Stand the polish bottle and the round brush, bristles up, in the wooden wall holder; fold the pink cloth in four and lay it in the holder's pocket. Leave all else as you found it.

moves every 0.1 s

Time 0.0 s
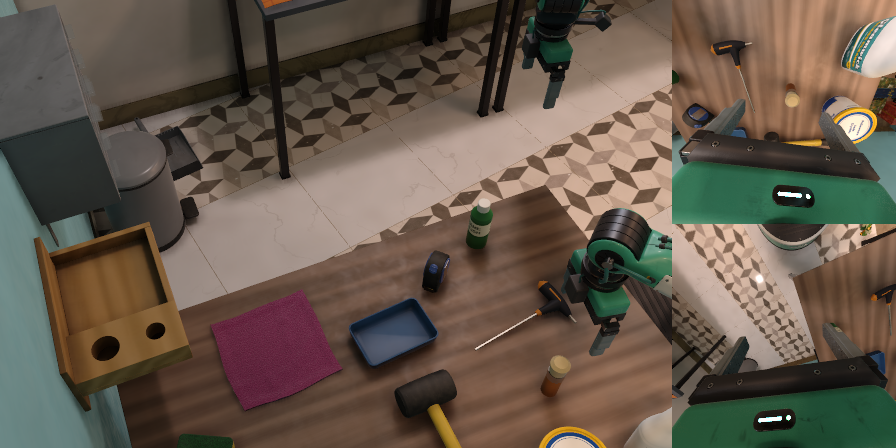C552 R600749534501600500520500402110e612706626 L601764409499600500521500402110e685722369

R501499501 L501499501500500500495
L500497504
L498493510500498501500
L495486521499497502500
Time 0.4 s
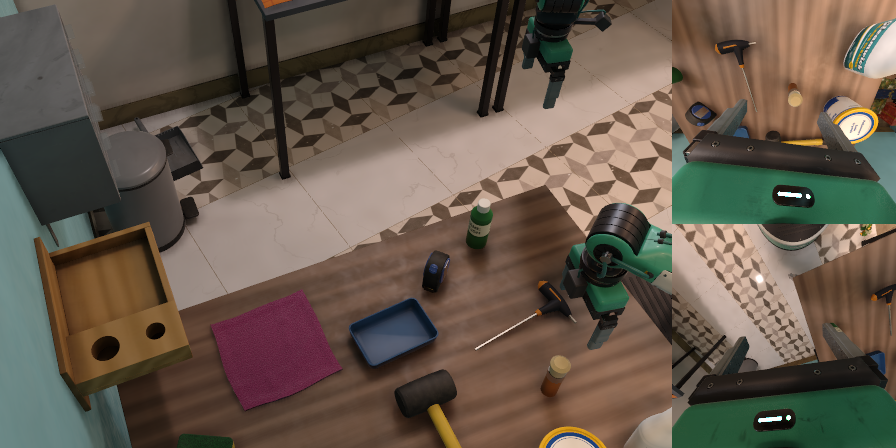C552 R600749534501600500520500402110e612706626 L600762412499600500523500403105e684721369

L492480532499495503500
L488473543499494504500
L486469551498492504500
L485470556498491505500e459490528
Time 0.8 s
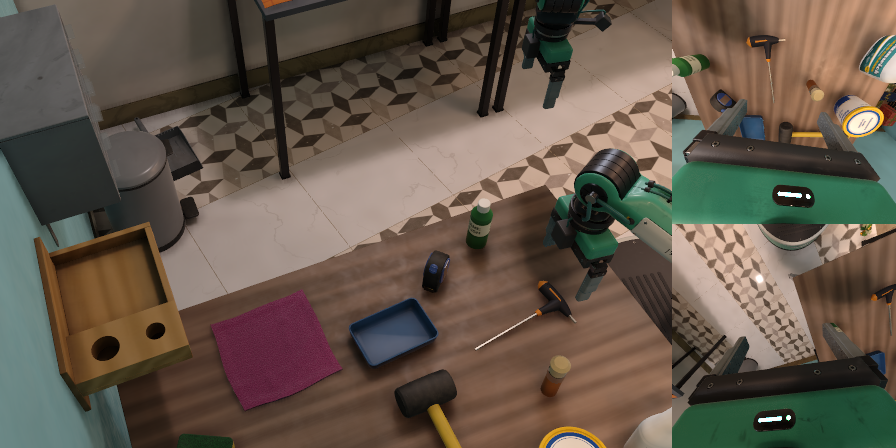C552 R600749534501600500520500402110e612706626 L594751430493600497532499405105e672720375

L485475560498491505500e459487531
L484485561498491506500e461482533
L483495562498491506500e462485536
L484508560498490506500
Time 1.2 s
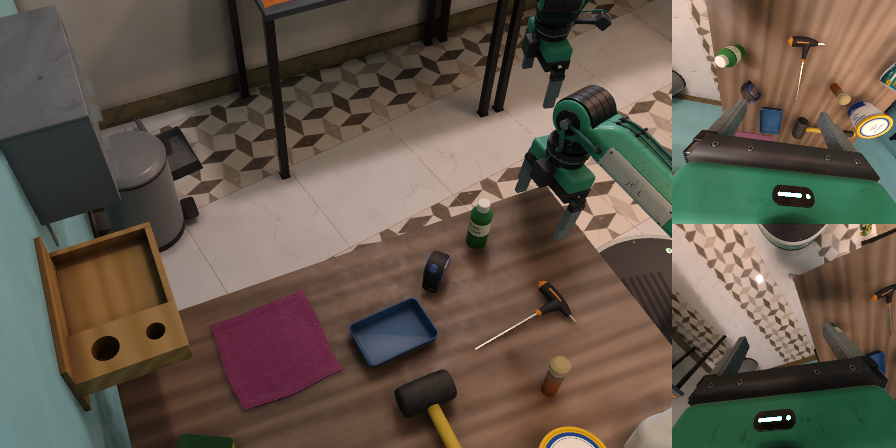C552 R600749535501600500520500402110e612706626 L587746452487599493543499410105e655713389

L485519558498491505500
L485527556498491505500
L486532554497492505500
L488534548498492505500e478514543
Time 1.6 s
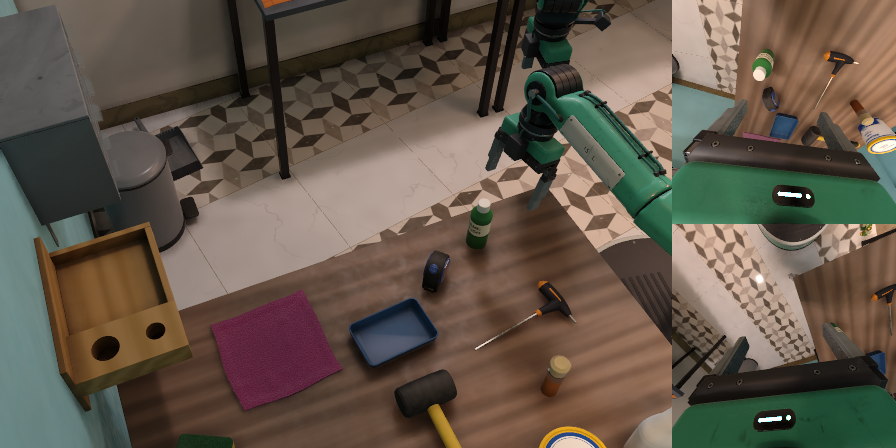C552 R600749535501600500520500402110e612707625 L580757476482597487555499417105e642718407

L490535542498493505500
L493534530499495504500
L496534519
L498528508500499501500
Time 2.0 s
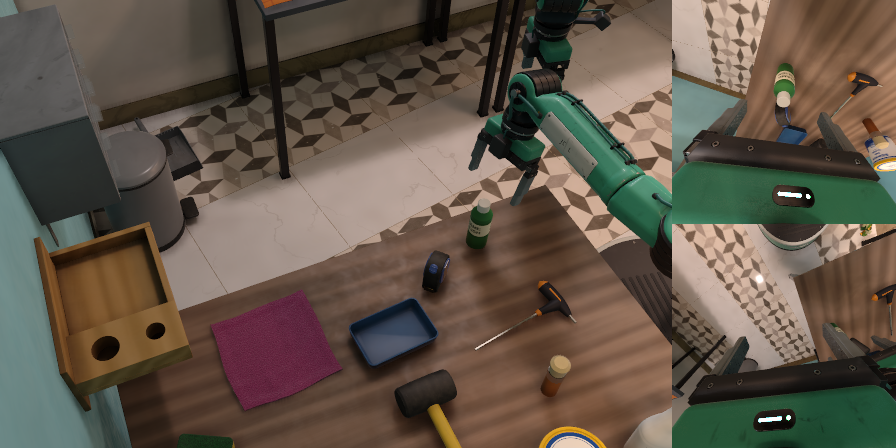C552 R600749535501600500520500402110e612706626 L575771490479596483562500421105e636724420

L501520502
L502511500
hold
hold
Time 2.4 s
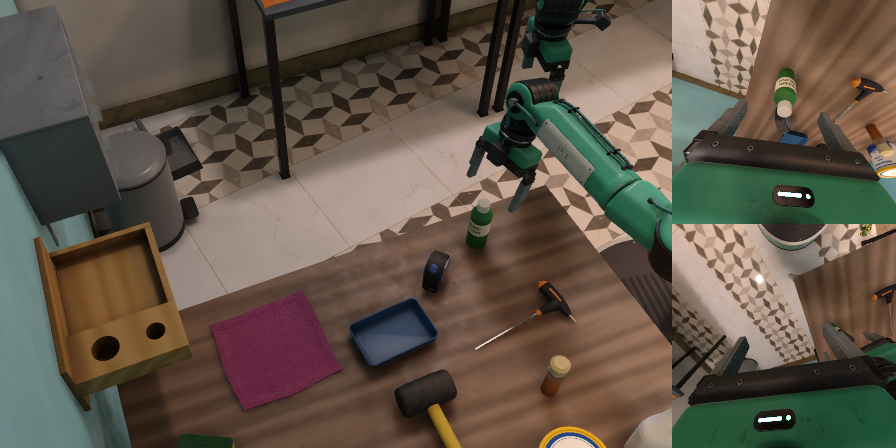C552 R600749535501600500520500402110e612706626 L575777490479596483562500421105e636728421

hold
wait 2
L502498498
hold
hold
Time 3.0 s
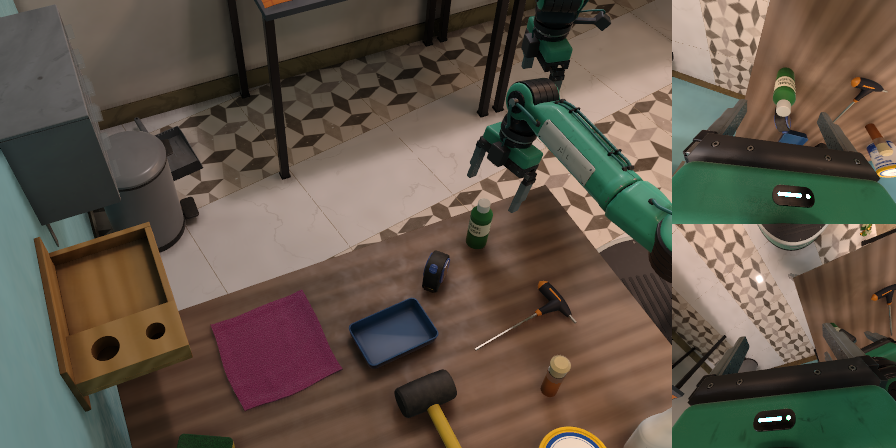C552 R600749535501600500520500402110e612706626 L576777490479596483562500421105e637727420

hold
L500504498
L499511496
L497519494
L496524492500500500468e502509500
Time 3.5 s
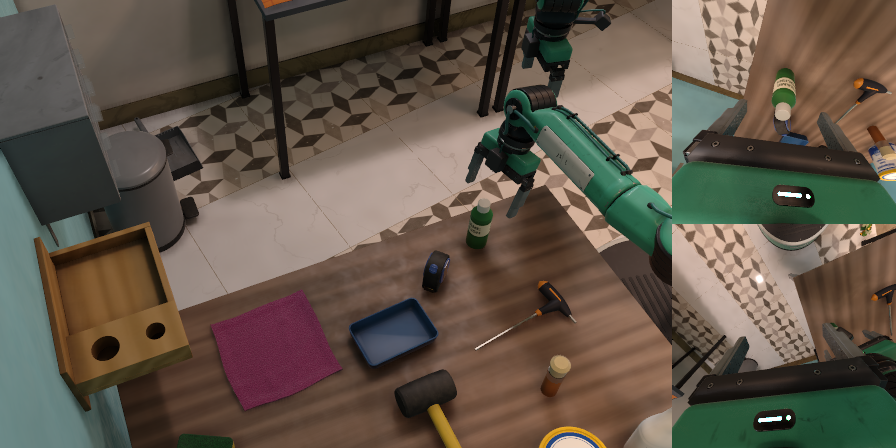C552 R600749535501600500520500402110e612706626 L575781489479596483562500421105e637730420

L495528493e502510501
L494528494e502512503
L495526495e502513504
L496523495e502511503
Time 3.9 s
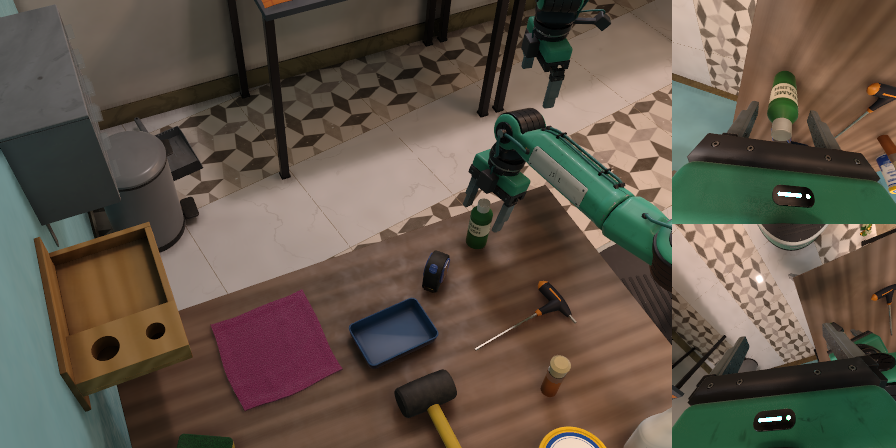C552 R600749535501600500520500402110e612706626 L572793486479596483562500421073e638734420

L497518496
L498512497
L500506499
hold
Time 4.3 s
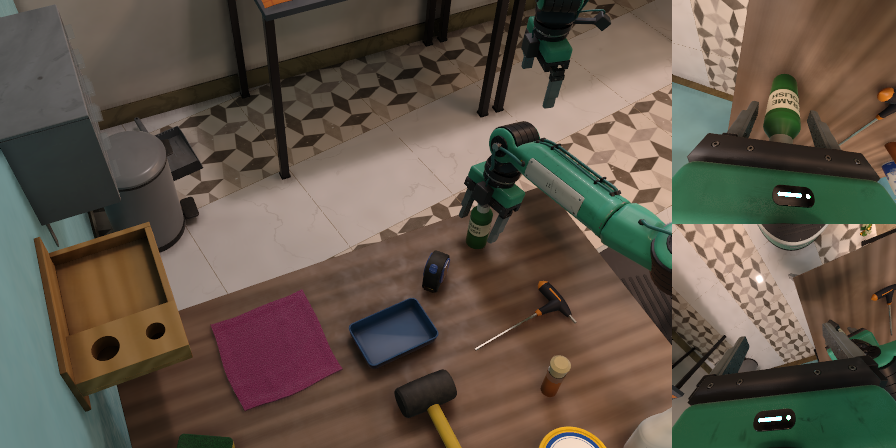C552 R600749535501600500520500402110e612706626 L571799485479596483562500421073e639737421

hold
L501499499500500500463
hold
hold
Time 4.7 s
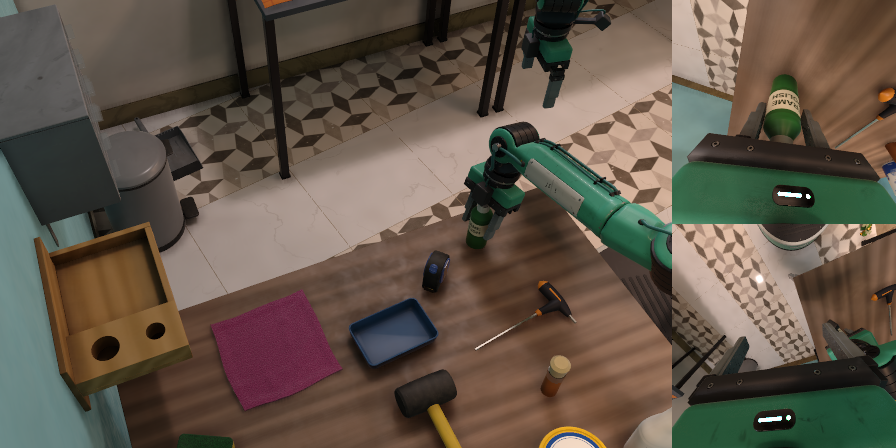C552 R600749535501600500520500402110e612706626 L570800485479596483562500421043e639737421

hold
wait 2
L501491500500499501504
L501482500
L501468500500500500500
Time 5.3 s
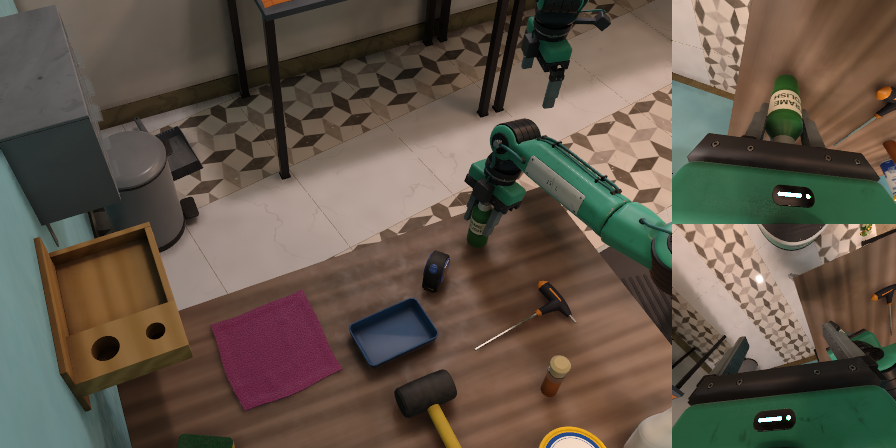C552 R600749535501600500520500402110e612706626 L570796485478596483562500422043e639736421

L502457499
L505448497e496474493
L511446495e498472489
L521447490
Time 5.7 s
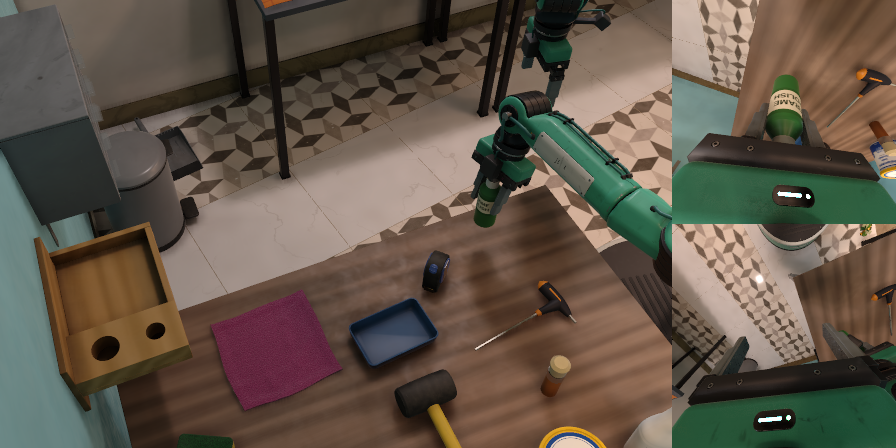C552 R600749535501600500520500402110e612706626 L572780485478596483562500422043e638726417

L531451484
L542459478
L549468474e518485464
L550474473e520476463
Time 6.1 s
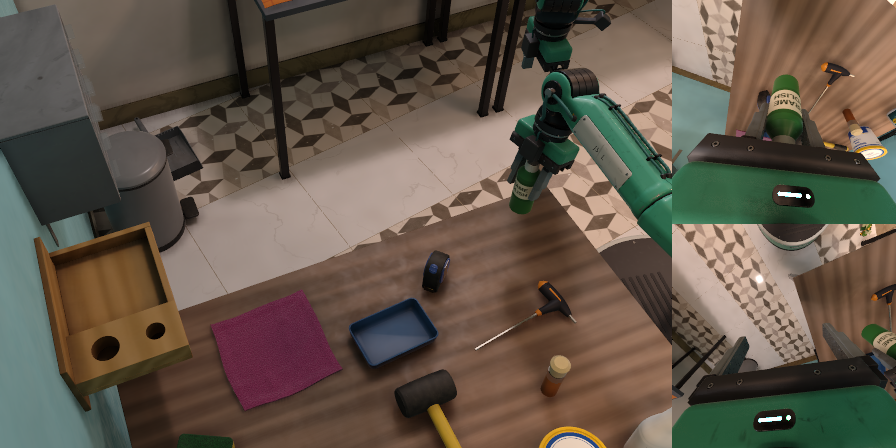C552 R600749535501600500520500402110e612706626 L589760477478596483562500421043e644719404

L546479476e520478467
L540483480e518480473
Re498503499 L532487484e516478478
L523490488e512482484
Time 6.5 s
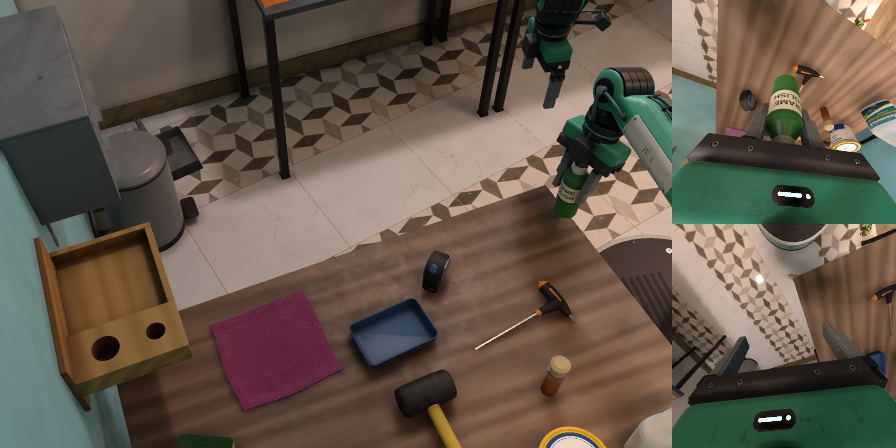C552 R600749535501600500520500402110e612707626 L604753469478596483562500421043e652709392

L516493492
L509497497
hold
hold
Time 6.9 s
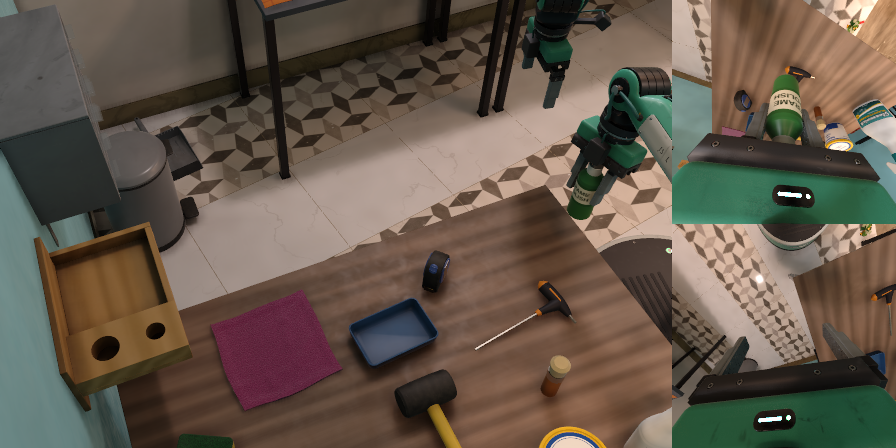C552 R600749535501600500520500402110e612707625 L609751467478596483562500422043e654707390

L501499500
hold
B502496501
B505489503
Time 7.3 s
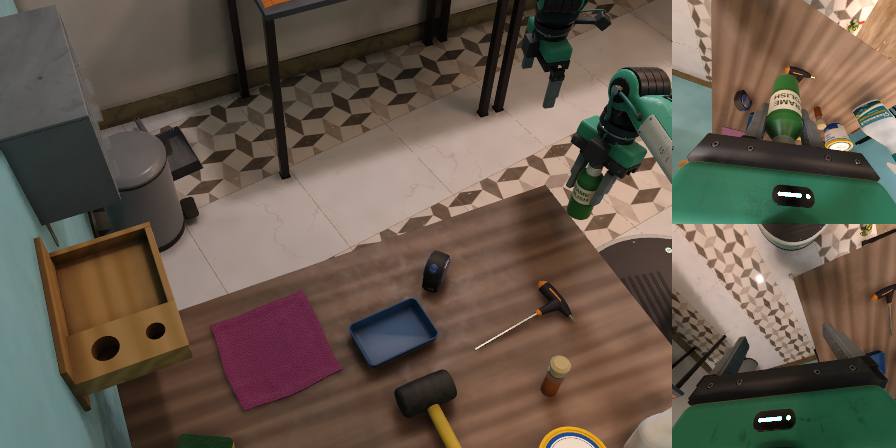C552 R600749535501600500520500402110e611707626 L609751467478596483562500422043e654707390

B509481505
B513473507
B517466509
B520459512
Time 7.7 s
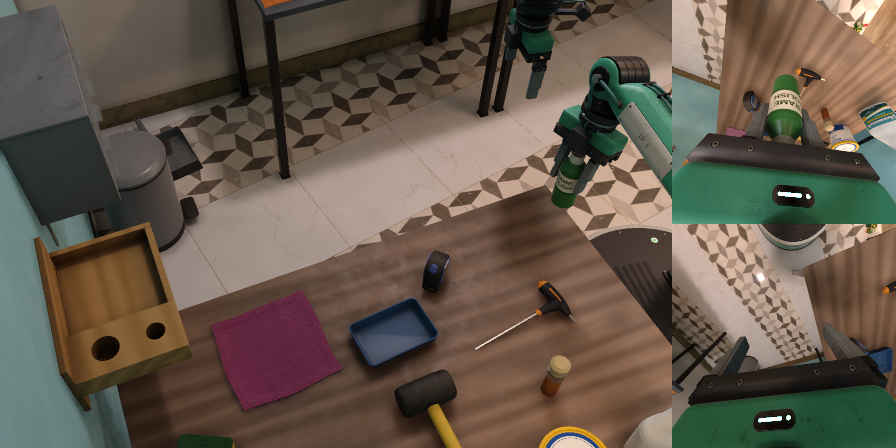C552 R591749543501600500523500403110e602707633 L602751475479596482564500423043e649707398

B523453514
B525448515
B528442516
B530439517
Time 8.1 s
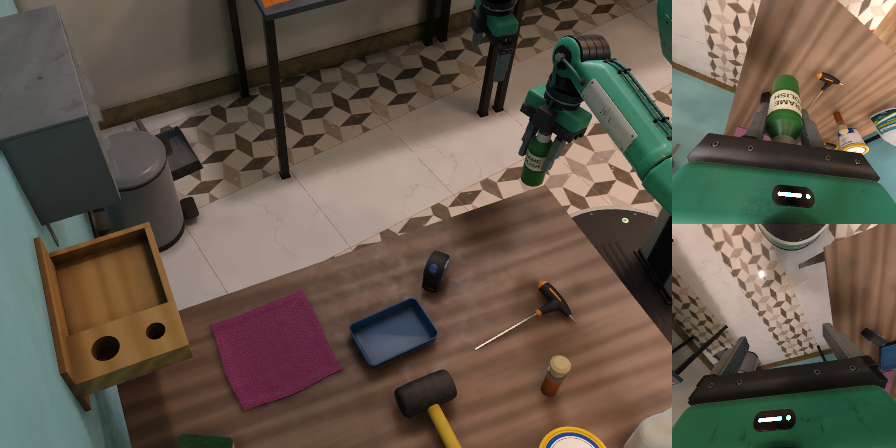C552 R575749556501600500527500404110e583707646 L589751489480596481567500426043e640707413

B531437517
B531435518
B531435518
B532434518
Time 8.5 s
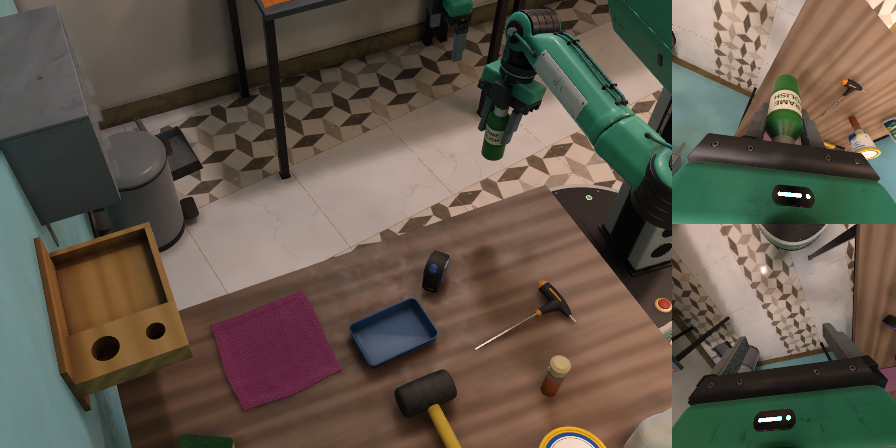C552 R554749572501600500532500405110e558707662 L572751505481596480571500430043e627707432

B531436517
B531438517
B529442516
B526446515
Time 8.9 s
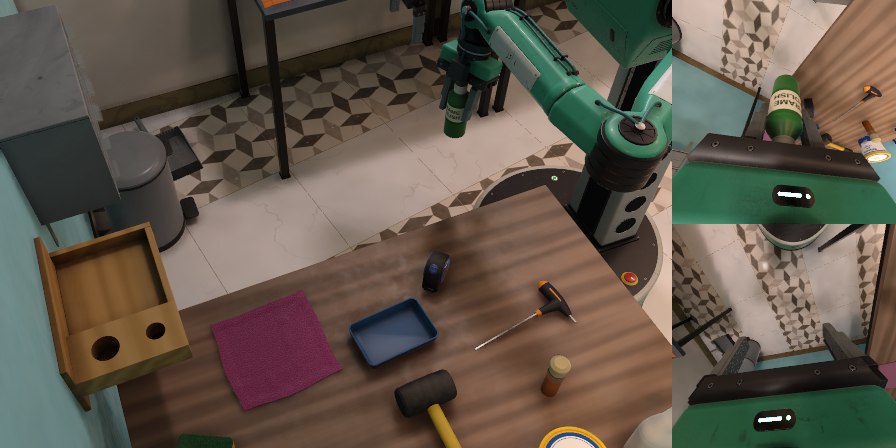C552 R534749586501600500537499407110e533707675 L555751520482596479575500433043e614707450

B523451514
B521457512
B518464510
B514471508
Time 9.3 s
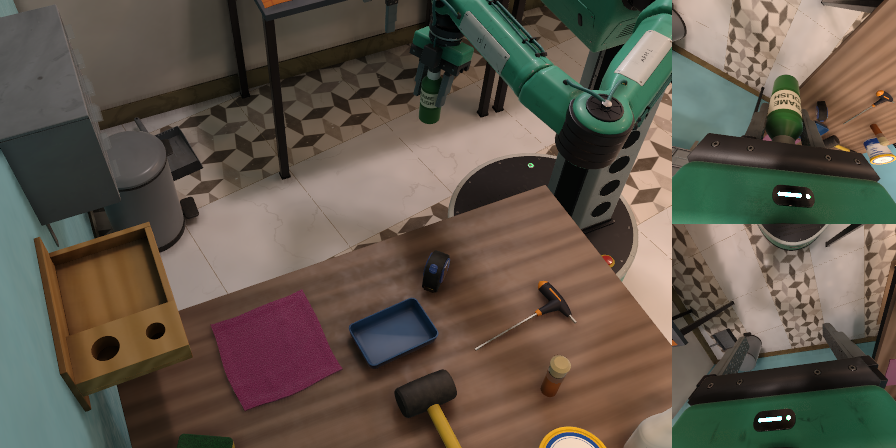C552 R522749593501600500539499408110e515707684 L545751529482596479576500436043e604707462

B510478506
B507486504
hold
B505497502
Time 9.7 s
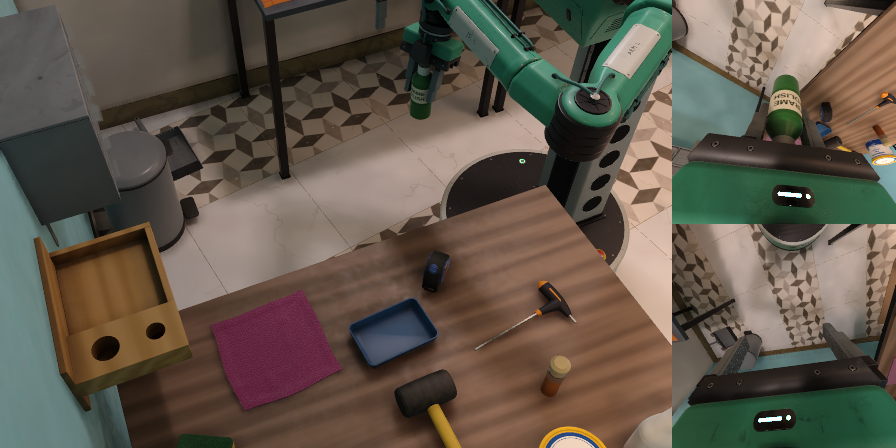C552 R516749596501600500541499409110e509707687 L540751532483596478577500437043e601707466

B511495503
B520490506
B528487508
B536483510
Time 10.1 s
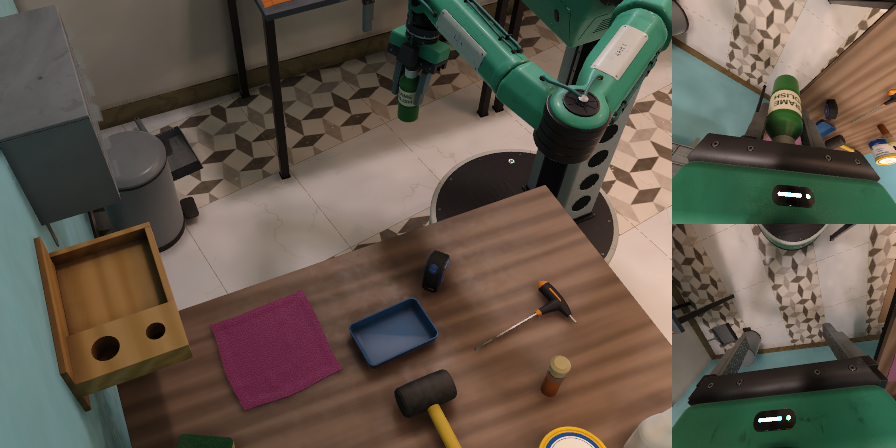C552 R507749594501600500542500409110e499707685 L532751530483596478579500438043e595707465

B543480512
B549478514
B552477515
B555475515
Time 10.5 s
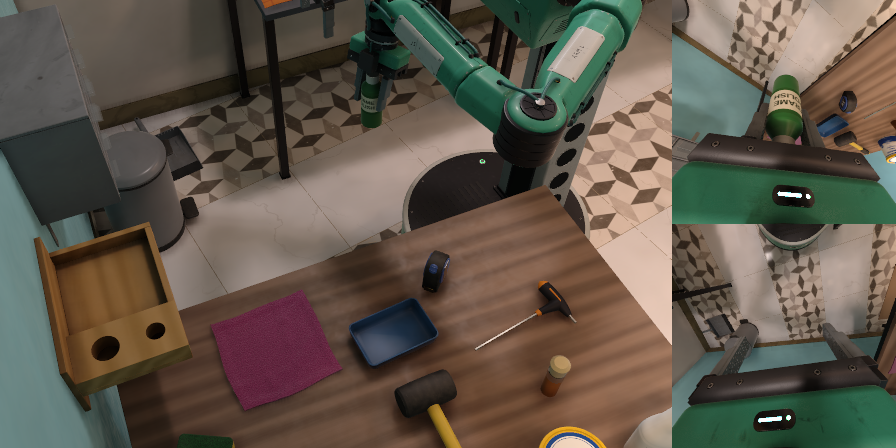C552 R488749589501600500545500411110e475707679 L515751526484596478581500441043e579707463

B556474516
B555475516
B554475515
B552476514
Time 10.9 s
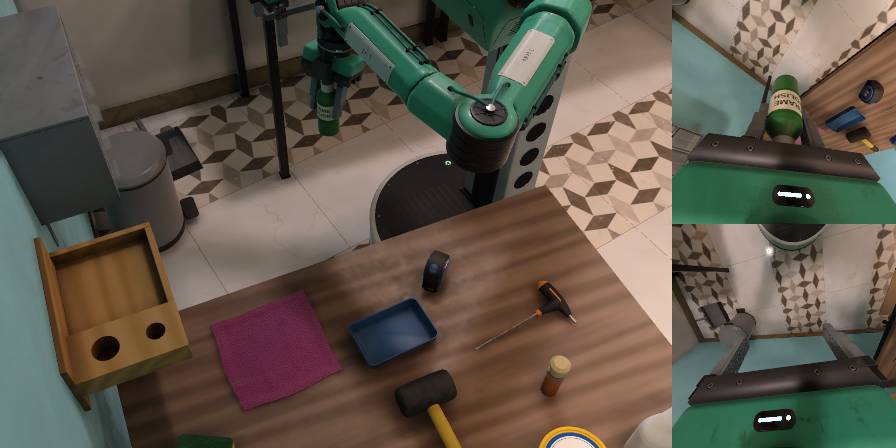C552 R463749582501600500549500413110e447707672 L493751520485596477583500445043e560707461

B548478514
B541481512
B535484510
B529487508
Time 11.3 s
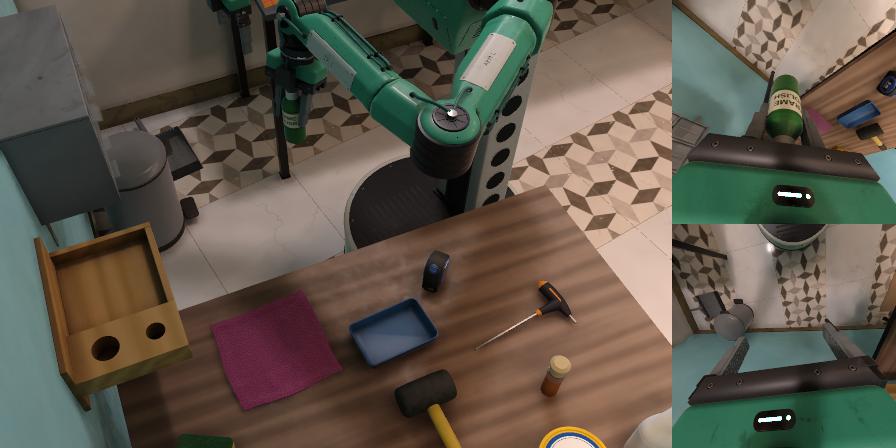C552 R443749575501600500553500415110e425707665 L475751514486596476585500448043e545707458

B519491505
B511495503
B506499502
B509502503
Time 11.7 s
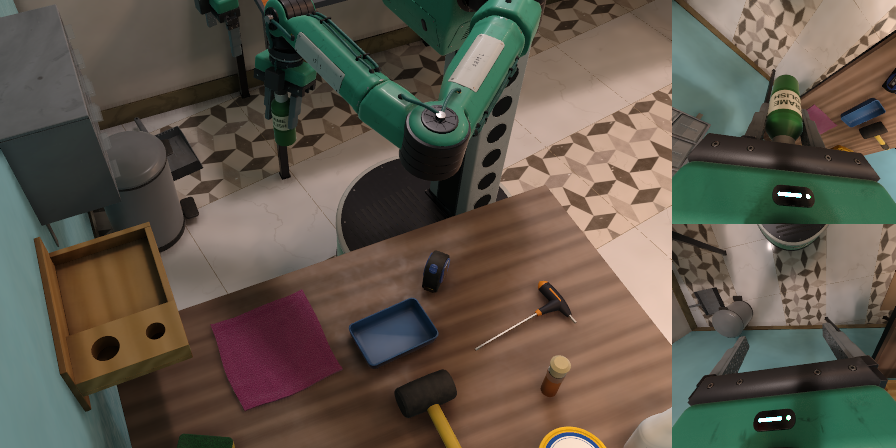C552 R439749573501600500554500416110e418707662 L472751512486596476586500449043e541707456

B518505505
B529509507
L497502497 B538512509
B545514511
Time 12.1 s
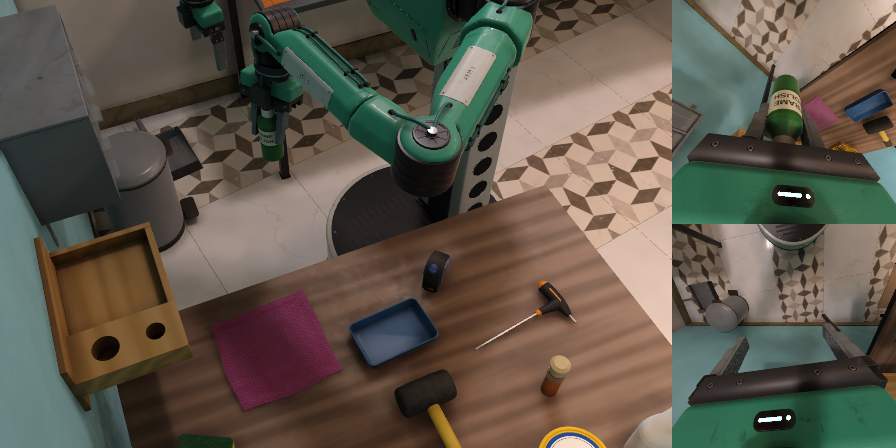C552 R430749559501600500556500417110e409707650 L465751499487596476587500451043e536707447

B549514512
B552515513
B551516513
B548515512
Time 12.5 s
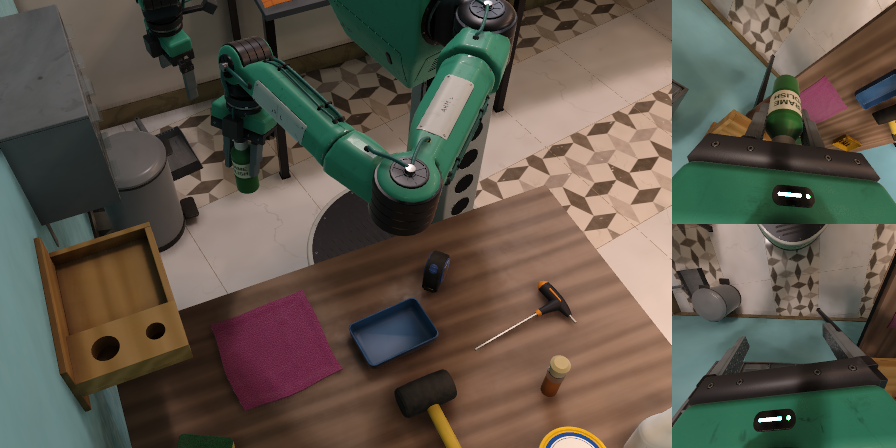C552 R419749540501600500558500419110e394707628 L456751481487596476589500454043e528707429

B544513511
B537511510
B528508507
B518505504
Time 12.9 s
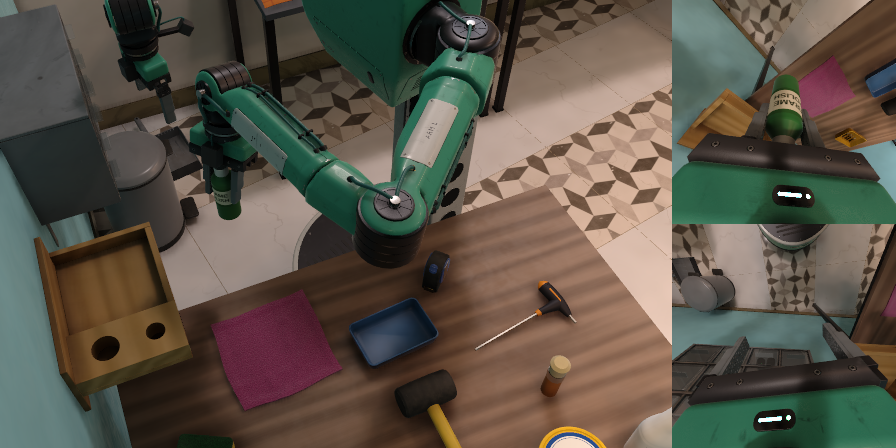C552 R410749522501600501561500420110e382707610 L448751464488596475590500456043e522707416

hold
hold
hold
hold
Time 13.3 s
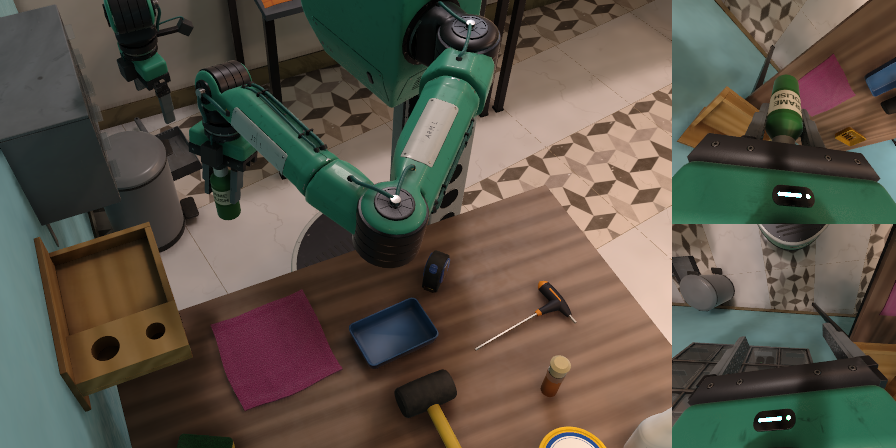C552 R410749522501600500561500421110e381707608 L449750465488596475590500456043e522707414

hold
hold
hold
hold
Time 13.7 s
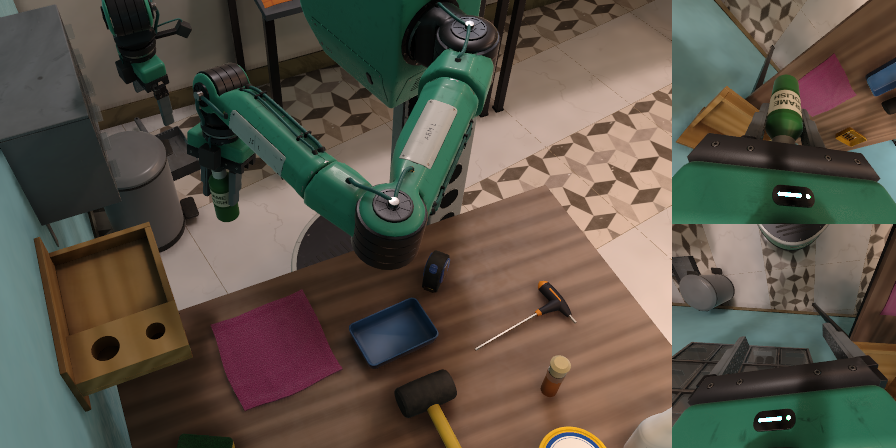C552 R410749521501600501561500421110e381707608 L448751464488596475590500456043e522707414

L496498494500503500500
L489498484500506500500
L480499471500510500500
L473498461500514500500
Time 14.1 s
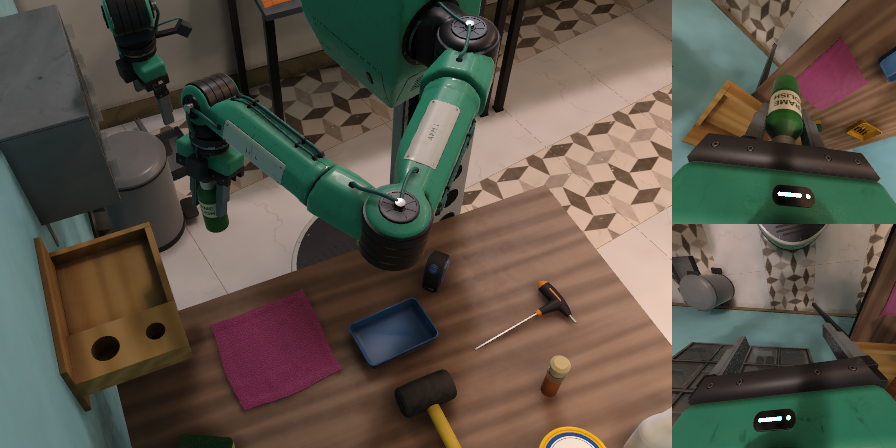C552 R410749521501600500561500421110e381707608 L443751458487596476586499449043e524707414

L466497451500518501500
L462496446500520501500e505499497
L461497443500521501500e499498500
L460496442499522501500e494499502
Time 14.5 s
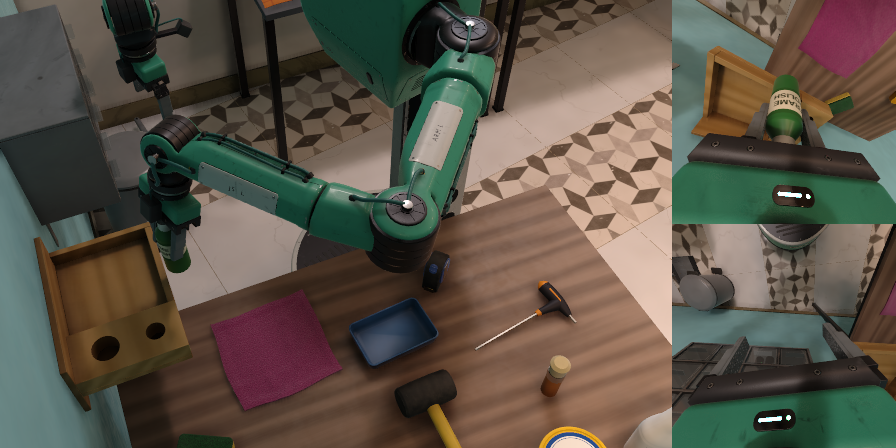C552 R410749521501600500561500421110e381707608 L426750432480596483566500425043e526707413

L460496444499521501500e487501505
L462497446499520501500e480500507
L466499452500516501500
L471501458499512501500
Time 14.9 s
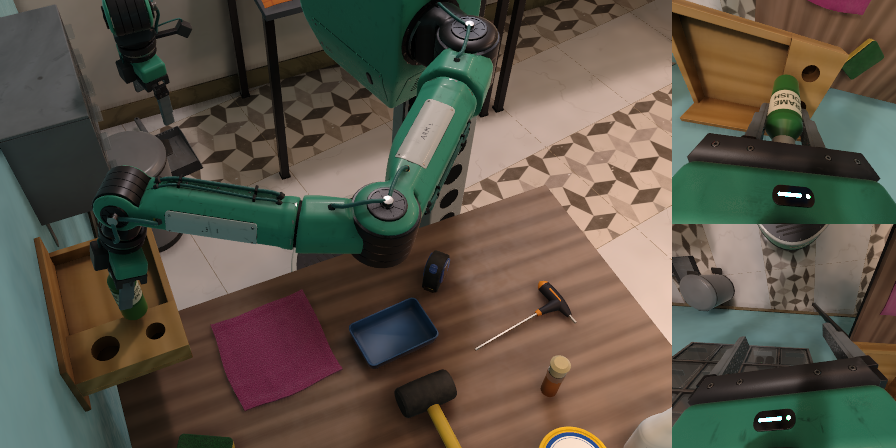C552 R410749521501600500561500421110e381707608 L413750412476596488546500411043e519707415

L475503465499507501500
L479504470499504501500
L485504478
L490503486499501500500
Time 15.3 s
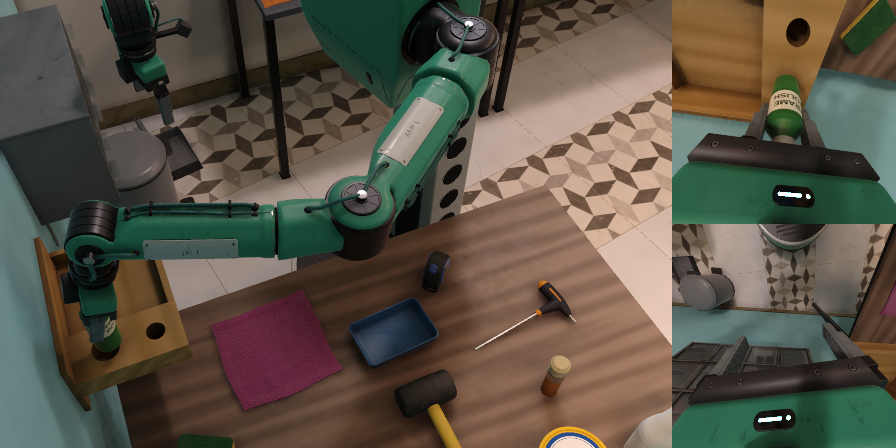C552 R410749521501600500561500421110e381707608 L404752398475596489539500408043e511708419

L495501493
hold
hold
hold
L502499501
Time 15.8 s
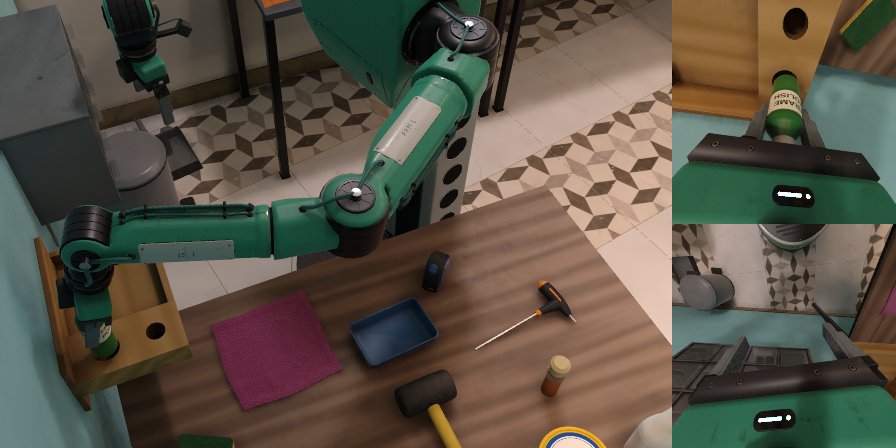C552 R410749521501600500561500421110e381707608 L403753396475596489539499408043e508709420

hold
L500499502
L498500502
L498501502
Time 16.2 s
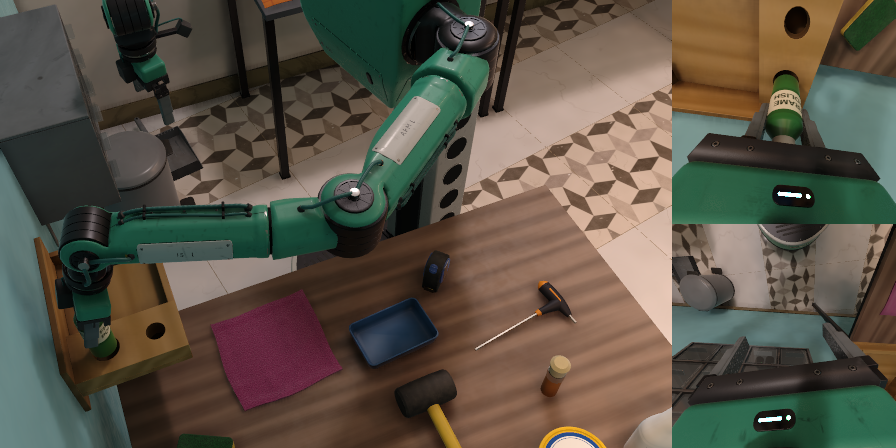C552 R410749521501600500561500421110e381707608 L402753397475596489539500408043e508709421

L500503502
L501504501
L501504501
L501503501
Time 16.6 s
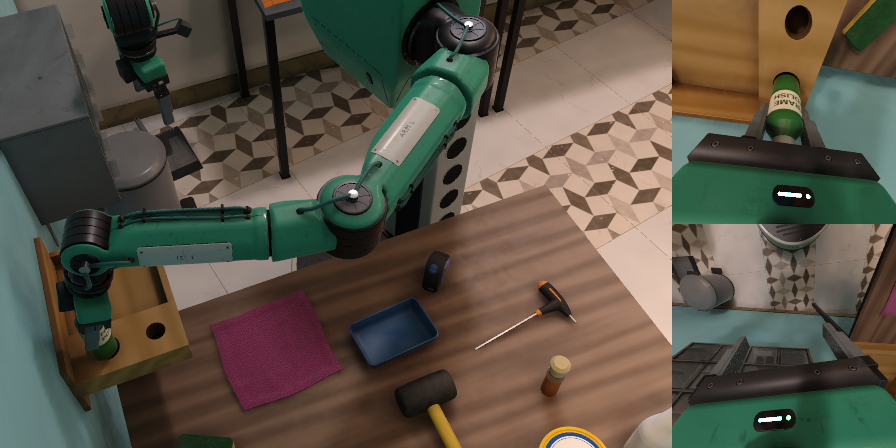C552 R410749521501600500561500421110e381707608 L402756397475596489539499408043e508710421

L501504501
L501504501
L501504501
L501504501
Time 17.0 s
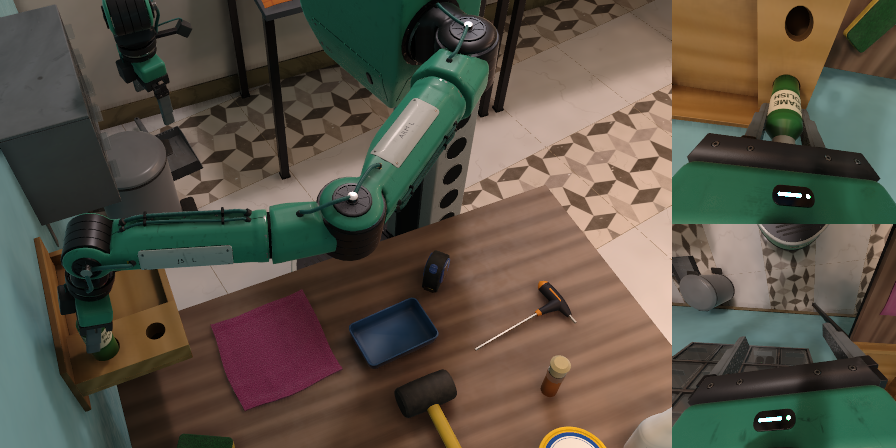C552 R410749521501600500561500421110e381707608 L402758397475596489539499408043e507711421

L501505501e498500502
L501504501
L501503500
L501503501
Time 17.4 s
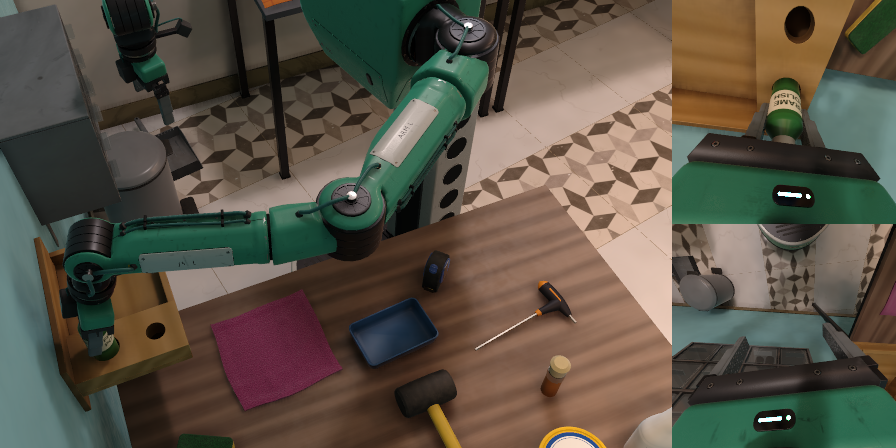C552 R410749521501600500561500421110e381707608 L402760397475596489539500408043e508711421

L501504501500500501500
L501505501
L501505500
L501504500
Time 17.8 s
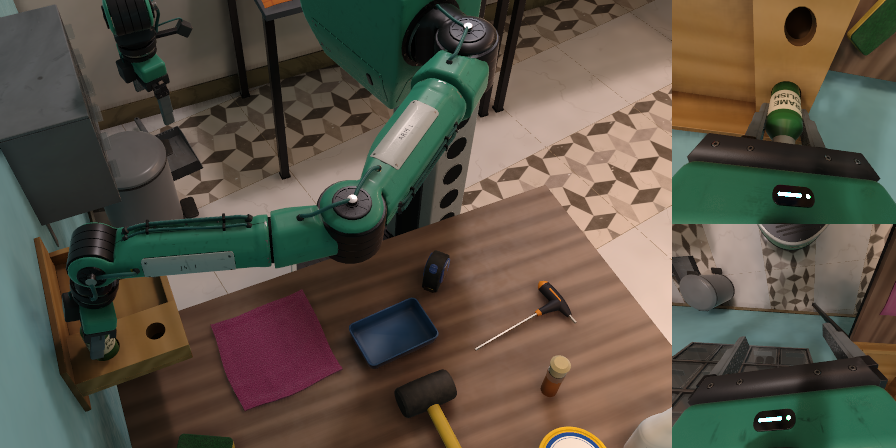C552 R410749521501600500561500421110e381707608 L402763397475596489539500408043e508713421

L501504501
L501504501
L501504501
L501505500
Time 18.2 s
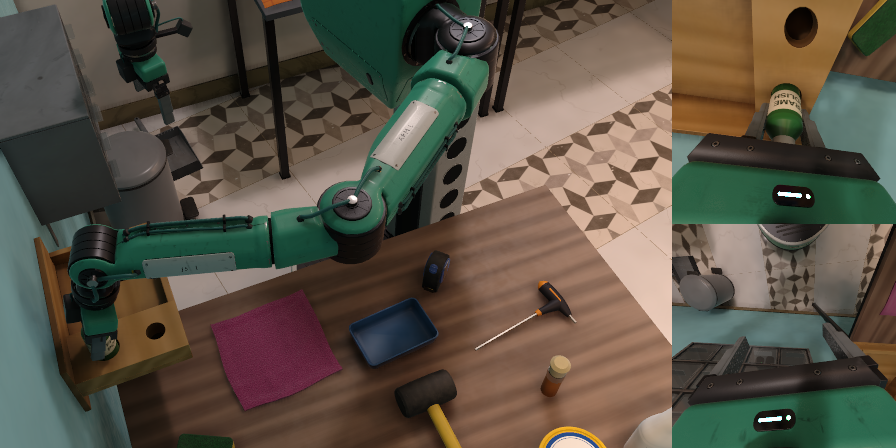C552 R410749522501600500561500421110e381707608 L402764397474596489539500408043e508713421

L501499500
hold
hold
hold
hold
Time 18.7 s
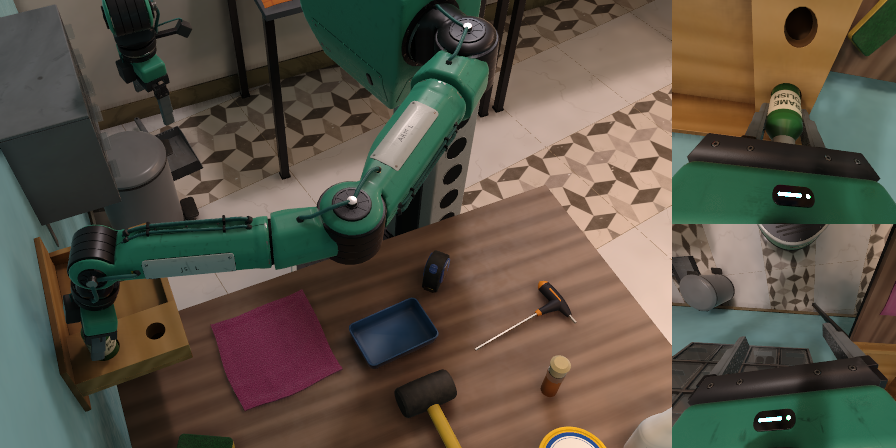C552 R410749521501600500561500421110e381707608 L402764397475596489539500408043e508714421

hold
L501499500500500500525
hold
L501499501
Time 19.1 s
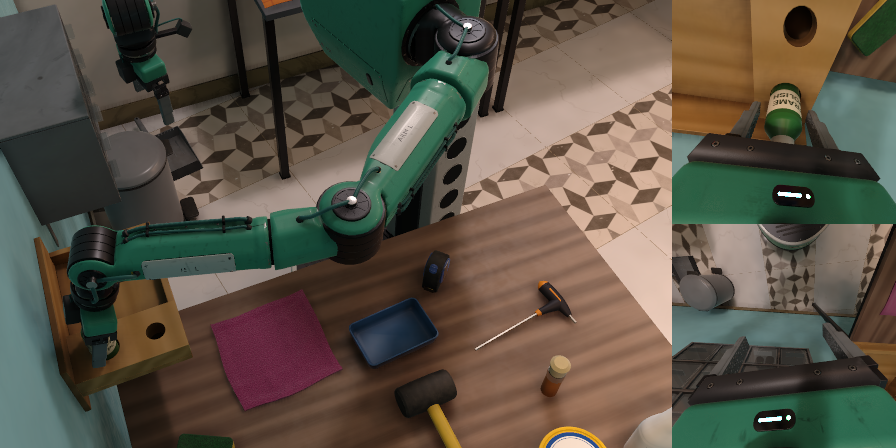C552 R410749521501600500561500421110e381707608 L402764397475596489539500408068e508714421

hold
hold
L508496503
L515492506
L526485510
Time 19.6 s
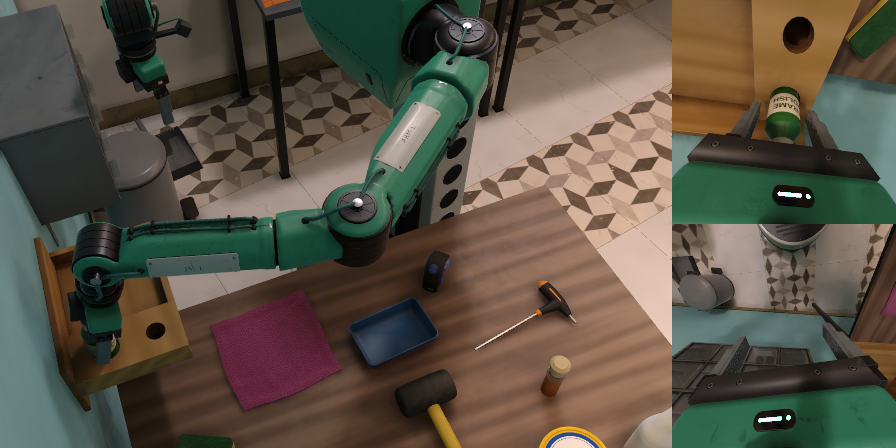C552 R410749521501600500561500421110e381707608 L404763397475596489539500408068e511713419

L534481513500500500537
L540482513
L545485512e539493484
L552492507501500499500
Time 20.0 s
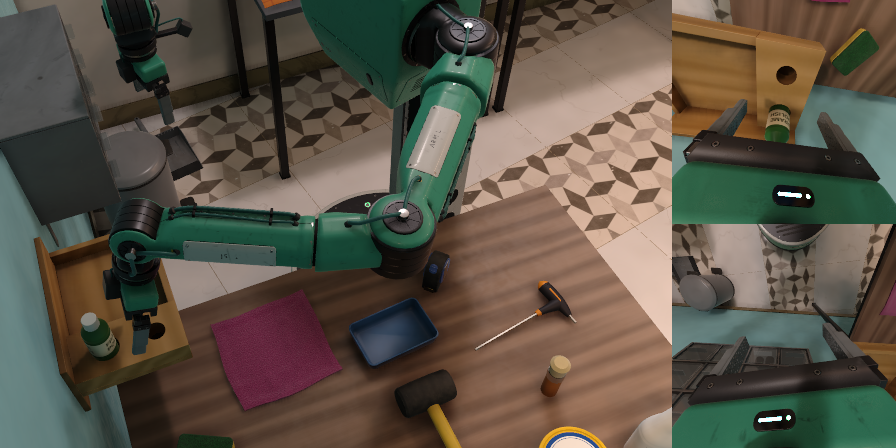C552 R410749521501600500561500421110e381707608 L420756403474596488539499408105e527711412

L561498503
L567504500
L571506499501500498500
L572507499e565500496
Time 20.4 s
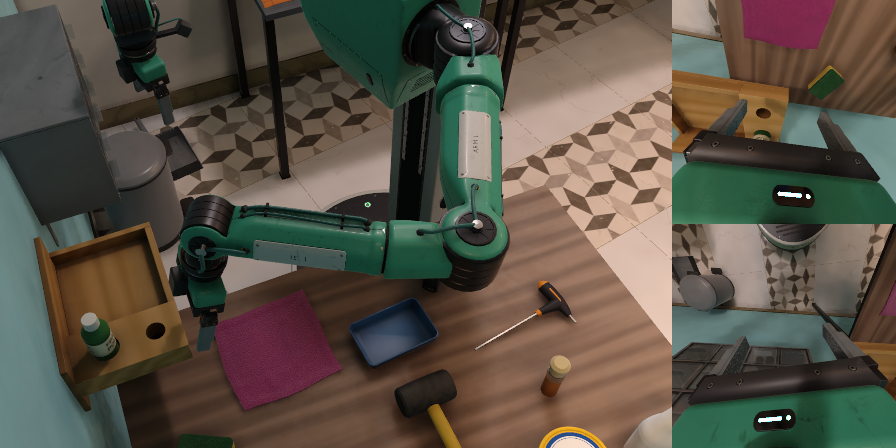C552 R410749521501600500561500421110e381707608 L447757404475596489539499408105e553712408

L570506499502500498500
L570506499
L570507499501500498500
L571507498
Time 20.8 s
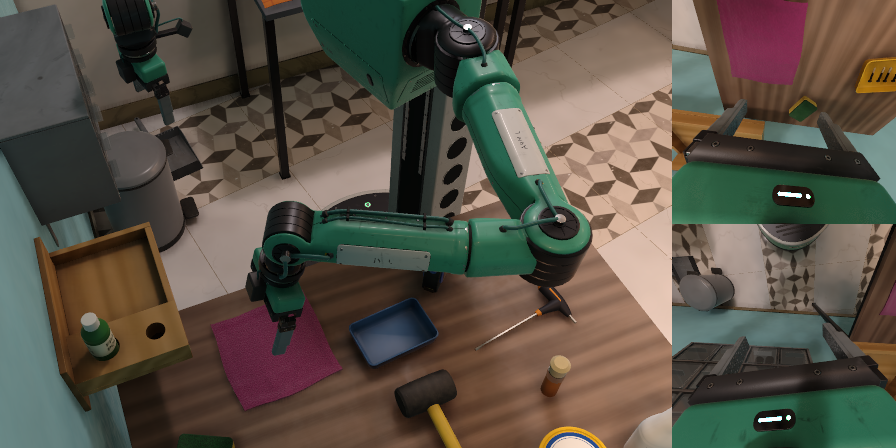C552 R410749521501600500561500421110e381707608 L472759404476597490539500408105e582711411

L571507498501500498500
L571506499
L569506499501500498500
L570506499
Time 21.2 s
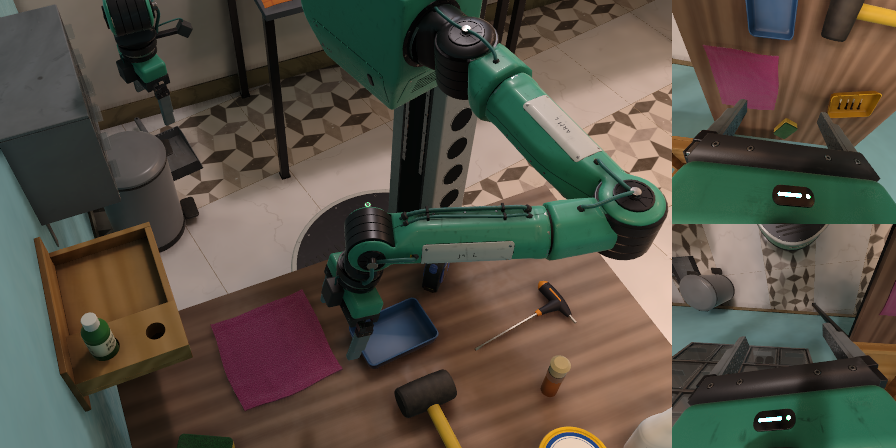C552 R410749521501600500561500421110e381707608 L506763404479597491539500408105e610709423

L569506499501500499500
L569506499501500498500
L570506499e548491545
L569506499
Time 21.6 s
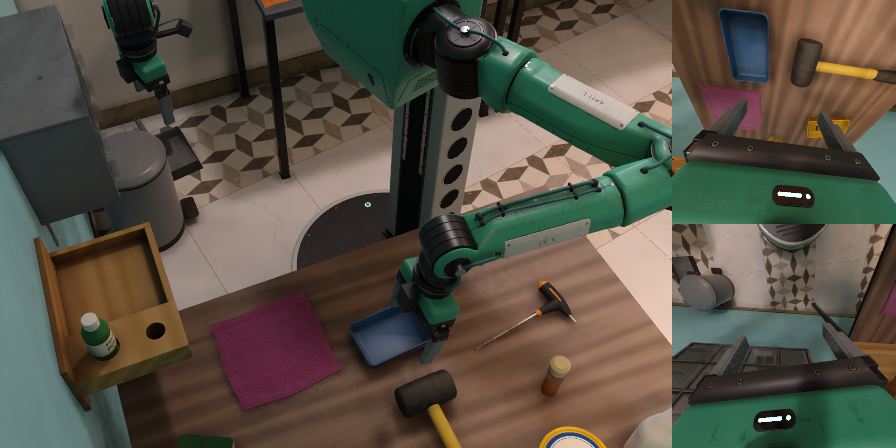C552 R410749521501600500561500421110e381707608 L531765404480598492539500408105e632704442

L570506499501499499500
L571507499
L570506499501500498500e529491549
L570506499500500498500e524494548
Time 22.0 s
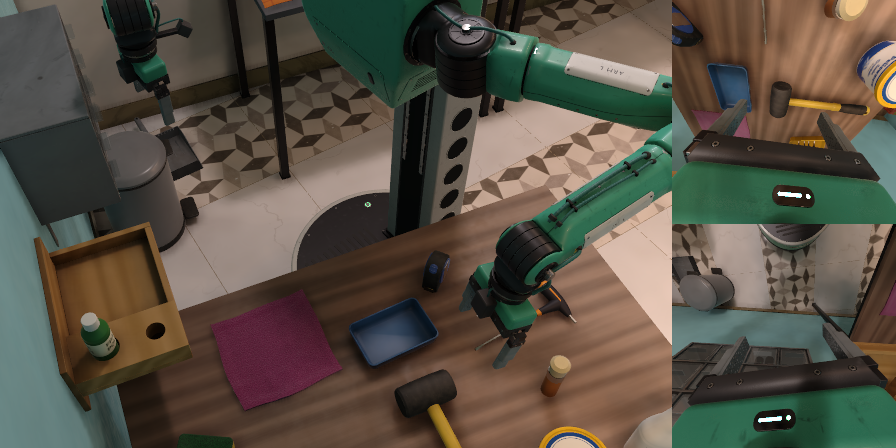C552 R410749521501600500561500421110e381707608 L564769404482598493539500408105e647699464

L569506499e519496544
L567507499e515496540
L559508499500500499500e511497532
L545516500e506501520
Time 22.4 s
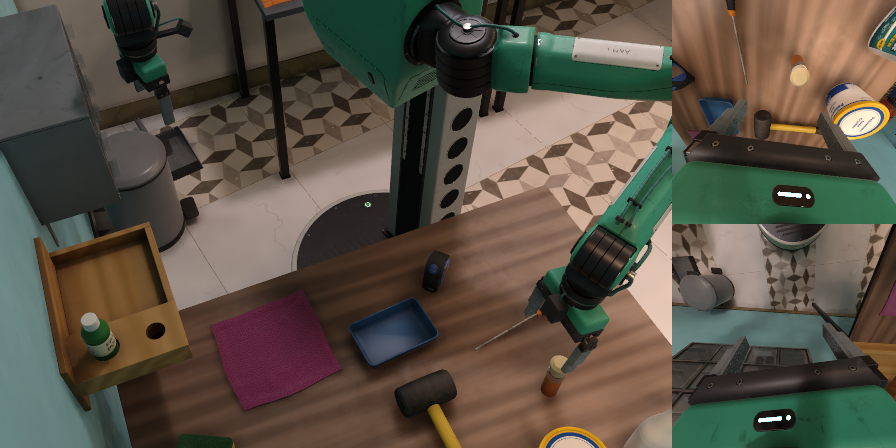C552 R410749521501600500561500421110e381707608 L589772404482598493539500408105e653698482

L529523500e502503507
L514523501501500499500e500503499
L506517501e499502496
L501509501e499502496
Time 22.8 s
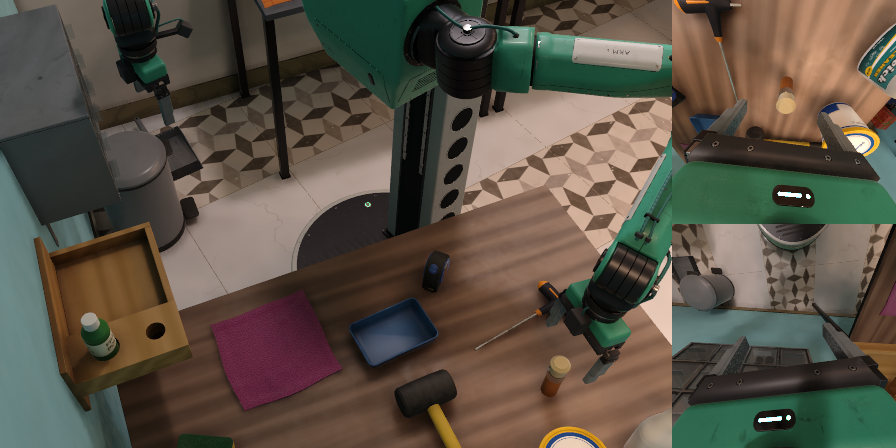C552 R410749521501600501561500421110e381708608 L600782404483598494539501408105e654699484

hold
hold
hold
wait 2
L500499502
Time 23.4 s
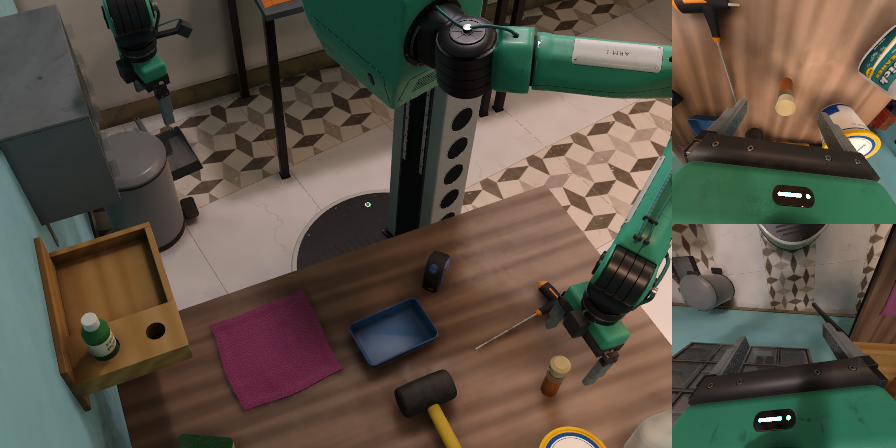C552 R410749521501600501561500421110e381707608 L600783404484598494539501408105e654699483

L499499503
hold
hold
hold
L499506500499499500500
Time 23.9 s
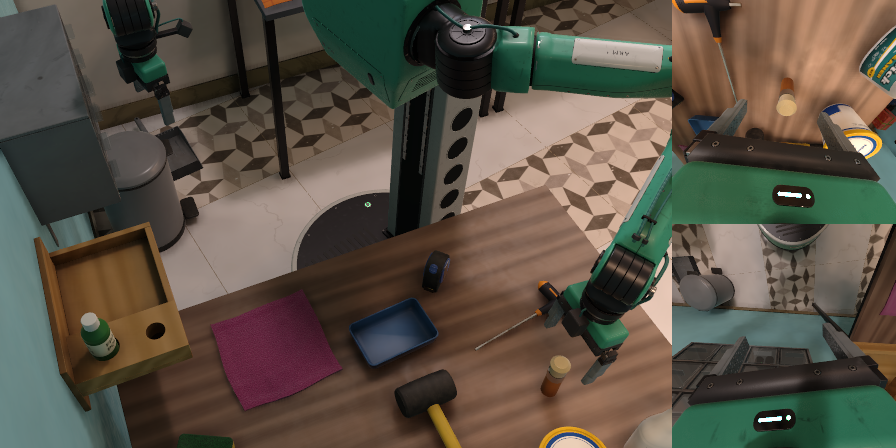C552 R410749521501600500561500421110e381707608 L599783404484598494539501408105e654699483

L498515498
L496523496
L495529496500500500460e495509483
L495531498500500499460e495509483
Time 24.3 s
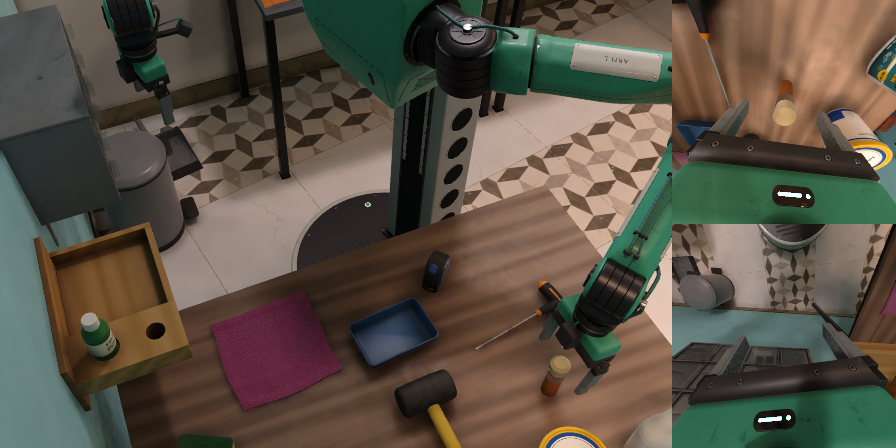C552 R410749521501600500561500421110e381707608 L598792402484598493540500408090e653701478

L496529500500500500473e495509485
L497522500499500500500
L497515500
L499507501
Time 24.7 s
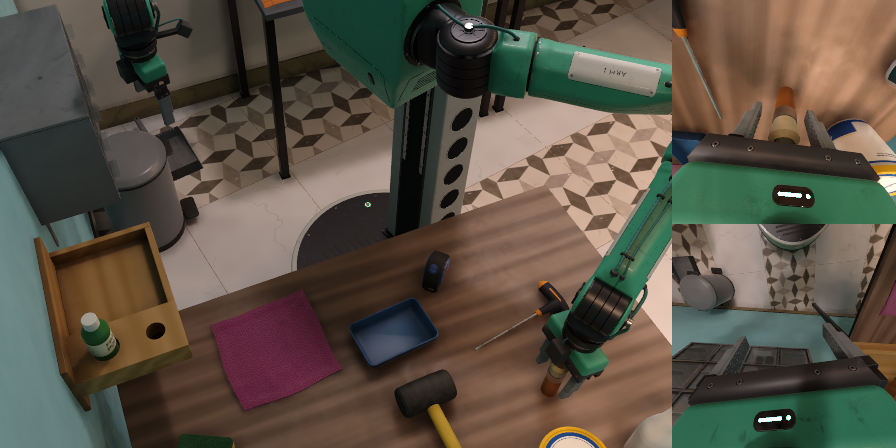C552 R410749521501600501561500421110e381707608 L596803401484598493540500408063e651704473

hold
hold
L500498501500500500462
hold
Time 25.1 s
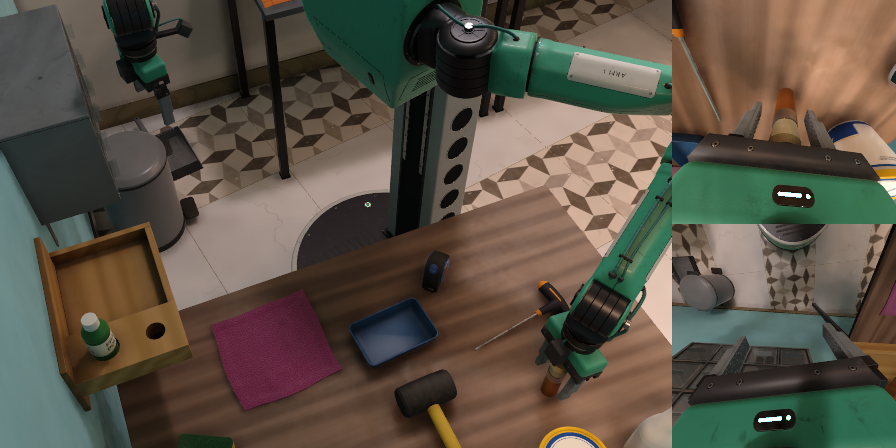C552 R410749521501600500561500421110e381707608 L596803402484598493540500408063e651704473

hold
hold
hold
hold
L499490501
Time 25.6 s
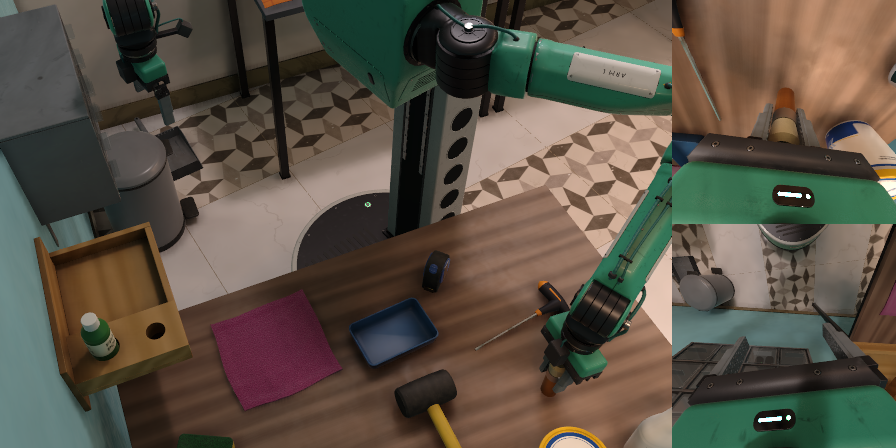C552 R410749521501600500561500421110e381707608 L596803401484599493540500408033e651704473

L498480501
L496465502e503493509
L492453502e503493510
L484447502e503494508
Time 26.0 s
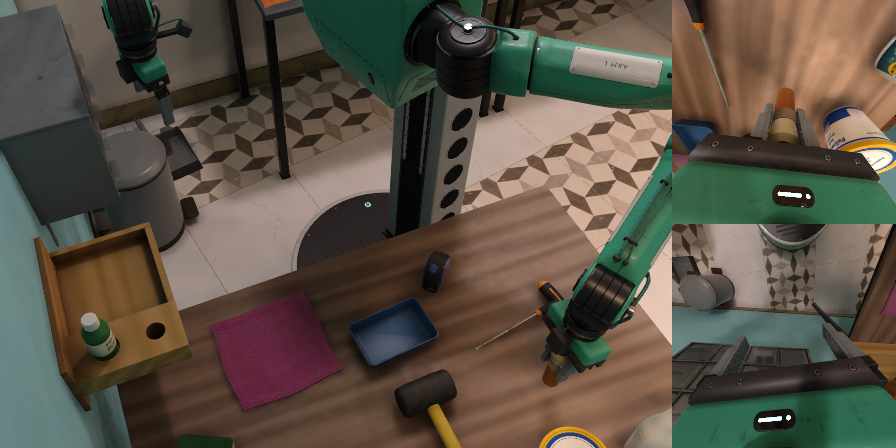C552 R410749521501600501561500421110e381707608 L594790402484599493540499408033e652701477

L475447502e500495500
L460453502
L447462503
L437474504
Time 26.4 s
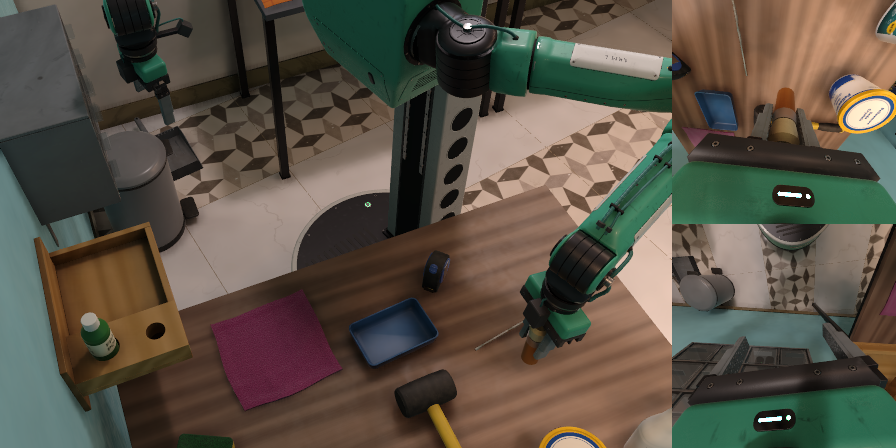C552 R410749521501600500561500421110e381707608 L582772402484599492540499408033e650699472

L433483505e478508454
L431488505
L430489505
L430490506
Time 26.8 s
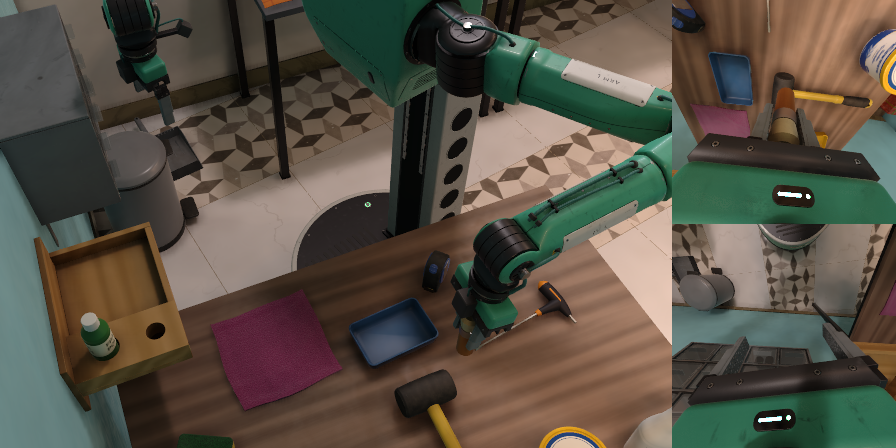C552 R410749521501600501561500421110e381707608 L554765402485599493540499408033e639702451

L431490506
L431490505
L430490505
L431489505
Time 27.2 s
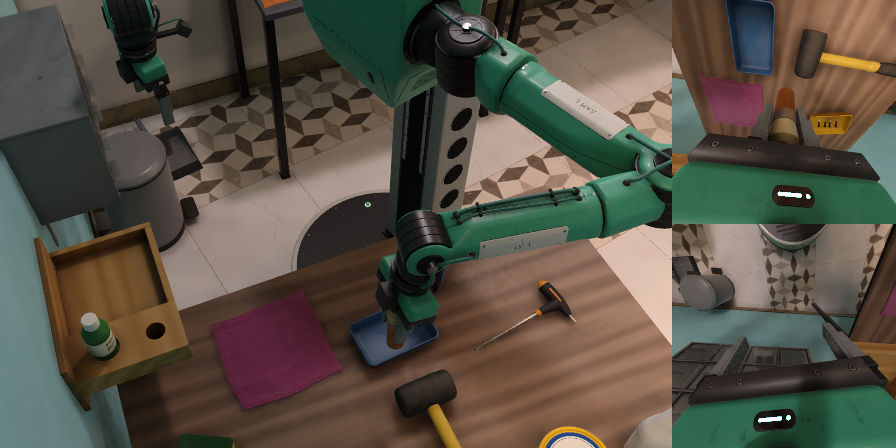C552 R410749521501600501561500421110e381707608 L524762403485599493540500408033e619706429

L430489505
L431489505
L432490505
L431490505e430503477
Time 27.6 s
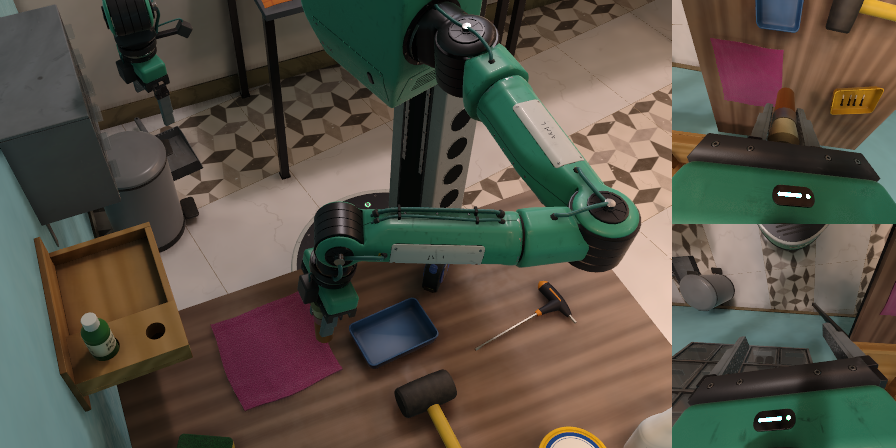C552 R410749521501600501561500421110e381707608 L491757404485599493540500408033e592710414

L430489505
L431488505
L431489506
L433490505
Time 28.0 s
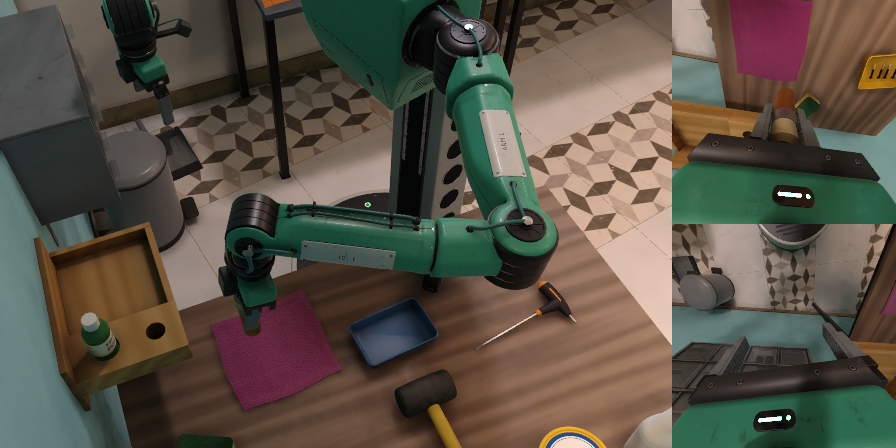C552 R410749521501600500561500421110e381707608 L461753404485599494540500408033e562710408

L434491504
L441494504
L449498504e448496510
L458502502
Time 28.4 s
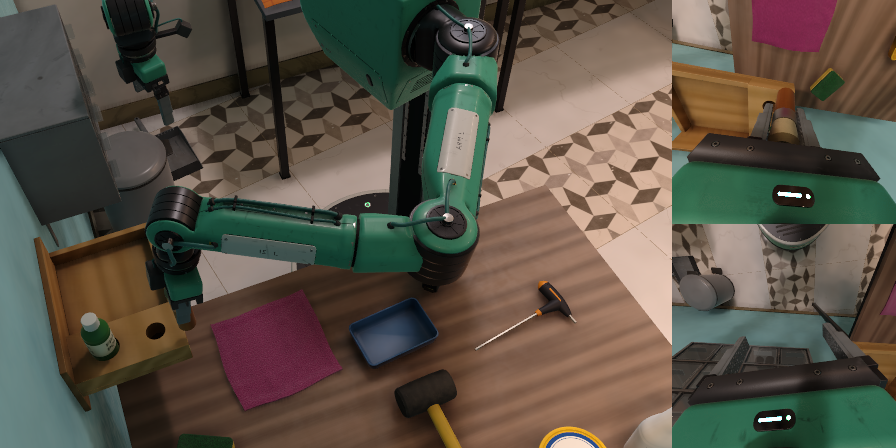C552 R410749521501600501561500421110e381707608 L436751405485599494540500408033e537709410

L464504501
L474506501
L482504501
L492502500
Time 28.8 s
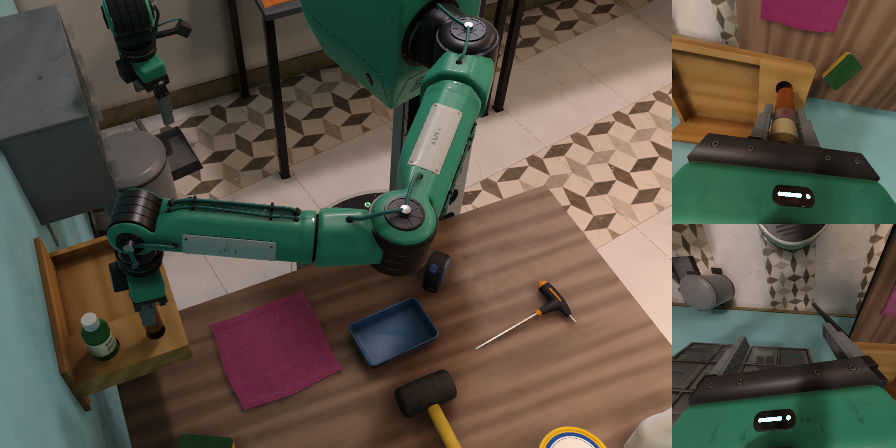C552 R410749521501600500561500421110e381707608 L423753405485599493540500408033e525709413

hold
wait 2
L501499501
hold
hold
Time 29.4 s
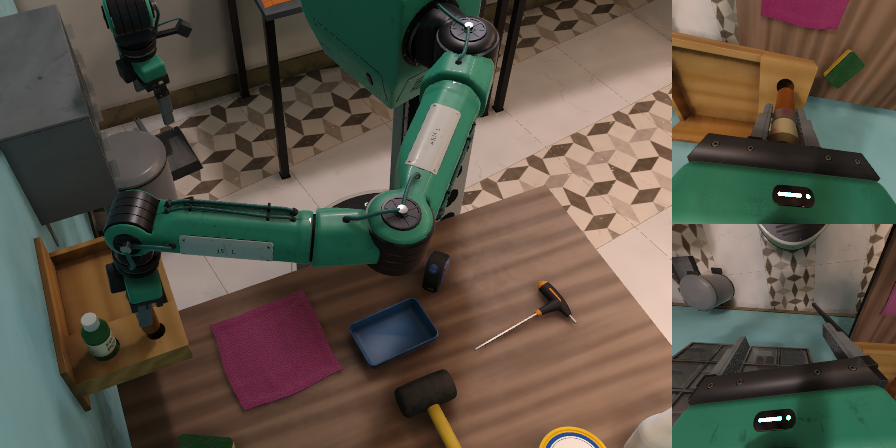C552 R410749521501600500561500421110e381707608 L422753405484599493540500408033e524710413

L502499501
hold
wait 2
L501499501
L501501501
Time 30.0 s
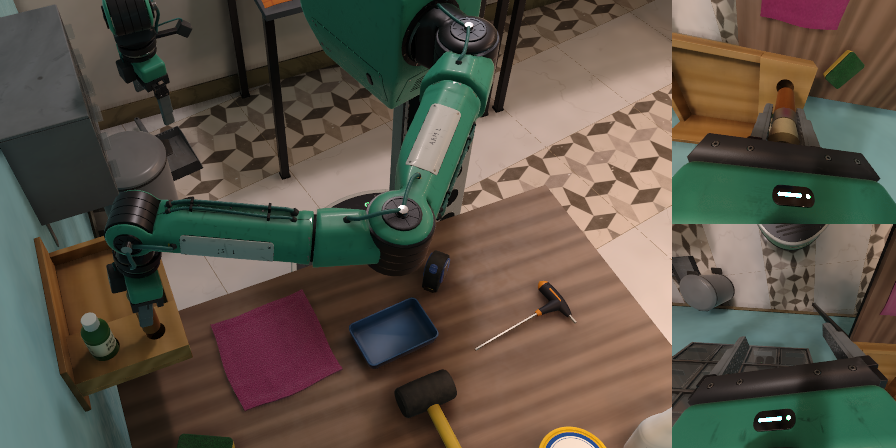C552 R410749521501600500561500421110e381707608 L423754405484599493540500408033e524710413

L502502502
L502503502
L502503502
L501503502
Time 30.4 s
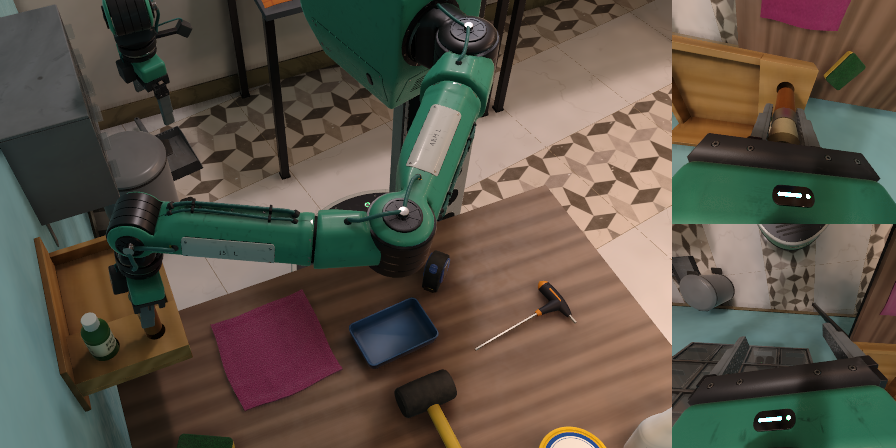C552 R410749521501600500561500421110e381707608 L423755406484599493540500408033e525710413

L501503502
L501503502
L501504501
L501505501
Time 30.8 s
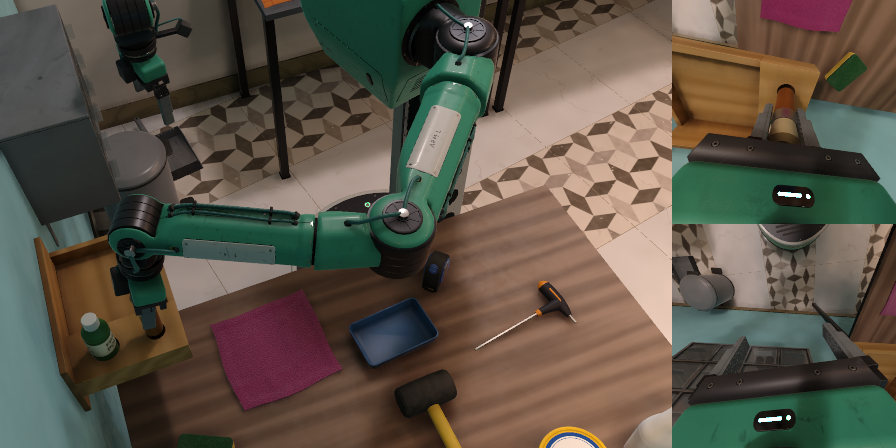C552 R410749521501600500561500421110e381707608 L423757406484599493540500408033e525711413

L501505501
L501504501
L501504501
L501504501
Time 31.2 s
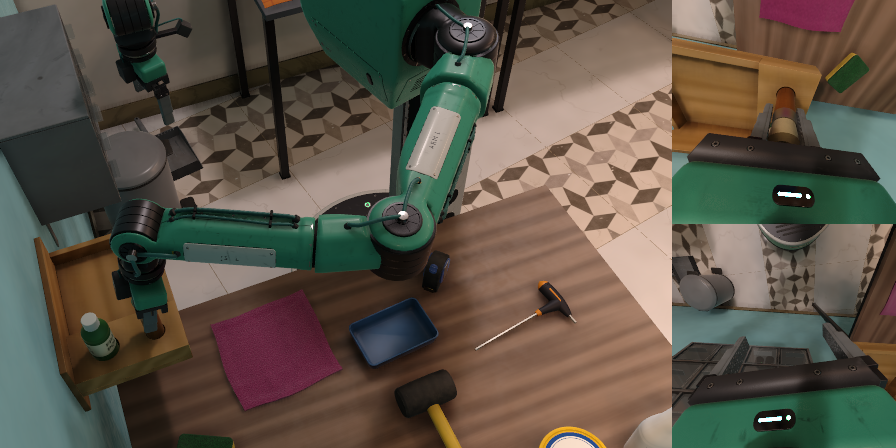C552 R410749521501600500561500421110e381707608 L423760406484599493540500408033e525713413

L501505501
L501505501
L501505501
L501504500
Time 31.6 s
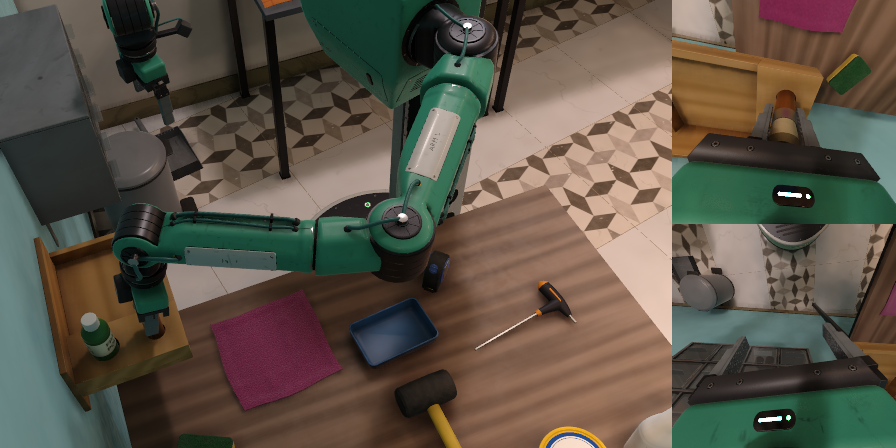C552 R410749521501600500561500421110e381707608 L423762406484599493540500408033e525714413

L501504500
L501504501
L501505501
L501505501
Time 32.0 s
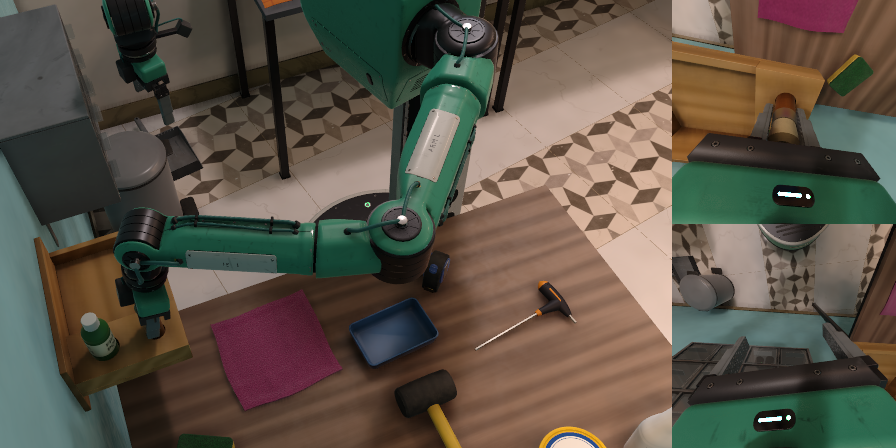C552 R410749521501600500561500421110e381707608 L423764406484599493540500408033e525715413

L501504501
L501504501
L501504501
L501505501
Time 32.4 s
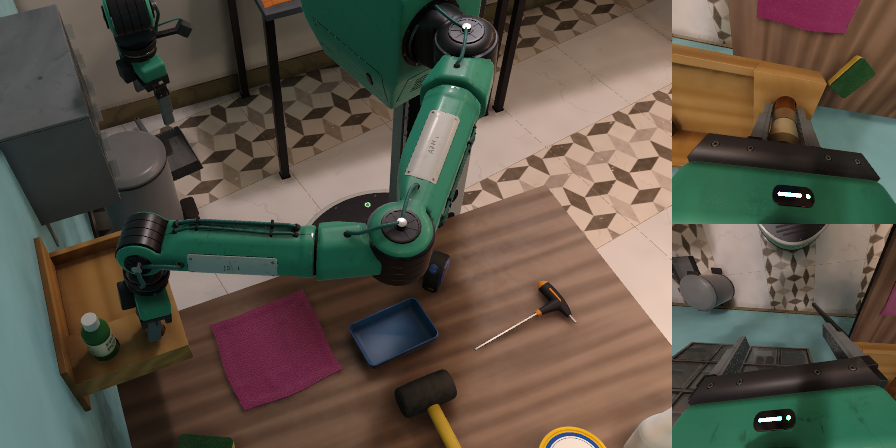C552 R410749521501600500561500421110e381707608 L423767406484599493540500408033e525716413

L501503501
L501503501
L501499501
hold
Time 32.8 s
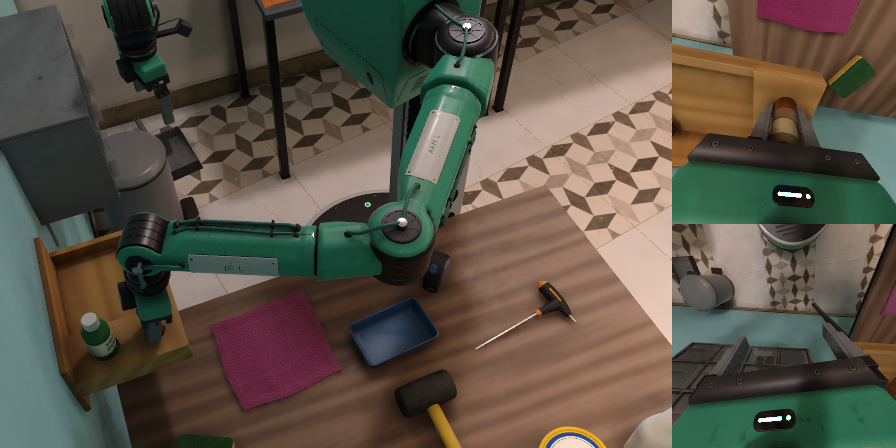C552 R410749521501600500561500421110e381707608 L423767406484598493540500408033e525716413

hold
hold
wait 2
L501499501500500500525
hold
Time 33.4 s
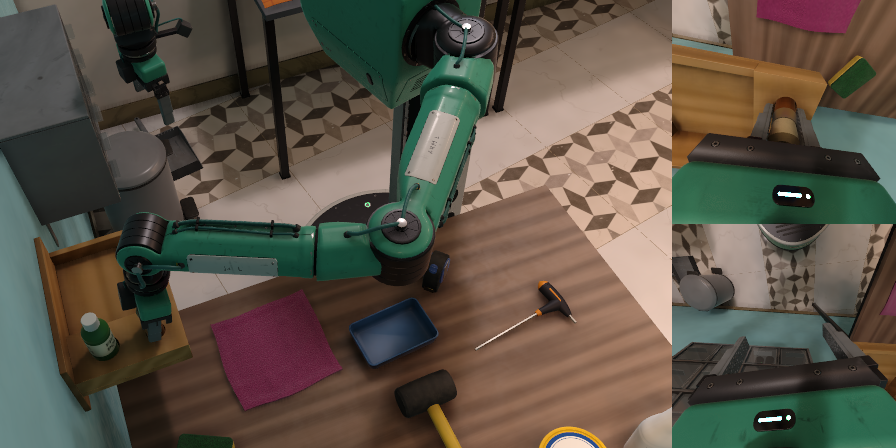C552 R410749521501600500561500421110e381707608 L423767406484598493540500408033e525716413

hold
hold
R503501498500499500460 L504497502
R508504493500497500460 L510494504
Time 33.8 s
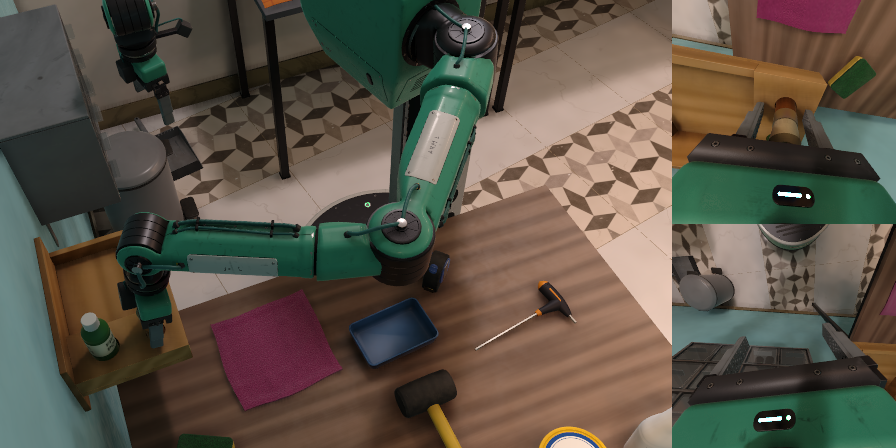C552 R410749521501600500561500421099e381707608 L423767406484599493540500408058e526716413

R516508484499493501460 L519489508
R525513473498489501460 L530483511
R534518464498486501476 L538482514500502500477
R540523457498483501500 L543486513500507500500
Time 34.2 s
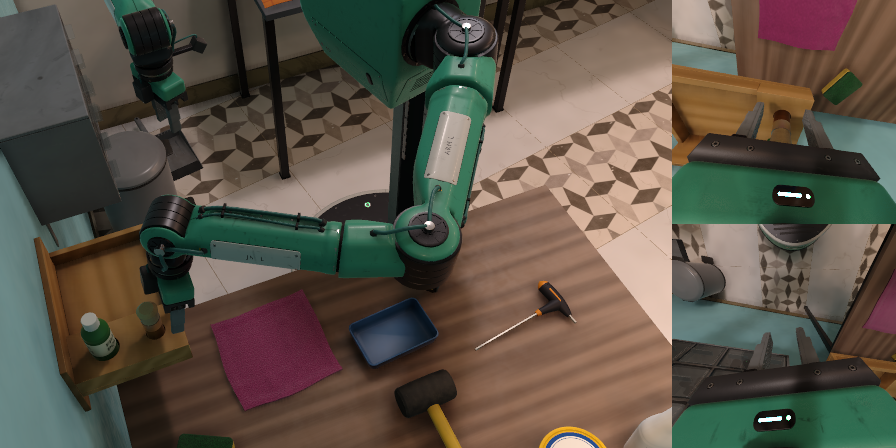C552 R420755511500600499572499430035e382710595 L434761411484598493539500408057e536715410

R543525453497482502500 L545497510500515500500e541498492
R544525452497481502500 L546510506500525499500
R544526452497481501500 L547520504501533499500
R543525453497482501500 L545525502501535499500
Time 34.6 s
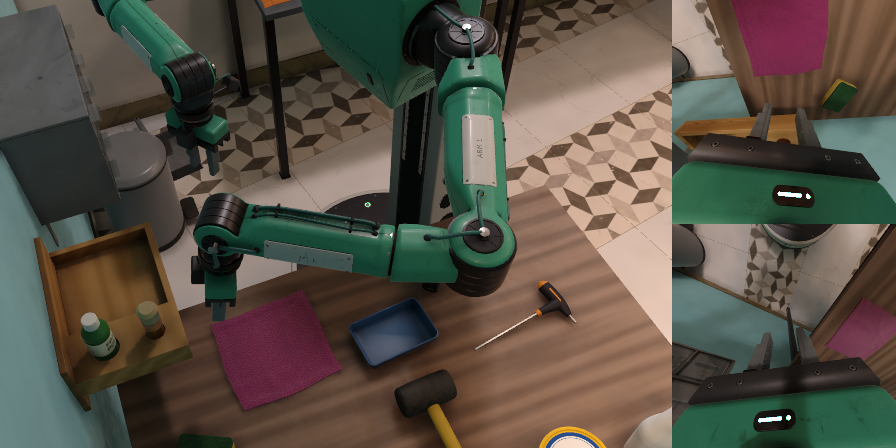C552 R438766491499600495588498452035e388716571 L453764414483598498507499400035e555716408

R543526453497481501500 L544526501500535499500
R543525453497481501500 L542525501500535499500
R543525453496481501500 L543525502500535499500
R543525454496481501500 L543525502500534499500e533499504
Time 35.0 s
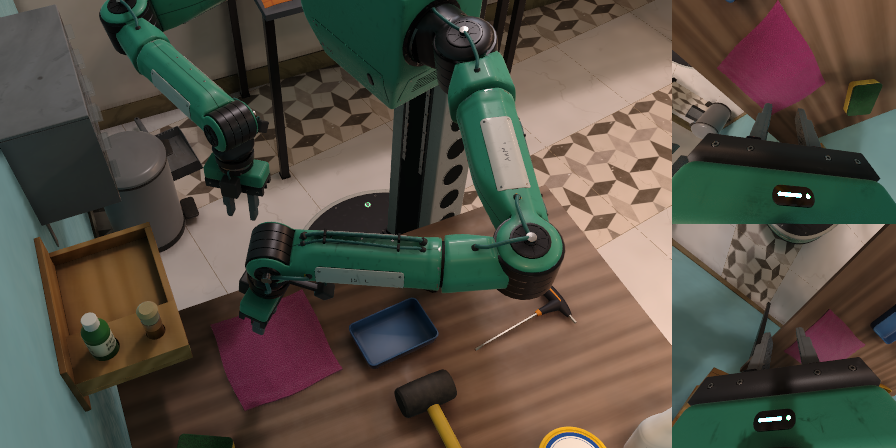C552 R455776474500600492597498475035e401722549 L469774414484599505463499407035e573718410

R542525454497481502500 L543526501499534499500
R541527456497482502500 L543526501499535499500
R536529461497484501500 L540531501500532499500
R527533470497488500500 L532536501500526499500
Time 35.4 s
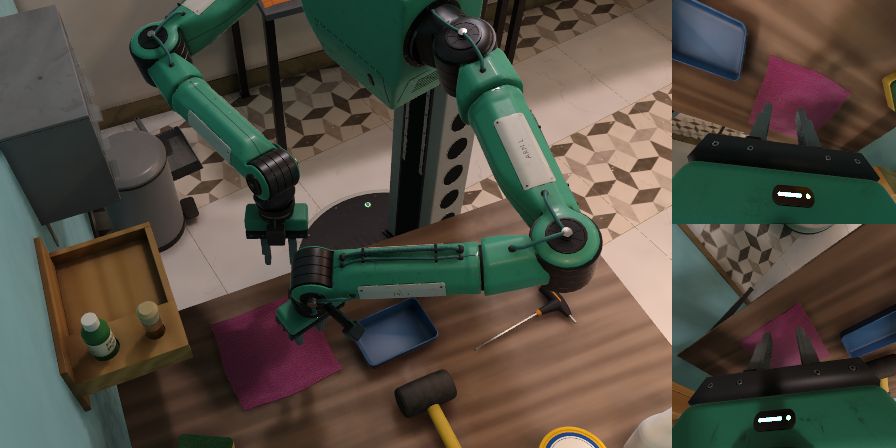C552 R476789453501599488600500505035e418727532 L489788415491599511419499441035e586718413

R517536480498492500500 L522539501500518499500
R509537489498495500500 L513539501500511499500
R503533495 L506533501500505500500
R500525500 L502523502
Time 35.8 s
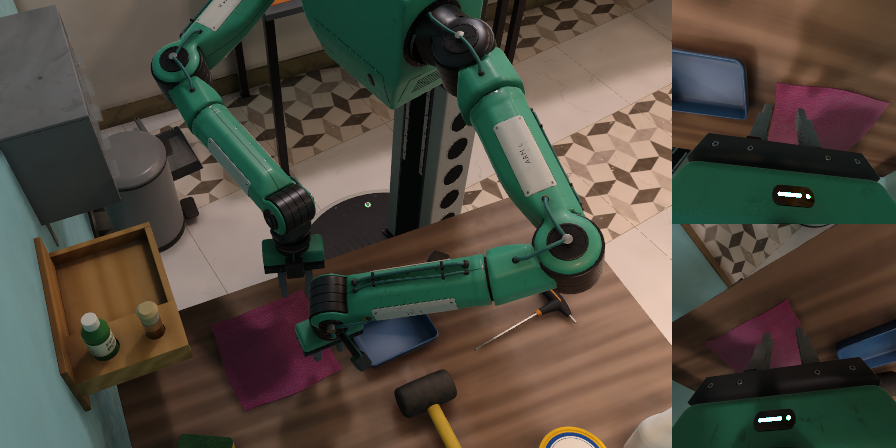C552 R481804447502599487599500513035e425734528 L496805415494599513410500457035e588722414

R499514501 L501513501
L501505501499500500500
R500500501
hold
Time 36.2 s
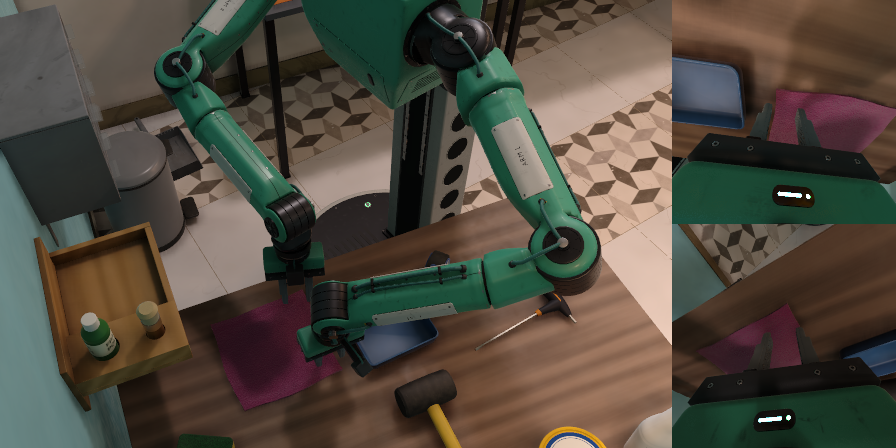C552 R481808447502599486599500513035e426736528 L496808415494599513410500457035e587723414

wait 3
R500498503
L499498501
hold
hold
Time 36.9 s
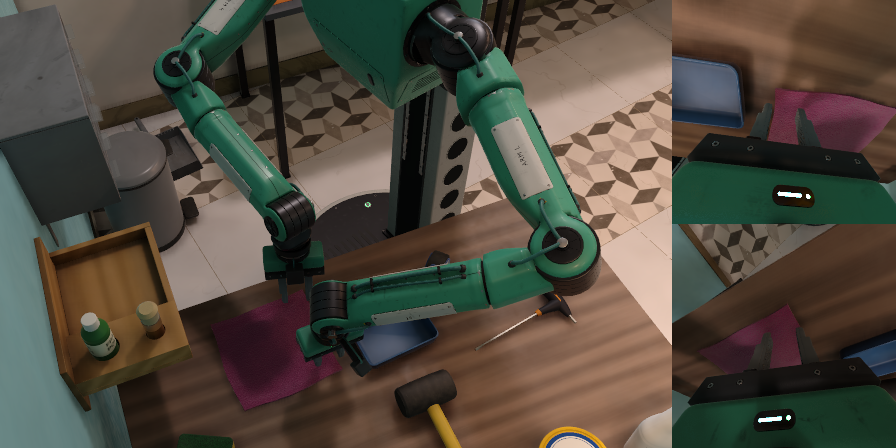C552 R481808447502599486599500513035e426736529 L496808415494599513410500457035e587723414

R501499501
L501500502
R502504503 L501504502
R503509504500499501500 L500508502500499500500
R503511504 L499510501
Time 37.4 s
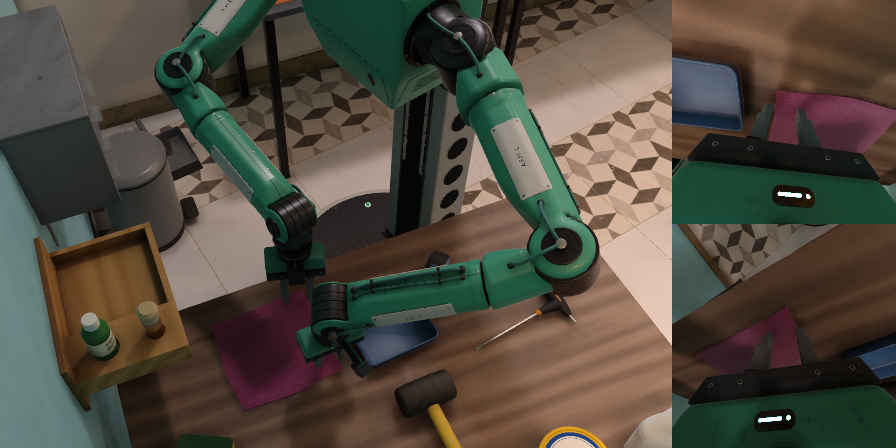C552 R481809448502599486599500513035e426737529 L496809415494599513410500457035e586724414

R503510504 L500509501
R502508503 L500507502
R502504502 L500504502
R501502501
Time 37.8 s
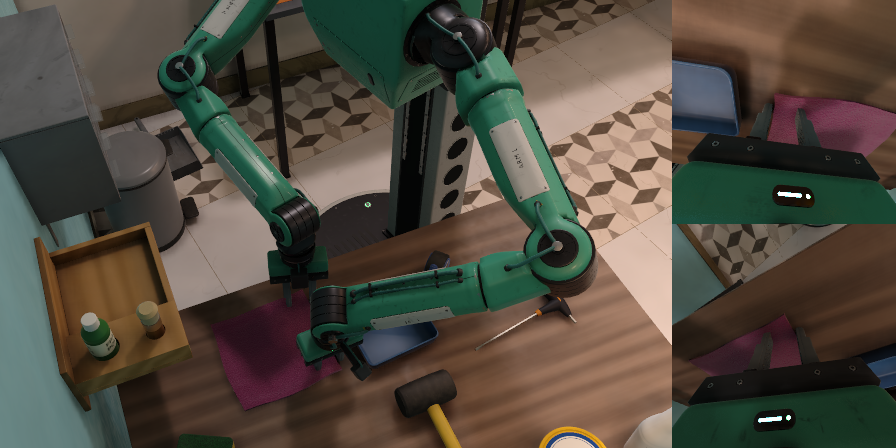C552 R483813449501599486599501514035e427738529 L495812415493599512410499456035e586725413

R500502500500500500491 L501502502500500499491
hold
hold
R500500501
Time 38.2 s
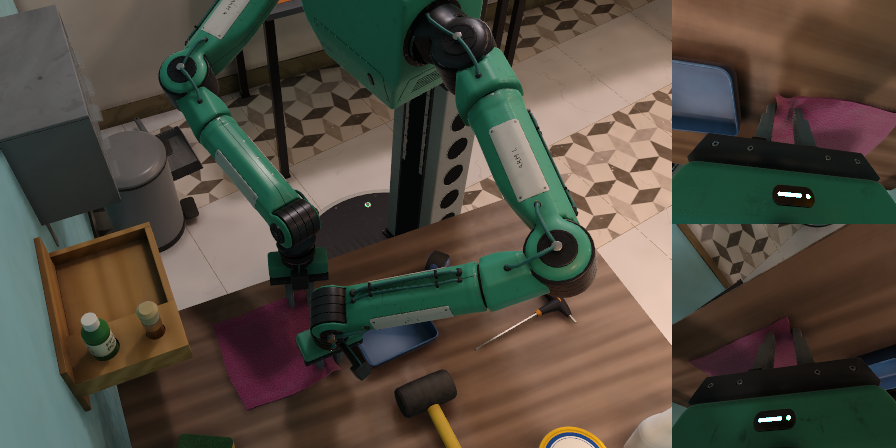C552 R482814448501599486599501514026e427739529 L495812415494599512410499456026e586725413

R500501501500500500490 L501502502501500500491
L501501502
R501501501
L501502501500500499500
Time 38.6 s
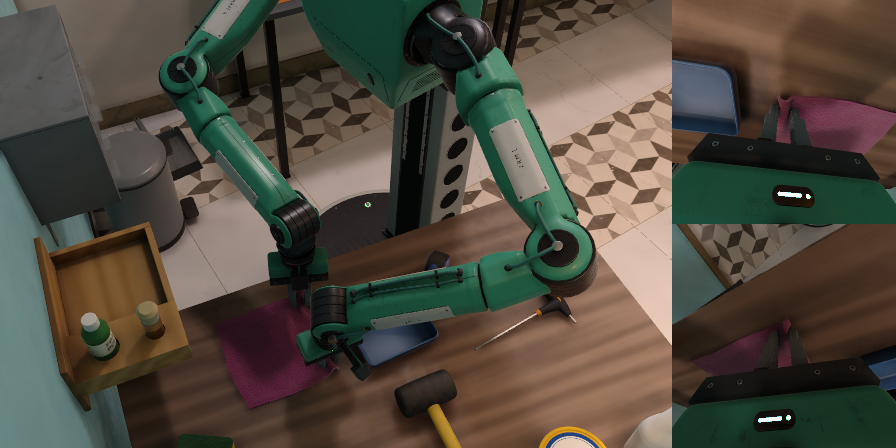C552 R482814448501599487599501514016e428739528 L495812415493599512410499456017e586725414

R501501501500500500493 L501502501500500499492
hold
R501502501500500499495 L502502502500500499495
R501502501499500499495 L502502502500500500495
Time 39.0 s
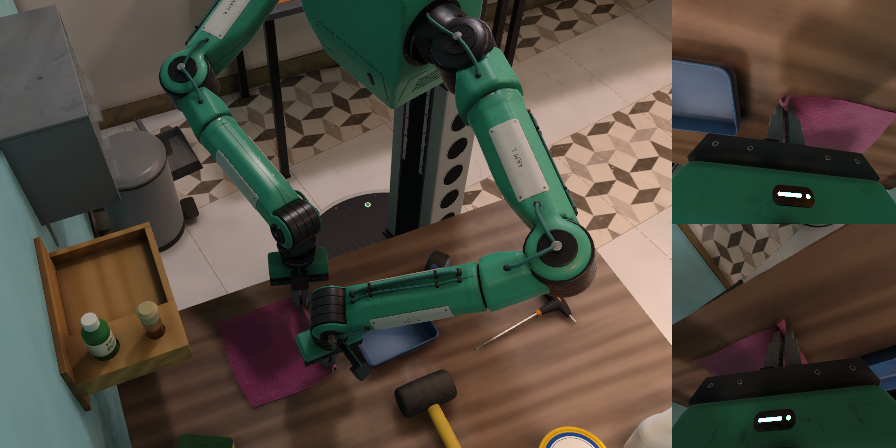C552 R482814448501599487599501514004e428739528 L495812415493599512410499456005e586725413

hold
R500501501
hold
R500502501500500500490 L501501502501500499490
hold
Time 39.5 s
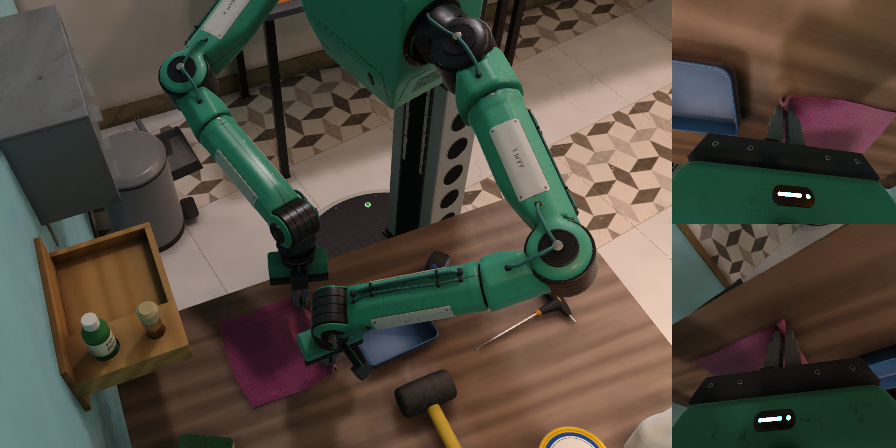C552 R482814448501599486599501514004e427739529 L495812415493599512410499456005e586725414

L501502501500500499500
R501501501
hold
hold
R498495500 L499494500
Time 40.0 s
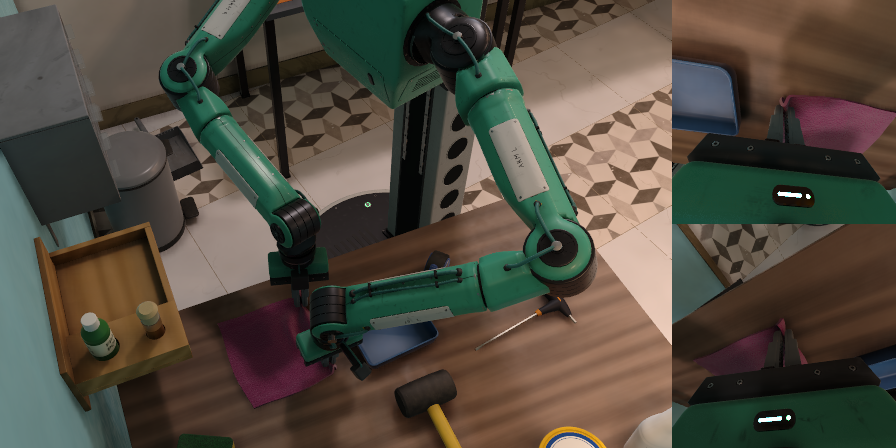C552 R482814448501599486599501514004e428739529 L495812415494599512410500456004e586725413

R496487500 L497486499
R494478499 L494478498
R492473498 L491472498
R489472497 L486470496
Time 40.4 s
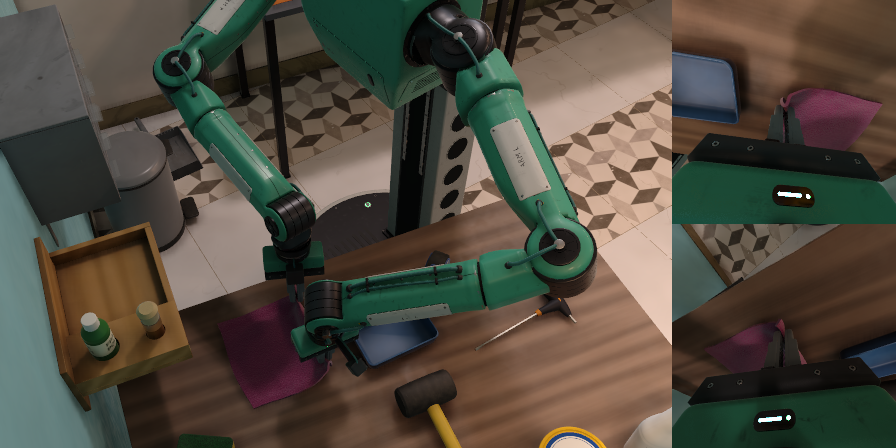C552 R480806447501599486599501514004e425734529 L493805414494599512410500456004e585723413

R486473495 L482473493
R480477492 L477478490
R476481491 L474483489
R475491490 L472492489
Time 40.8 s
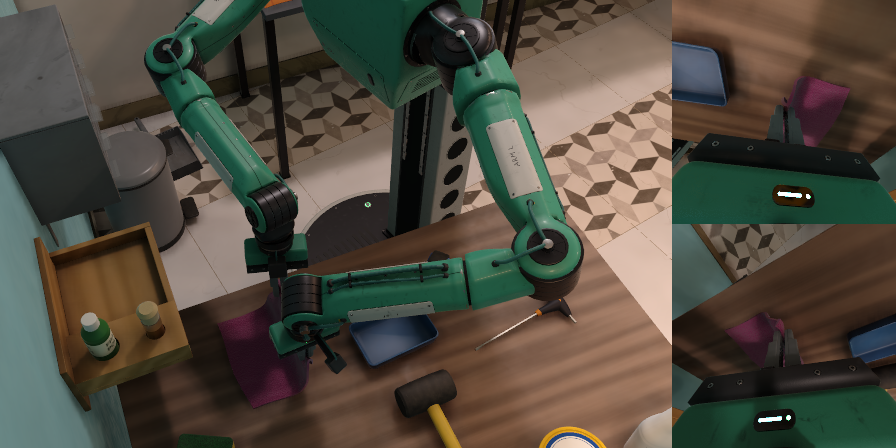C552 R472797443501599486599501514004e422729529 L484795409494599513410500456004e578723411

R476500490500500500500 L473500490e471503496
R479508492 L476508491
R482513494 L479512492
R487517496 L485516494
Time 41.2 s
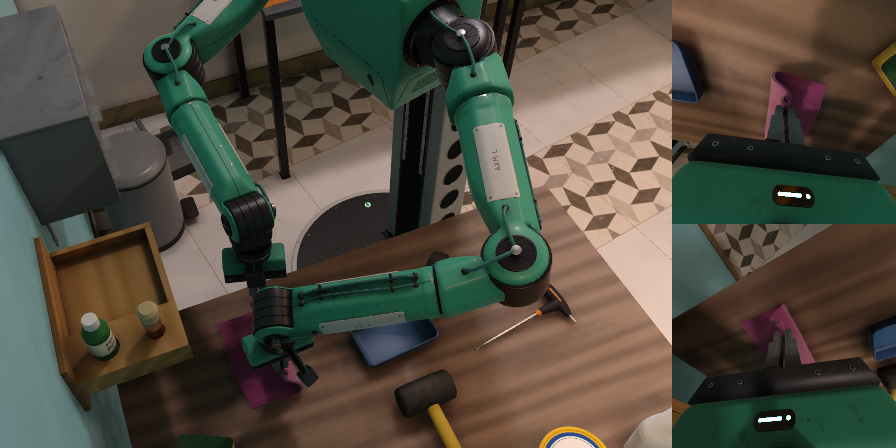C552 R464799439502599486599500514004e422730529 L475797405494599513410500456004e568725410

R491518497 L489517496
R494518498 L493519498
R494518499 L494519498
R495516499 L495517499
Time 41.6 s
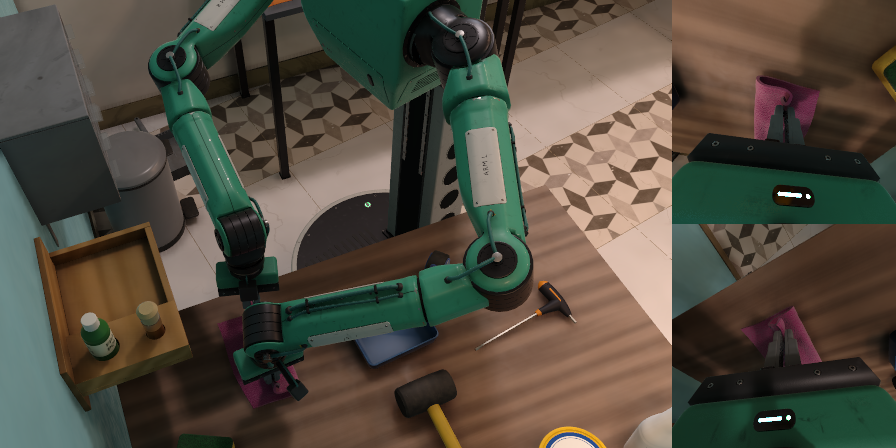C552 R460807437502599486599500514004e424734529 L470805403494599513410500456004e562729410

R496512499500500500517 L496513499499500500517
R496507500 L496507500
R496501500500500500518 L496501499500500500509
R496499500
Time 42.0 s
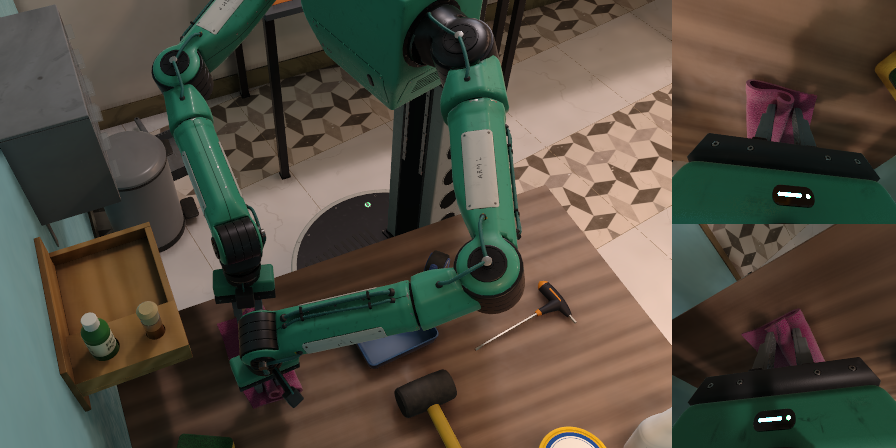C552 R458812436502599487599500514025e425736529 L468810402494599513410500456025e560731411

R498499500499500501500 L498498500499500501500
R495498499498500504500 L494498498498500505500
R489497498496500508500 L488497495496500509500
R483495496495500512500 L484495491495500512500
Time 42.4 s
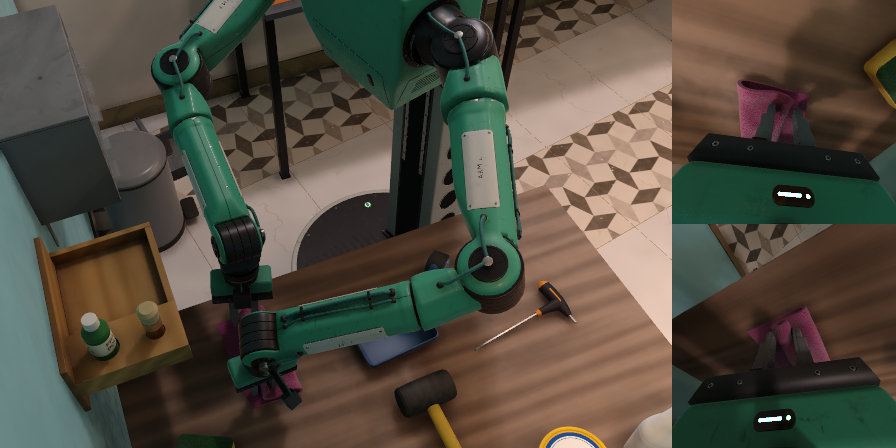C552 R456811435498599485599504514025e425734529 L466810401490599511410495456025e561731411

R480492496494500513500 L482491490494500513518
R485481497495500509500 L487480493496498509500
R492472502498500505500e493488503 L494471498498495504500
R498467513e486485509 L502476502501486499500
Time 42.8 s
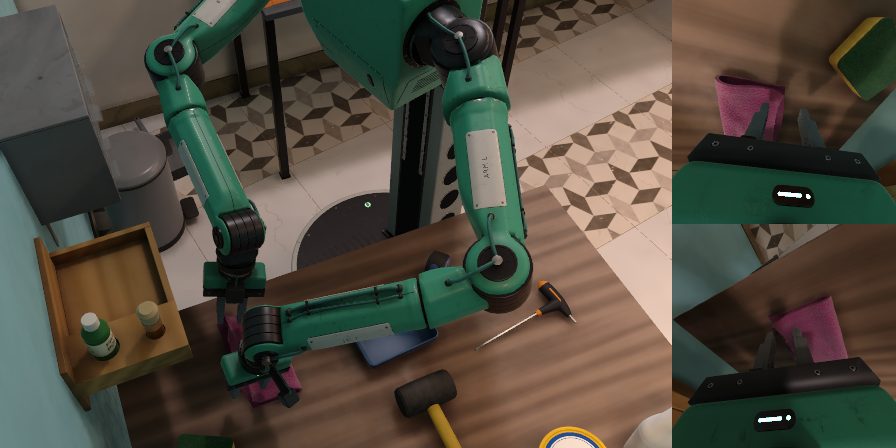C552 R449806433484596477597519513025e422729529 L460804397476597504413480455043e563730410

R501468526500500500500 L507487503503476496500
R501471537500500499500 L509496504505470494500e498496499
R503476546501500497500 L510498504505467494500
R504482555503500494500 L511499505505467494500
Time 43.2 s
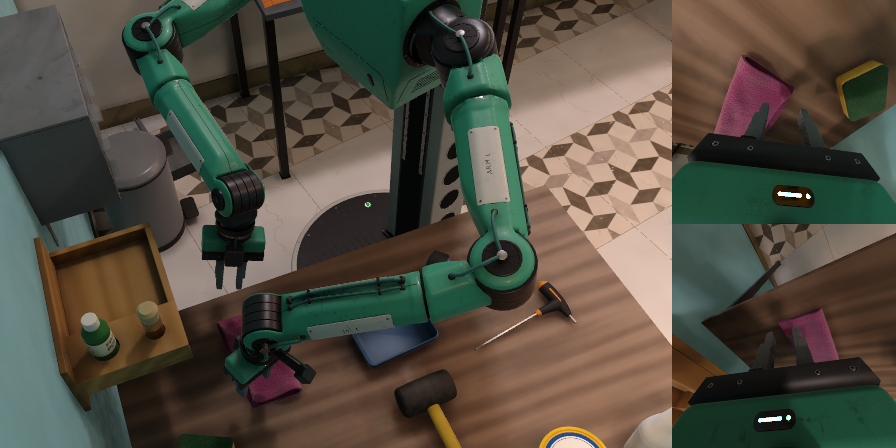C552 R449794445484596477597520513025e410722538 L463800397480598501433487427043e564727410

R505487562504500492500 L511498506505467494500
R505490562505500491500 L511498505505466494500
R505492556504500492500 L511499505505466494500
R504493546504500493500 L511500505505467494500
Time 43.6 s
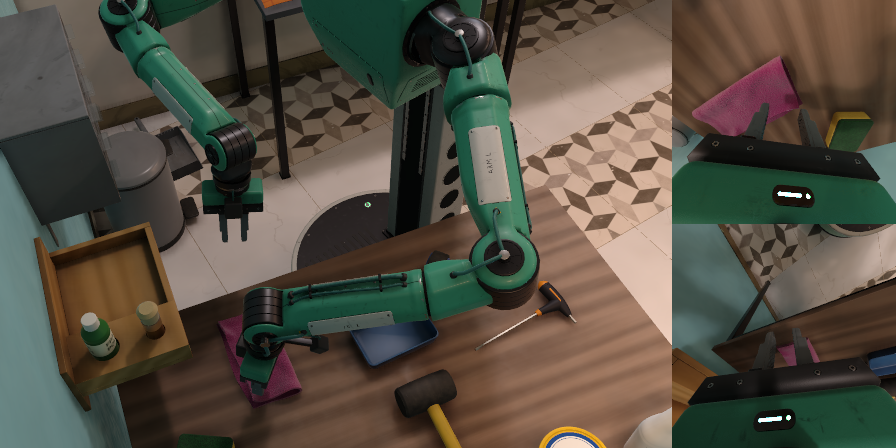C552 R450788469494598482599509514025e397720554 L467800399488599501475498403043e565728410

R503495537504500494500 L511499506505467494500e498499500
R503496527503500496500 L510498505505469495500e499499500
R503497519502500497500 L509499505504471495500e499500500
R502498511 L508507505503476496500
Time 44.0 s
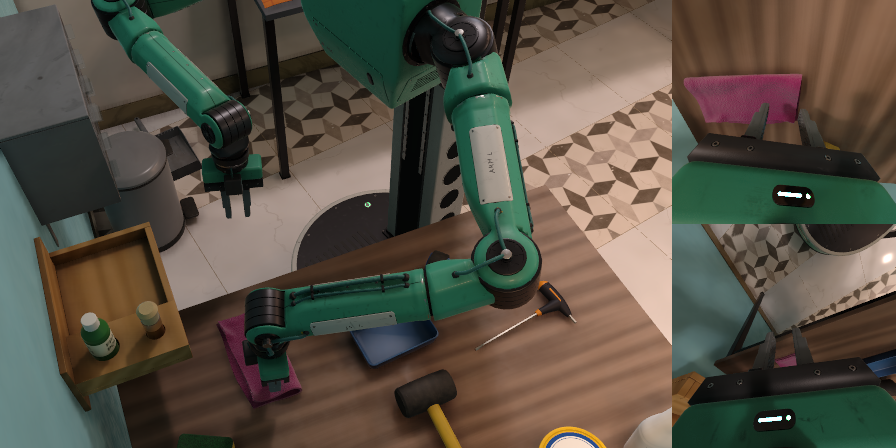C552 R451786483501599486599501514025e392720562 L472800402495600505527506404043e566728410

L505514504502482497500
L503517502502490498500
L501514502
L501508502
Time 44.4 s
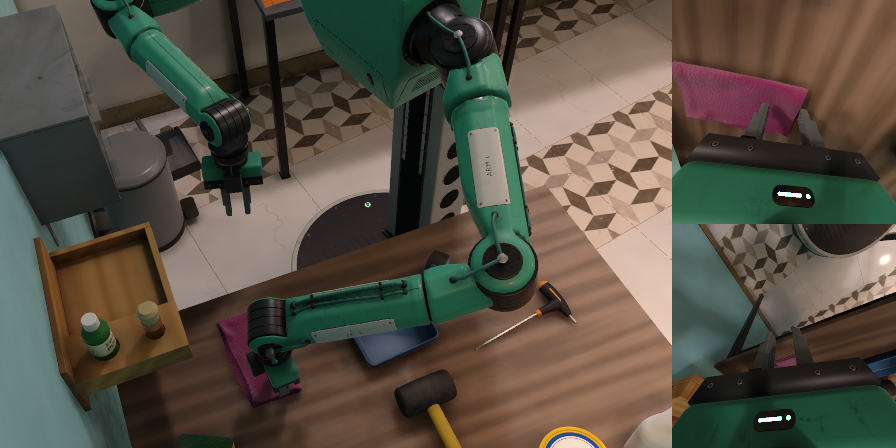C552 R451786484501599486599501514025e392720563 L473806402497600508543508410043e565730411

hold
hold
hold
R500500501 L499499500
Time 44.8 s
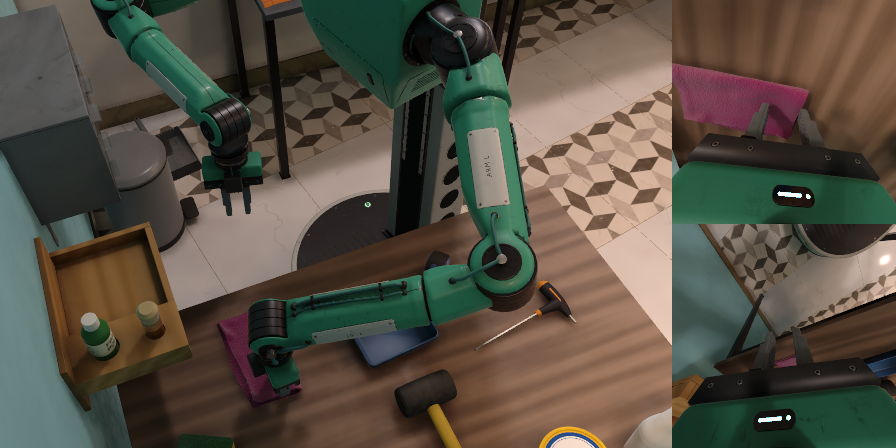C552 R451786484501599487599501514025e392720563 L473807402497600508543508410043e565731411

L497503499
L495507498
L495509498499499500500
L496508498
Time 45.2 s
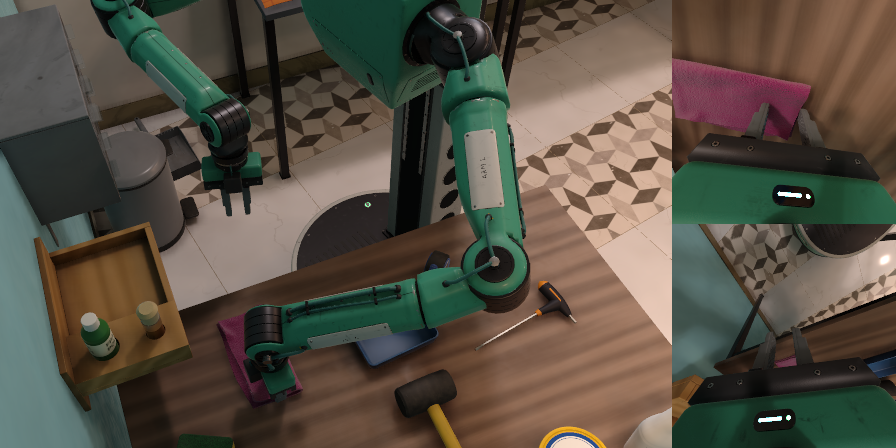C552 R451786484501599487599500514025e392720563 L471810401497600507544508410043e563732411

L497505500
L499503501
L500502501
L501502501500500501490
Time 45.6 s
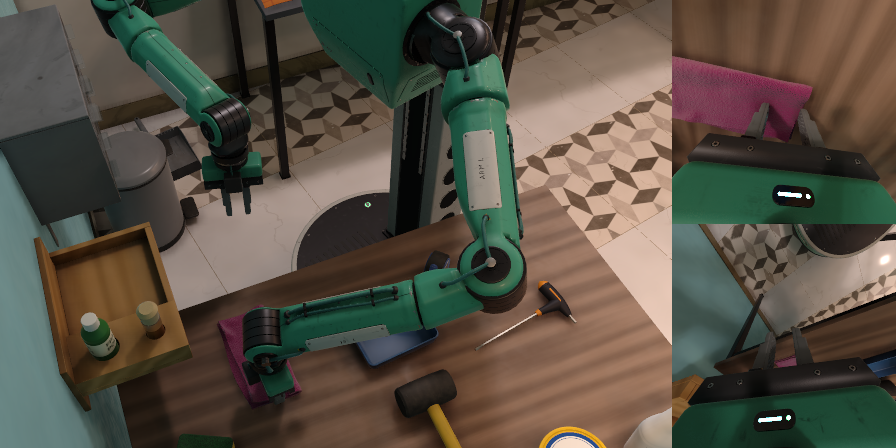C552 R451786484501599486599501514025e392720563 L471812401497600507544508410041e562733411

hold
L500501501500500500500
L500501501500500500497
hold
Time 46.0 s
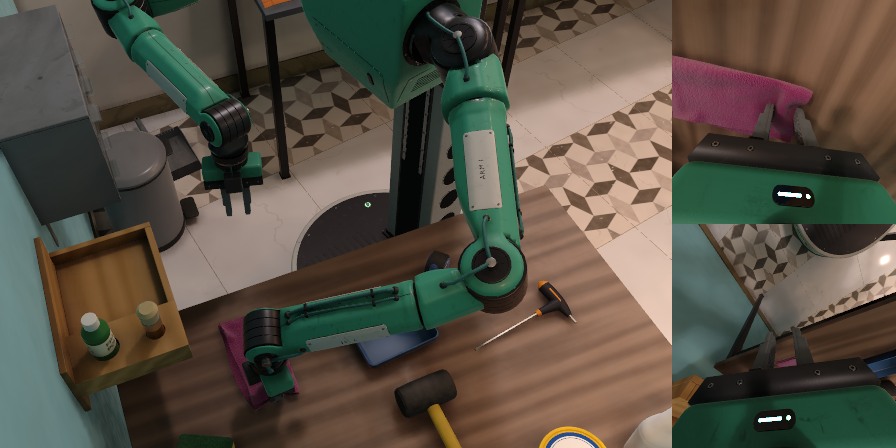C552 R451786484501599487599500514025e392720563 L471812401496600507544508410030e562733411

hold
L501502502500500500491
hold
L501501501500500500490
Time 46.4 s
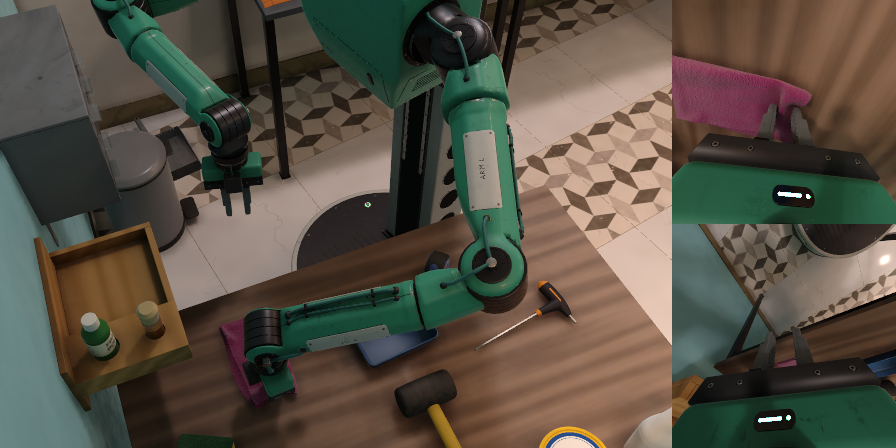C552 R451786484501599487599500514025e392720563 L471812401496600507544508410022e562733411

hold
L501501501500500500493
L501502501500500500493
L500502501500500500495
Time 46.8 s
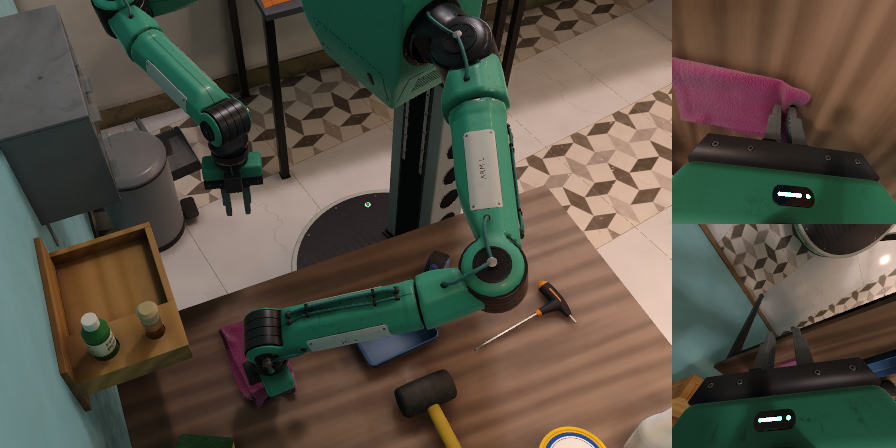C552 R451786484501599486599501514025e392720563 L471812401496600507544508410008e562733411

L500502501499500500495
hold
hold
L499494503499500499500
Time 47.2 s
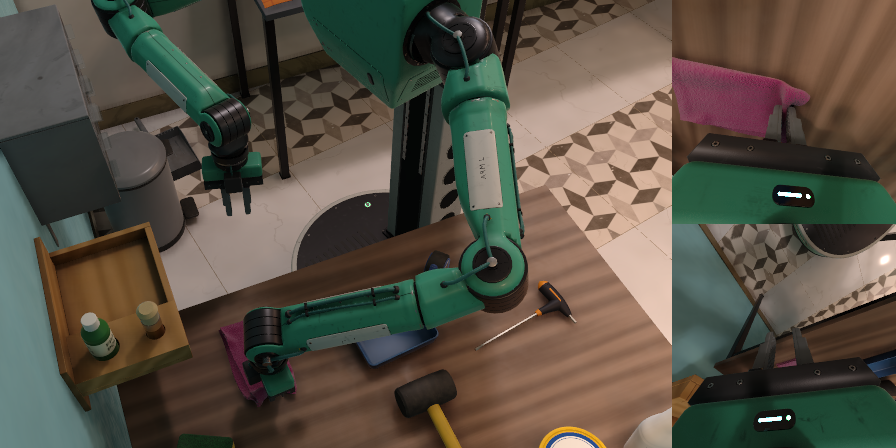C552 R451786484501599487599501514025e392720563 L471811401496600506544507410007e562733411

L498488506498500498500
L497481509497500498500
L496475511496500498500
L495472514496500498500
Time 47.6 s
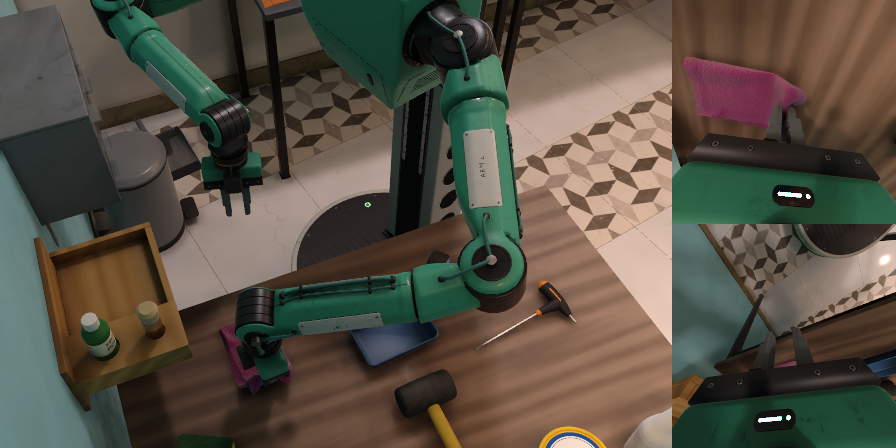C552 R451786484501599487599500514025e392720563 L469803404499600502544502410007e561731411

L492474518497500498500
L490478523
L488483527
L488490529
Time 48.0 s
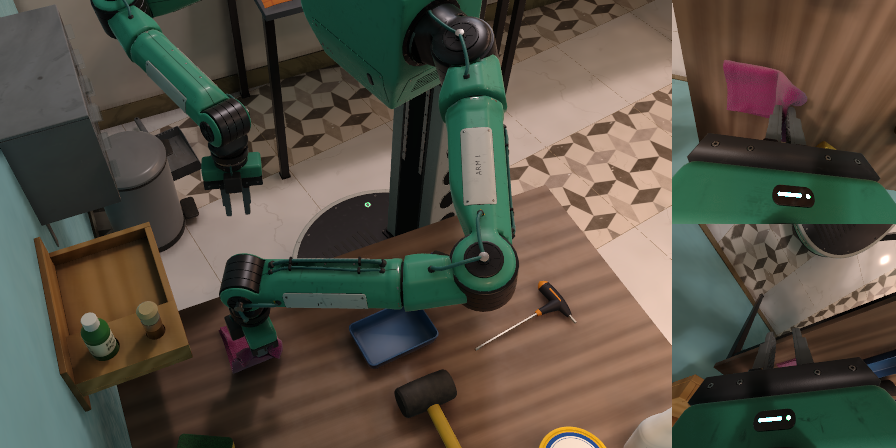C552 R451786484501599487599500514025e392720563 L464795414500600500544500410007e557729410

L488498529e483501501
L490505526
L491509523
L493514518
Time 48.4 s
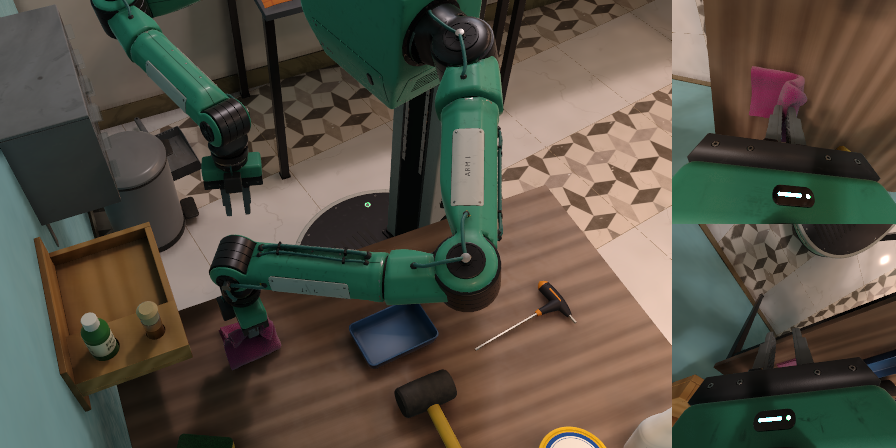C552 R451786484501599487599500514025e392720563 L460797423501600500544500410007e552730411

L494515514
L496516511
L497517510
L498516508
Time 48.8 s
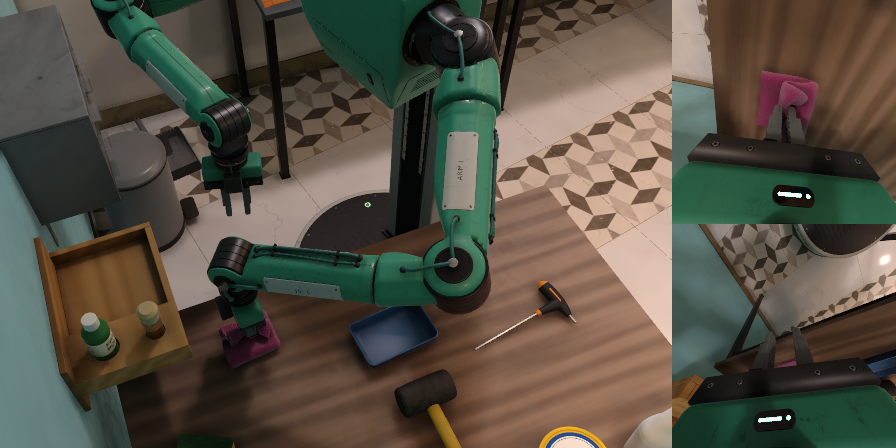C552 R451786484501599487599500514025e392720563 L458805427501600501544500410007e548734412

L499512506499500500516
L499507506
L498502506500500500511
hold
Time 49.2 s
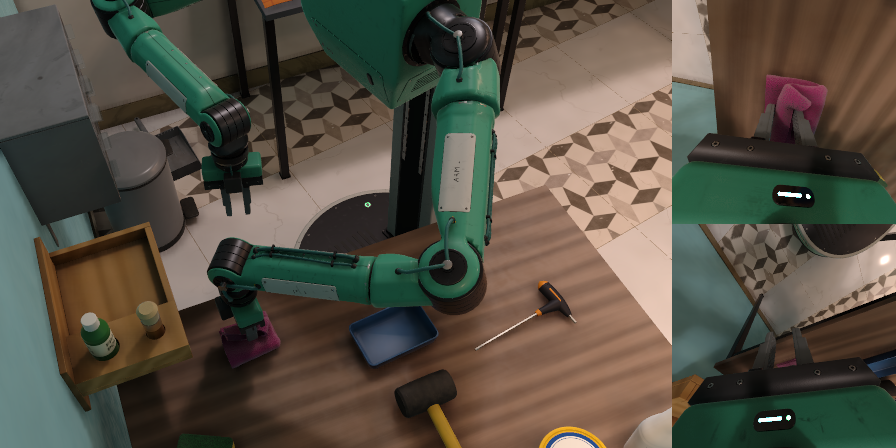C552 R451786484501599487599501514025e392720563 L457808429501600500544500410027e547736413

L499498503
L497498508504500502500
L495497514508500504500
L493496519511500506500
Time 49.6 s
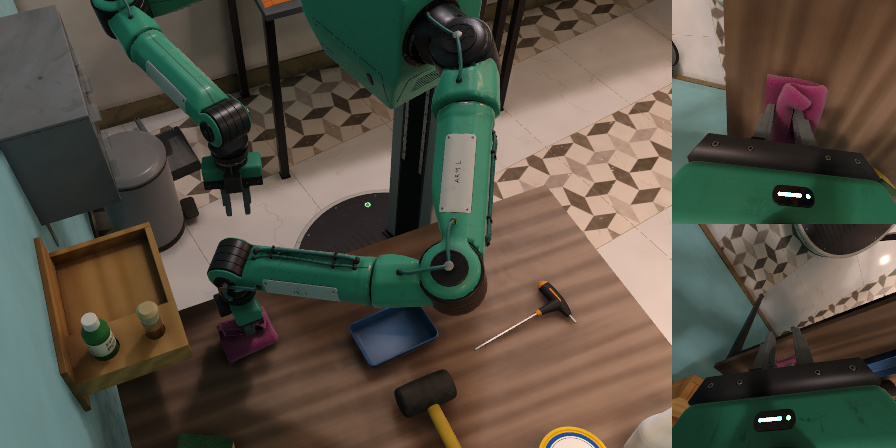C552 R451786484501599487599500514025e392720563 L455808433497600508543508410027e547737413

L492492521512500506537
L495483513
L500475500500500500500e498488497
L507481484491500496500
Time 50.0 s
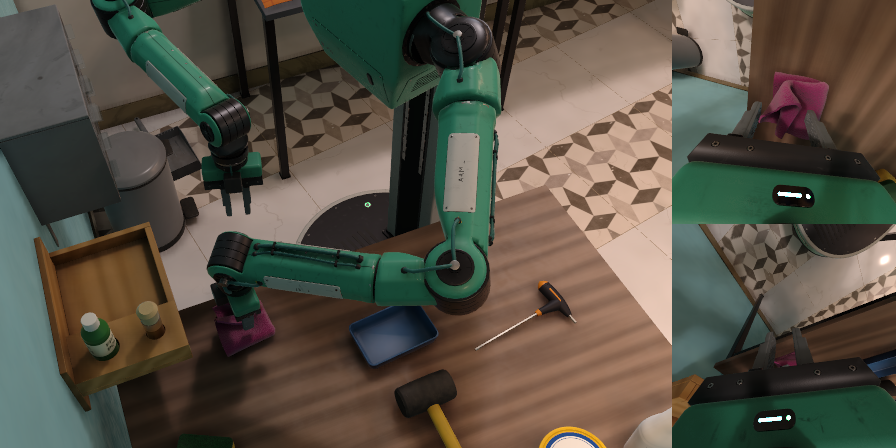C552 R451786484501599487599500514025e392720563 L453802436493599515543517411064e548736412

L512493474486500494500
L510504480488500495500
L506509490494500497500
L502507498
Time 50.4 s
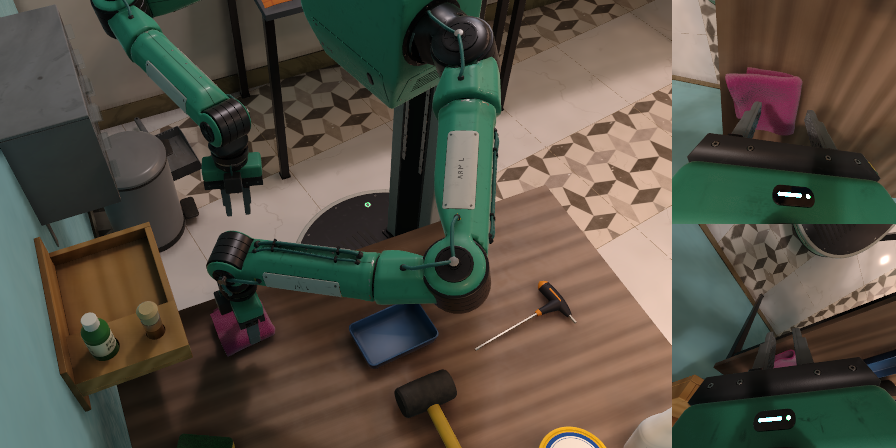C552 R451786484501599487599500514025e392720563 L458803428500600501543500410064e548734412

hold
L500499501499500500500
hold
hold
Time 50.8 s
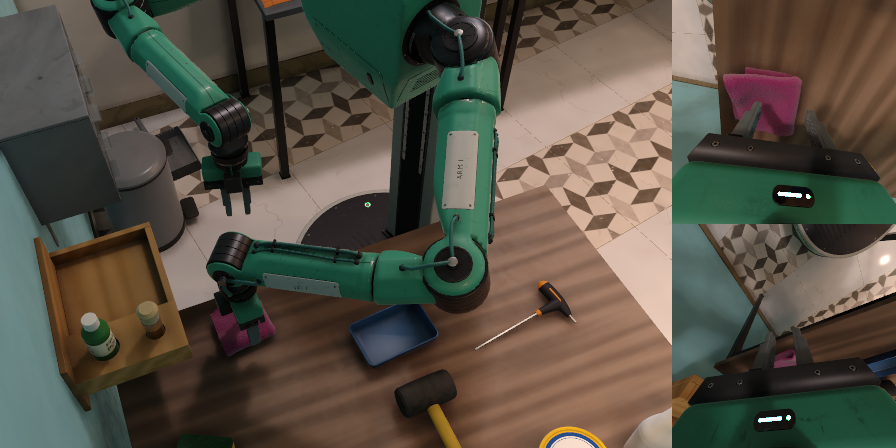C552 R451786484501599487599500514025e392720563 L457803428500600500543500410064e548734412

L495498507500496500500
L491497512500493500500
L489496514500492500500
L490497512500493500500
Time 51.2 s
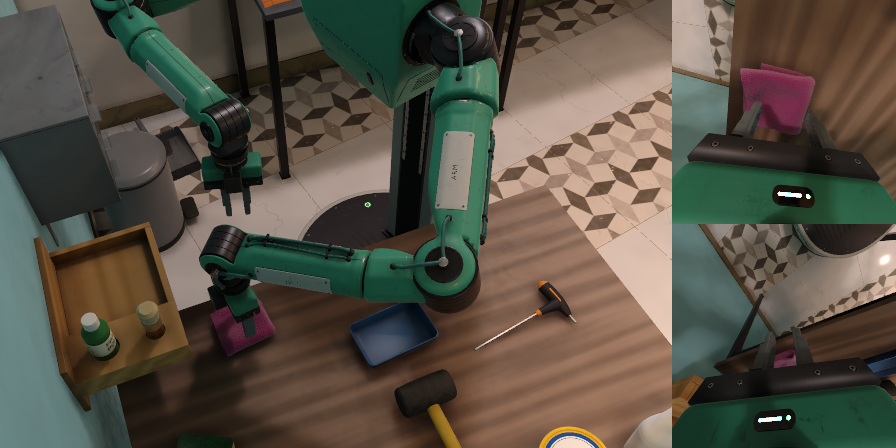C552 R451786484501599487599500514025e392720563 L454802432500600500552500414064e544735412

L494498508499495501500
hold
L501499501500500500500
hold
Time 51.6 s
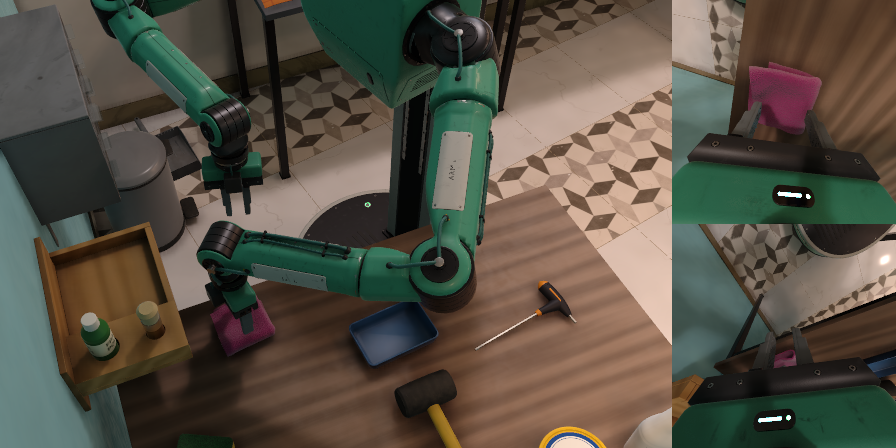C552 R451786484501599487599501514025e392720563 L453802433500600500554500416064e543735413

hold
hold
L501505502500501500500
L502512502500503500500
L503515502500504500500
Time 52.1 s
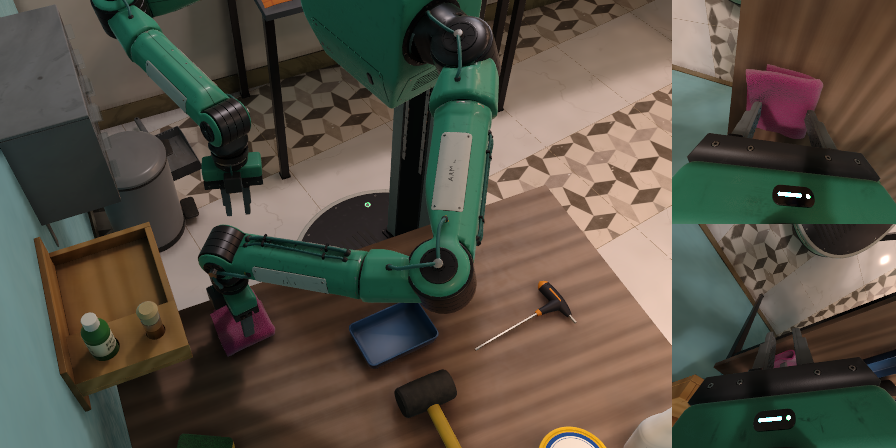C552 R451786484501599487599500514025e392720563 L453805433500600500552500415064e543736413

L502513502500503500500
L501509502
L501505502
L501502502
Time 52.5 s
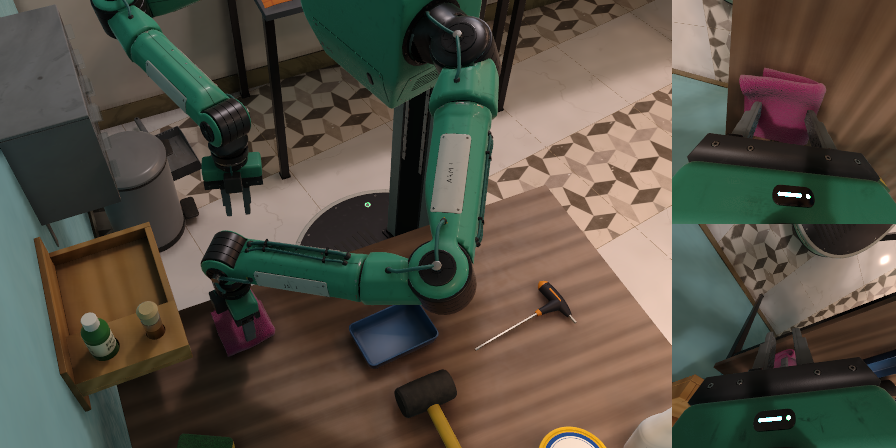C552 R451786484501599487599500514025e392720563 L453809434500600500550500413064e543738414

L500502501500500500490
L500501501500500500490
L500501501500500500490
L501500501500500500494
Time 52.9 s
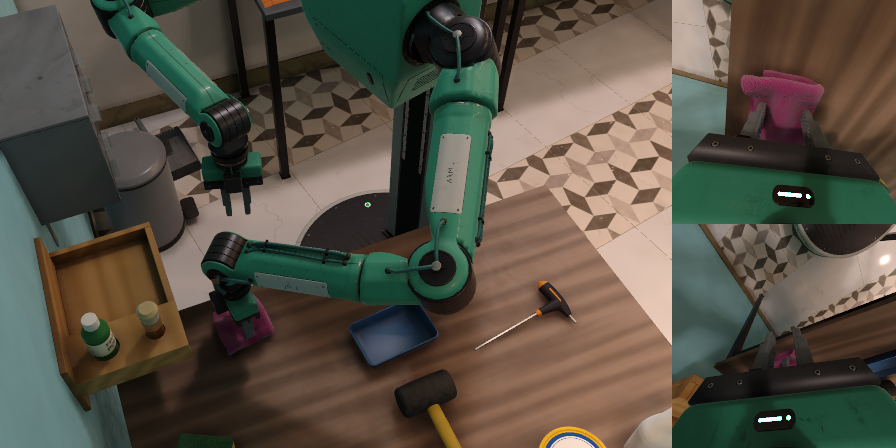C552 R451786484501599487599500514025e392720563 L453810434500600500550500413049e543739414

L501501501
hold
L500501501
hold
L500502501
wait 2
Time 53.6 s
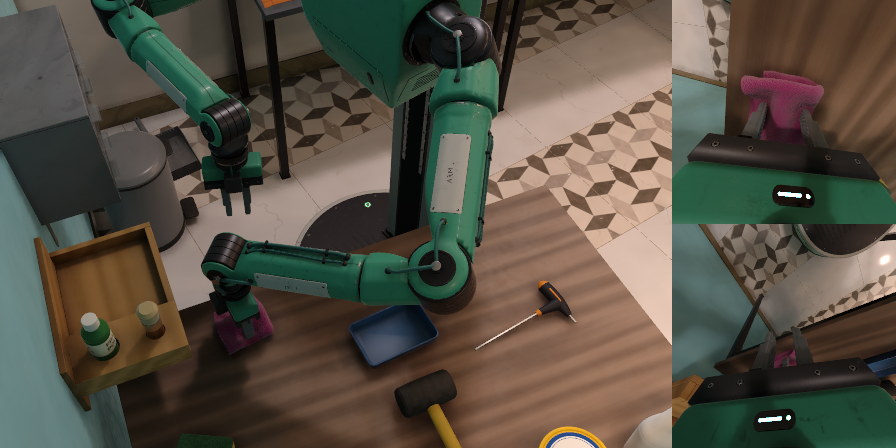C552 R451786484501599487599501514025e392720563 L453810433500600500550500413049e543739414

hold
hold
hold
hold
hold
hold
hold
hold
hold
hold
hold
L501502502
hold
L500501501
hold
hold
hold
hold
hold
L501502502
hold
hold
L500501501
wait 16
L501502502500500500490
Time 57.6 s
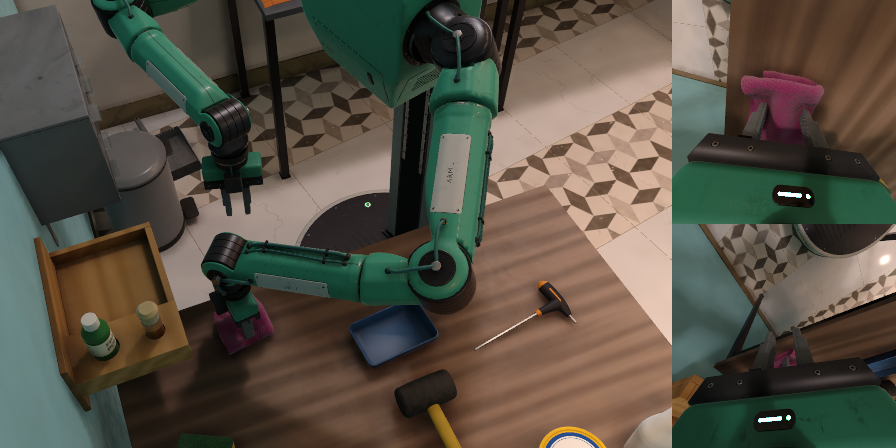C552 R451786484501599487599500514025e392720563 L453810433500600500550500413049e543739414

L500502502500500500490
L500501501500500500490
L500501501500500500493
hold
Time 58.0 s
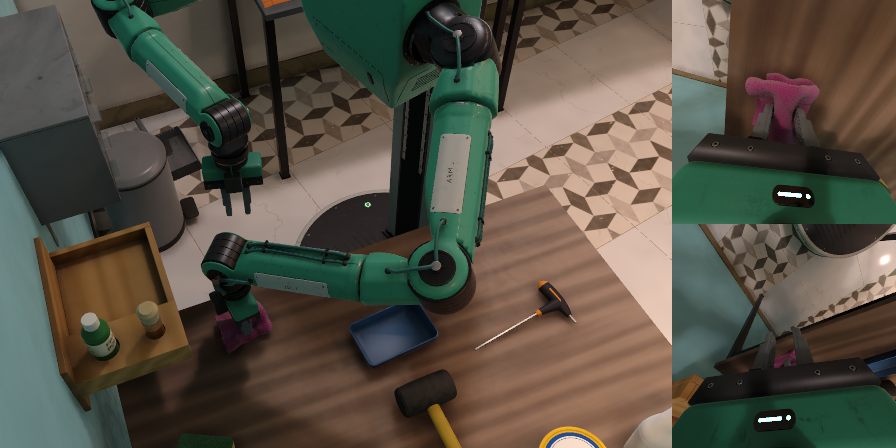C552 R451786484501599487599500514025e392720563 L453810434500600500550500413032e543739414

hold
L501502501500500500490
L501502501500500500490
L501501501500500500492
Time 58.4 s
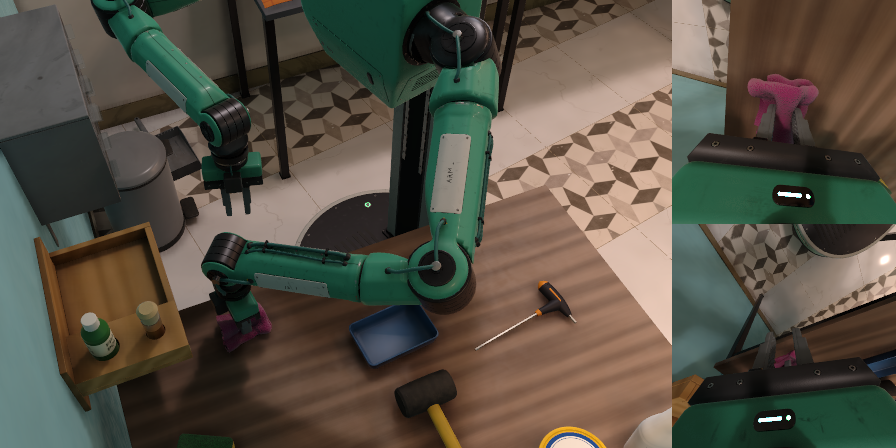C552 R451786484501599487599500514025e392720563 L453810434500600500550500413024e543739414

hold
L500502501
hold
L501502501500500500490
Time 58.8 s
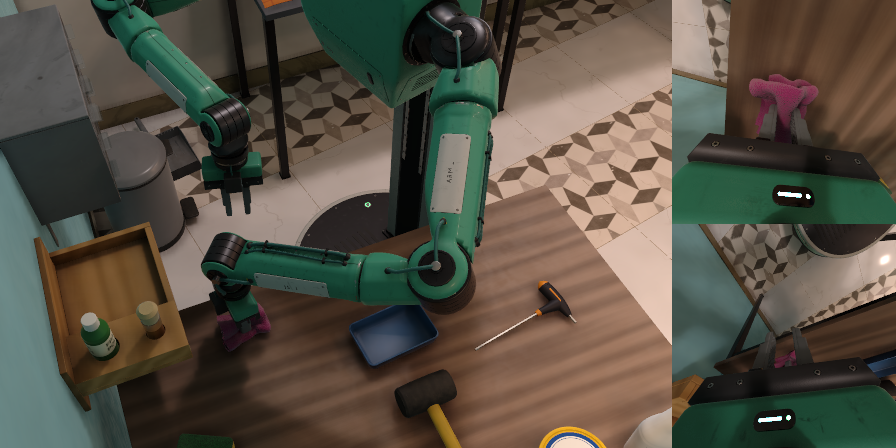C552 R451786484501599486599501514025e392720563 L453810434500600500550500413019e543739414

L501501501500500500490
L501502501500500500492
L501502501500500500492
L501502501500500500492
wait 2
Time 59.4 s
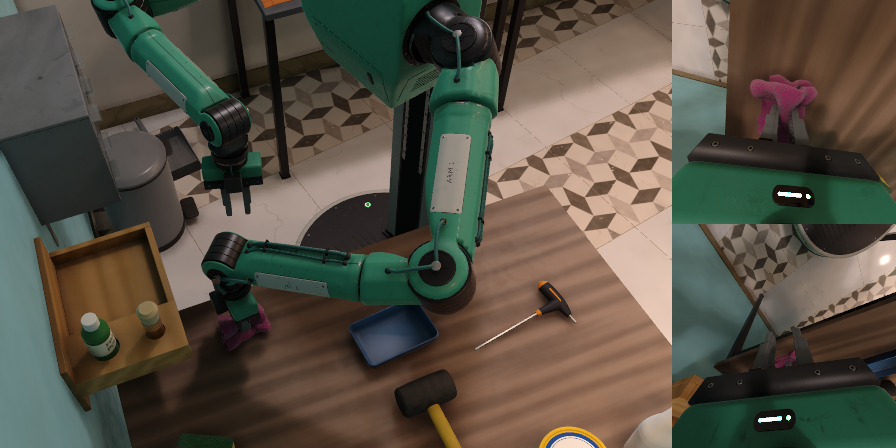C552 R451786484501599486599500514025e392720563 L453810434500600500549500413015e543739414

L501492501
L501484501
L500470501
L501458501
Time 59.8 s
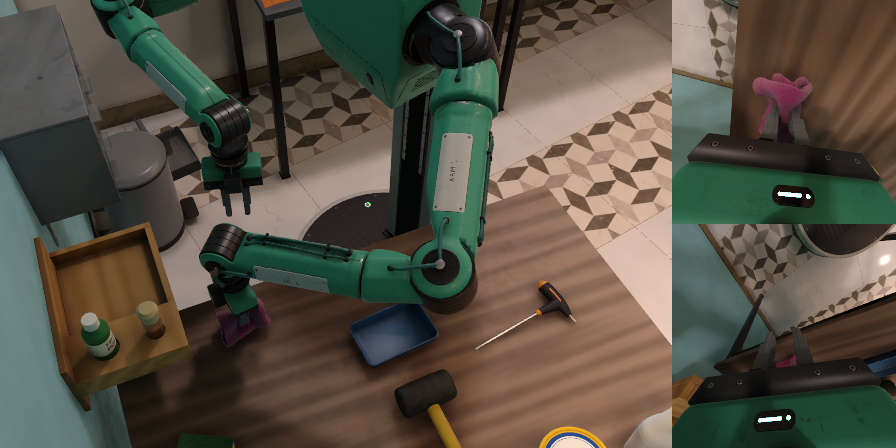C552 R451786484501599487599500514025e392720563 L454804434500600500549500413014e544737413

L500448501
L500446502
L500445501e497476495
L500445500
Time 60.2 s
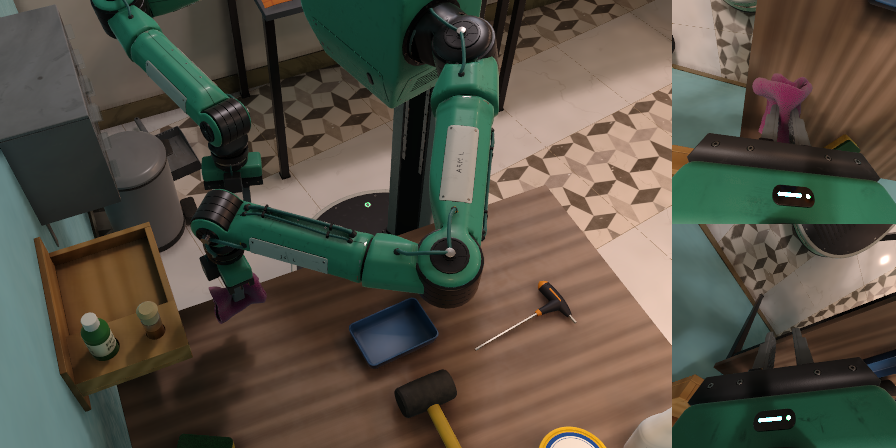C552 R451786484501599487599500514025e392720563 L454779433500600500549500413014e544728411

L498445501
L494447502
L483451502
L471458502500501500500
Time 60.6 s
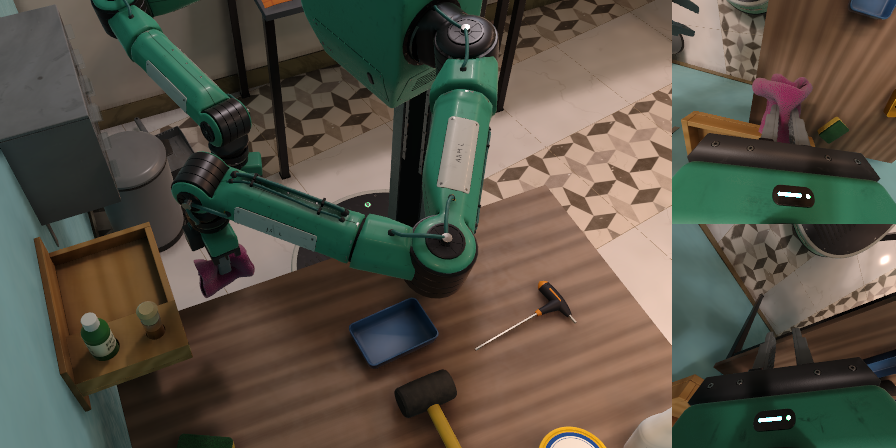C552 R451786484501599487599501514025e392720563 L449758433500600500549500413014e540719410

L459471502500502500500e457486510
L451483503500503500500e453489514
L447494503499503500500e451492518
L447499503499503501500
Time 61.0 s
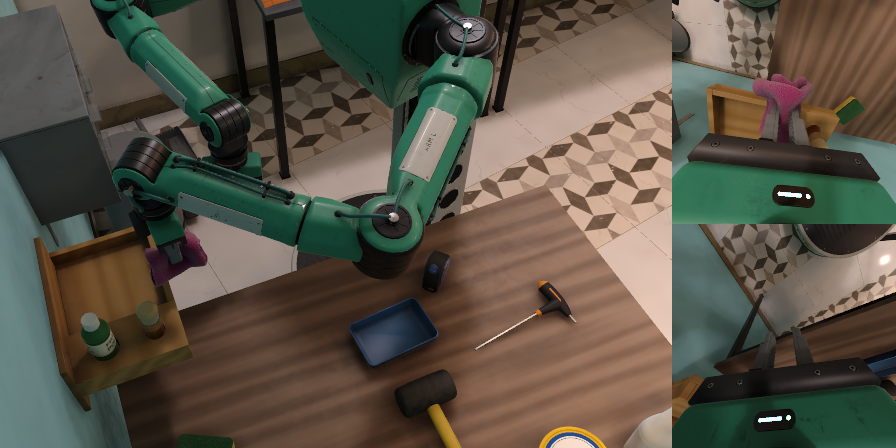C552 R451786484501599487599500514025e392720563 L431752433501600501546500411014e521714415

L447501502499503501500
L447502502500503501500
L450504502499503501500
L455507502499503502500
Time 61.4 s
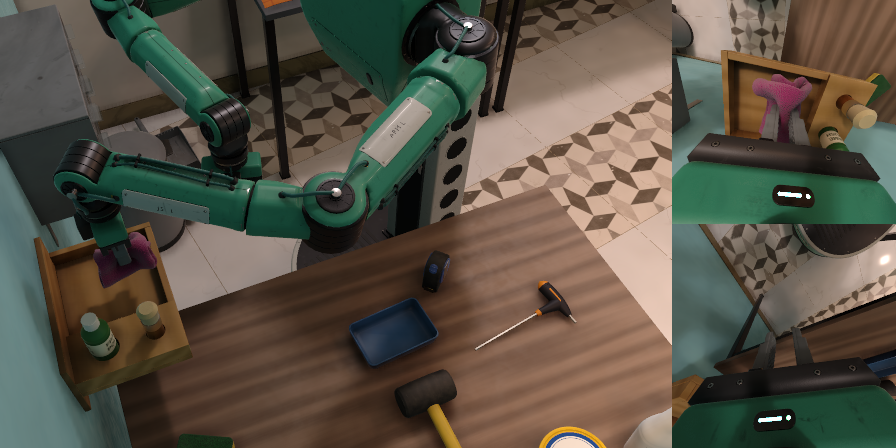C552 R451786484501599487599500514025e392720563 L407754433501600501542500409014e501713425

L468517502
L483526501499502501500
L494531500
L499529500e497512504
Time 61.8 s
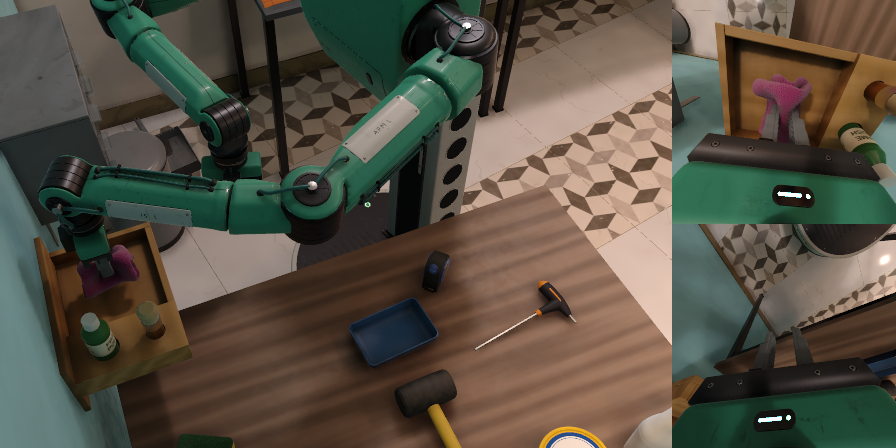C552 R451786484501599486599500514025e392720563 L400762433500600500540500408014e493716432

L501525501
L501520501
L501517501
L502514501
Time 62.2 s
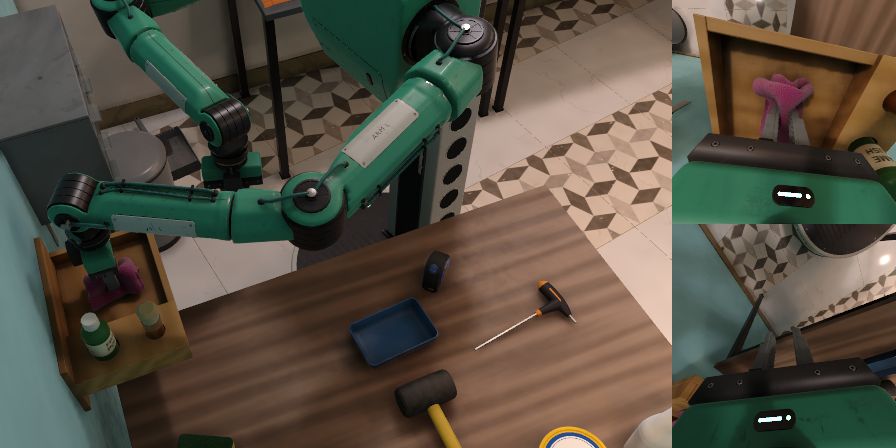C552 R451786484501599486599500514025e392720563 L399773433500600500540500408014e493720432

L502507501
L501502501
hold
hold
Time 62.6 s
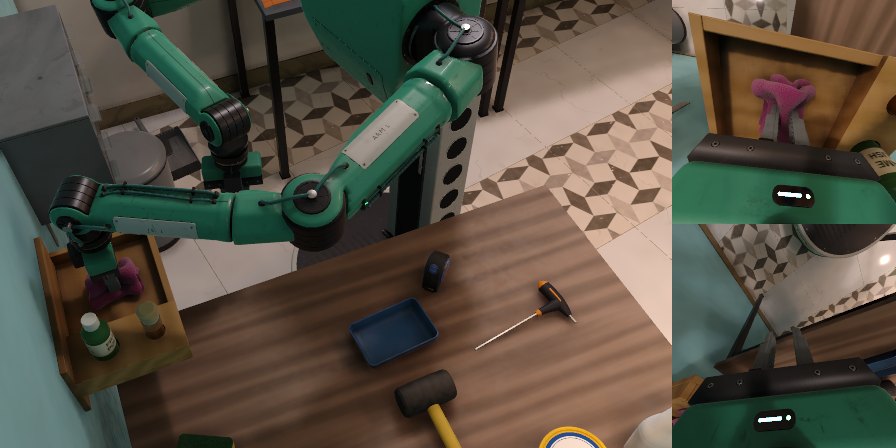C552 R451786484501599486599500514025e392720563 L400774433500600500540500408014e493721432

L501500501500500500517
L501499501500500500533
hold
L501498501500500500522
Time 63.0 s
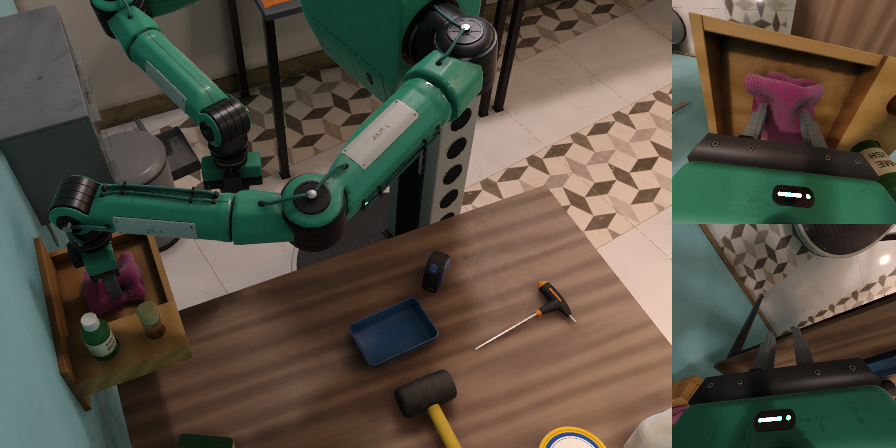C552 R451786484502599486599500514025e392720563 L400774433500600500540500408058e493721432

hold
hold
hold
L501498500500500500505
L501492500
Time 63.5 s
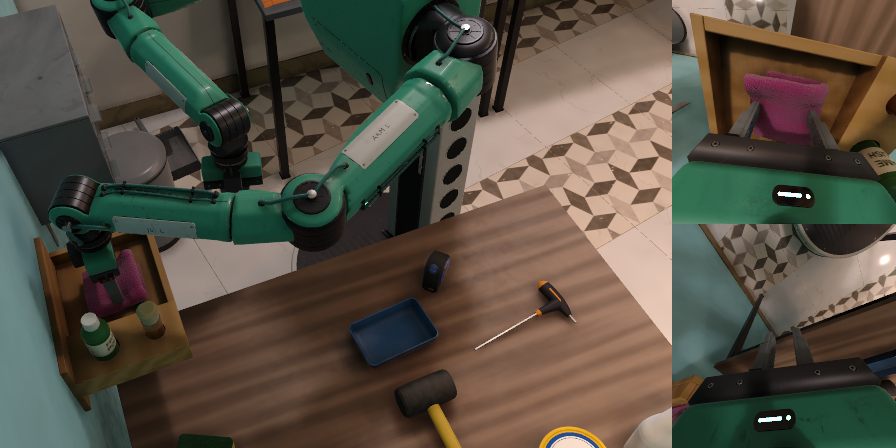C552 R451786484502599486599500514025e392720563 L400773433500600500540500409069e493721432

L501483501
L501471501
L503463502
L508461504e503481496
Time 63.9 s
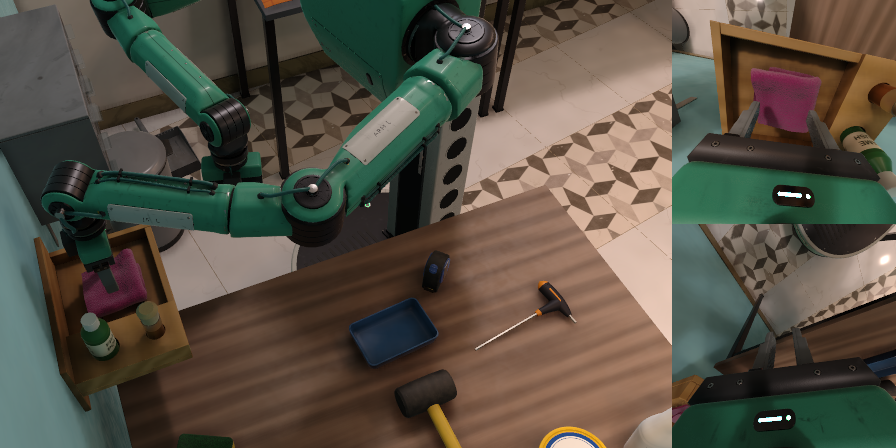C552 R451786484502599486599500514025e392720563 L400763433500600500540500408070e493716431

L515463506e507482492
L528469510e519489484
L539476516e527495479
L546483518
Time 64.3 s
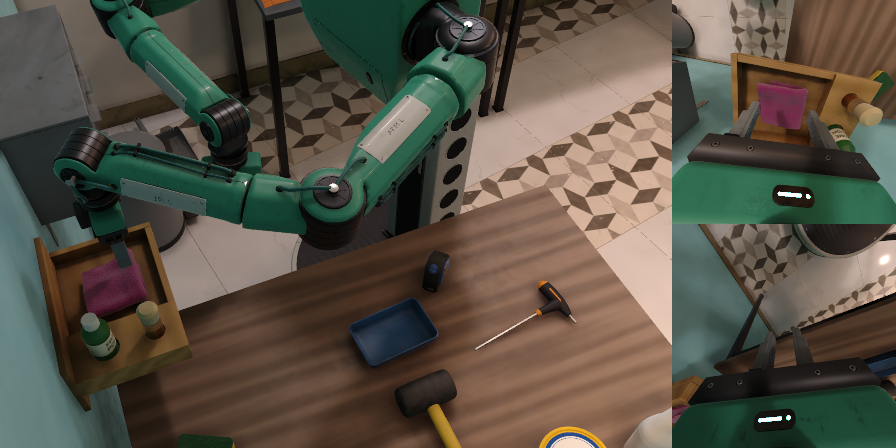C552 R451786484502599487599500514025e392720563 L410750438500600499540500409070e502711425

L547487519
L543491518
L536493515
L526495511e517494491
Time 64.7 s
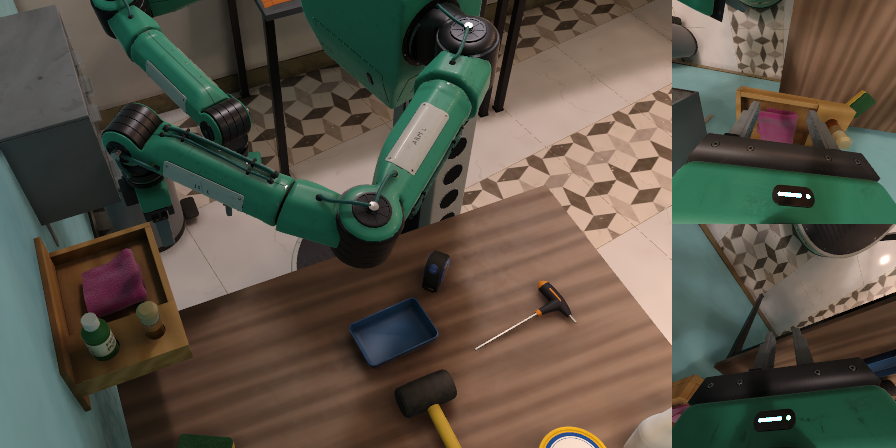C552 R451786484501599486599500514025e392720563 L428746445499600499540500408070e514712418

L518497508e511487494
L509498505e506491497
Le500498500
hold
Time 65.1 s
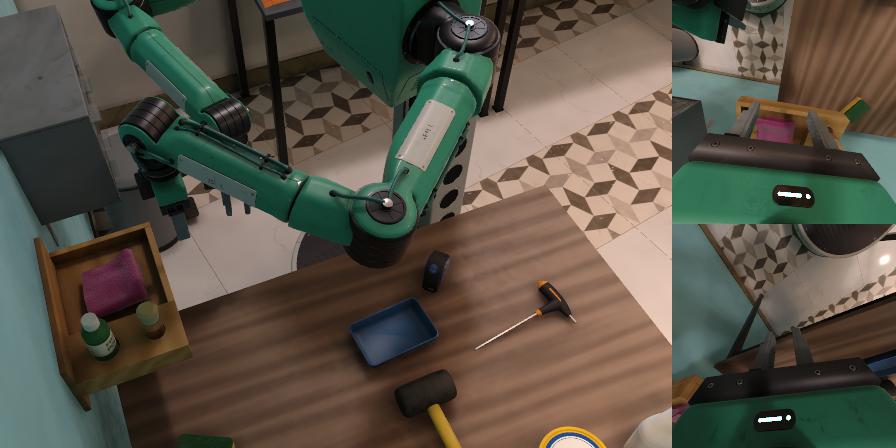C552 R451786484502599486599500514025e392719563 L432745447500600500540500409070e518708416

hold
hold
hold
hold
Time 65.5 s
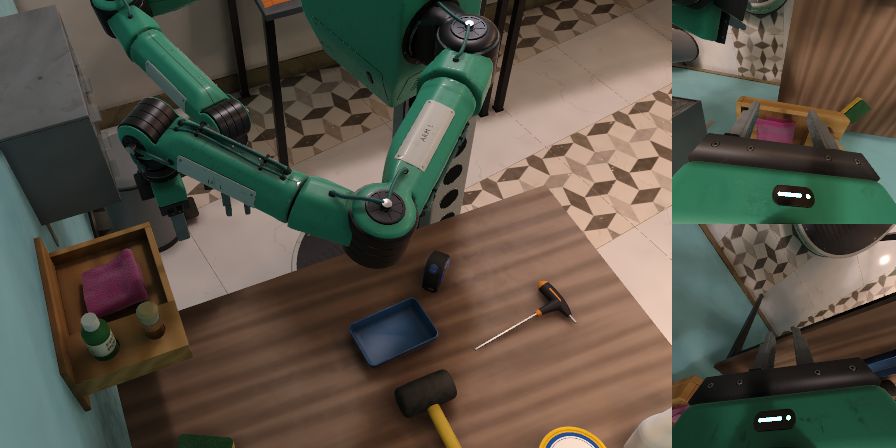C552 R451786484502599487599500514025e392720563 L432745447500600500540500409070e518708416

hold
hold
hold
hold
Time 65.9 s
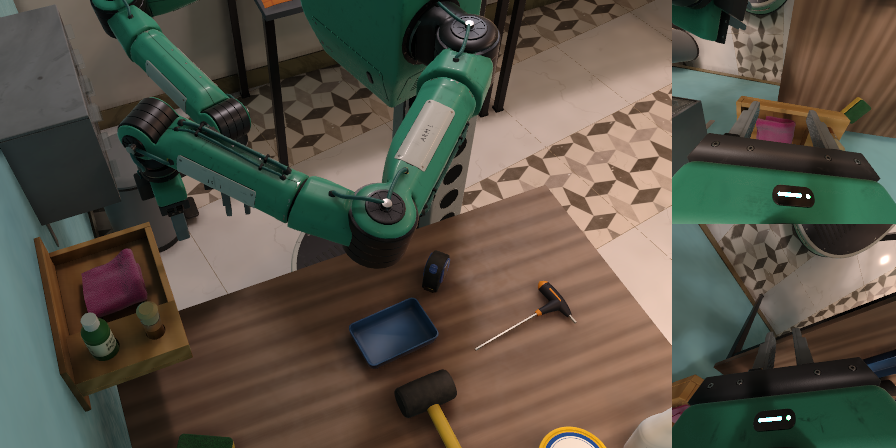C552 R451786484501599487599500514025e392720563 L432745447500600500540500408070e518708416

done
